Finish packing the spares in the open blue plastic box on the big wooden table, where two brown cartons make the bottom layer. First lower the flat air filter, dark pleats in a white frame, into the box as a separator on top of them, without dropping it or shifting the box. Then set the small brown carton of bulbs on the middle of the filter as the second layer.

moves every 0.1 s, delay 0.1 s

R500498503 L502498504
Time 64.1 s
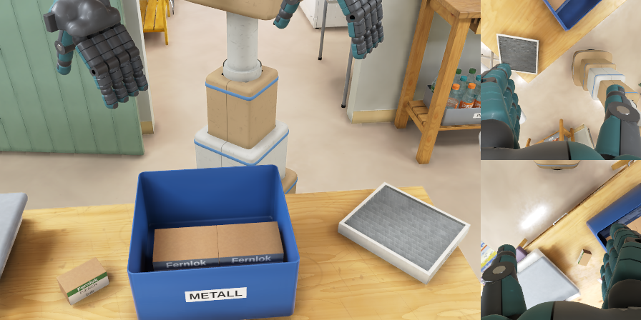C538 R426623479500600500583500445156t500404681i543593684m514593684r486593684l457593684e432586558 L542598483500600501417499555156t500597680i543407683m514407683r486407683l457407683e615542521

Lt500502499i500498499m500498499r500498499l500498499
Lt500510494i500490495m500490495r500490495l500490495
Lt500517488i500483490m500483490r500483490l500483490
Lt500518488i500483490m500483490r500483490l500483490
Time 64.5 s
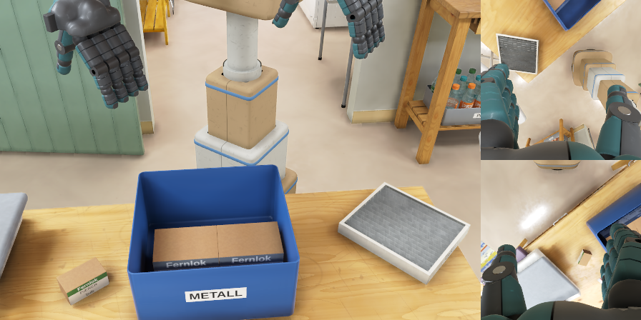C538 R426623479500600500583500445156t500404681i543593684m514593684r486593684l457593684e432586558 L542597483500600501417499555156t500601678i543401681m514401681r486401681l457401681e615543521

Lt500519485i500480486m500480486r500480486l500480486
Lt500515488i500486490m500486490r500486490l500486490
hold
R500499503
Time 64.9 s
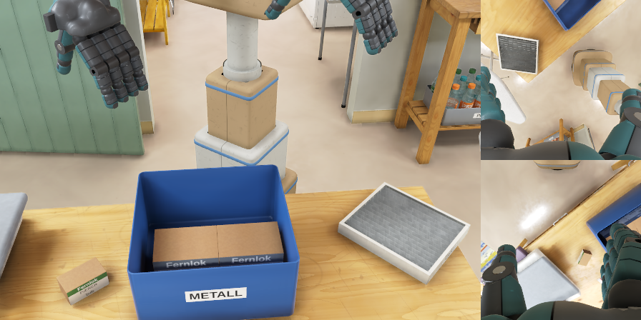C538 R426623479500600500583500445156t500404681i543593684m514593684r486593684l457593684e432586558 L542597483500600501417499555156t500619664i543380667m514380667r486380667l457380667e615543521

hold
R497501504499500500500 L503500500499498501500
R493505506 L504503494499495502500
R486511509499500499500 L505509485499491503500
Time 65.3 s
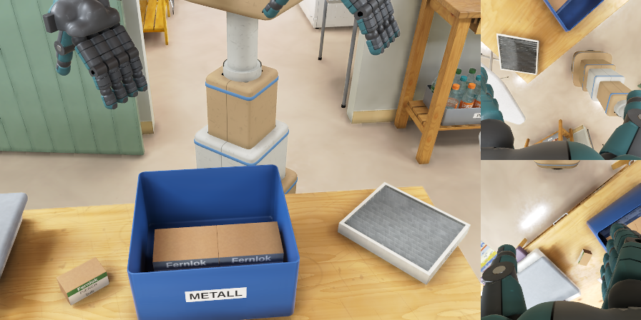C538 R425624480500600500583500445156t500404681i543593684m514593684r486593684l457593684e431587558 L542598482499600501415499553156t500623661i543378666m514378666r486378666l457378666e615541521

R480517511499500498500 L506516475498486505500
R477522513 L508521471499483505500
R476522514499501499500 L511523471499481505500
R477522516499501499500 L513526472499481504500
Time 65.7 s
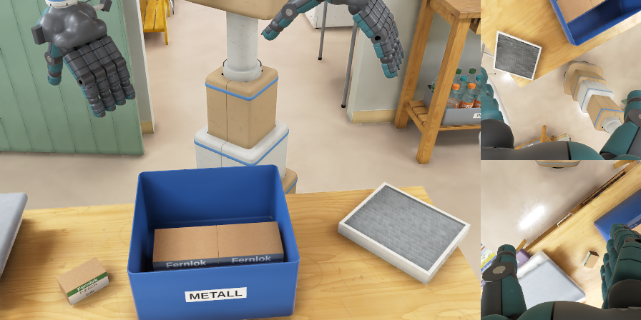C538 R416632484502600499583497444156t500404681i543593684m514593684r486593684l457593684e427594562 L544606470492600499406493534156t500623661i543378666m514378666r486378666l457378666e616549520

R478521517 L516527474499481503500
R478521518 L519530476499481503500
R479521518500500500500 L522532478499481502500
R479521520 L524534480500481501500
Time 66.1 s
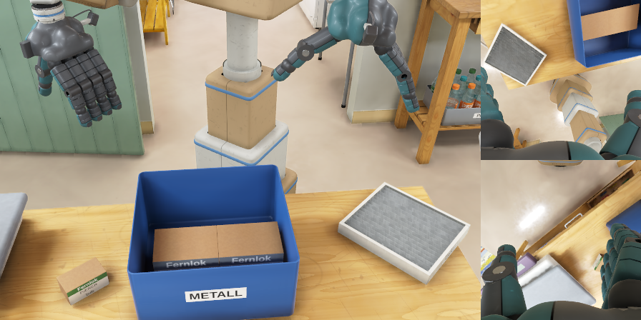C538 R406642490503600498583496444156t500404681i543593684m514593684r486593684l457593684e423603568 L551619457487599497401487506156t500623661i543378666m514378666r486378666l457378666e616560520

R480521520 L525536483500481501500
R480521521 L528538486500481500500
R481520522 L530539488501481499500
R481519522 L531540492501482498500
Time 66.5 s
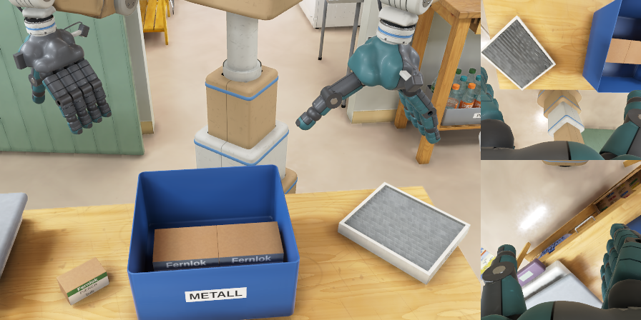C538 R397652498503600498583496444156t500404681i543593684m514593684r486593684l457593684e419611575 L562636448487599495404486477156t500623661i543378666m514378666r486378666l457378666e617571521

R481520523 L532541496501483498500
R483520524 L532540499501483497500
R483519525501500501500 L533540503502483496500
R484519525501500502500 L532539506502484496500
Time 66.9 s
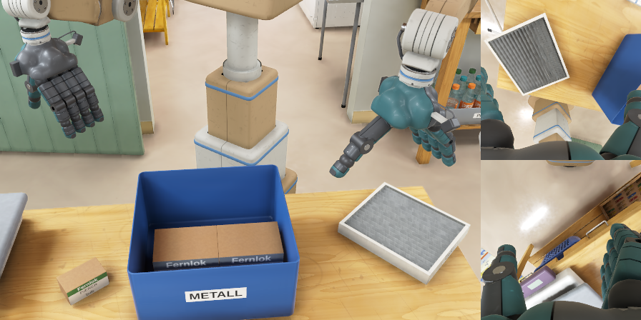C538 R389661507503600498583496444156t500404681i543593684m514593684r486593684l457593684e415618583 L575655446491599496413490453156t500623661i543378666m514378666r486378666l457378666e617582524

R484518526 L532539508501485496500
R485518526501500501500 L532537511502486496500
R486517526501499501500 L531535513502487496500
R489513522 L525528512501489496500
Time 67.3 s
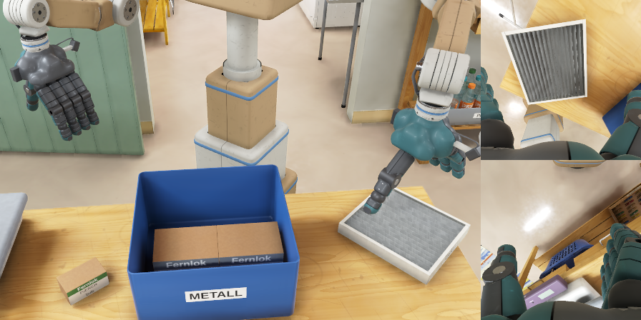C538 R383670518501600499583498444156t500404681i543593684m514593684r486593684l457593684e414625592 L590672449496600499425496434156t500623661i543378666m514378666r486378666l457378666e617591529

R493508515501500501500 L516518510501493497500
R496503508 L508507506
L503501503500499499500
hold
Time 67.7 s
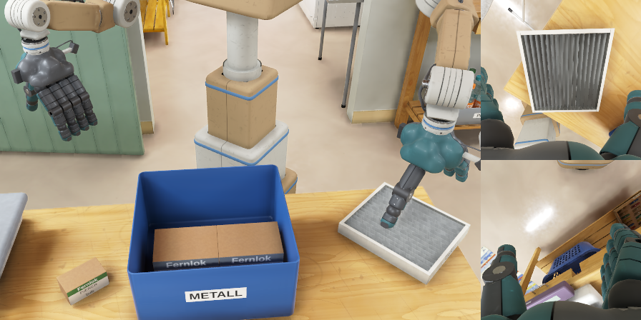C538 R380674523500600500583500444156t500404681i543593684m514593684r486593684l457593684e413628597 L596680451499600500431499428156t500623661i543378666m514378666r486378666l457378666e616596531

hold
hold
hold
hold
R500498503 L500496502
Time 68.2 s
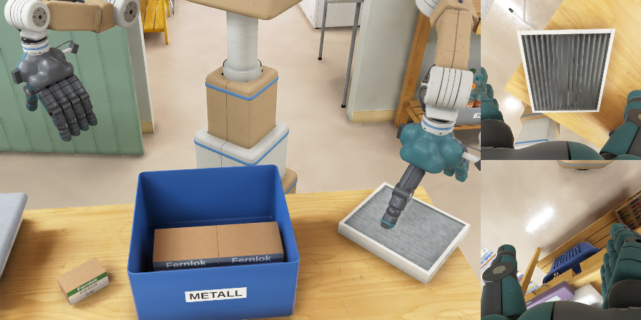C538 R380674523500600500583500444156t500404681i543593684m514593684r486593684l457593684e413628597 L596680452500600500431500427156t500623661i543378666m514378666r486378666l457378666e616596531

R500497503 L500495503
hold
hold
hold
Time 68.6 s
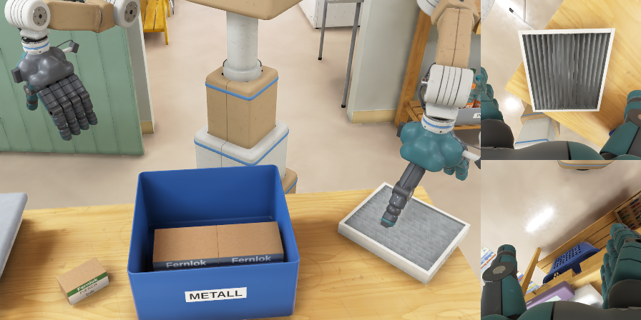C538 R380673524500600500583500444156t500404681i543593684m514593684r486593684l457593684e413629597 L596679452500600500431500427156t500623661i543378666m514378666r486378666l457378666e617595531

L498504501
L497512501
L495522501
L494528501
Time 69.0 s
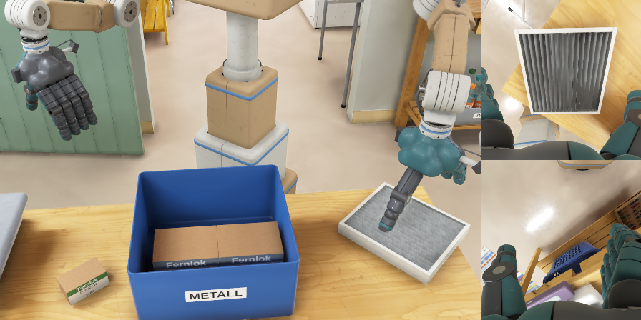C538 R380673523500600500583500444156t500404681i543593684m514593684r486593684l457593684e413628597 L595684452500600500431500427156t500623661i543378666m514378666r486378666l457378666e615598531

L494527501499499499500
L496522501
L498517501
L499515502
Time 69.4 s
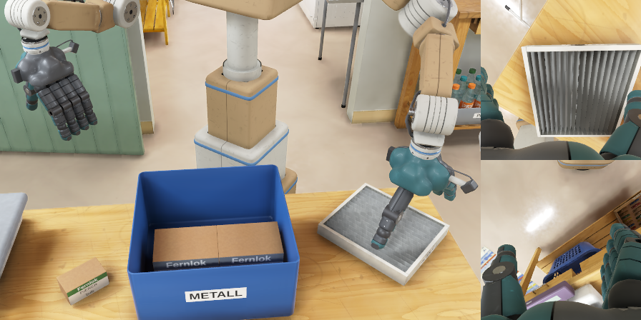C538 R380673523500600500583500444156t500404681i543593684m514593684r486593684l457593684e413629597 L593696451500600500432500427156t500623661i543378666m514378666r486378666l457378666e609607531

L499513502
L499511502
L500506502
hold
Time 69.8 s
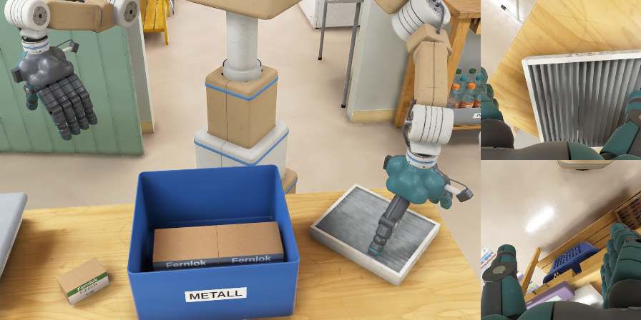C538 R380673524500600500583500444156t500404681i543593684m514593684r486593684l457593684e413629597 L592701451499600498432498427156t500625660i543378666m514378666r486378666l457378666e606611531

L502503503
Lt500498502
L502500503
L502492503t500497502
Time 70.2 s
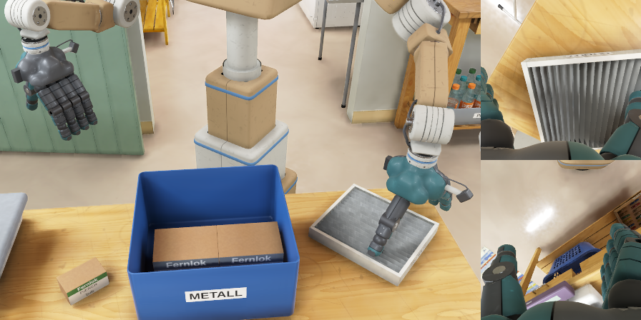C538 R380673523500600500583500444156t500404681i543593684m514593684r486593684l457593684e413628597 L592701451498600497432496427156t500626659i543378666m514378666r486378666l457378666e607611532

L501482502t500496503
L500470502502500498500t500496503
L500462502t500499501
L500465503
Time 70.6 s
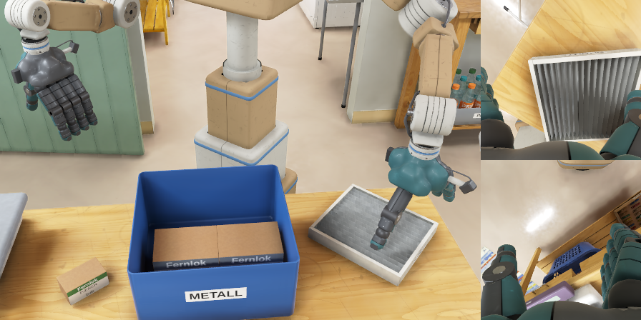C538 R380673523500600500583500444156t500404681i543593684m514593684r486593684l457593684e413628597 L593693451500600499432499427156t500623661i543378666m514378666r486378666l457378666e609608532

L500475502t500501499
L500487501
L500495501
hold
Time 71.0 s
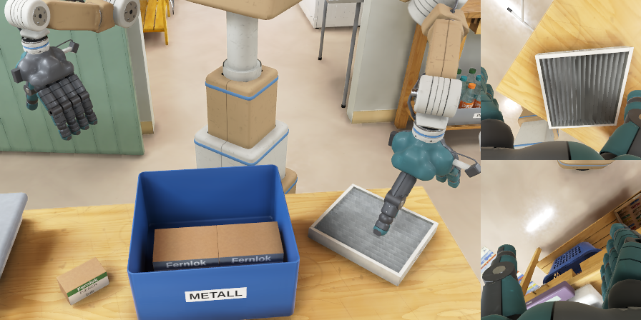C538 R380673524500600500583500444156t500404681i543593684m514593684r486593684l457593684e413628597 L593684451500600500432500427156t500623661i543378666m514378666r486378666l457378666e613601531

hold
L494501502500499500500
L485505501500498500500
L474511500500497500500
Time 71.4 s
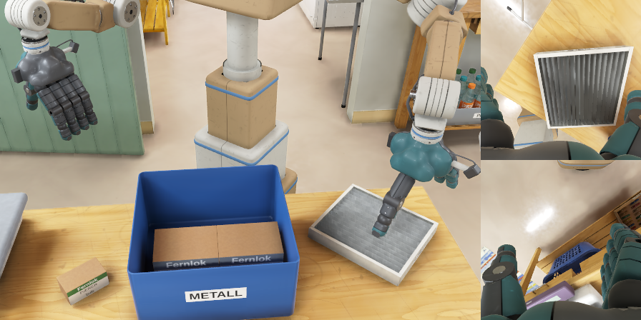C538 R380673523500600500583500444156t500404681i543593684m514593684r486593684l457593684e413628597 L591685451500600500432500426156t500623661i543378666m514378666r486378666l457378666e613602531

L468515499500496500500
L469517499500496500500
L476517500499497500500
L485516501
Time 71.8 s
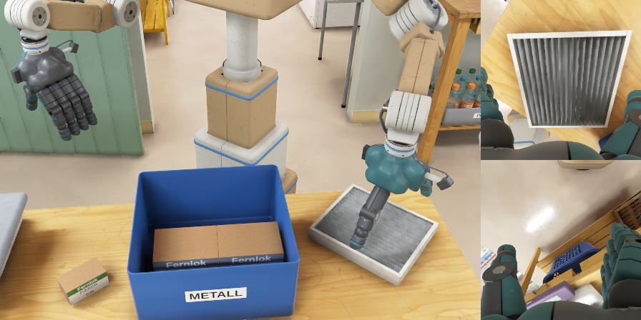C538 R380673523500600500583500444156t500404681i543593684m514593684r486593684l457593684e413628597 L578693450500600500437500423156t500623661i543378666m514378666r486378666l457378666e604611529

L492515501
L497514501
L499513502
L500506502
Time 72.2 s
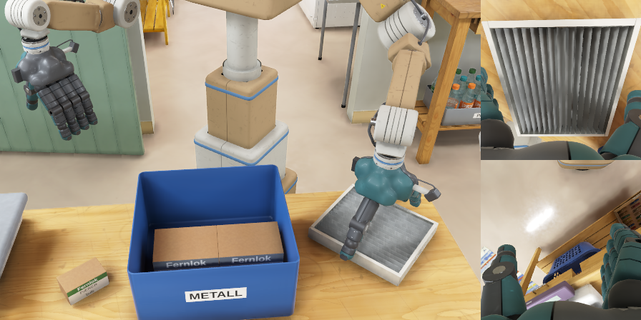C538 R380673524500600500583500444156t500404681i543593684m514593684r486593684l457593684e413629597 L575700449500600500437500422156t500623661i543378666m514378666r486378666l457378666e598617529

L500500502
hold
hold
Lt500487510i500503503m500503503r500503503l500503503
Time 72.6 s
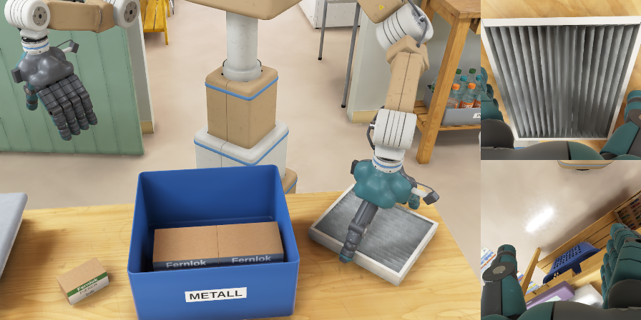C538 R380673523500600500583500444156t500404681i543593684m514593684r486593684l457593684e413629597 L575702450500600500437500422156t500623661i543378666m514378666r486378666l457378666e598618529

Lt500487509i500504503m500504503r500504503l500504503
Lt500487509i500508506m500508506r500508506l500508506
Lt500489508i500508506m500508506r500508506l500508506
Lt500490506i500508505m500508505r500508505l500508505
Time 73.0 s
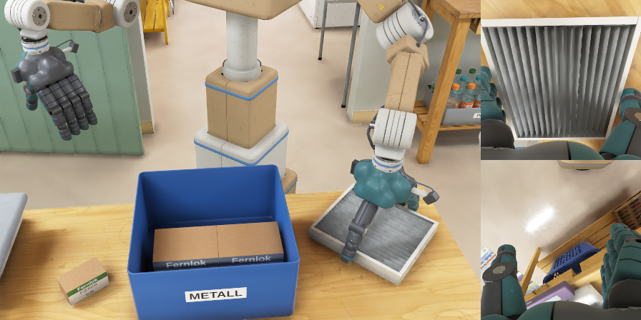C538 R380673523500600500583500444156t500404681i543593684m514593684r486593684l457593684e413629597 L575702449500600499437499422156t500614668i543384670m514384670r486384670l457384670e598618529

Lt500486508i500509505m500509505r500509505l500509505
Li500509505m500509505r500509505l500509505
Li500509505m500509505r500509505l500509505
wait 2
L497492501500501500500t500488507
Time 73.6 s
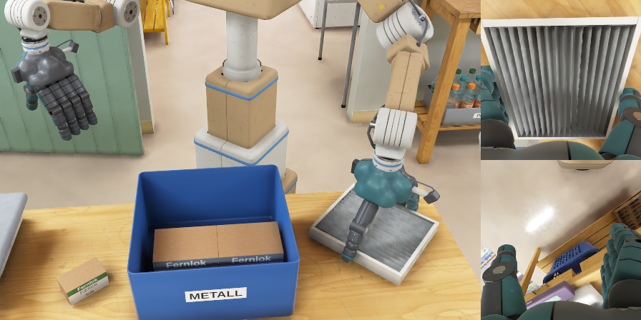C538 R380673523500600500583500444156t500404681i543593684m514593684r486593684l457593684e413628597 L575701450500600500437500422156t500614668i543387672m514387672r486387672l457387672e598618529

L494483500500503500500
L491469498500505500500
L488460498500507500500i500505503m500505503r500505503l500505503
L486453497500508500500
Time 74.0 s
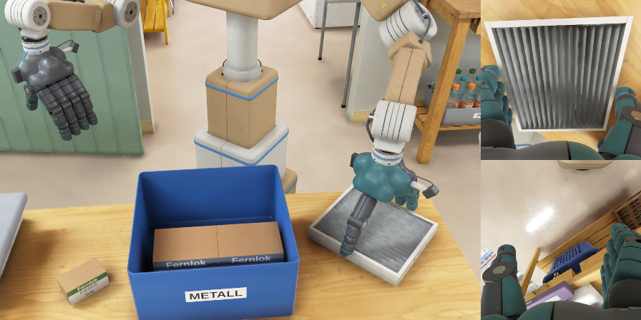C538 R380673523500600500583500444156t500404681i543593684m514593684r486593684l457593684e413629597 L573695449500600500434500425156t500606673i543394676m514394676r486394676l457394676e599615528

L485451497500508500500i500502501m500502501r500502501l500502501
L488459498501507501500
L495478500501504501500
hold
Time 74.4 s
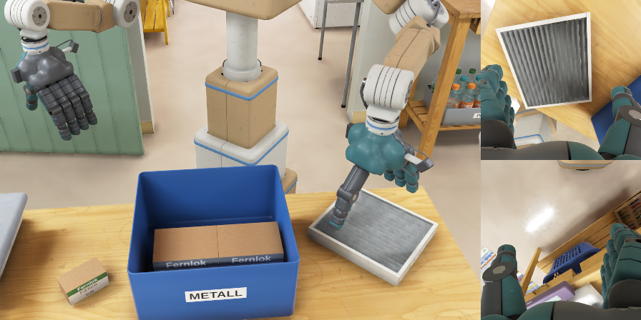C538 R380673523500600500583500444156t500404681i543593684m514593684r486593684l457593684e413629597 L568676447500600499426500433156t500603675i543396677m514396677r486396677l457396677e603608524

hold
L500497502t500500501i500503502m500503502r500503502l500503502
L499497502t500505499i500498499m500498499r500498499l500498499
Lt500512494i500492494m500492494r500492494l500492494
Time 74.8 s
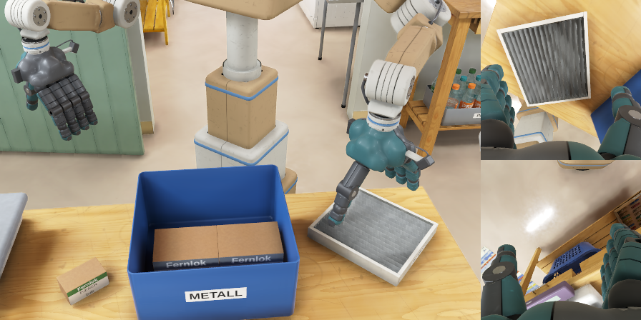C538 R380673523500600500583500444156t500404681i543593684m514593684r486593684l457593684e413629597 L568675447500600500425500434156t500602675i543397678m514397678r486397678l457397678e603607524

Lt500516489i500487492m500487492r500487492l500487492
Lt500514489i500484489m500484489r500484489l500484489
Lt500512489
Lt500508493i500493495m500493495r500493495l500493495
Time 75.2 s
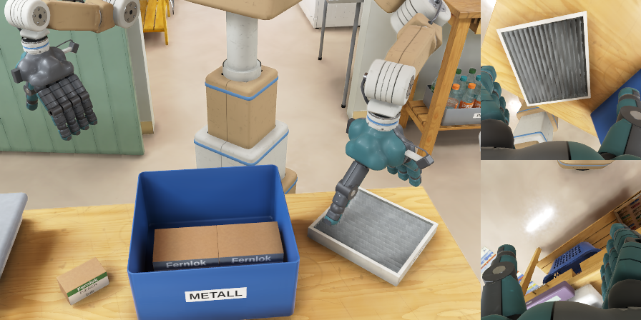C538 R380673523500600500583500444156t500404681i543593684m514593684r486593684l457593684e413629597 L567675447500600500425500434156t500615668i543386670m514386670r486386670l457386670e603607524

hold
hold
L503505503499498499500
L507514505499496499500
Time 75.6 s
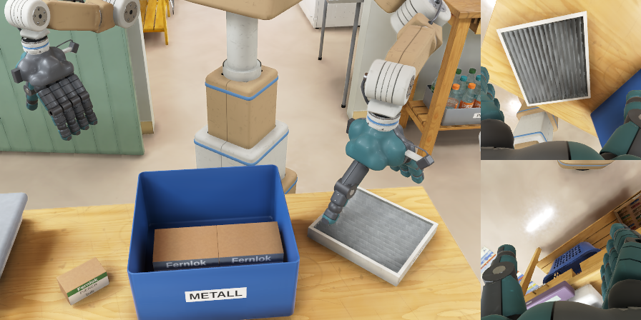C538 R380673523500600500583500444156t500404681i543593684m514593684r486593684l457593684e413629597 L567675447500600500425500434156t500622661i543380667m514380667r486380667l457380667e603607524

L512525507500494500500
L515531507500492500500
L513531507500492500500
L509526506499494500500
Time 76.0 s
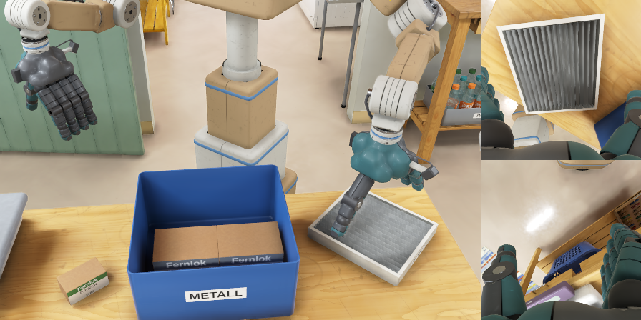C538 R380673523500600500583500444156t500404681i543593684m514593684r486593684l457593684e413629597 L572685449500600500431500428156t500623661i543380667m514380667r486380667l457380667e602611527

L505521504499497499500
L503518503
L500515502
L500512501
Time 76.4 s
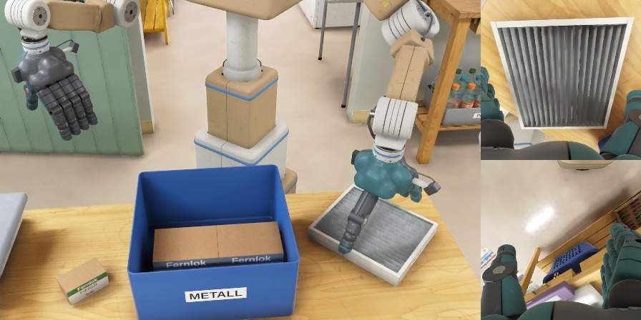C538 R380673523500600500583500444156t500404681i543593684m514593684r486593684l457593684e413629597 L575696450501600500435500424156t500623661i543380667m514380667r486380667l457380667e600616529

L500506501
hold
hold
hold
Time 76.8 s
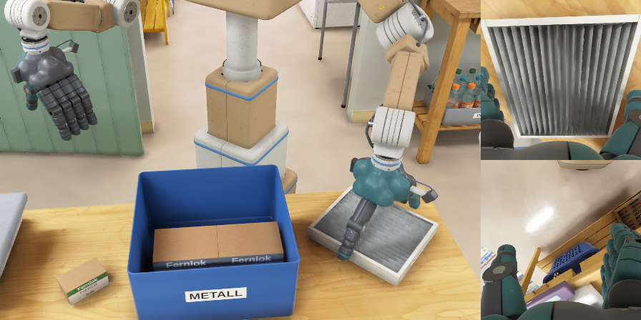C538 R380673523500600500583500444156t500404681i543593684m514593684r486593684l457593684e413629597 L575701450501600500435500424156t500623661i543380667m514380667r486380667l457380667e598618529

Lt500486510i500503503m500503503r500503503l500503503
Li500509506m500509506r500509506l500509506
Lt500486510
Lt500490507i500509506m500509506r500509506l500509506
Lt500490506i500509505m500509505r500509505l500509505
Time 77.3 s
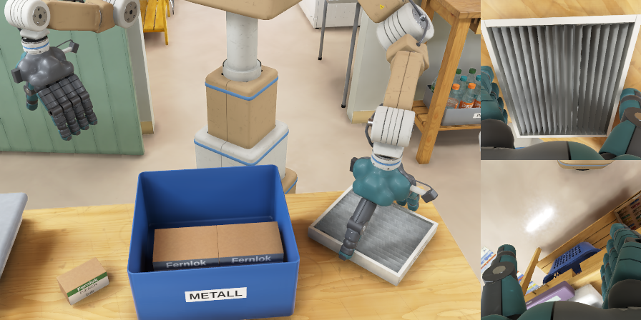C538 R380673523500600500583500444156t500404681i543593684m514593684r486593684l457593684e413629597 L575700450501600499435500424156t500613668i543387671m514387671r486387671l457387671e598617529

Lt500485508i500509505m500509505r500509505l500509505
Li500509505m500509505r500509505l500509505
Li500509505m500509505r500509505l500509505
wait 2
L500499502
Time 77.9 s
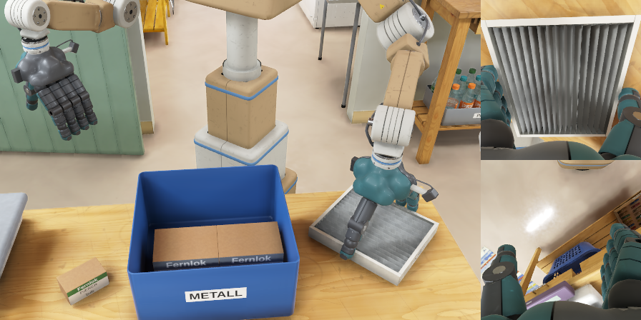C538 R380673523500600500583500444156t500404681i543593684m514593684r486593684l457593684e413628597 L575700450501600500435500424156t500613669i543391674m514391674r486391674l457391674e598617529

L500498502
L500496502
L499495502
L499493502
L499493502
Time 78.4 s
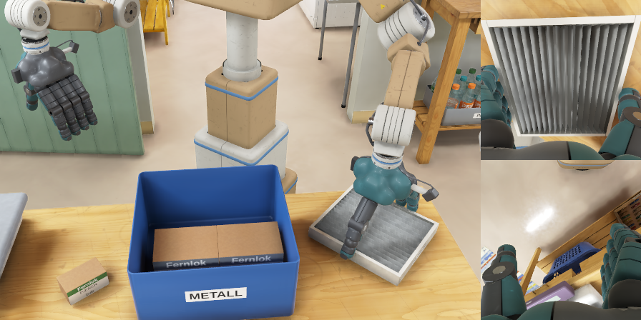C538 R380673523500600500583500444156t500404681i543593684m514593684r486593684l457593684e413629597 L575699450501600500435500424156t500613669i543392674m514392674r486392674l457392674e598617529

L500493502
L500494502
Li500506503m500506503r500507503l500507503
Lt500491505i500506503m500506503r500506503l500506503
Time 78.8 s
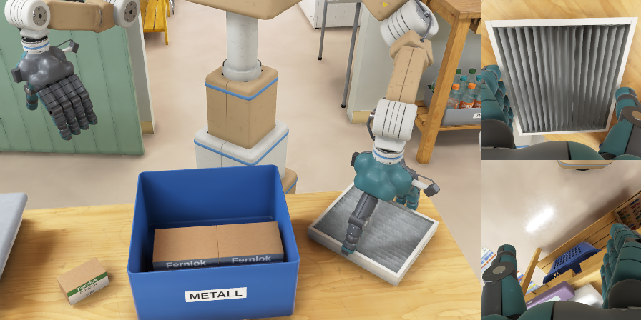C538 R380673524500600500583500444156t500404681i543593684m514593684r486593684l457593684e413629597 L575697450500600499435499424156t500608672i543395676m514395676r486395676l457395676e600616530

Lt500494503i500507503m500507503r500507503l500507503
hold
Lt500496502i500504502m500504502r500504502l500504502
L499499500t500499501i500500501m500500501r500500501l500500501
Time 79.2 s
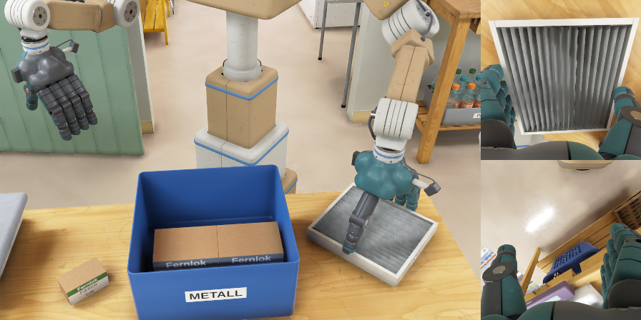C538 R380673523500600500583500444156t500404681i543593684m514593684r486593684l457593684e413628597 L575697450500600498435498424156t500606673i543399678m514399678r486399678l457399678e601616530

Lt500501500i500497499m500497499r500497499l500497499
L498500499t500501499i500497498m500497498r500497498l500497498
L498501500t500503498i500496497m500496497r500496497l500496497
L498502500t500503497i500496497m500496497r500496497l500496497
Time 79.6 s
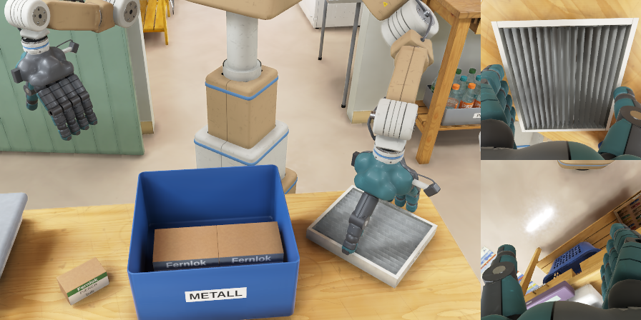C538 R380673523500600500583500444156t500404681i543593684m514593684r486593684l457593684e413628597 L575697450500600498435499424156t500606673i543397677m514397677r486397677l457397677e600616529

L498503500t500508495i500492494m500492494r500492494l500492494
L498504500502500499500t500513491i500485490m500485490r500485490l500485490
L498504500t500515489i500486492m500486492r500486492l500486492
L498503500t500513491
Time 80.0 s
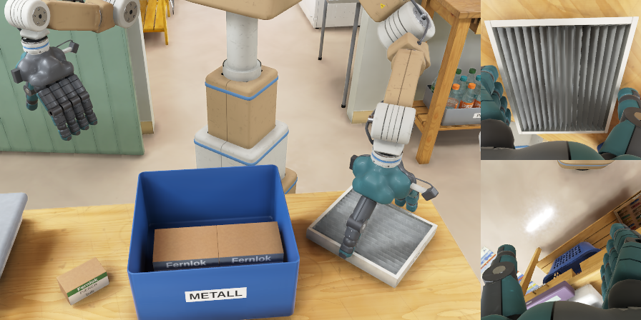C538 R380673523500600500583500444156t500404681i543593684m514593684r486593684l457593684e413629597 L574699449500600500435500424156t500614668i543388671m514388671r486388671l457388671e598617528

L499502501501499500500t500506496i500496498m500496498r500496498l500496498
Li500499499m500499499r500499499l500499499
L500498501500500500500
L499498501
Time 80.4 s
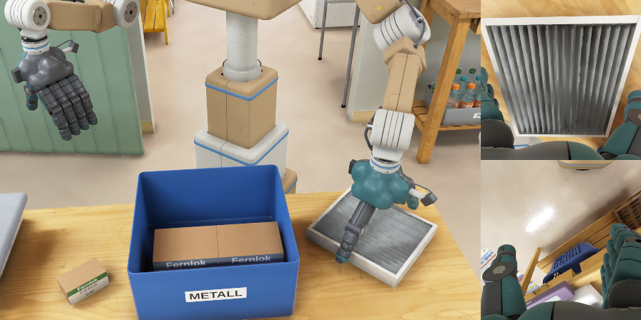C538 R380673523500600500583500444156t500404681i543593684m514593684r486593684l457593684e413629597 L573700448500600501436501423156t500624660i543379666m514379666r486379666l457379666e595618527

hold
hold
hold
Lt500482513i500504504m500504504r500504504l500504504
Lt500482512i500511507m500511507r500511507l500511507
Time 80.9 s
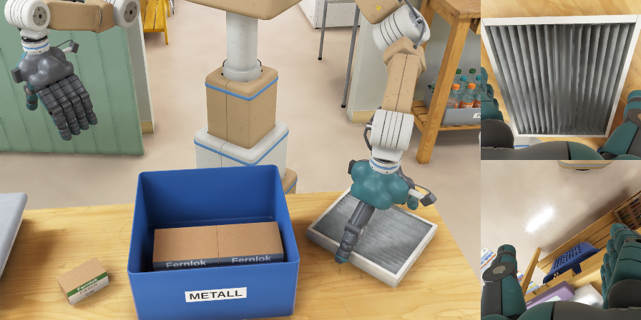C538 R380673523500600500583500444156t500404681i543593684m514593684r486593684l457593684e413629597 L573701448500600501435501424156t500624661i543379666m514379666r486379666l457379666e595618527

Lt500482512i500511507m500511507r500511507l500511507
Lt500484510i500511507m500511507r500511507l500511507
Lt500483508i500511506m500511506r500511506l500511506
Lt500481509i500511506m500511506r500511506l500511506
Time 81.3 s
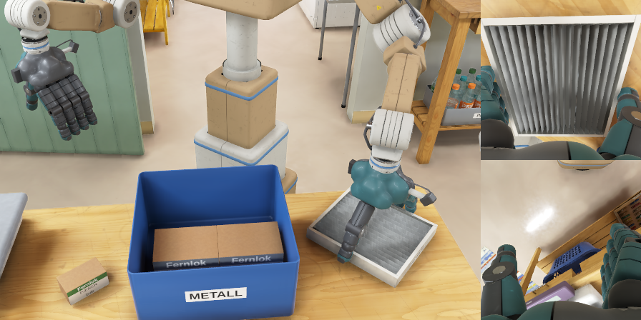C538 R380673524500600500583500444156t500404681i543593684m514593684r486593684l457593684e413629597 L573700448500600501435501424156t500611670i543387672m514387672r486387672l457387672e595618527

Li500512506m500512506r500512506l500512506
Lt500480510
Li500512506m500512506r500512506l500512506
hold
L500499502
hold
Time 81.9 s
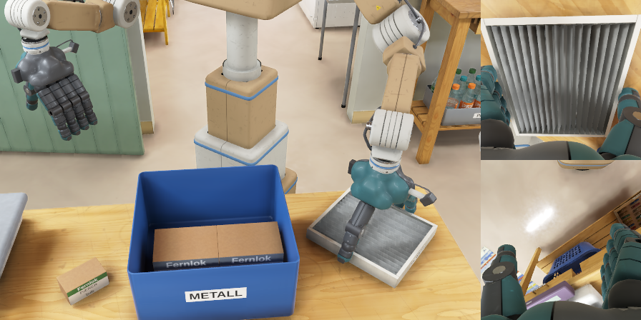C538 R380673523500600500583500444156t500404681i543593684m514593684r486593684l457593684e413629597 L573700448501600502435502424156t500614668i543389673m514389673r486389673l457389673e595618527

Lt500485508i500508504m500508504r500508504l500508504
Lt500495503i500503501m500503501r500503501l500503501
Lt500501500i500499500m500499500r500499500l500499500
Lt500501499i500498499m500498499r500498499l500498499
Lt500501498i500498498m500498498r500498498l500498498
Lt500502498i500498498m500498498r500498498l500498498
Li500498498m500498498r500498498l500498498
hold
L500497502499500500500t500502499i500497498m500497498r500497498l500497498
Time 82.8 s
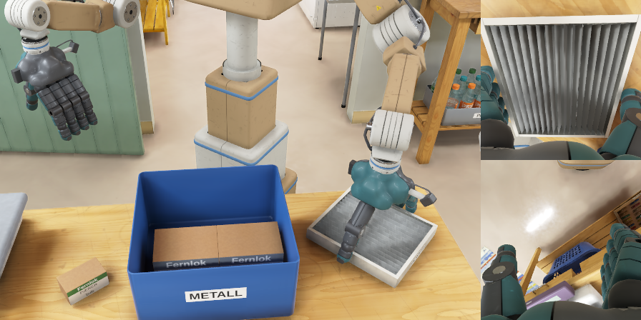C538 R380673523500600500583500444156t500404681i543593684m514593684r486593684l457593684e413629597 L573701448500600501435501424156t500616666i543386670m514386670r486386670l457386670e595618527

L500497502498500500500
L500497502497500501500t500501500i500499499m500499499r500499499l500499499
Lt500501500
hold
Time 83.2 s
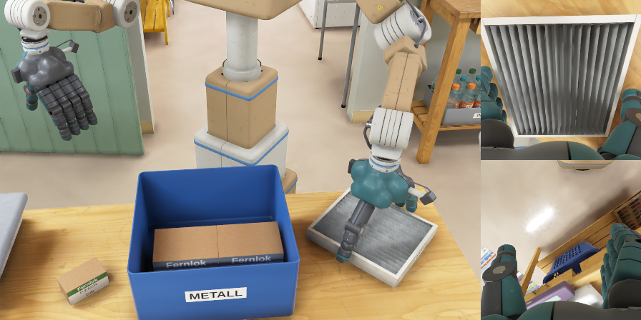C538 R380673523500600500583500444156t500404681i543593684m514593684r486593684l457593684e413629597 L573700448500600499435499424156t500617665i543384669m514384669r486384669l457384669e597618528

hold
hold
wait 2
Lt500481511
hold
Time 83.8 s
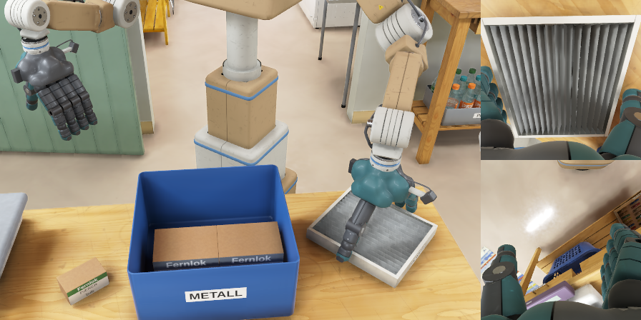C538 R380673523500600500583500444156t500404681i543593684m514593684r486593684l457593684e413629597 L573700448499600499435499424156t500618666i543384669m514384669r486384669l457384669e597618529

Lt500481511
Lt500480509
Lt500480509
L501500502
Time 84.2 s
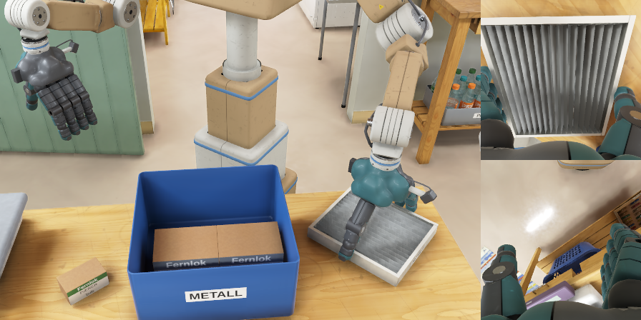C538 R380673524500600500583500444156t500404681i543593684m514593684r486593684l457593684e413629597 L573700448499600498435498424156t500606673i543383668m514383668r486383668l457383668e597617529

Li500502501m500502501r500502501l500502501
hold
Li500503502m500503502r500503502l500503502
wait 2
Lt500485507i500504504m500504504r500504504l500504504
Lt500484507i500511507m500511507r500511507l500511507
Lt500485506
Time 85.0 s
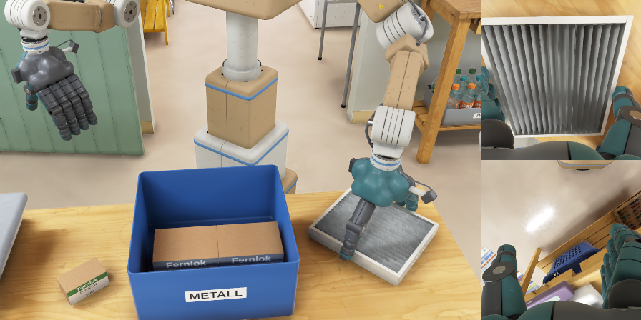C538 R380673523500600500583500444156t500404681i543593684m514593684r486593684l457593684e413628597 L573700448499600498435497424156t500604674i543382668m514382668r486382668l457382668e597617529

hold
Lt500483507i500509505m500509505r500509505l500509505
Li500508504m500508504r500508504l500508504
Li500507504m500507504r500507504l500507504
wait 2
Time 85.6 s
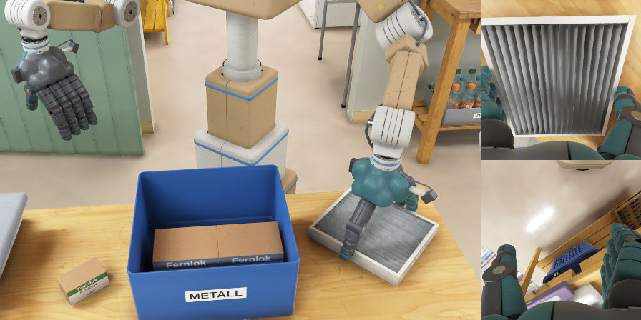C538 R380673523500600500583500444156t500404681i543593684m514593684r486593684l457593684e413628597 L573700448499600498435498424156t500606673i543384669m514384669r486384669l457384669e597617528

L499498502
L500497502
L500496502
L500494502
L500493501
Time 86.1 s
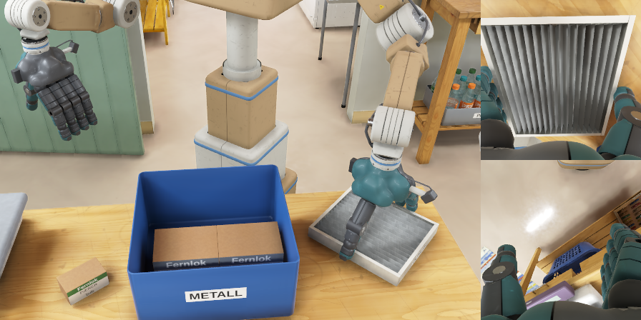C538 R380673523500600500583500444156t500404681i543593684m514593684r486593684l457593684e413629597 L573700448499600499435498424156t500605673i543384669m514384669r486384669l457384669e598617529

L500493501
L500495502i500507504m500507504r500507504l500507504
L500497503i500506504m500506504r500507504l500507504
Lt500491503i500506503m500506503
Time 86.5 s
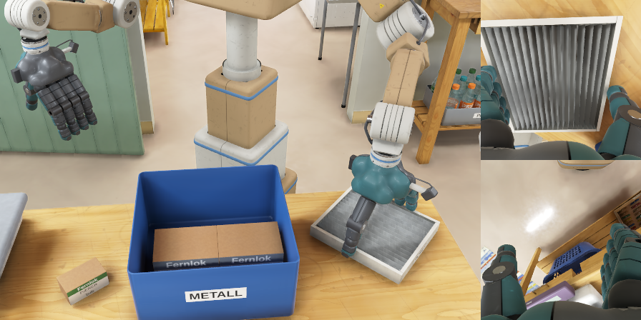C538 R380673524500600500583500444156t500404681i543593684m514593684r486593684l457593684e413629597 L573697448500600499435499424156t500595678i543389672m514389672r486389672l457389672e598616528

Lt500492503i500506504m500506504r500505503l500505503
Lt500491503i500507504m500507504
Lt500490503i500507504m500508504
L501500503t500493502i500505503m500506503r500502501
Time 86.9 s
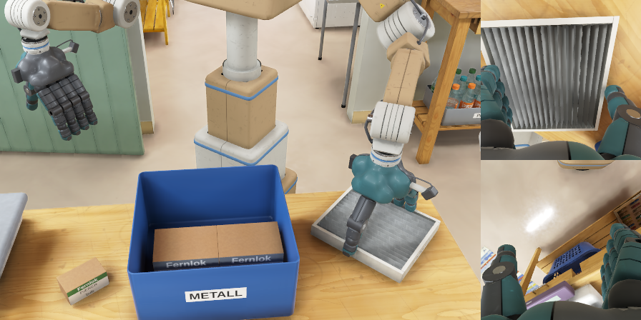C538 R380673523500600500583500444156t500404681i543593684m514593684r486593684l457593684e413629597 L573697448500600499435500424156t500592679i543393675m514393675r486393675l457393675e598616528

L502499504t500499500i500501500m500501500r500500499l500500499
L502497504t500502500i500498499m500498499r500498499l500498499
L503495505t500503500i500496498m500496498r500496498l500496498
L503493505t500504499i500496497m500496497r500496497l500496497
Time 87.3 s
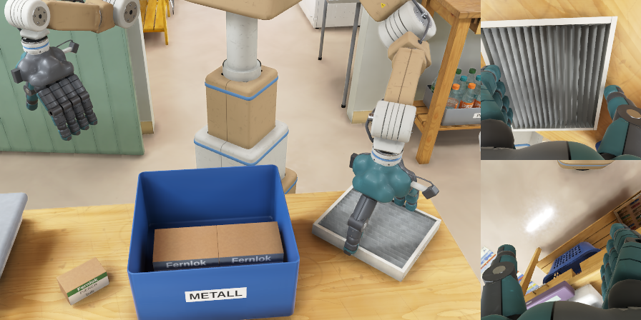C538 R380673523500600500583500444156t500404681i543593684m514593684r486593684l457593684e413629597 L574696449500600499435499424156t500592679i543393674m514393674r486393674l457393674e598616528

L503493505500500500500t500504500i500496497m500496497r500496497l500496497
L504496505t500505500i500493495m500493495r500493495l500493495
L504498505500499500500t500517493i500489494m500489494r500489494l500489494
L504500505t500523486i500490495m500490495r500490495l500490495
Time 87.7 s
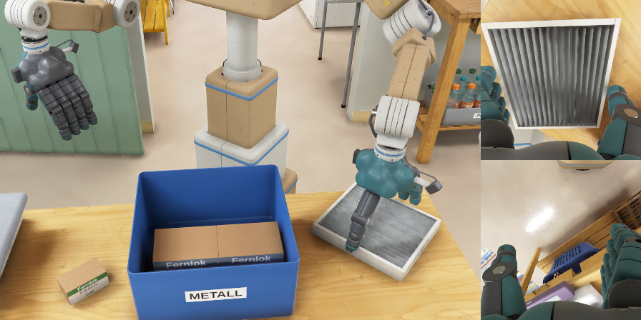C538 R380673523500600500583500444156t500404681i543593684m514593684r486593684l457593684e413629597 L576695450500600499436500423156t500598678i543387670m514387670r486387670l457387670e601615529

L503501504t500521485
L502503504501500500500
L501505503
L500506502
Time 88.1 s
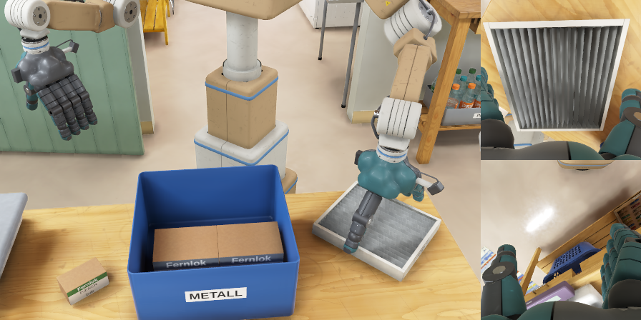C538 R380673523500600500583500444156t500404681i543593684m514593684r486593684l457593684e413629597 L577697451500600500436500423156t500618665i543378666m514378666r486378666l457378666e602615530

L499505502
L500504502
L500503501
L500503501i500501500m500501500r500501500l500501500
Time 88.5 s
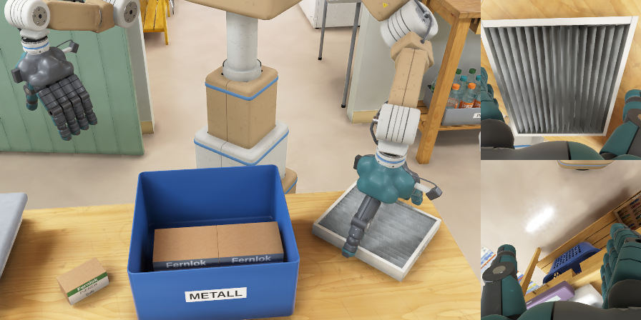C538 R380673523500600500583500444156t500404681i543593684m514593684r486593684l457593684e413629597 L577700451500600500436500423156t500621663i543378666m514378666r486378666l457378666e600616530

Li500503501m500503501r500503501l500503501
hold
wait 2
Lt500497503i500503502m500503502r500503502l500503502
L500498502t500491508i500509506m500509506r500509506l500509506
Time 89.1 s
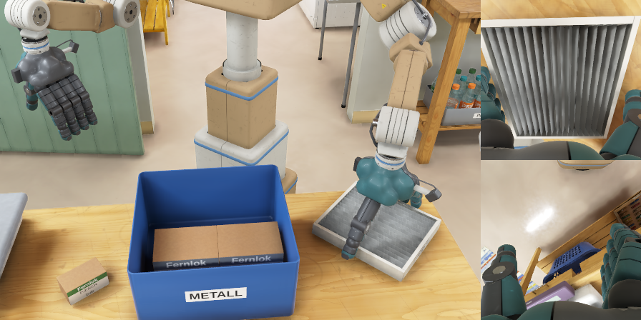C538 R380673523500600500583500444156t500404681i543593684m514593684r486593684l457593684e413629597 L577701451500600500436500423156t500621663i543382667m514382667r486382667l457382667e599617530

Lt500496504i500501500m500501500r500501500l500501500
Lt500498501i500500499m500500499r500500499l500500499
Lt500499500i500499499m500499499r500499499l500499499
Lt500496503i500504502m500504502r500504502l500504502
Lt500495503
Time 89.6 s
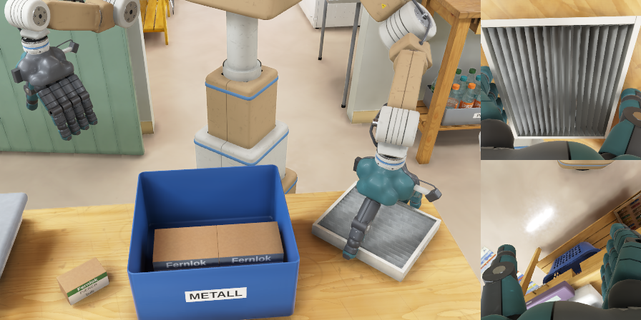C538 R380673523500600500583500444156t500404681i543593684m514593684r486593684l457593684e413629597 L577701451500600500436500423156t500616667i543385669m514385669r486385669l457385669e599617530

hold
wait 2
L500498502
L500498504499498500500
L501498507499496500500
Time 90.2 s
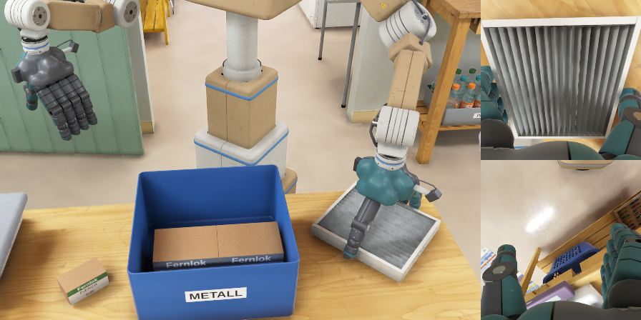C538 R380673523500600500583500444156t500404681i543593684m514593684r486593684l457593684e413629597 L577701451500600500436500423156t500614668i543387670m514387670r486387670l457387670e599617530

L503498511500493500500
L504498515500490500500
L505498518500488500500
L506498520499486500500
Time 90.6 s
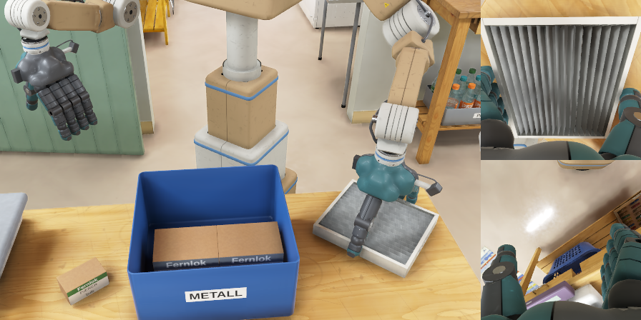C538 R380673523500600500583500444156t500404681i543593684m514593684r486593684l457593684e413629597 L578701455500600500444500417156t500614668i543387670m514387670r486387670l457387670e603616533

L507498521499485500500
L506499521500484501500r500501501l500501501
L506499521500484501500
L507499522500484500500
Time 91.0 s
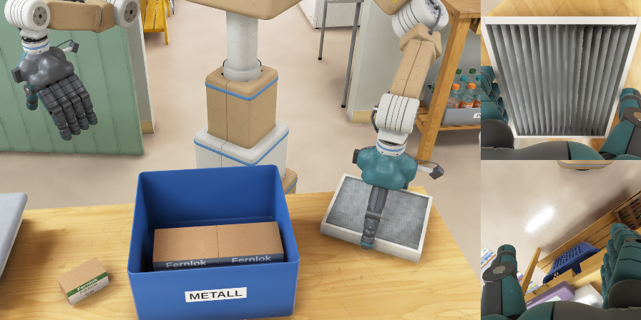C538 R380673524500600500583500444156t500404681i543593684m514593684r486593684l457593684e413629597 L580701463500600500464500407156t500614668i543387670m514387670r486387670l457387670e609614540

L506499523500484500500
L506499522500484500500
L506499521500485500500
L506499520499486500500
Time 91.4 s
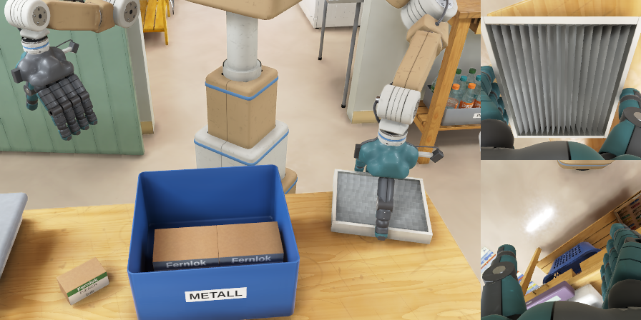C538 R380673523500600500583500444156t500404681i543593684m514593684r486593684l457593684e413628597 L583701472500600500488500401156t500614668i543388670m514388670r486388670l457387670e616611546

L505499518499488500500t500497503
L504498515500490500500
L503498511500493500500t500496503
L502499507500496500500
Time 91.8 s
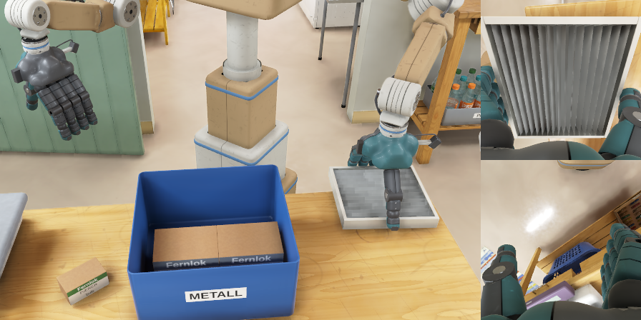C538 R380673524500600500583500444156t500404681i543593684m514593684r486593684l457593684e413628597 L585701479500600500507500400156t500615668i543388670m514388670r486388670l457388670e620607551

L501499505500498500500i500502502m500502502
hold
Li500502501m500502501
hold
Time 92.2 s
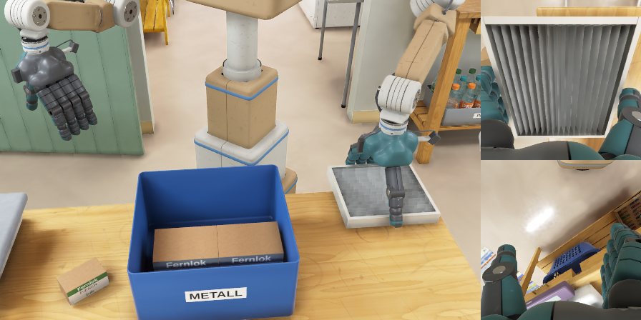C538 R380673523500600500583500444156t500404681i543593684m514593684r486593684l457593684e413628597 L586701481500600500511500401156t500614668i543388671m514388671r486388671l457388671e622606552

Lt500497502m500501501
Lt500499500i500501500
Lt500501500i500499500m500499500r500499500l500499500
Lt500501499i500498499m500498499r500498499l500498499
Lt500502498i500497498m500497498r500497498l500497498
Lt500502498i500497498m500497498r500497498l500497498
Lt500505495i500495497m500495497r500495497l500495497
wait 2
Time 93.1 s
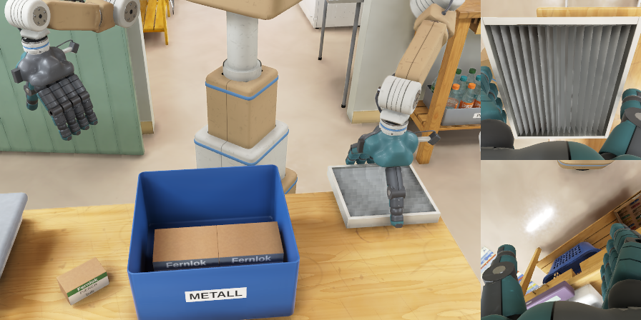C538 R380673523500600500583500444156t500404681i543593684m514593684r486593684l457593684e413628597 L586701481500600500511500401156t500618665i543383668m514383668r486383668l457383668e621607552

hold
L500497501
L500493501
L500488501t500501500
L500482502
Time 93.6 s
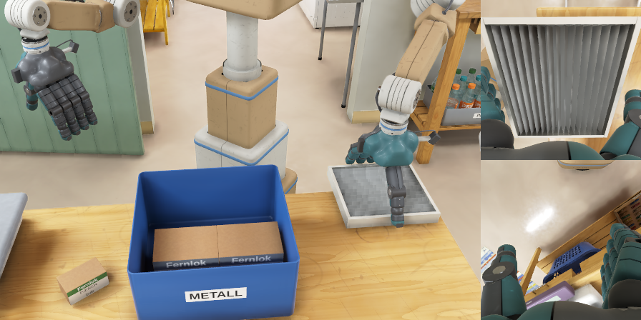C538 R380673523500600500583500444156t500404681i543593684m514593684r486593684l457593684e413628597 L586700481500600500511500401156t500620663i543382667m514382667r486382667l457382667e622606552

L499477504
L500478506497500499500
L499482507495500499500
L499489506496500500500
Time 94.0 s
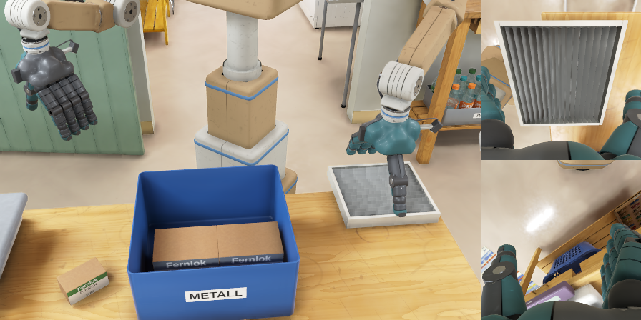C538 R380673523500600500583500444156t500404681i543593684m514593684r486593684l457593684e413628597 L586692482501600498511498401156t500622662i543382667m514382667r486382667l457382667e626597551

hold
hold
hold
hold
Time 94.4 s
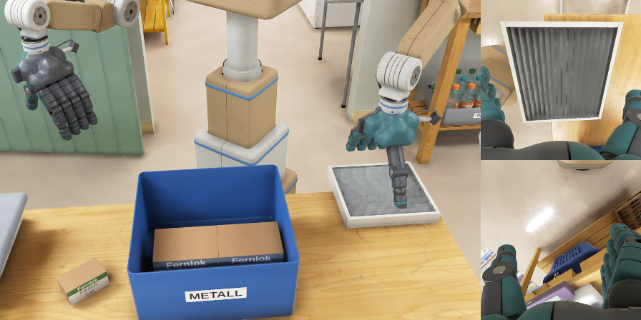C538 R380673524500600500583500444156t500404681i543593684m514593684r486593684l457593684e413628597 L585690483501600494511494401156t500622662i543382667m514382667r486382667l457382667e628592551

hold
L501497503499500500500t500495504i500506504m500506504r500506504l500506504
L502496505497501500500t500490509i500512508m500512508r500512508l500512508
L502495508496503501500t500486511i500512508m500512508r500512508l500512508
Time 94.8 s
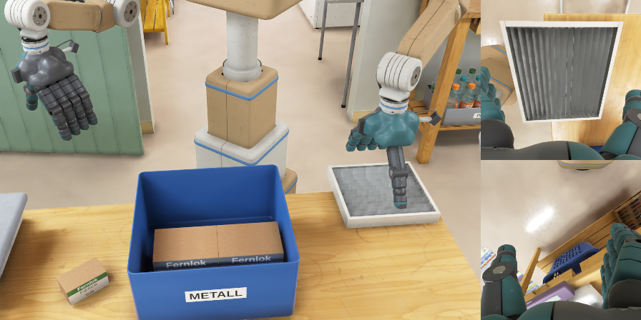C538 R380673523500600500583500444156t500404681i543593684m514593684r486593684l457593684e413628597 L585690483501600494511494401156t500621663i543382668m514382668r486382668l457382668e629592551

L502494511495504502500t500485511i500509506m500509506r500509506l500509506
L501494514493506504500t500484511i500510507m500510507r500510507l500510507
L501496516492507506500t500486509i500513508m500513508r500513508l500513508
L501500516491508508500t500485506i500513506m500513506r500513506l500513506
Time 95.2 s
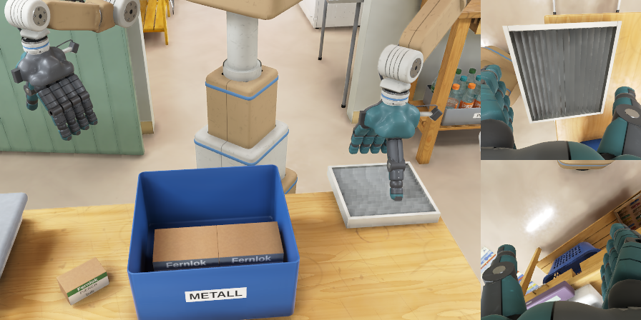C538 R380673523500600500583500444156t500404681i543593684m514593684r486593684l457593684e413628597 L586689487497599486505486401156t500607674i543396677m514396677r486396677l457396677e633582554

L501503516490508511500t500483504i500513504m500513504r500513504l500513504
L501504516489508512500t500485502i500511502m500511502r500511502l500511502
L502504516487506512500t500489500i500511501m500511501r500511501l500511501
L501504517486504512500t500490499i500512500m500512500r500512500l500512500
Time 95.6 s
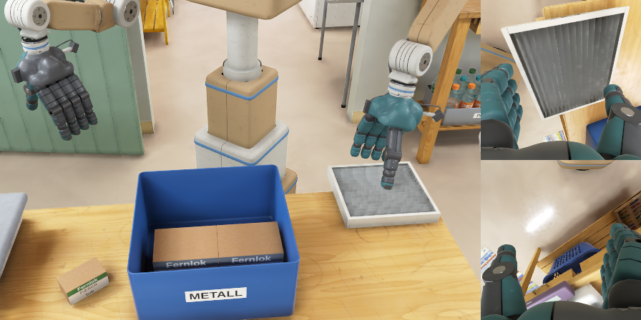C538 R380673524500600500583500444156t500404681i543593684m514593684r486593684l457593684e413628597 L586690493481594473497472404152t500589681i543412684m514412684r486412684l457412684e637573561

L500502518485502511500t500490499i500511499m500511499r500511499l500511499
L501500518484501510500t500490499i500510499m500510499r500510499l500510499
L500499518484499508500t500489500i500511500m500511500r500511500l500511500
L500499518483497506500t500489500i500512500m500512500r500512500l500512500
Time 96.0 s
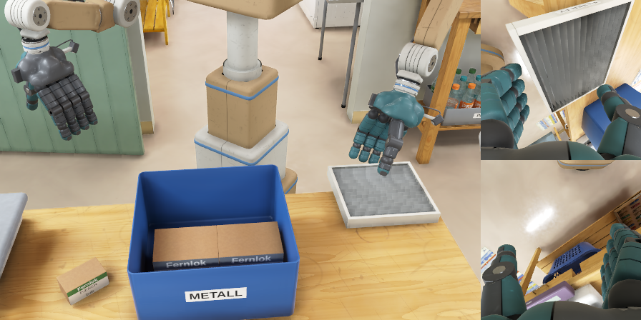C538 R380673524500600500583500444156t500404681i543593684m514593684r486593684l457593684e413628597 L587692499464581454500450413126t500578681i543426683m514426683r486426683l457426683e638576579

L499498518483496505500t500489500i500512500m500512500r500512500l500512500
L498498518483494503500t500489500i500512500m500512500r500512500l500512500
L497499518483493501500t500489500i500512500m500512500r500512500l500512500
L497501517483492499500t500489500i500512500m500512500r500512500l500512500
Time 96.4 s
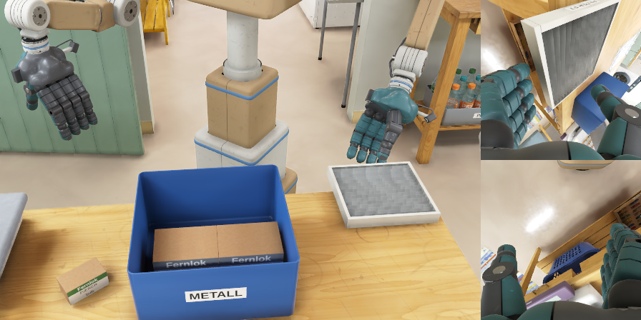C538 R380673524500600500583500444156t500404681i543593684m514593684r486593684l457593684e413628597 L587692506463563432509430429101t500566681i543440683m514440683r486440683l457440683e633587602

L497503517484491497500t500489500i500510500m500510500r500510500l500510500
L496505515485490496500t500489500i500505500m500505500r500505500l500505500
L495507513486490494500t500499500i500501500m500501500r500501500l500501500
L494508510487490493500t500497500i500502500m500502500r500502500l500502500
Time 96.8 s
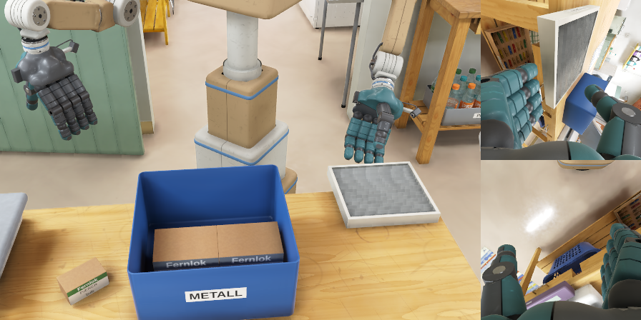C538 R380673524500600500583500444156t500404681i543593684m514593684r486593684l457593684e413628596 L586693512476545414514414450077t500555681i543452684m514452684r486452684l457452684e618601623

L494509508488489492500t500496500
L494510505488489492500t500498500i500501500m500501500r500501500l500501500
L495510502489490492500t500494500i500502500m500502500r500502500l500502500
L496510501490492493500t500497500i500501500m500501500r500501500l500501500
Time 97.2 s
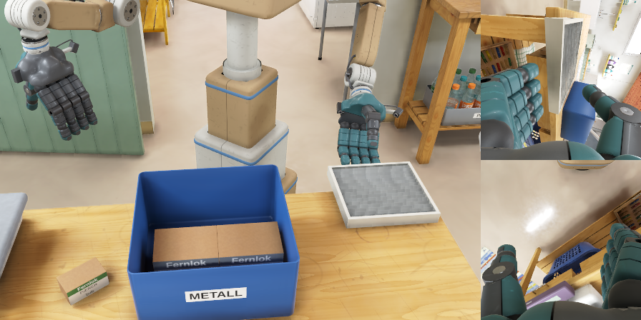C538 R380673524500600500583500444156t500404681i543593684m514593684r486593684l457593684e413628596 L584697515495529405510405470073t500552681i543453684m514453684r486453684l457453684e599615632

L497510500492494494500i500502500m500502500r500502500l500502500
L498509500494495495500i500500499m500500499r500500499l500500499
L498507500495496497500i500499500m500499500r500499500l500499500
L499504500497497498500i500499500m500499500r500499500l500499500
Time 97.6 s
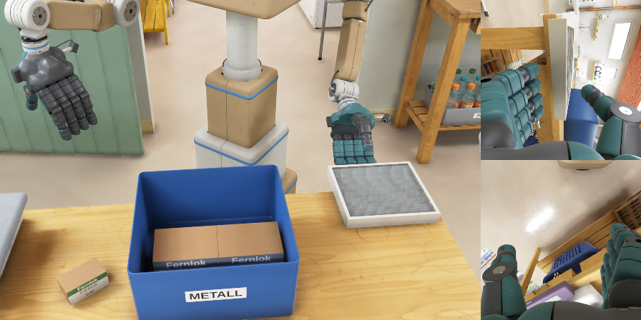C538 R380673523500600500583500444156t500404681i543593684m514593684r486593684l457593684e413628596 L583702515508517402503401483070t500550681i543454683m514454683r486454683l457454683e589625629

hold
L500499501500500500500
hold
hold
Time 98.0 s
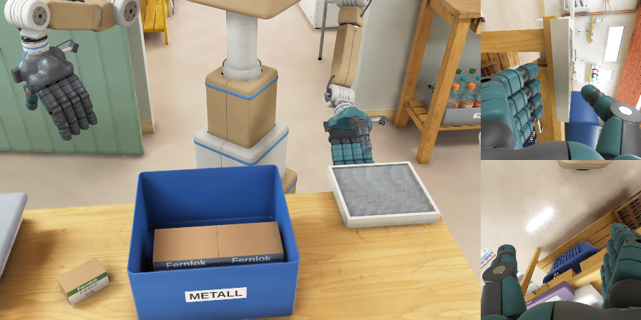C538 R380673523500600500583500444156t500404681i543593684m514593684r486593684l457593684e413628596 L583703514510514401501401486070t500550681i543453683m514453683r486453683l457453683e586627628

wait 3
L500499501
hold
hold
L501499494t500498500i500502500m500502500r500502500l500502500
L502500488t500492500i500508500m500508500r500508500l500508500
L502500482500499500500t500488500i500512500m500512500r500512500l500512500
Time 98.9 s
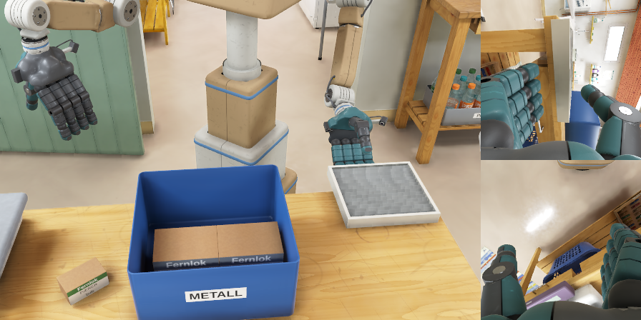C538 R380673524500600500583500444156t500404681i543593684m514593684r486593684l457593684e413628596 L583704514510514402501401486070t500550681i543454683m514454683r486454683l457454683e587627627

L502499480t500488500i500511500m500511500r500511500l500511500
L502499479t500494499i500502500m500502500r500502500l500502500
L502500481500499500500i500501500m500501500r500501500l500501500
L502499483t500497499i500501500m500501500r500501500l500501500
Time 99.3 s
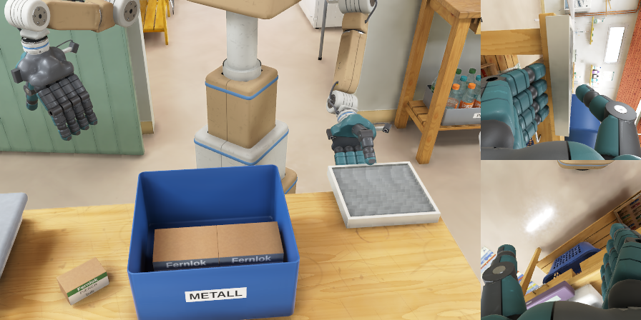C538 R380673523500600500583500444156t500404681i543593684m514593684r486593684l457593684e413628596 L584704505511514402501401486049t500540681i543465684m514465684r486465684l457465684e589630621

L502498487t500492498i500505499m500505499r500505499l500505499
L501499494t500499500i500501500m500501500r500501500l500501500
Lt500494500i500502500m500502500r500502500l500502500
L500498501t500501501i500500501m500500501r500500501l500500501
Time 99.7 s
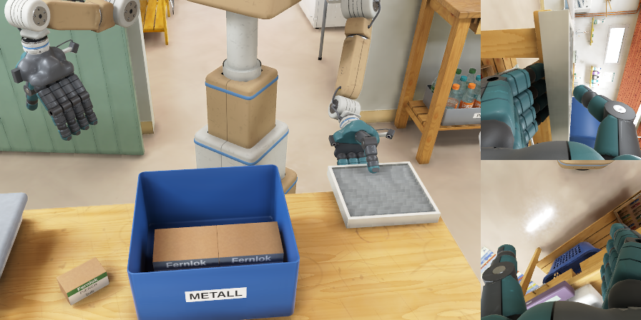C538 R380673523500600500583500444156t500404681i543593684m514593684r486593684l457593684e413628596 L585704498511514402501401486043t500535679i543467683m514467683r486467683l457467683e591632616

hold
Lt500499501i500502500m500502500r500502500l500502500
Lt500496501i500506500m500506500r500506500l500506500
Lt500495500
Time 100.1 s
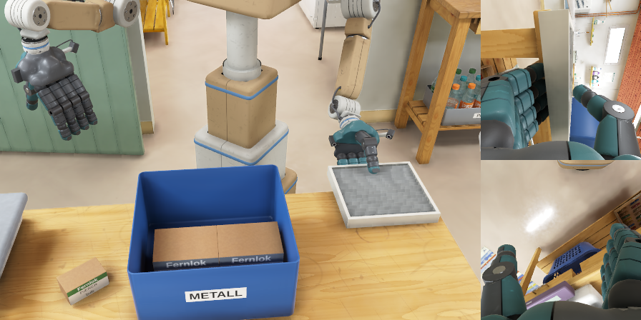C538 R380673524500600500583500444156t500404681i543593684m514593684r486593684l457593684e413628596 L585704498512514402501401486042t500535680i543467684m514467684r486467684l457467684e591632616

Lt500495500i500506500m500506500r500506500l500506500
Lt500494500i500506500m500506500r500506500l500506500
Lt500494500i500506500m500506500r500506500l500506500
Lt500499500i500506500m500506500r500506500l500506500
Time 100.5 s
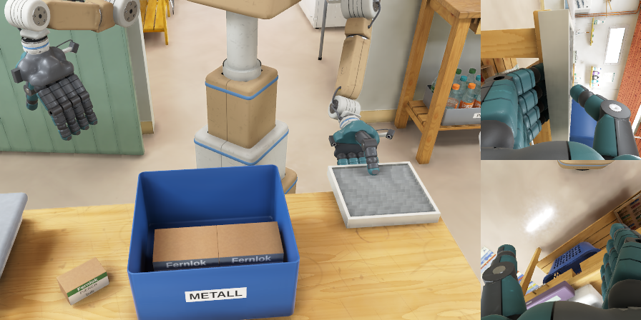C538 R380673523500600500583500444156t500404681i543593684m514593684r486593684l457593684e413628596 L585704498512514402501401486029t500530681i543475684m514475684r486475684l457475684e591632616

Li500500499m500501500r500506500l500506500
Li500499499r500503499l500506499
Lt500500499r500501499l500507499
hold
Ll500506500
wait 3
Lt500496499i500502499m500502499r500502499l500502499
Lt500489496i500505498m500505498r500505498l500505498
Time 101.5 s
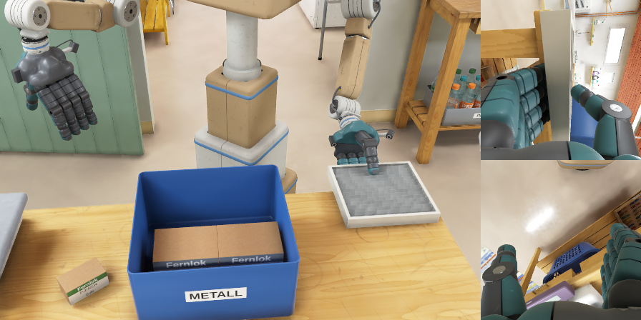C538 R380673523500600500583500444156t500404681i543593684m514593684r486593684l457593684e413628596 L585704498512514402502401486028t500532680i543478684m514478684r486478684l457478684e591632616

Lt500482494i500508497m500508497r500508497l500508497
Lt500481493i500508497m500508497r500508497l500508497
hold
Lt500483495i500508498m500508498r500508498l500508498
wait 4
L499493502
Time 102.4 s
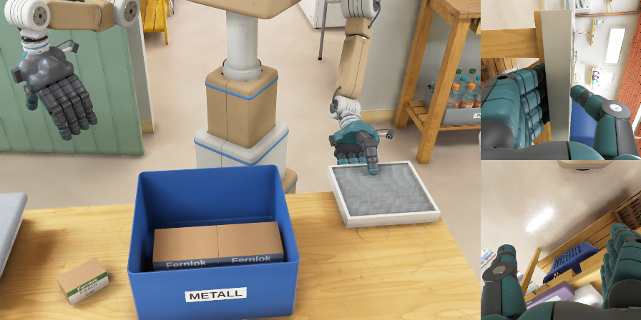C538 R380673523500600500583500444156t500404681i543593684m514593684r486593684l457593684e413628596 L585704498512514402502401486025t500530680i543479683m514479683r486479683l457479683e591632616

L499488503
L499485503
L500484503499500500500
L500484502
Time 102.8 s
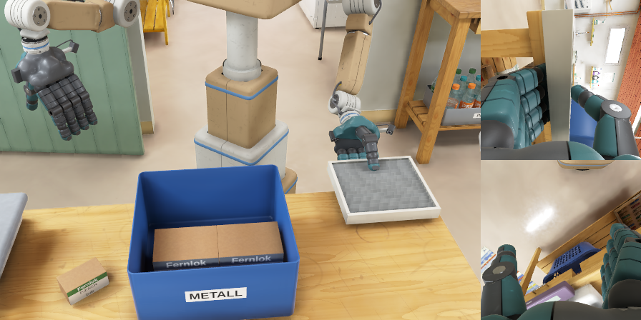C538 R380673523500600500583500444156t500404681i543593684m514593684r486593684l457593684e413628596 L585700499512515402502401485025t500530680i543479683m514479683r486479683l457479683e592630618

L499485503
L499490502
hold
hold
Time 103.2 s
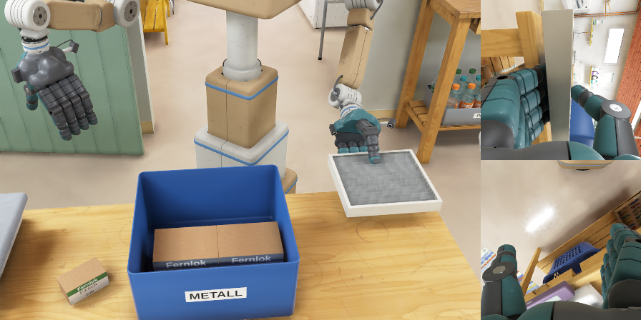C538 R380673524500600500583500444156t500404681i543593684m514593684r486593684l457593684e413628596 L584696499512515402502401486025t500530680i543479683m514479683r486479683l457479683e593627621

L500496502
L500492502499502500500
L501483503499505501500
L502474503499507501500
L502466503500509500500
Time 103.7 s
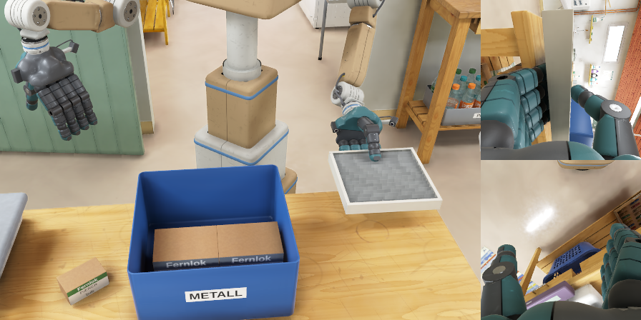C538 R380673523500600500583500444156t500404681i543593684m514593684r486593684l457593684e413628596 L585693500508514401502401486025t500530680i543479683m514479683r486479683l457479683e596625622

L501461503500512500500
L501459502501514500500
L501459502501514500500
L501461501502515499500
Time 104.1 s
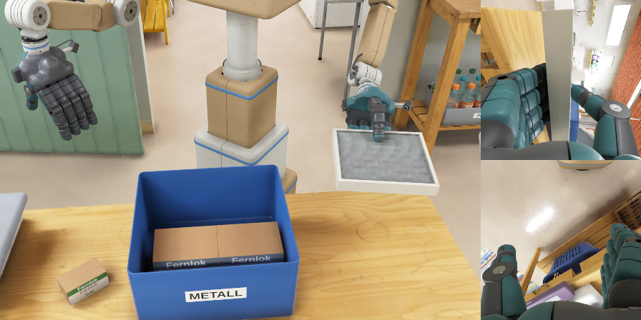C538 R380673524500600500583500444156t500404681i543593684m514593684r486593684l457593684e413628596 L585678500491517402500401483024t500530680i543479683m514479683r486479683l457479683e611611624

L500462500502515498500
L497463496501515498500
L493463491500516498500
L485464483499516498500
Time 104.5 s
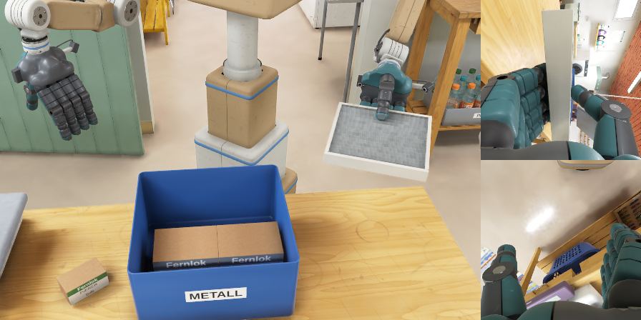C538 R380673523500600500583500444156t500404681i543593684m514593684r486593684l457593684e413628596 L585662500470522407494402479024t500530680i543479683m514479683r486479683l457479683e630587612

L478466475497516499500
L473469471497515498500
L471473470497514497500
L468479468498511496500
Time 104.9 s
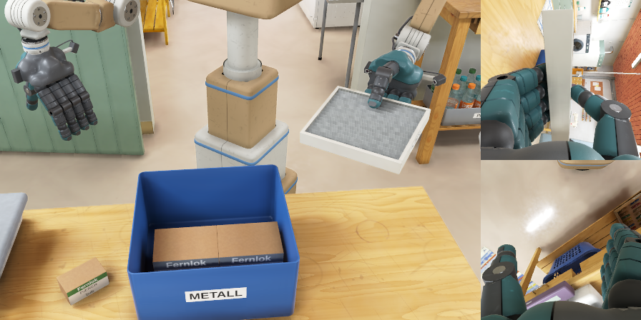C538 R380673523500600500583500444156t500404681i543593684m514593684r486593684l457593684e413628596 L576649490449523417486403482024t500530680i543479683m514479683r486479683l457479683e640566583

L467484467498509496500
L466488467498507495500
L466491467499506495500
L465492468500506494500
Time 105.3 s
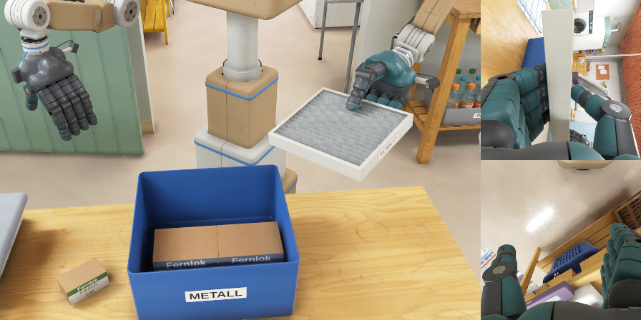C538 R380673523500600500583500444156t500404681i543593684m514593684r486593684l457593684e413628597 L561643475438526426476404485024t500530680i543479683m514479683r486479683l457479683e637559560

L465493467500505494500
L464493468501506494500
L464493469501507493500
L466494471502507493500
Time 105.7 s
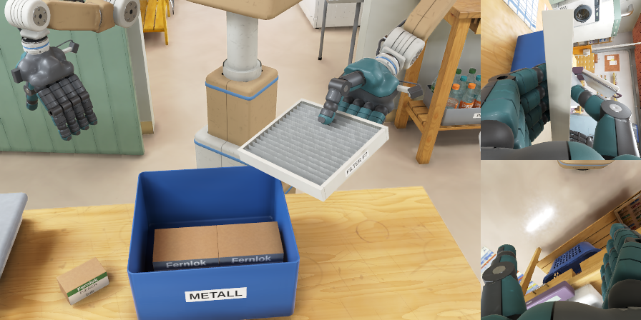C538 R380673523500600500583500444156t500404681i543593684m514593684r486593684l457593684e413628597 L545641460434533433467407487024t500530680i543479683m514479683r486479683l457479683e634567552

L467495473503508494500
L469496475503509494500
L469497477503510495500
L469498479504511496500
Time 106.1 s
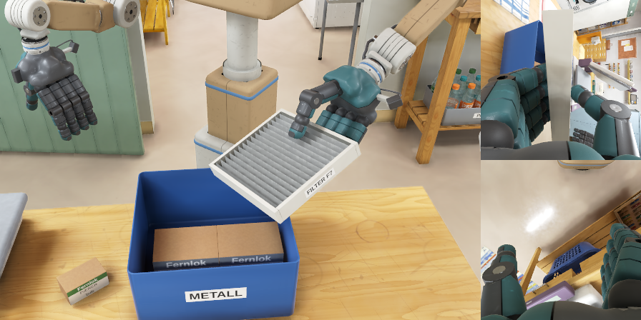C538 R380673523500600500583500444156t500404681i543593684m514593684r486593684l457593684e413628597 L531640447430543443456411488024t500530680i543479683m514479683r486479683l457479683e629582544

L470499479505512497500
L470500479505513498500
L469501480505514499500
L466502480506514500500
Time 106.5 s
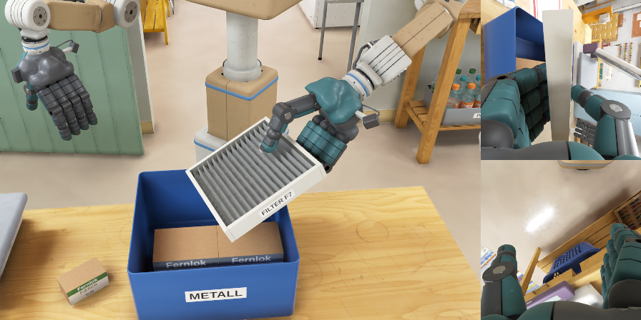C538 R380673523500600500583500444156t500404681i543593684m514593684r486593684l457593684e413629597 L518640437423550460449414491024t500530680i543479683m514479683r486479683l457479683e615600533

L464502481506515502500
L466503485506513503500
L472503490505511503500
L483501495503506502500
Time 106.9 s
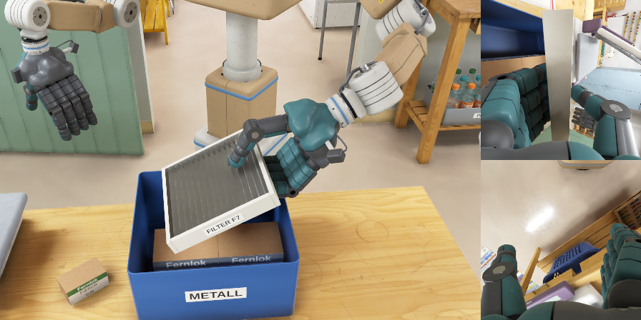C538 R380673523500600500583500444156t500404681i543593684m514593684r486593684l457593684e413629597 L503643428415551483450414495024t500530680i543479683m514479683r486479683l457479683e591611517

L493499498501502501500
L500498501
hold
Ll500509497
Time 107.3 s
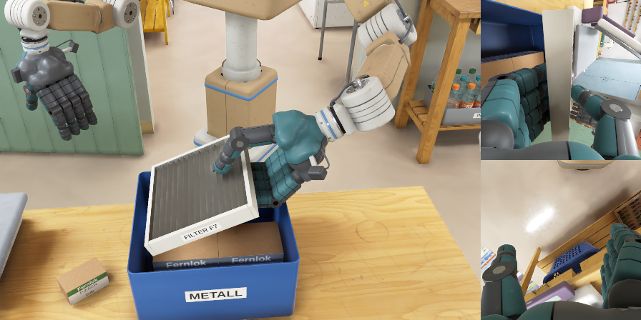C538 R380673524500600500583500444156t500404681i543593684m514593684r486593684l457593684e413629597 L498644426414550491451413495024t500530680i543479683m514479683r486479683l457479683e583612512

hold
L499497501
hold
hold
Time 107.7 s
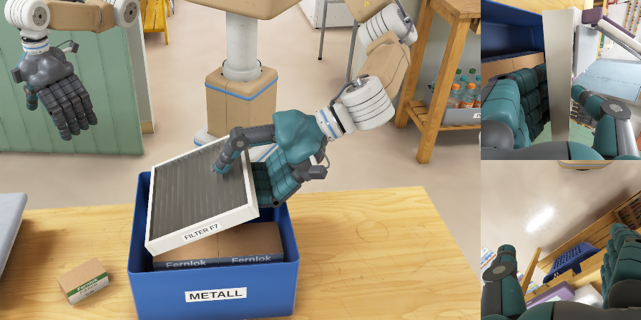C538 R380673523500600500583500444156t500404681i543593684m514593684r486593684l457593684e413629597 L498644426414550490450413495024t500530680i543479683m514479683r486479683l457479683e583612512

L500496502
hold
hold
hold
L498505503501500499500
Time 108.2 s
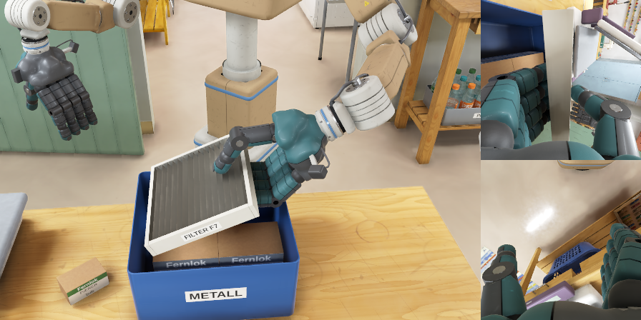C538 R380673523500600500583500444156t500404681i543593684m514593684r486593684l457593684e413629597 L498644426414550490450413495024t500530680i543479683m514479683r486479683l457479683e583612512

L496513503501501498500
L495520503501501497500
L495523503500500496500
L494524503500500495500
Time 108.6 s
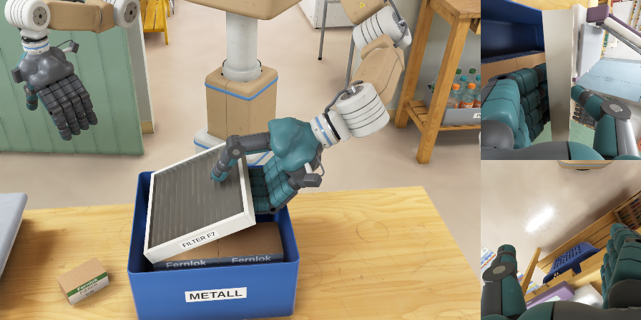C538 R380673523500600500583500444156t500404681i543593684m514593684r486593684l457593684e413629597 L496650426415553492448415494024t500530680i543479683m514479683r486479683l457479683e579613512

L494521503500501495500
L496515503
L499509503500500499500
L500505502
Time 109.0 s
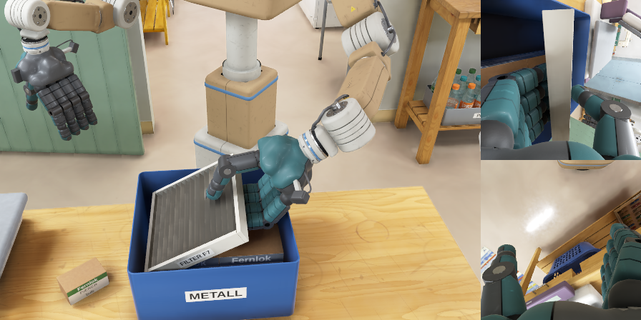C538 R380673523500600500583500444156t500404681i543593684m514593684r486593684l457593684e413629597 L494660426419558493442418495024t500530680i543479683m514479683r486479683l457479683e574616512

L500503502
L500503502
L500503502
L500501502500500500500
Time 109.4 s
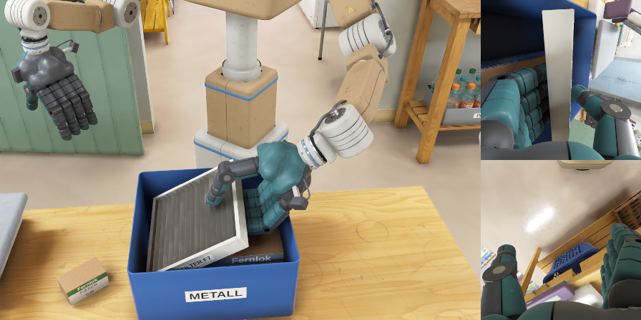C538 R380673523500600500583500444156t500404681i543593684m514593684r486593684l457593684e413629597 L494663426419558493442419494024t500530680i543479683m514479683r486479683l457479683e572617512

hold
hold
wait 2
L500498503
hold
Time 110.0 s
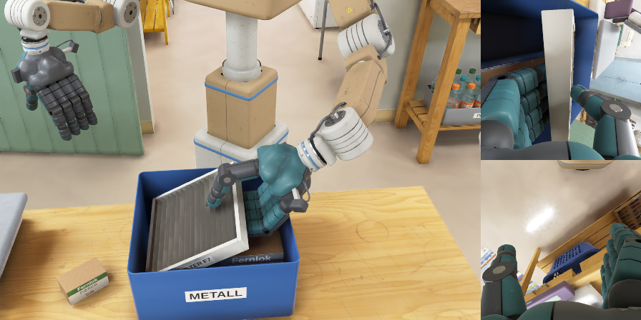C538 R380673523500600500583500444156t500404681i543593684m514593684r486593684l457593684e413629597 L494664426419558493442419494024t500530680i543479683m514479683r486479683l457479683e572617512

hold
hold
L499497502500500499500t500491498i500504499m500504499r500504499l500505499
Lt500499500i500499500m500499500r500499500l500499500
L498495502t500501500
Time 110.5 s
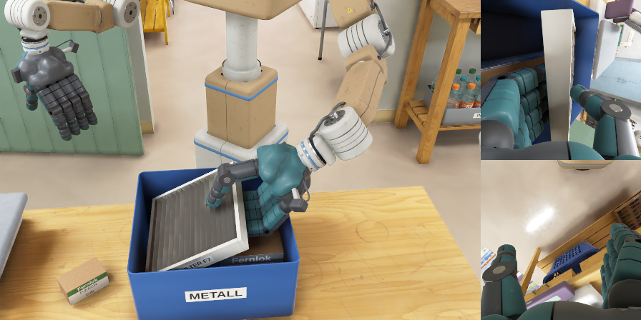C538 R380673523500600500583500444156t500404681i543593684m514593684r486593684l457593684e413629597 L494664427419559492442419494025t500530680i543479684m514479684r486479684l457479684e572617512

L498495502500500499500t500502500i500499500m500499500r500499500l500499500
L499496502500500498500t500503500i500499500m500499500r500499500l500499500
L500499502501500497500t500503500i500498500m500498500r500498500l500498500
L500501502501500495500t500509500i500489500m500488500r500488500l500488500
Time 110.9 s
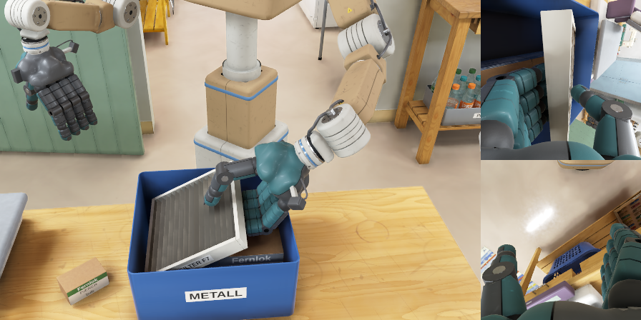C538 R380673523500600500583500444156t500404681i543593684m514593684r486593684l457593684e413629597 L493664427421560493440420494030t500532680i543477684m514477684r486477684l457477684e572617512

L500502502500500493500t500514500i500485499m500485499r500484499l500484499
L499503502500500493500t500518500i500484499m500484499r500476498l500476498
L500504502501500493500t500520500i500482499m500482499r500479498l500479498
L500504502501500493500t500516500i500486500m500484500r500476498l500476498
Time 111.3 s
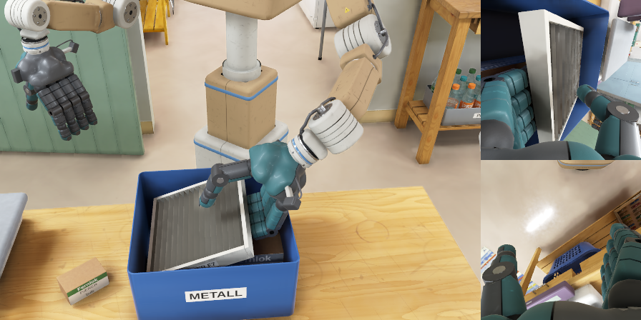C538 R380673523500600500583500444156t500404681i543593684m514593684r486593684l457593684e413629597 L493666427427568493433426493061t500545680i543458683m514458683r486458683l457458683e570617511

L500504502500500493500t500509500m500491500r500478497l500478497
L499504502500499494500t500504500m500498501r500483498l500483498
L499504502500500494500
L499504502501500494500r500492499l500492499
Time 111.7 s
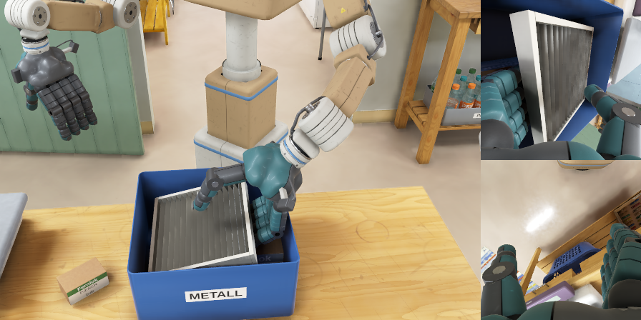C538 R380673523500600500583500444156t500404681i543593684m514593684r486593684l457593684e413629597 L493669427433574494426433492089t500556680i543441682m514441682r486441682l457441682e567617510

L499503502501500494500r500494499l500494499
L499502502500500495500r500495499l500495499
L499502502500500496500r500497499l500497499
L500502503500500496500r500498500l500498500
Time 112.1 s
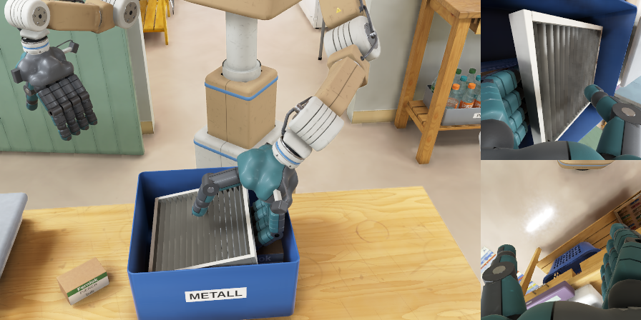C538 R380673523500600500583500444156t500404681i543593684m514593684r486593684l457593684e413629597 L493672427439579495421439492090t500556680i543440683m514440683r486440683l457440683e564617509

L501501502500500496500r500499500l500499500
L501499502r500500499l500500499
Lr500500499l500500499
Lr500501500l500501500
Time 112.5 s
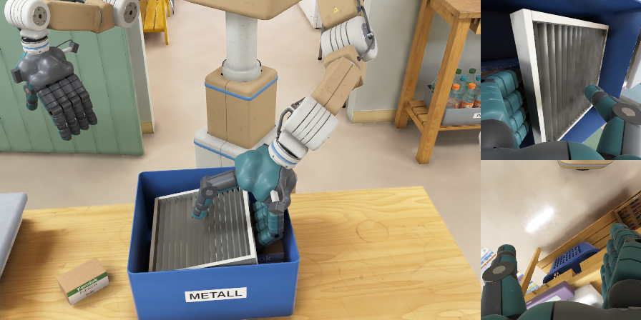C538 R380673523500600500583500444156t500404681i543593684m514593684r486593684l457593684e413629597 L493673427442582495419442492087t500556680i543443683m514443683r486443683l457443683e562617509

hold
Lr500501500l500501500
hold
Lr500501500l500501500
hold
Lr500501500l500501500
hold
Li500501500m500501500r500501500l500501500
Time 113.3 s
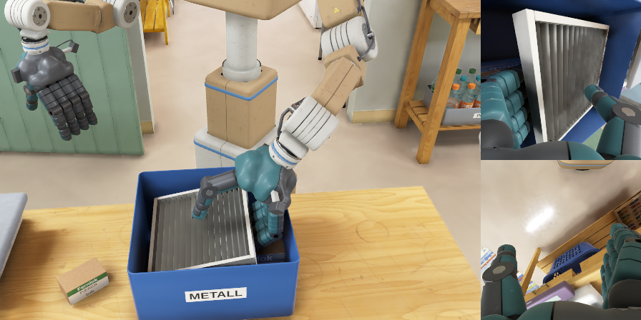C538 R380673523500600500583500444156t500404681i543593684m514593684r486593684l457593684e413629597 L493673427442582495419442492084t500556680i543446683m514446683r486446683l457446683e562617509

hold
L499496502500500499500t500506500i500495500m500495500r500494500l500494500
L499496502500500497500t500512500i500489500m500489500r500487500l500487500
L499496502500500496500t500514500i500488500m500488500r500484500l500484500
L499497502501500496500i500492500m500492500r500485499l500485499
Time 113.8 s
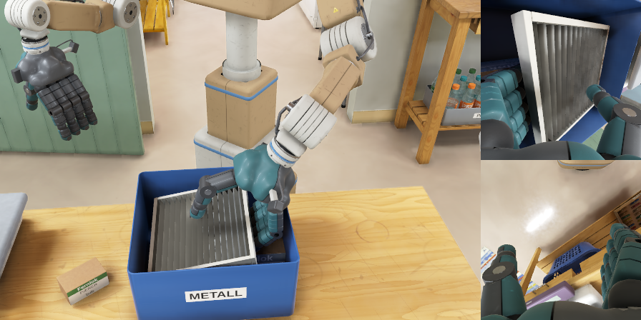C538 R380673523500600500583500444156t500404681i543593684m514593684r486593684l457593684e413629597 L493673427444583495417444492097t500562681i543439684m514439684r486439684l457439684e561617509

L500498502501500497500i500496500m500495500r500489499l500489499
L501499502500500497500r500491499l500493499
L501499502500500496500r500499500l500499500
L501499502501500496500m500502500r500501500l500501500
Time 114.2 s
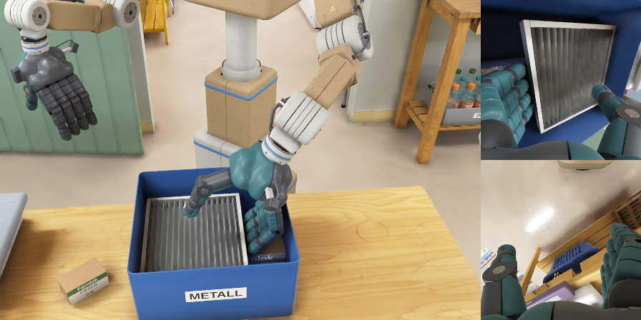C538 R380673523500600500583500444156t500404681i543593684m514593684r486593684l457593684e413629597 L493672426449586495415449492113t500570681i543431683m514431683r486430683l457431683e559616508

L501499502500500496500r500502500l500502500
L501499503500500495500i500502500
L502500503500500495500
L502500502500500495500
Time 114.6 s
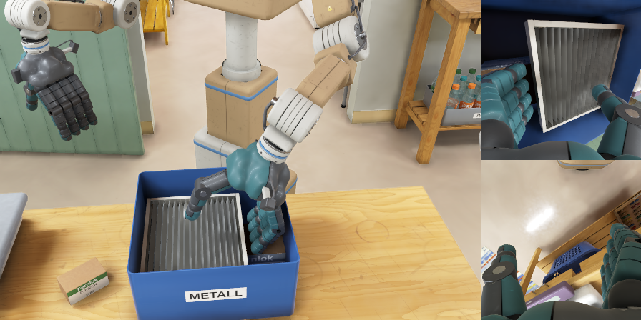C538 R380673523500600500583500444156t500404681i543593684m514593684r486593684l457593684e413629597 L494673427455589496411455492112t500570681i543432683m514432683r486432683l457432683e557616507

L502500502501500495500
L501499502501500495500
L501499503500500496500
L501500503500500496500
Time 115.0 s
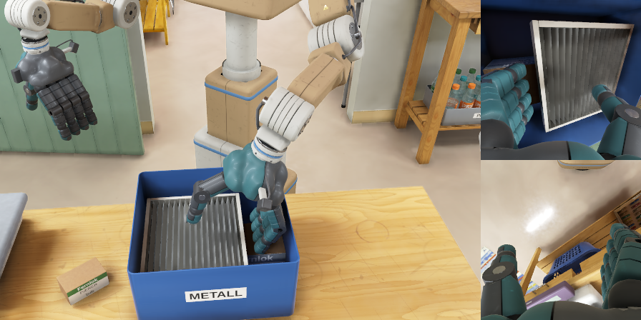C538 R380673523500600500583500444156t500404681i543593684m514593684r486593684l457593684e413629597 L494674427461592497408461491112t500570681i543432683m514432683r486432683l457432683e554615506

L502500503500500496500
L501498502500500496500
L501498502
hold
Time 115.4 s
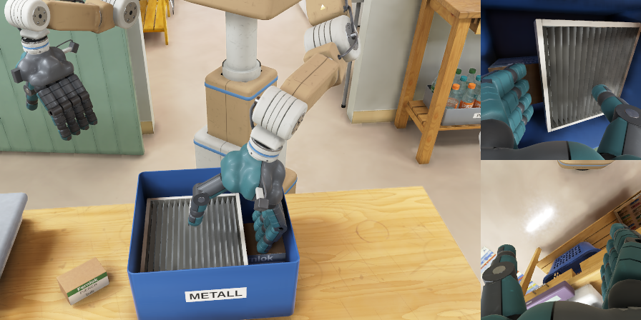C538 R380673523500600500583500444156t500404681i543593684m514593684r486593684l457593684e413629597 L495675427467594497406467491112t500570681i543432683m514432683r486432683l457432683e552615506

hold
hold
L499490501500499498500
L496482500500499497500
L490477499500499496500
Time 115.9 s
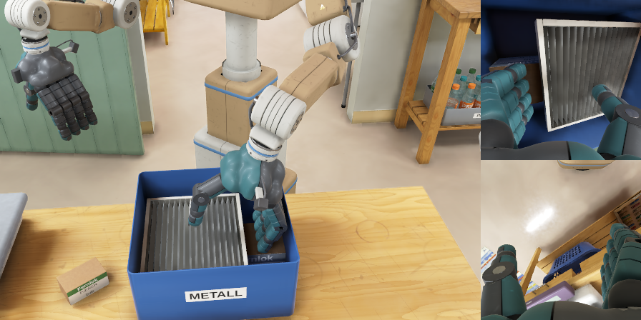C538 R380673523500600500583500444156t500404681i543593684m514593684r486593684l457593684e413629597 L495674427468595498406468490112t500570681i543432683m514432683r486432683l457432683e551614505

L485479500500499495500
L478486499500500493500
L475496499501500492500
L478501501501500493500
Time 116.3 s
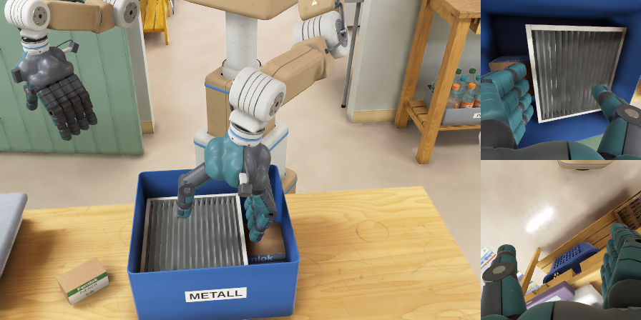C538 R380673523500600500583500444156t500404681i543593684m514593684r486593684l457593684e413629597 L489667425475597497404475489112t500570681i543432683m514432683r486432683l457432683e543610502

L485503502500500495500
L493505502499500497500
L497505502
L499505503
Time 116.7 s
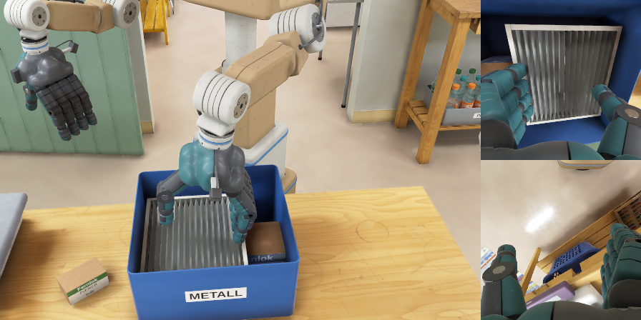C538 R380673523500600500583500444156t500404681i543593684m514593684r486593684l457593684e413629597 L482669425483599499402483489112t500570681i543432683m514432683r486432683l457432683e532606501

L500505503
hold
L500502503
hold
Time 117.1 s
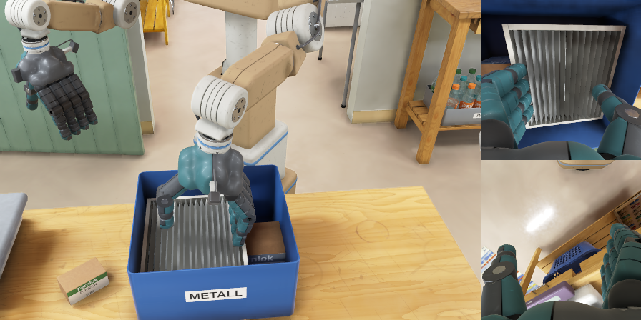C538 R380673524500600500583500444156t500404681i543593684m514593684r486593684l457593684e413629597 L482671425484599498402484489112t500570681i543432683m514432683r486432683l457432683e531606501

hold
L501502503
L503503503
L508504504
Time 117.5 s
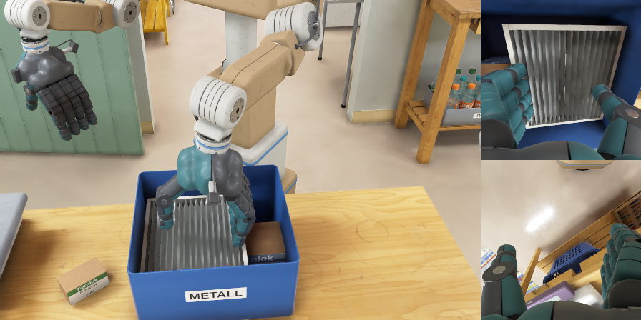C538 R380673524500600500583500444156t500404681i543593684m514593684r486593684l457593684e413629597 L482671424485599498402485489112t500570681i543433683m514433683r486433683l457433683e530605501

L512504505m500500501r500500501l500500501
L511504504
hold
Li500498500
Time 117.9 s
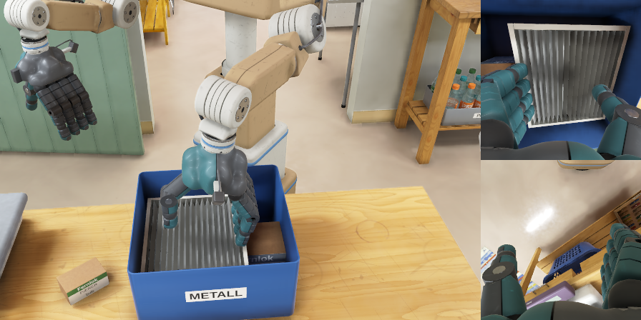C538 R380673524500600500583500444156t500404681i543593684m514593684r486593684l457593684e413629597 L484671425484599498402484489110t500570681i543435684m514435684r486435684l457435684e533607501

Li500497500m500497500r500497500l500497500
L504503503t500503500i500494500m500494500r500494500l500494500
L504499503t500509500i500488499m500488499r500488499l500488499
L504494503t500514500i500481499m500481499r500481499l500481499
L503490503499504501500t500513500i500481499m500481499r500484499l500483499
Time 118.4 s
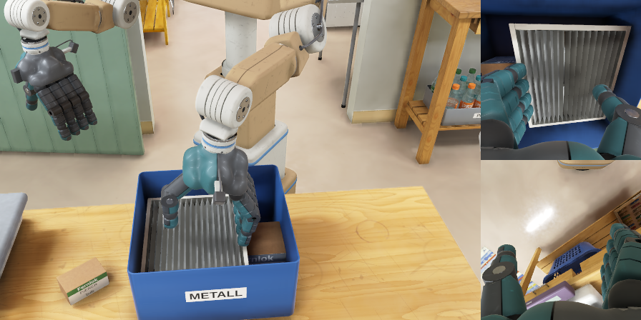C538 R380673523500600500583500444156t500404681i543593684m514593684r486593684l457593684e413629597 L484671425485599498402485489117t500573681i543430684m514430684r486430684l457430684e533607501

L501489503499508501500t500519500i500483500m500483500r500485500l500485500
L501493504499513500500t500517499i500485498m500485498r500489499l500489499
L501497503499517499500t500518494i500484494m500484494r500484494l500484494
L502499502499519498500t500520489i500484491m500484491r500484491l500484491
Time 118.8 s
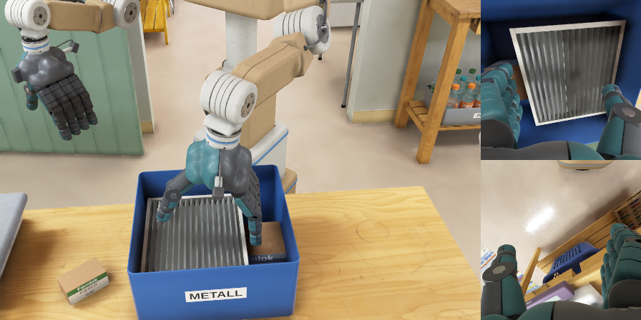C538 R380673523500600500583500444156t500404681i543593684m514593684r486593684l457593684e413629597 L486669425484599499401484501156t500592681i543408683m514408683r486408683l457408683e535607501

L502499503499519498500t500519488i500488492m500488492r500487492l500487492
L502498504499519498500t500515490i500489492m500489492r500489492l500489492
L503498503499519498500
L503499503499518498500
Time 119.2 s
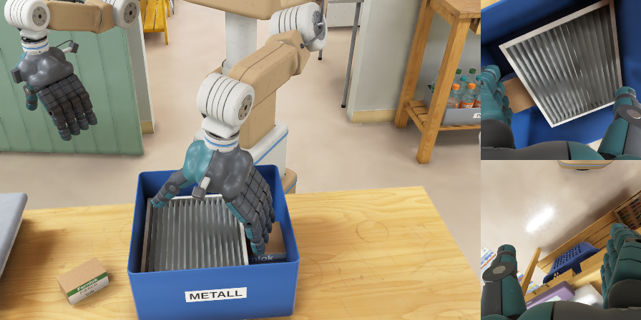C538 R380673523500600500583500444156t500404681i543593684m514593684r486593684l457593684e413629597 L486669425487599502405487530156t500611671i543392674m514392674r486392674l457392674e533605500

L503499504498518498500
L502499504498519498500
L502499504499519498500
L502498503499518498500
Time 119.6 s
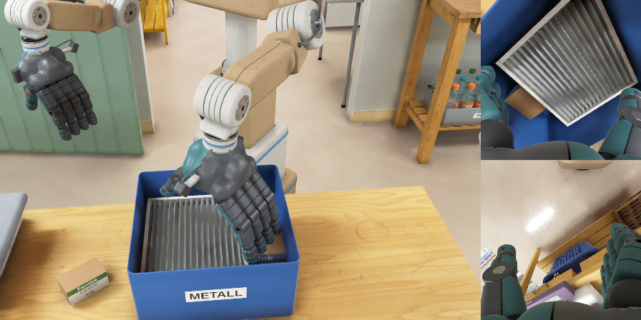C538 R380673523500600500583500444156t500404681i543593684m514593684r486593684l457593684e413629597 L487670425491600502418491556156t500616668i543387671m514387671r486387671l457387671e531603500

L503498503499518499500
L503499504499518499500
L503499504498518498500
L502500504498519498500
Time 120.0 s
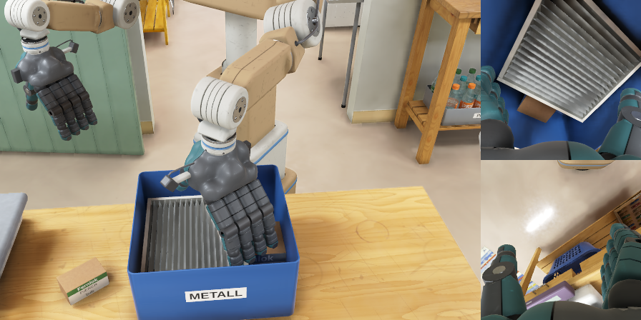C538 R380673523500600500583500444156t500404681i543593684m514593684r486593684l457593684e413629597 L488671425493600503437493577156t500616667i543387671m514387671r486387671l457387671e530602499

L501501504499519498500
L500502504499519498500
L500502504498518498500
L500502504498518498500
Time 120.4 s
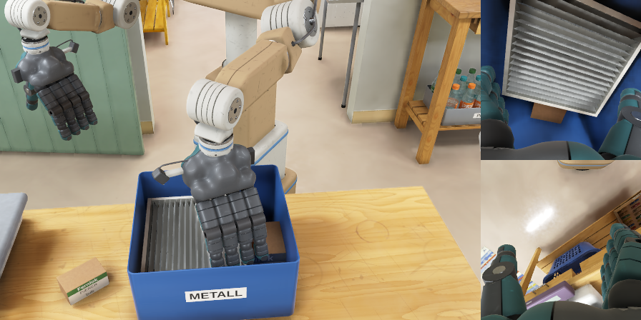C538 R380673523500600500583500444156t500404681i543593684m514593684r486593684l457593684e413629597 L489672425497600502462497592156t500616667i543387671m514387671r486387671l457387671e528602500

L500501504499518498500
L500501504499514499500
L501501503499508499500
L501500503
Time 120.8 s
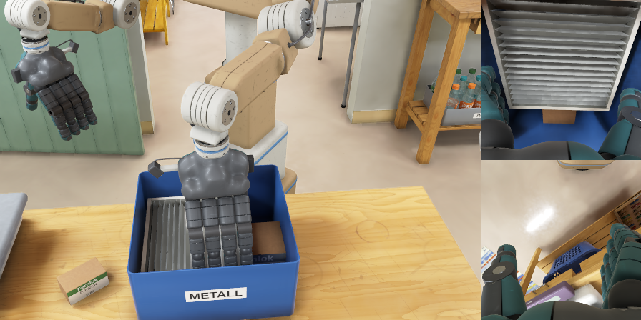C538 R380673523500600500583500444156t500404681i543593684m514593684r486593684l457593684e413629597 L488674425500600501487499599156t500616667i543387671m514387671r486387671l457387671e527603500

L500498503500501500500
L500497504
hold
Lt500501499i500498499m500498499r500498499l500498499
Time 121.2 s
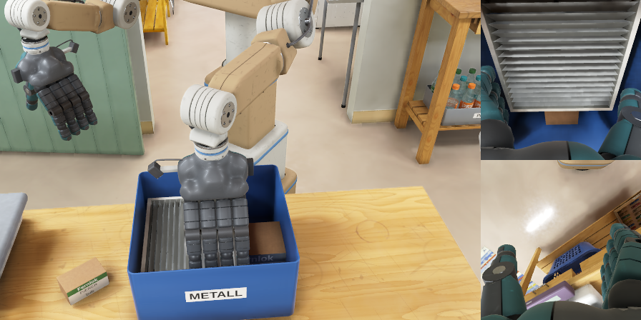C538 R380673523500600500583500444156t500404681i543593684m514593684r486593684l457593684e413629597 L488675425501600501491499600156t500616667i543387671m514387671r486387671l457387671e526603500

L501498503t500507494i500492496m500492496r500492496l500492496
L501499502
L501502502
L501505504
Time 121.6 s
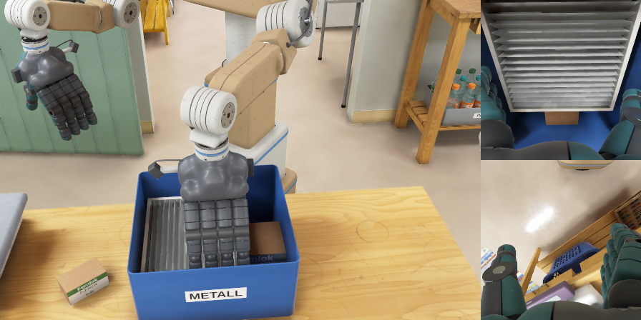C538 R380673523500600500583500444156t500404681i543593684m514593684r486593684l457593684e413629597 L488675425501600501490499600156t500620664i543381668m514381668r486381668l457381668e526602500

L501507505
L501507505
L501505505
L501504505
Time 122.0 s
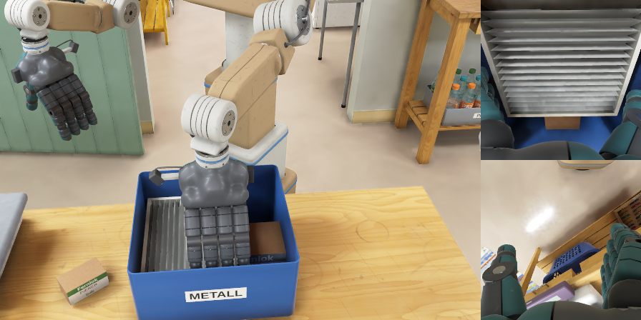C538 R380673523500600500583500444156t500404681i543593684m514593684r486593684l457593684e413629597 L488679425501600501490499600156t500623662i543379667m514379667r486379667l457379667e524601500

hold
L501498505t500499500
hold
hold
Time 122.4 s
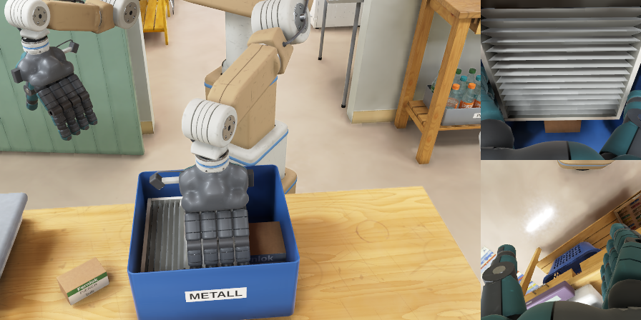C538 R380673523500600500583500444156t500404681i543593684m514593684r486593684l457593684e413629597 L488681425500600501490499600156t500624661i543379666m514379666r486379666l457379666e523600500

Lt500499500i500499499m500503501r500503501l500503501
Lt500500499m500500499r500505502l500505502
Lt500501499r500500499l500501500
Lt500498502i500499500m500499500r500499500l500499500
Lt500496503i500499500m500499500r500499500l500499500
Ll500501501
Li500502501m500502501r500501501
L505497505
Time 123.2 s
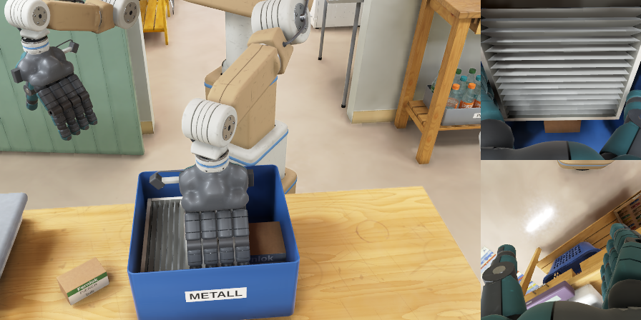C538 R380673523500600500583500444156t500404681i543593684m514593684r486593684l457593684e413629597 L488681425500600501490499600156t500622662i543379666m514379666r486379666l457379666e523600500

L508497505
L514498505
L517498506
L520498506r500501501
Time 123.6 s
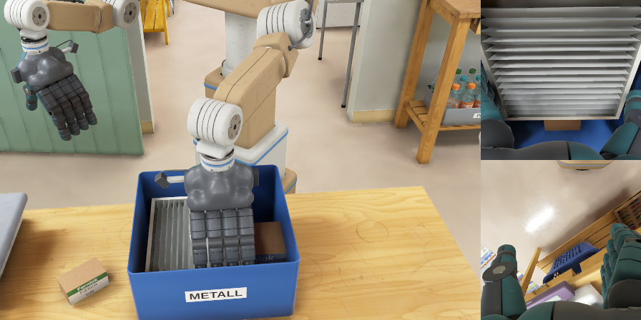C538 R380673523500600500583500444156t500404681i543593684m514593684r486593684l457593684e413629597 L492681425500600501490499600156t500622662i543379666m514379666r486379666l457379666e527603500

L519498505
L516499504
L512499504
hold
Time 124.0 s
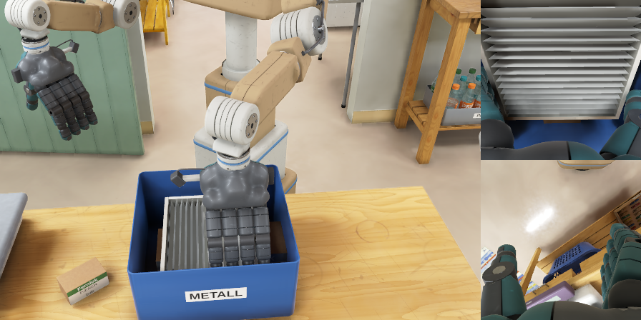C538 R380673523500600500583500444156t500404681i543593684m514593684r486593684l457593684e413629597 L498681426500600500490500600156t500622662i543379666m514379666r486379666l457379666e533608502

hold
hold
L502498503
L502497503
L502491503
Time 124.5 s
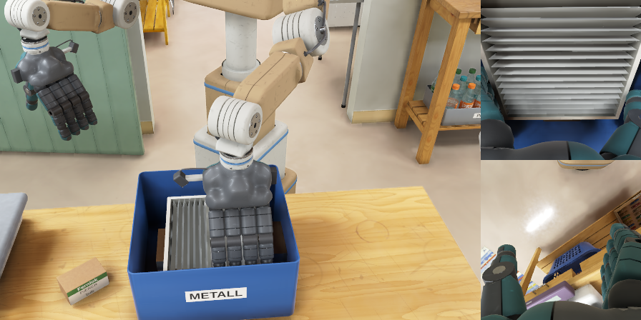C538 R380673523500600500583500444156t500404681i543593684m514593684r486593684l457593684e413629597 L499681426500600500490500600156t500622662i543379666m514379666r486379666l457379666e535609502

L501485503t500497502i500502501m500502501
L500479503r500501501
L500477503t500502499i500501500m500501500r500501500
L499484503
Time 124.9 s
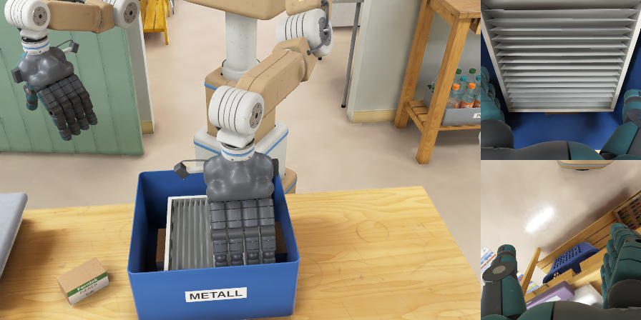C538 R380673523500600500583500444156t500404681i543593684m514593684r486593684l457593684e413629597 L500675426501600500490500600156t500619664i543380667m514380667r486380667l457380667e536609502

L499493502t500502499
hold
L500497503t500499501i500501501m500501501r500501501l500501501
L501492504t500493505i500507504m500507504r500507504l500507504
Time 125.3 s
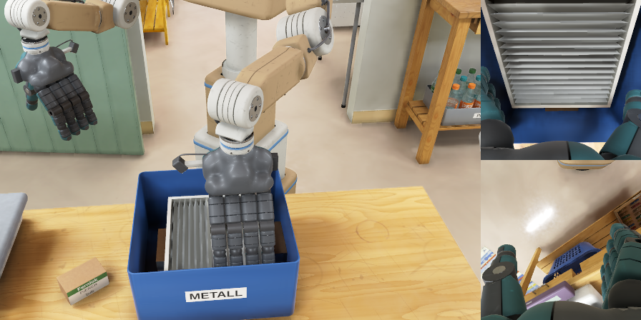C538 R380673523500600500583500444156t500404681i543593684m514593684r486593684l457593684e413629597 L499673426501600500490500600156t500622662i543381667m514381667r486381667l457381667e537608502

L501483503t500488509i500513508m500513508r500513508l500513508
L497471502t500487511i500512508m500512508r500512508l500512508
L493461502499499501500t500489508i500510507m500510507r500510507l500510507
L482458501499497502500t500489508i500511508m500511508r500511508l500511508
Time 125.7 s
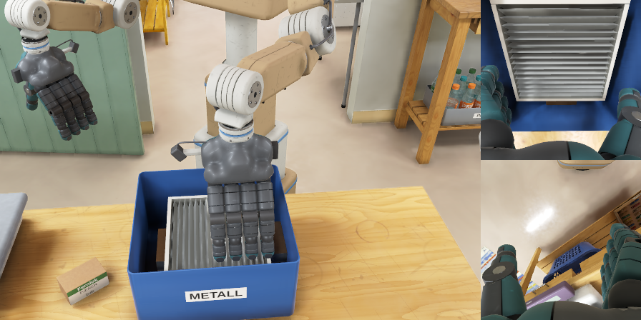C538 R380673523500600500583500444156t500404681i543593684m514593684r486593684l457593684e413629597 L499664426500600500490500600156t500612670i543393675m514393675r486393675l457393675e538608501

L470461501498494505500t500487508i500512507m500512507r500512507l500512507
L461464501497492506500t500489507i500506503m500506503r500506503l500506503
L459467501497492506500t500496503i500506503m500506503r500506503l500506503
L459467500497492507500t500496502
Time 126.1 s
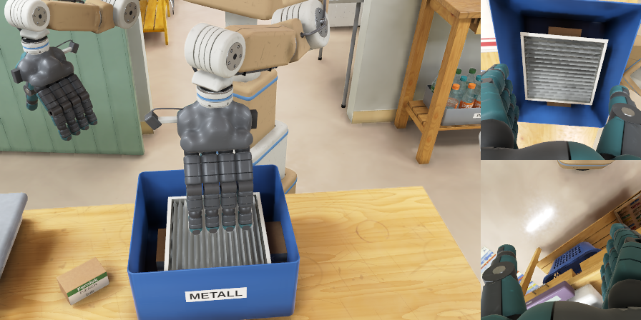C538 R380673523500600500583500444156t500404681i543593684m514593684r486593684l457593684e413629597 L485648426494600496481503598156t500601678i543404681m514404681r486404681l457404681e533603499

L459468500497492507500t500498501i500499500m500499500r500499500l500499500
L459468501497492507500t500494503i500501500m500501500r500501500l500501500
L459467501497492507500t500497502i500501501m500501501r500501501l500501501
L459468501496493507500t500498501
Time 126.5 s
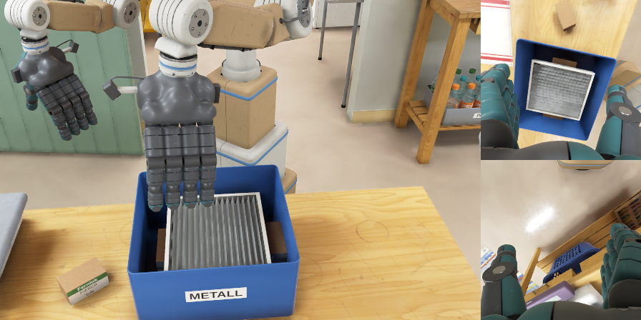C538 R380673523500600500583500444156t500404681i543593684m514593684r486593684l457593684e413629597 L467635425485598491468504595156t500597680i543405683m514405683r486405683l457405683e524596497

L459468500496493506500
L460468501496492506500
L460467501496492507500
L459468501497492507500
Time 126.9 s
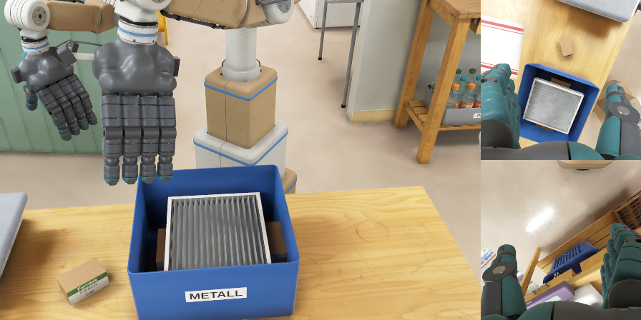C538 R380673523500600500583500444156t500404681i543593684m514593684r486593684l457593684e414629597 L449622424477596483457505590156t500596680i543406684m514406684r486406684l457406684e514588497

L459467501496492507500
L460468502496493507500
L461469502496492507500
L463469502496492506500
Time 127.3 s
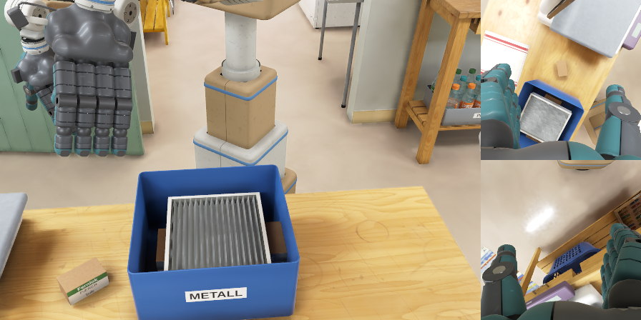C538 R380673523500600500583500444156t500404681i543593684m514593684r486593684l457593684e414629597 L431608423470592476446504584156t500596680i543407684m514407684r486407684l457407684e503577499

L466471502497493506500
L473476503497495505500
L483484504497497504500
L493491504
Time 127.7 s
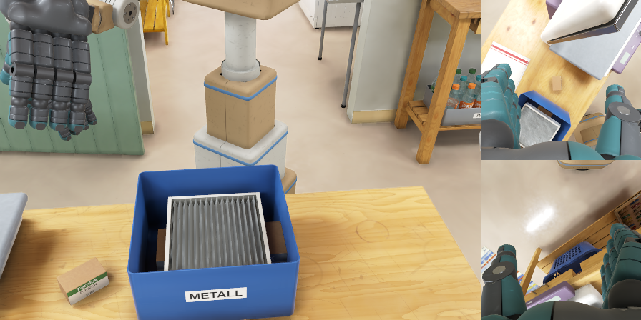C538 R379673524500600500583500444156t500404681i543593684m514593684r486593684l457593684e414629597 L416598422466589470438503578156t500596680i543407684m514407684r486407684l457407684e493561503

L501496503499499501500
hold
hold
hold
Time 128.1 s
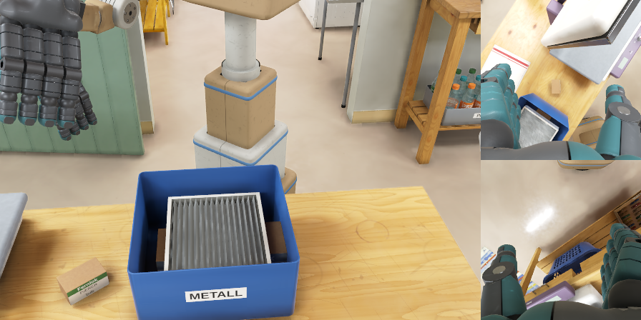C538 R380673524500600500583500444156t500404681i543593684m514593684r486593684l457593684e414629597 L413596422466589469437503577156t500596680i543407684m514407684r486407684l457407684e491555504

R501499502 L506500507
R501502502e497499495 L506503507e499498501
R501507501e497504495 L506508507e498501501
R501511501e496508494 L506512507e498504502
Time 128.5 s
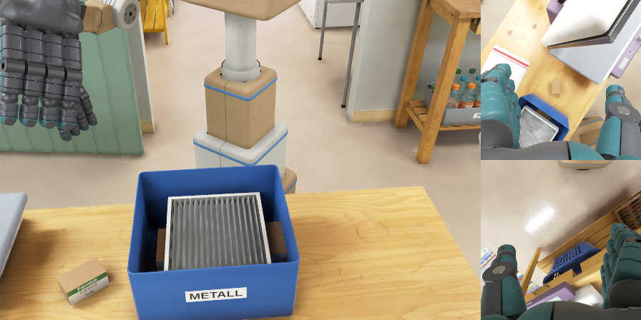C538 R380674524500600500583500444156t500404681i543593684m514593684r486593684l457593684e414630598 L414598422466588468437503577156t500596680i543407684m514407684r486407684l457407684e491557504

R501514501e497511494 L505514506e498506502
R501517501e497514495 L505518506e498509502
R501521501e497516495 L505521506e498513501
R502524501e498517496 L505524506e498517501
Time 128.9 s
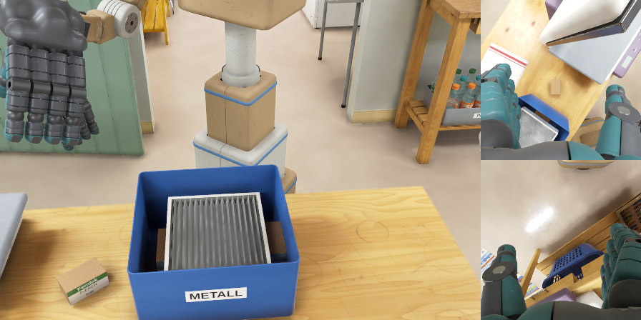C538 R379682524500600500583500444156t500404681i543593684m514593684r486593684l457593684e414636597 L414606422466589469437503577156t500596680i543407684m514407684r486407684l457407684e491564504

R502522501e498517496 L505523506e498515501
R501519501e497516495 L505520506e498512501
R501517501e496515495 L505518506e498510501
R501517501e497515495 L505518506e498510501
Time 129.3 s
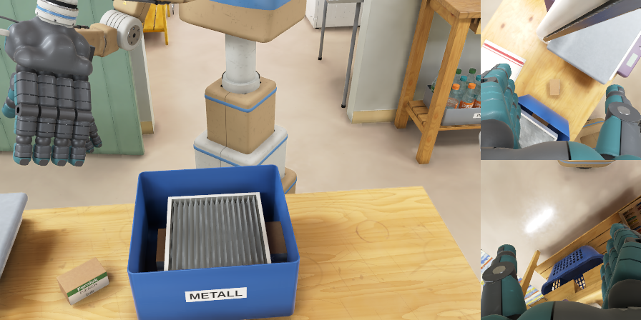C538 R380693524500600500583500444156t500404681i543593684m514593684r486593684l457593684e414646598 L414616422466588468437503577156t500596680i543407684m514407684r486407684l457407684e492576504

R501517501e497515495 L505518506e497509501
R501518501e497515495 L505518505e497510501
R501517501e497515495 L504518505e497510501
R501517501e496516495 L504518505e497510501
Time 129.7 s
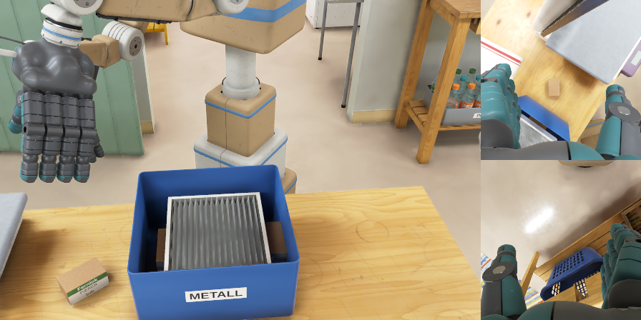C538 R380701524500600500583500444156t500404681i543593684m514593684r486593684l457593684e414654598 L414624422466588468437503577156t500596680i543407684m514407684r486407684l457407684e492585503

R501518501e496517495 L504519505e497511501
R501521502e497518495 L505520505e498513501
R501520501e497517495 L505520505e498513501
R501520501e497517495 L504520505e497514501
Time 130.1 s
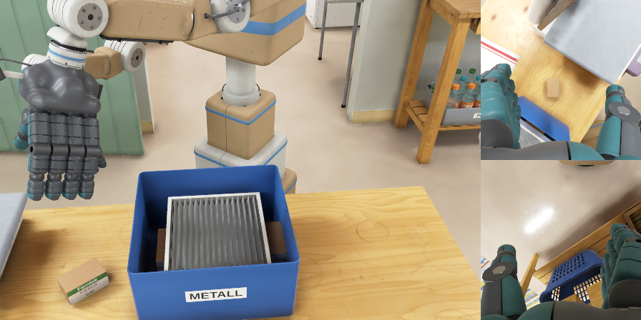C538 R380710524500600500583500444156t500404681i543593684m514593684r486593684l457593684e414664598 L414634422466588468437503577156t500596680i543407684m514407684r486407684l457407684e492595503

R501518501e497517495 L504519505e497513501
R501518501e497517495 L504519505e497512501
R501519501e497517495 L503520504e497513500
R501519501e497517495 L503519504e497513500
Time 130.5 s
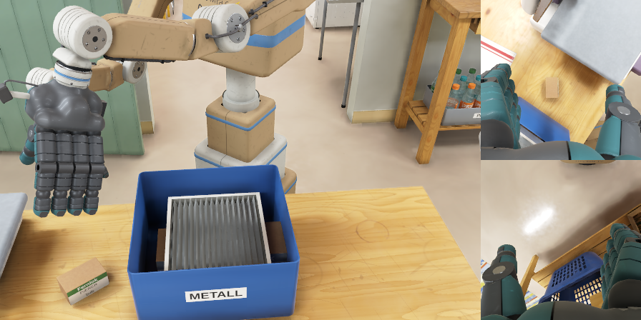C538 R380719524500600500583500444156t500404681i543593684m514593684r486593684l457593684e414673597 L414643422466588468437503577156t500596680i543407684m514407684r486407684l457407684e492605503

R501519501e497517496 L503520504e497514500
R501518501e496516495 L504518504e497513500
R501518501e497517496 L504520504e497513500
R501517501e496517495 L503517504e497512500
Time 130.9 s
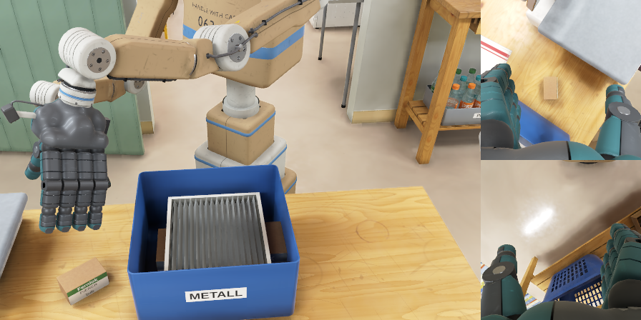C538 R380729524500600500583500444156t500404681i543593684m514593684r486593684l457593684e413682597 L414652422466588468437503577156t500596680i543407684m514407684r486407684l457407684e492616502

R501519501e496518495 L503519504e497514499
R501519501e496518495 L503519504e497515499
R501519501e497518496 L503520503e497515499
R500517501e496517495 L502517503e497513499
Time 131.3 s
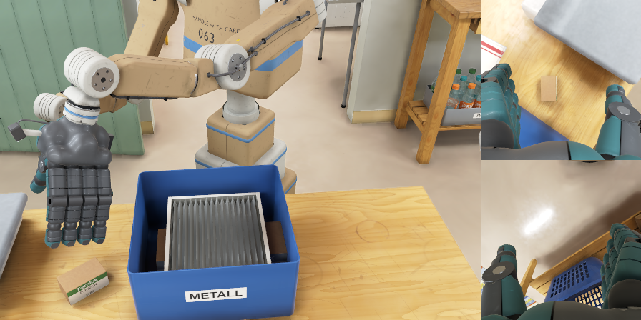C538 R380737524500600500583500444156t500404681i543593684m514593684r486593684l457593684e413692597 L414661422466588468437503577156t500596680i543407684m514407684r486407684l457407684e492627501

R500518501e496518495 L502518503e497514499
R501519501e496518495 L502519503e497516499
R501519501e497518496 L502519503e497516498
R501517501e497518496 L502517503e497515498
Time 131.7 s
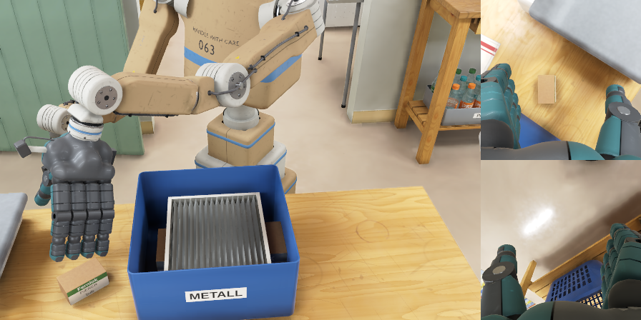C538 R380746524500600500583500444156t500404681i543593684m514593684r486593684l457593684e413701597 L414670422466588468437503577156t500596680i543407684m514407684r486407684l457407684e492637500

R501514501e496518495 L502514503e497513498
R501511501e495516495 L503511503e497511498
R500507501e496510495 L502506502e497505499
Re497502495 L502502502
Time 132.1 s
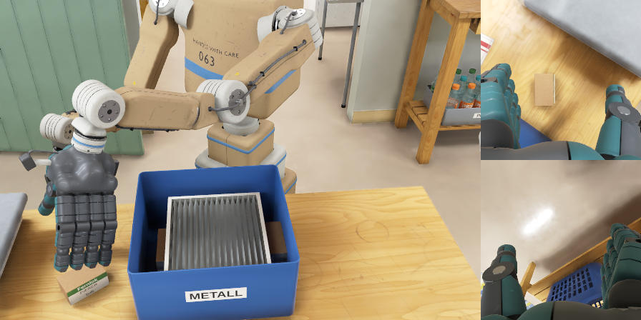C538 R380753524500600500583500444156t500404681i543593684m514593684r486593684l457593684e412710597 L414676422466588468437503577156t500596680i543407684m514407684r486407684l457407684e492647499

R501499500 L502499503
hold
hold
R501500501
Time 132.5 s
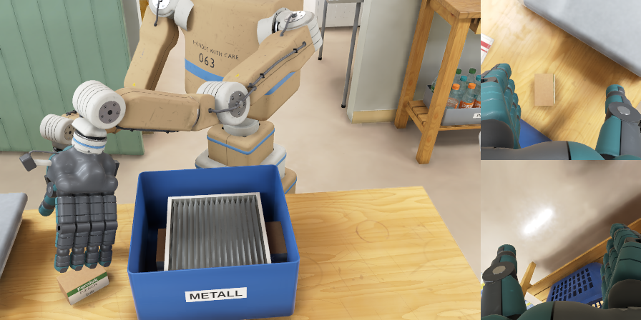C538 R380753524500600500583500444156t500404681i543593684m514593684r486593684l457593684e412712597 L414676422466588468437503577156t500596680i543407684m514407684r486407684l457407684e492648499

hold
L502502502t500495500i500505500m500505500r500505500l500505500
L504508502501500500500
L506516501502500499500t500495500
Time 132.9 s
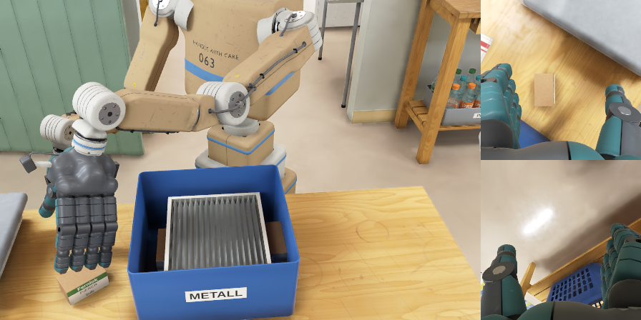C538 R380753524500600500583500444156t500404681i543593684m514593684r486593684l457593684e412712597 L414677422466589469437503577156t500594681i543409684m514409684r486409684l457409684e492649499

L507522500502499498500t500496500i500504500m500504500r500504500l500504500
L507524500502499497500t500496500i500504500m500504500r500504500l500504500
L505521501502500498500t500496500i500504500m500504500r500504500l500504500
L503516502501500498500t500499500i500499500m500499500r500499500l500499500
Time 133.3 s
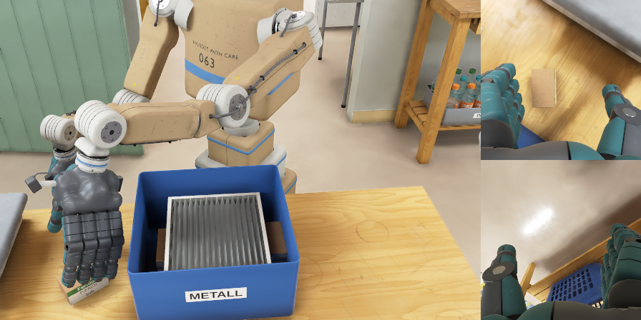C538 R380753524500600500583500444156t500404681i543593684m514593684r486593684l457593684e412712597 L416687421469591472436502577148t500588681i543415684m514415684r486415684l457415684e492650499

L503515503501500498500t500496501i500501500m500501500r500501500l500501500
L503514503501500499500t500501500i500499500m500499500r500499500l500499500
L503512503501499499500t500497501i500502500m500502500r500502500l500502500
L503509504501499499500t500493502i500503501m500503501r500503501l500503501
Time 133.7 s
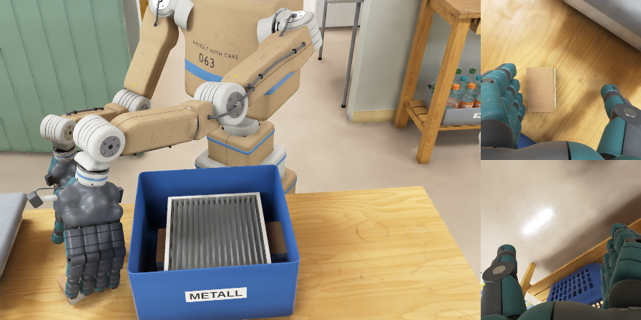C538 R380753524500600500583500444156t500404681i543593684m514593684r486593684l457593684e412712597 L416695421471592474436502577146t500587681i543415684m514415684r486415684l457415684e491649500

Lt500490503i500504501m500504501r500504501l500504501
Lt500492502
hold
Lt500507498i500497499m500497499r500497499l500497499
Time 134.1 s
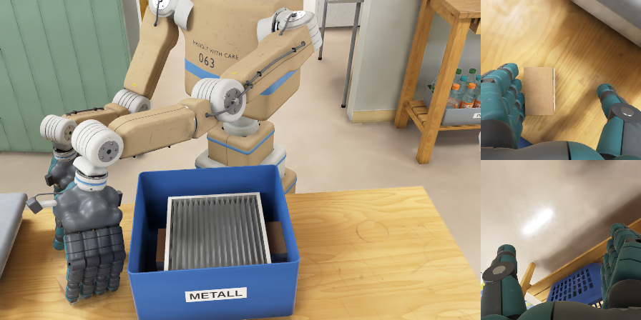C538 R380753524500600500583500444156t500404681i543593684m514593684r486593684l457593684e412712597 L416696421472592474436502577134t500579684i543419685m514419685r486419685l457419685e490647500

Lt500504498i500498499m500498499r500498499l500498499
Lt500505497i500501499m500501499r500501499l500501499
Lt500497498i500508499m500508499r500508499l500508499
Lt500492498i500510499m500510499r500510499l500510499
Lt500491499i500511500m500511500r500511500l500511500
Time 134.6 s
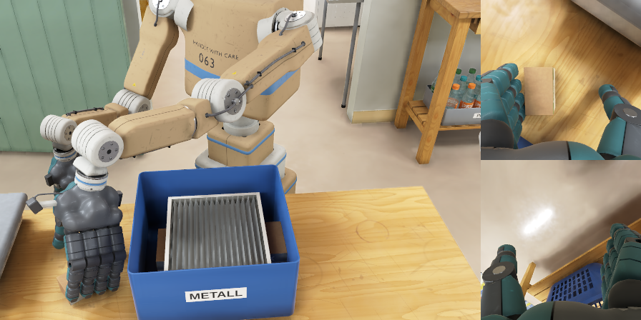C538 R380753524500600500583500444156t500404681i543593684m514593684r486593684l457593684e412712597 L416696421472592474436502577136t500582681i543420684m514420684r486420684l457420684e490647500

Lt500490499i500512500m500512500r500512500l500512500
Lt500489500i500512500m500512500r500512500l500512500
Lt500489500i500511500m500511500r500511500l500511500
Lt500488500i500512500m500512500r500512500l500512500
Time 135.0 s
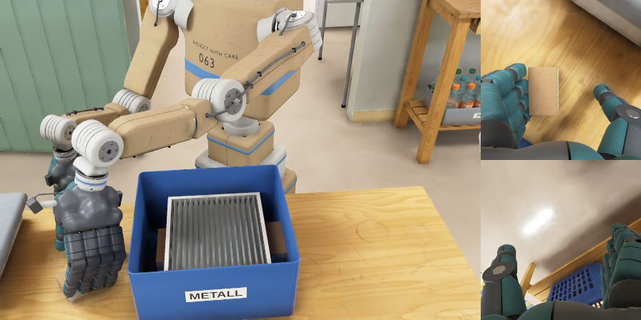C538 R380753524500600500583500444156t500404681i543593684m514593684r486593684l457593684e412712597 L416696421472592474436502577111t500571680i543434684m514434684r486434684l457434684e490647500

Lt500489500i500512500m500512500r500512500l500512500
Lt500489500i500512500m500512500r500512500l500512500
Lt500489500i500512500m500512500r500512500l500512500
Lt500488500i500512500m500512500r500512500l500512500
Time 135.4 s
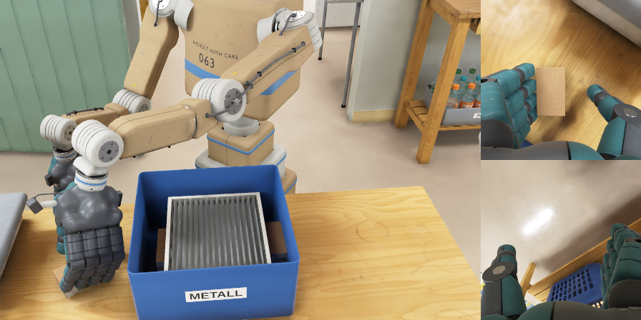C538 R380753524500600500583500444156t500404681i543593684m514593684r486593684l457593684e412712597 L416696421472592474436502577085t500560681i543448684m514448684r486448684l457448684e490647500

Lt500488500i500512500m500512500r500512500l500512500
Lt500488500i500512500m500512500r500512500l500512500
Lt500488500i500513500m500513500r500513500l500513500
Lt500488500i500511500m500511500r500511500l500511500
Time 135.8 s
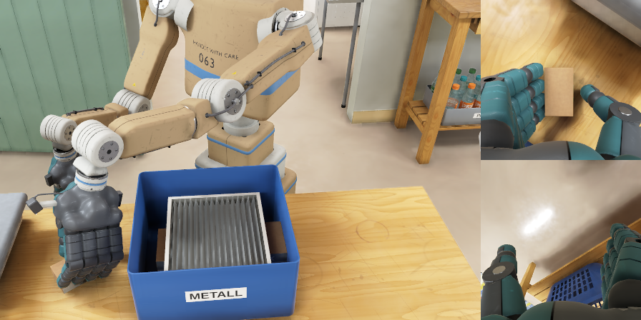C538 R380753524500600500583500444156t500404681i543593684m514593684r486593684l457593684e412712597 L416696421472592474436502577059t500548681i543462684m514462684r486462684l457462684e490647500

Lt500487500i500506500m500506500r500506500l500506500
Lt500498499i500501499m500501499r500501499l500501499
Lt500495498i500502499m500502499r500502499l500502499
Lt500491497i500504498m500504498r500504498l500504498
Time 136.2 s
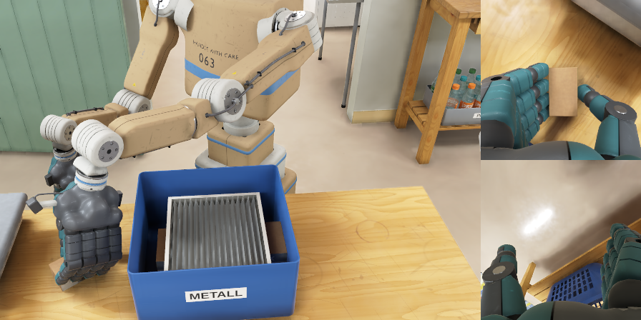C538 R380753524500600500583500444156t500404681i543593684m514593684r486593684l457593684e412712597 L416696421472592474436502577046t500542681i543469684m514469684r486469684l457470684e490647500

Lt500490498
Lt500490498i500505499m500505499r500505499l500505499
hold
hold
Lt500490498
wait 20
L504490505499501501500
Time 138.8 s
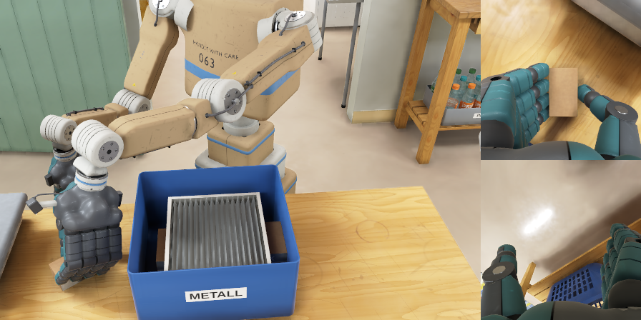C538 R380753524500600500583500444156t500404681i543593684m514593684r486593684l457593684e412712597 L416696421472592474436502577045t500541680i543470684m514470684r486470684l457470684e490647500

L504480505499502502500
L504467504498504503500
L504456503498505503500
L504450503497505504500
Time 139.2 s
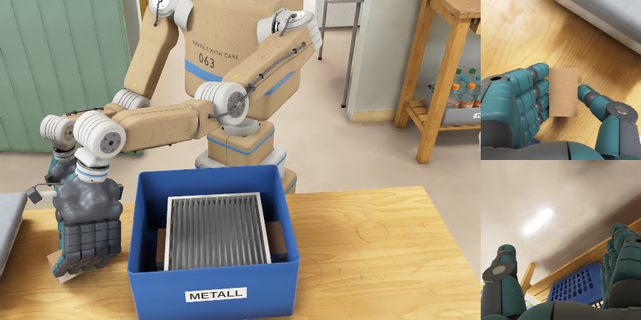C538 R380753524500600500583500444156t500404681i543593684m514593684r486593684l457593684e412712597 L416689421469591473438502579045t500541680i543470684m514470684r486470684l457470684e492649499

L503447503497506505500
L504448503497506504500
L507447502497506504500
L517452503497507504500
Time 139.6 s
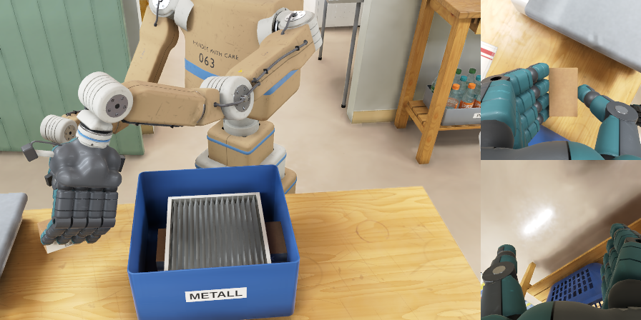C538 R380753524500600500583500444156t500404681i543593684m514593684r486593684l457593684e412712597 L417667421461588472445503584045t500541680i543470684m514470684r486470684l457470684e495642496

L529458503498508505500
L541472503499507503500
L549485503500506502500
L553495503500506501500
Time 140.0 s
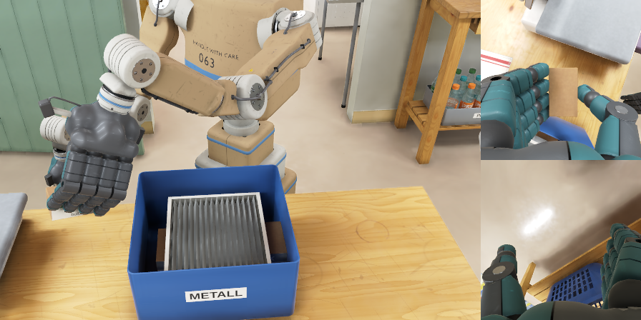C538 R380753524500600500583500444156t500404681i543593684m514593684r486593684l457593684e412712597 L428649422454584473454504589045t500541680i543470684m514470684r486470684l457470684e504642491

L553499503500506500500
L553500504500506499500
L553500504499506499500
L553501504497507497500
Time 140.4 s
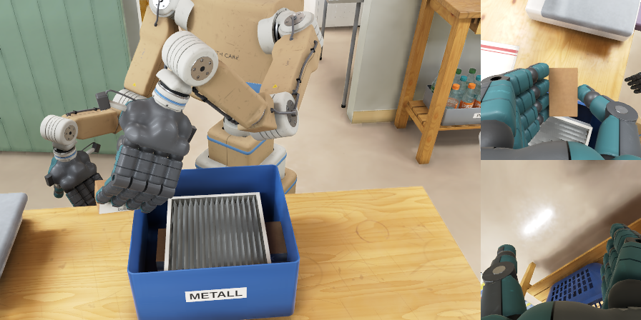C538 R380753524500600500583500444156t500404681i543593684m514593684r486593684l457593684e412712597 L451648423451584475462505592045t500541680i543470684m514470684r486470684l457470684e523650485

L553502505496508496500
L552504505496509495500
L550507504496509495500
L543512503499509495500
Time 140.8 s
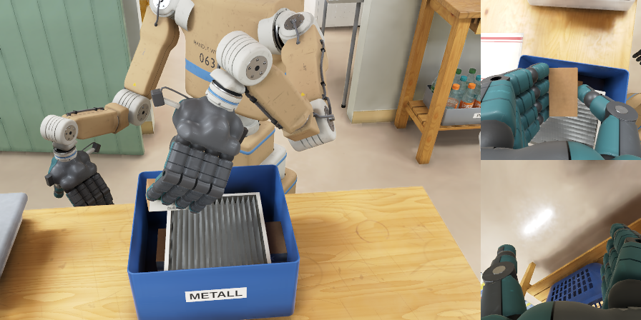C538 R380753524500600500583500444156t500404681i543593684m514593684r486593684l457593684e412712597 L473649425452584475473513596045t500541680i543470684m514470684r486470684l457470684e543654483

L534517503501508496500
L523518502502507496500
L514514502502505497500
L507507502
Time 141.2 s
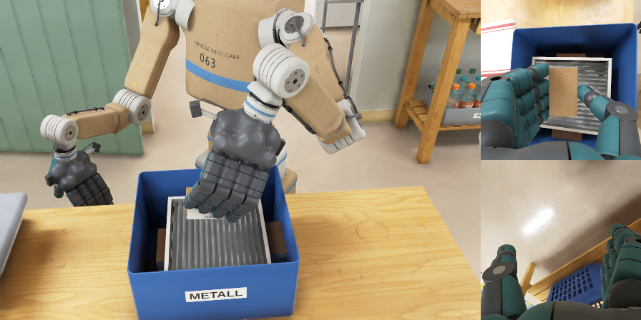C538 R380753524500600500583500444156t500404681i543593684m514593684r486593684l457593684e412712597 L489656425454587481486515598045t500541680i543470684m514470684r486470684l457470684e557656485

L502501502501501499500
L500498502
hold
hold
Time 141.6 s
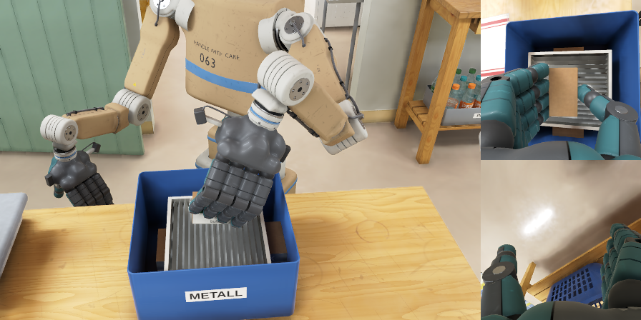C538 R380753524500600500583500444156t500404681i543593684m514593684r486593684l457593684e412712597 L490659425455588483489513599045t500541680i543470684m514470684r486470684l457470684e558656485

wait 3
L500499502
hold
L500498502
hold
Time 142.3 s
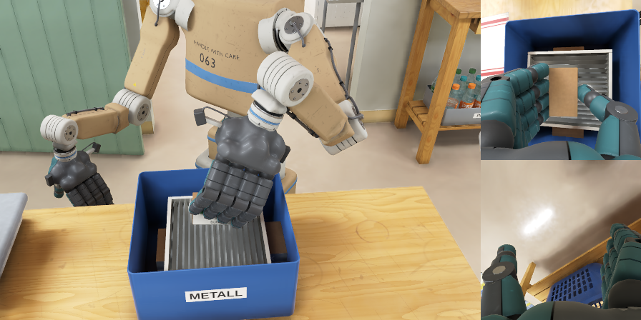C538 R380753524500600500583500444156t500404681i543593684m514593684r486593684l457593684e412712597 L490659425455588483489513599045t500541680i543470684m514470684r486470684l457470684e558656485

L500501502501500499500
L499507502503500498500
L498512501505500497500
L499513501505500496500
L499512502504501496500
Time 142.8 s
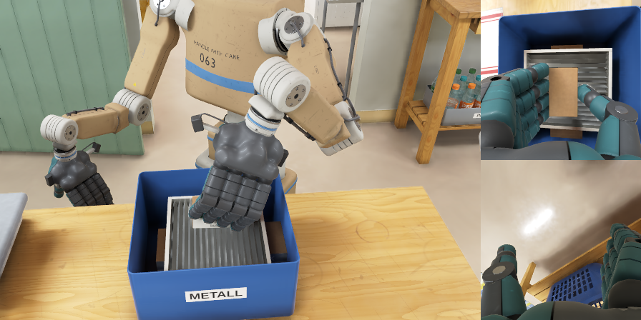C538 R380753524500600500583500444156t500404681i543593684m514593684r486593684l457593684e412712597 L490662425458590487489509599045t500541680i543470684m514470684r486470684l457470684e555657485

L500508502503500498500
L500507502502500499500
L500506502501500499500
L500505502501500499500
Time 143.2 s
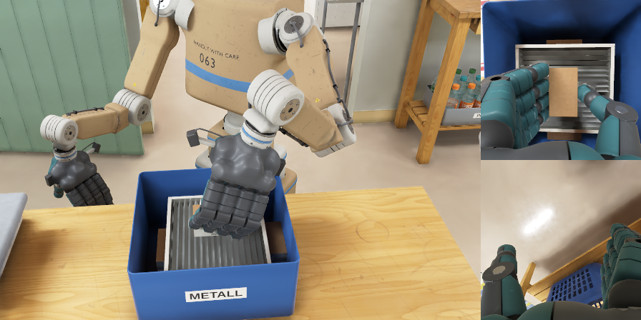C538 R380753524500600500583500444156t500404681i543593684m514593684r486593684l457593684e412712597 L490668425461592492490504599045t500541680i543470684m514470684r486470684l457470684e552658485

hold
hold
hold
hold
hold
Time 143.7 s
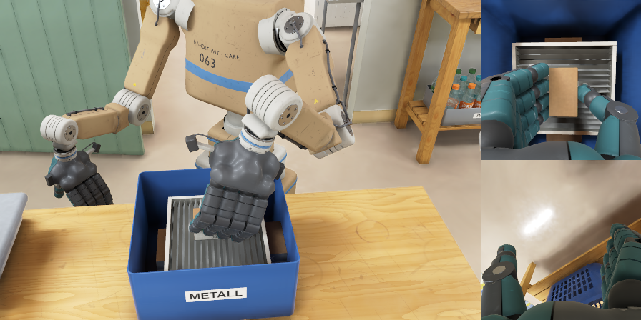C538 R380753524500600500583500444156t500404681i543593684m514593684r486593684l457593684e412712597 L490669425462592493490503599045t500541680i543470684m514470684r486470684l457470684e552659485

L500499501
L500501501
L500502502
L500498502
hold
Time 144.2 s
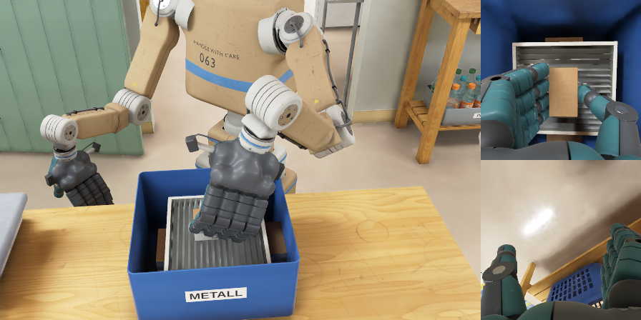C538 R380753524500600500583500444156t500404681i543593684m514593684r486593684l457593684e412712597 L490670425462592493490504599045t500541680i543470684m514470684r486470684l457470684e552659485

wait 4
Lt500494499i500503499m500503499r500503499l500503499
Lt500499500i500501500m500501500r500501500l500501500
Lt500501500i500499500m500499500r500499500l500499500
Lt500501500i500498500m500498500r500498500l500498500
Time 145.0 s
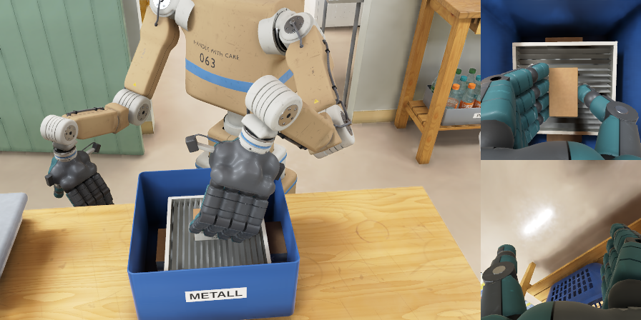C538 R380753524500600500583500444156t500404681i543593684m514593684r486593684l457593684e412712597 L490670425462592493490503599045t500542680i543470684m514470684r486470684l457470684e551659485

Lt500502500i500497500m500497500r500497500l500497500
Lt500502500i500497500m500497500r500497500l500497500
Lt500508500i500490500m500489500r500490500l500489500
Lt500512500i500484500m500484500r500484500l500481500
Lt500516500i500481500m500481500r500481500l500477499
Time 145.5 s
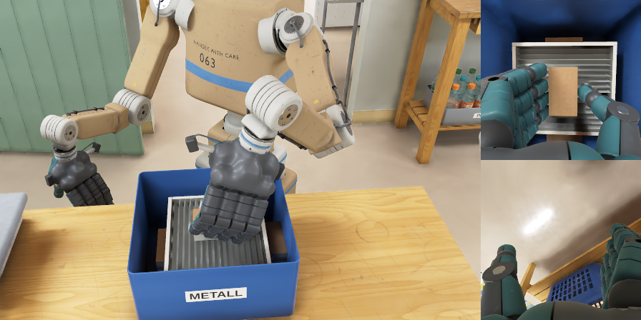C538 R380753524500600500583500444156t500404681i543593684m514593684r486593684l457593684e412712597 L490670425462592493490503599054t500545680i543465684m514465684r486465684l457465684e551659485

Lt500512500l500484500
Lt500506500l500492500
Lt500501500l500498500
hold
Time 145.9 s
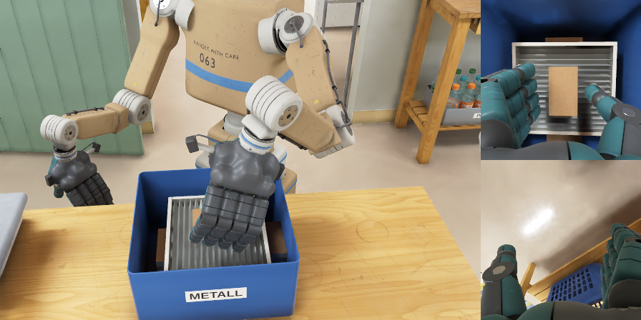C538 R380753524500600500583500444156t500404681i543593684m514593684r486593684l457593684e412712597 L490670425462592493490503599085t500557681i543446684m514446684r486446684l457446684e552659485

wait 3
L500495502499500500500
L500488503497500502500
L500481503495500503500
L501477503495500504500
L502474505494500504500
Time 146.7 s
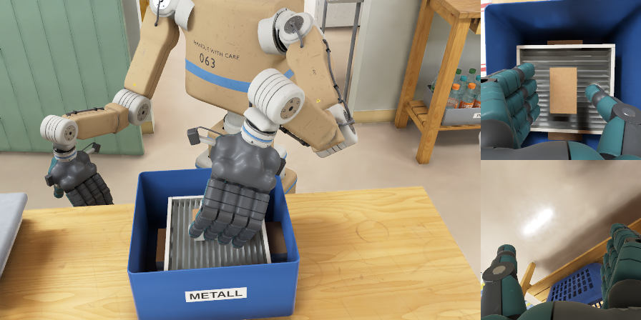C538 R380753524500600500583500444156t500404681i543593684m514593684r486593684l457593684e412712597 L490666425460591490490507599085t500557681i543446684m514446684r486446684l457446684e554658485

L504471507493500504500
L507468511493500505500
L509463515492500506500
L510463517492501506500
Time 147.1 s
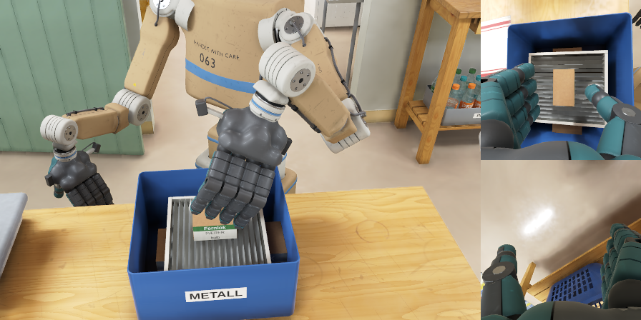C538 R380753524500600500583500444156t500404681i543593684m514593684r486593684l457593684e412712597 L491654428454587481489516598085t500557681i543446684m514446684r486446684l457446684e561654485

L508471514494501505500
L505482509496500503500
hold
L500497502
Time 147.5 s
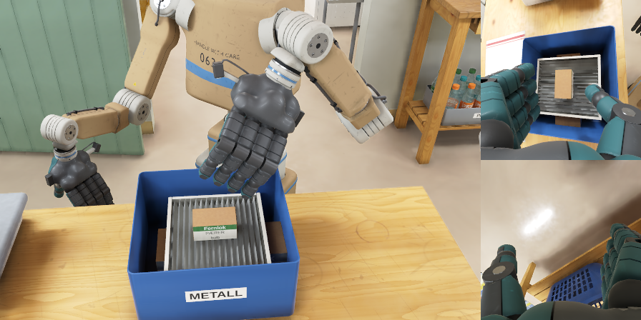C538 R380753524500600500583500444156t500404681i543593684m514593684r486593684l457593684e412712597 L495642433449581472488525596085t500557681i543446684m514446684r486446684l457446684e571649487

hold
hold
hold
hold
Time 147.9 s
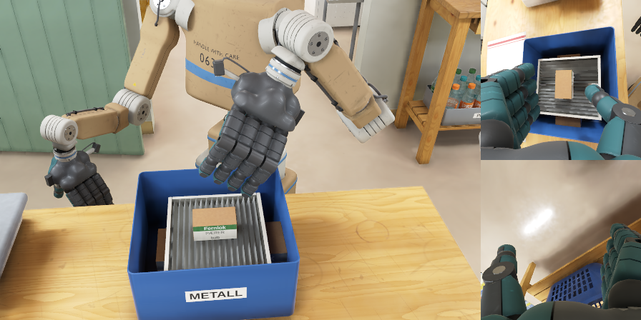C538 R380753524500600500583500444156t500404681i543593684m514593684r486593684l457593684e412712597 L495642433448581472488525596085t500557681i543446684m514446684r486446684l457446684e572649487

hold
hold
hold
hold
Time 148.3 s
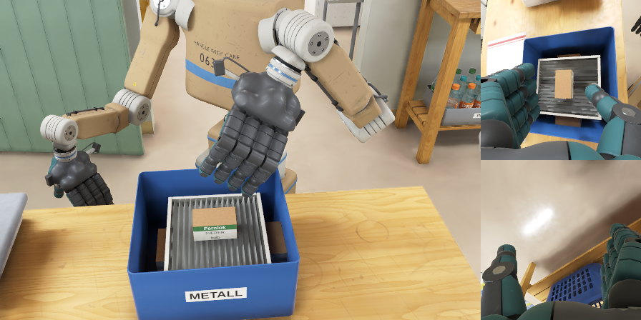C538 R380753524500600500583500444156t500404681i543593684m514593684r486593684l457593684e412712597 L495642433448581472488525596085t500557681i543446684m514446684r486446684l457446684e572649487

hold
hold
hold
hold
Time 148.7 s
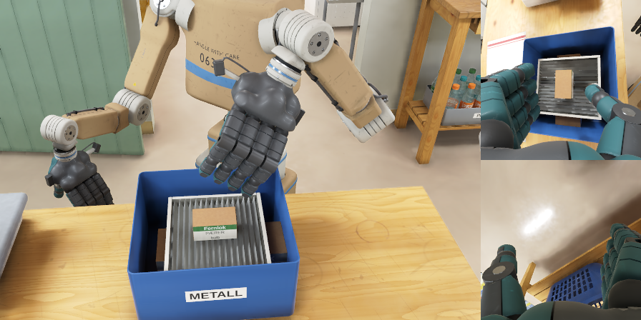C538 R380753524500600500583500444156t500404681i543593684m514593684r486593684l457593684e412712597 L495642433448581473488525596085t500557681i543446684m514446684r486446684l457446684e572649487

done
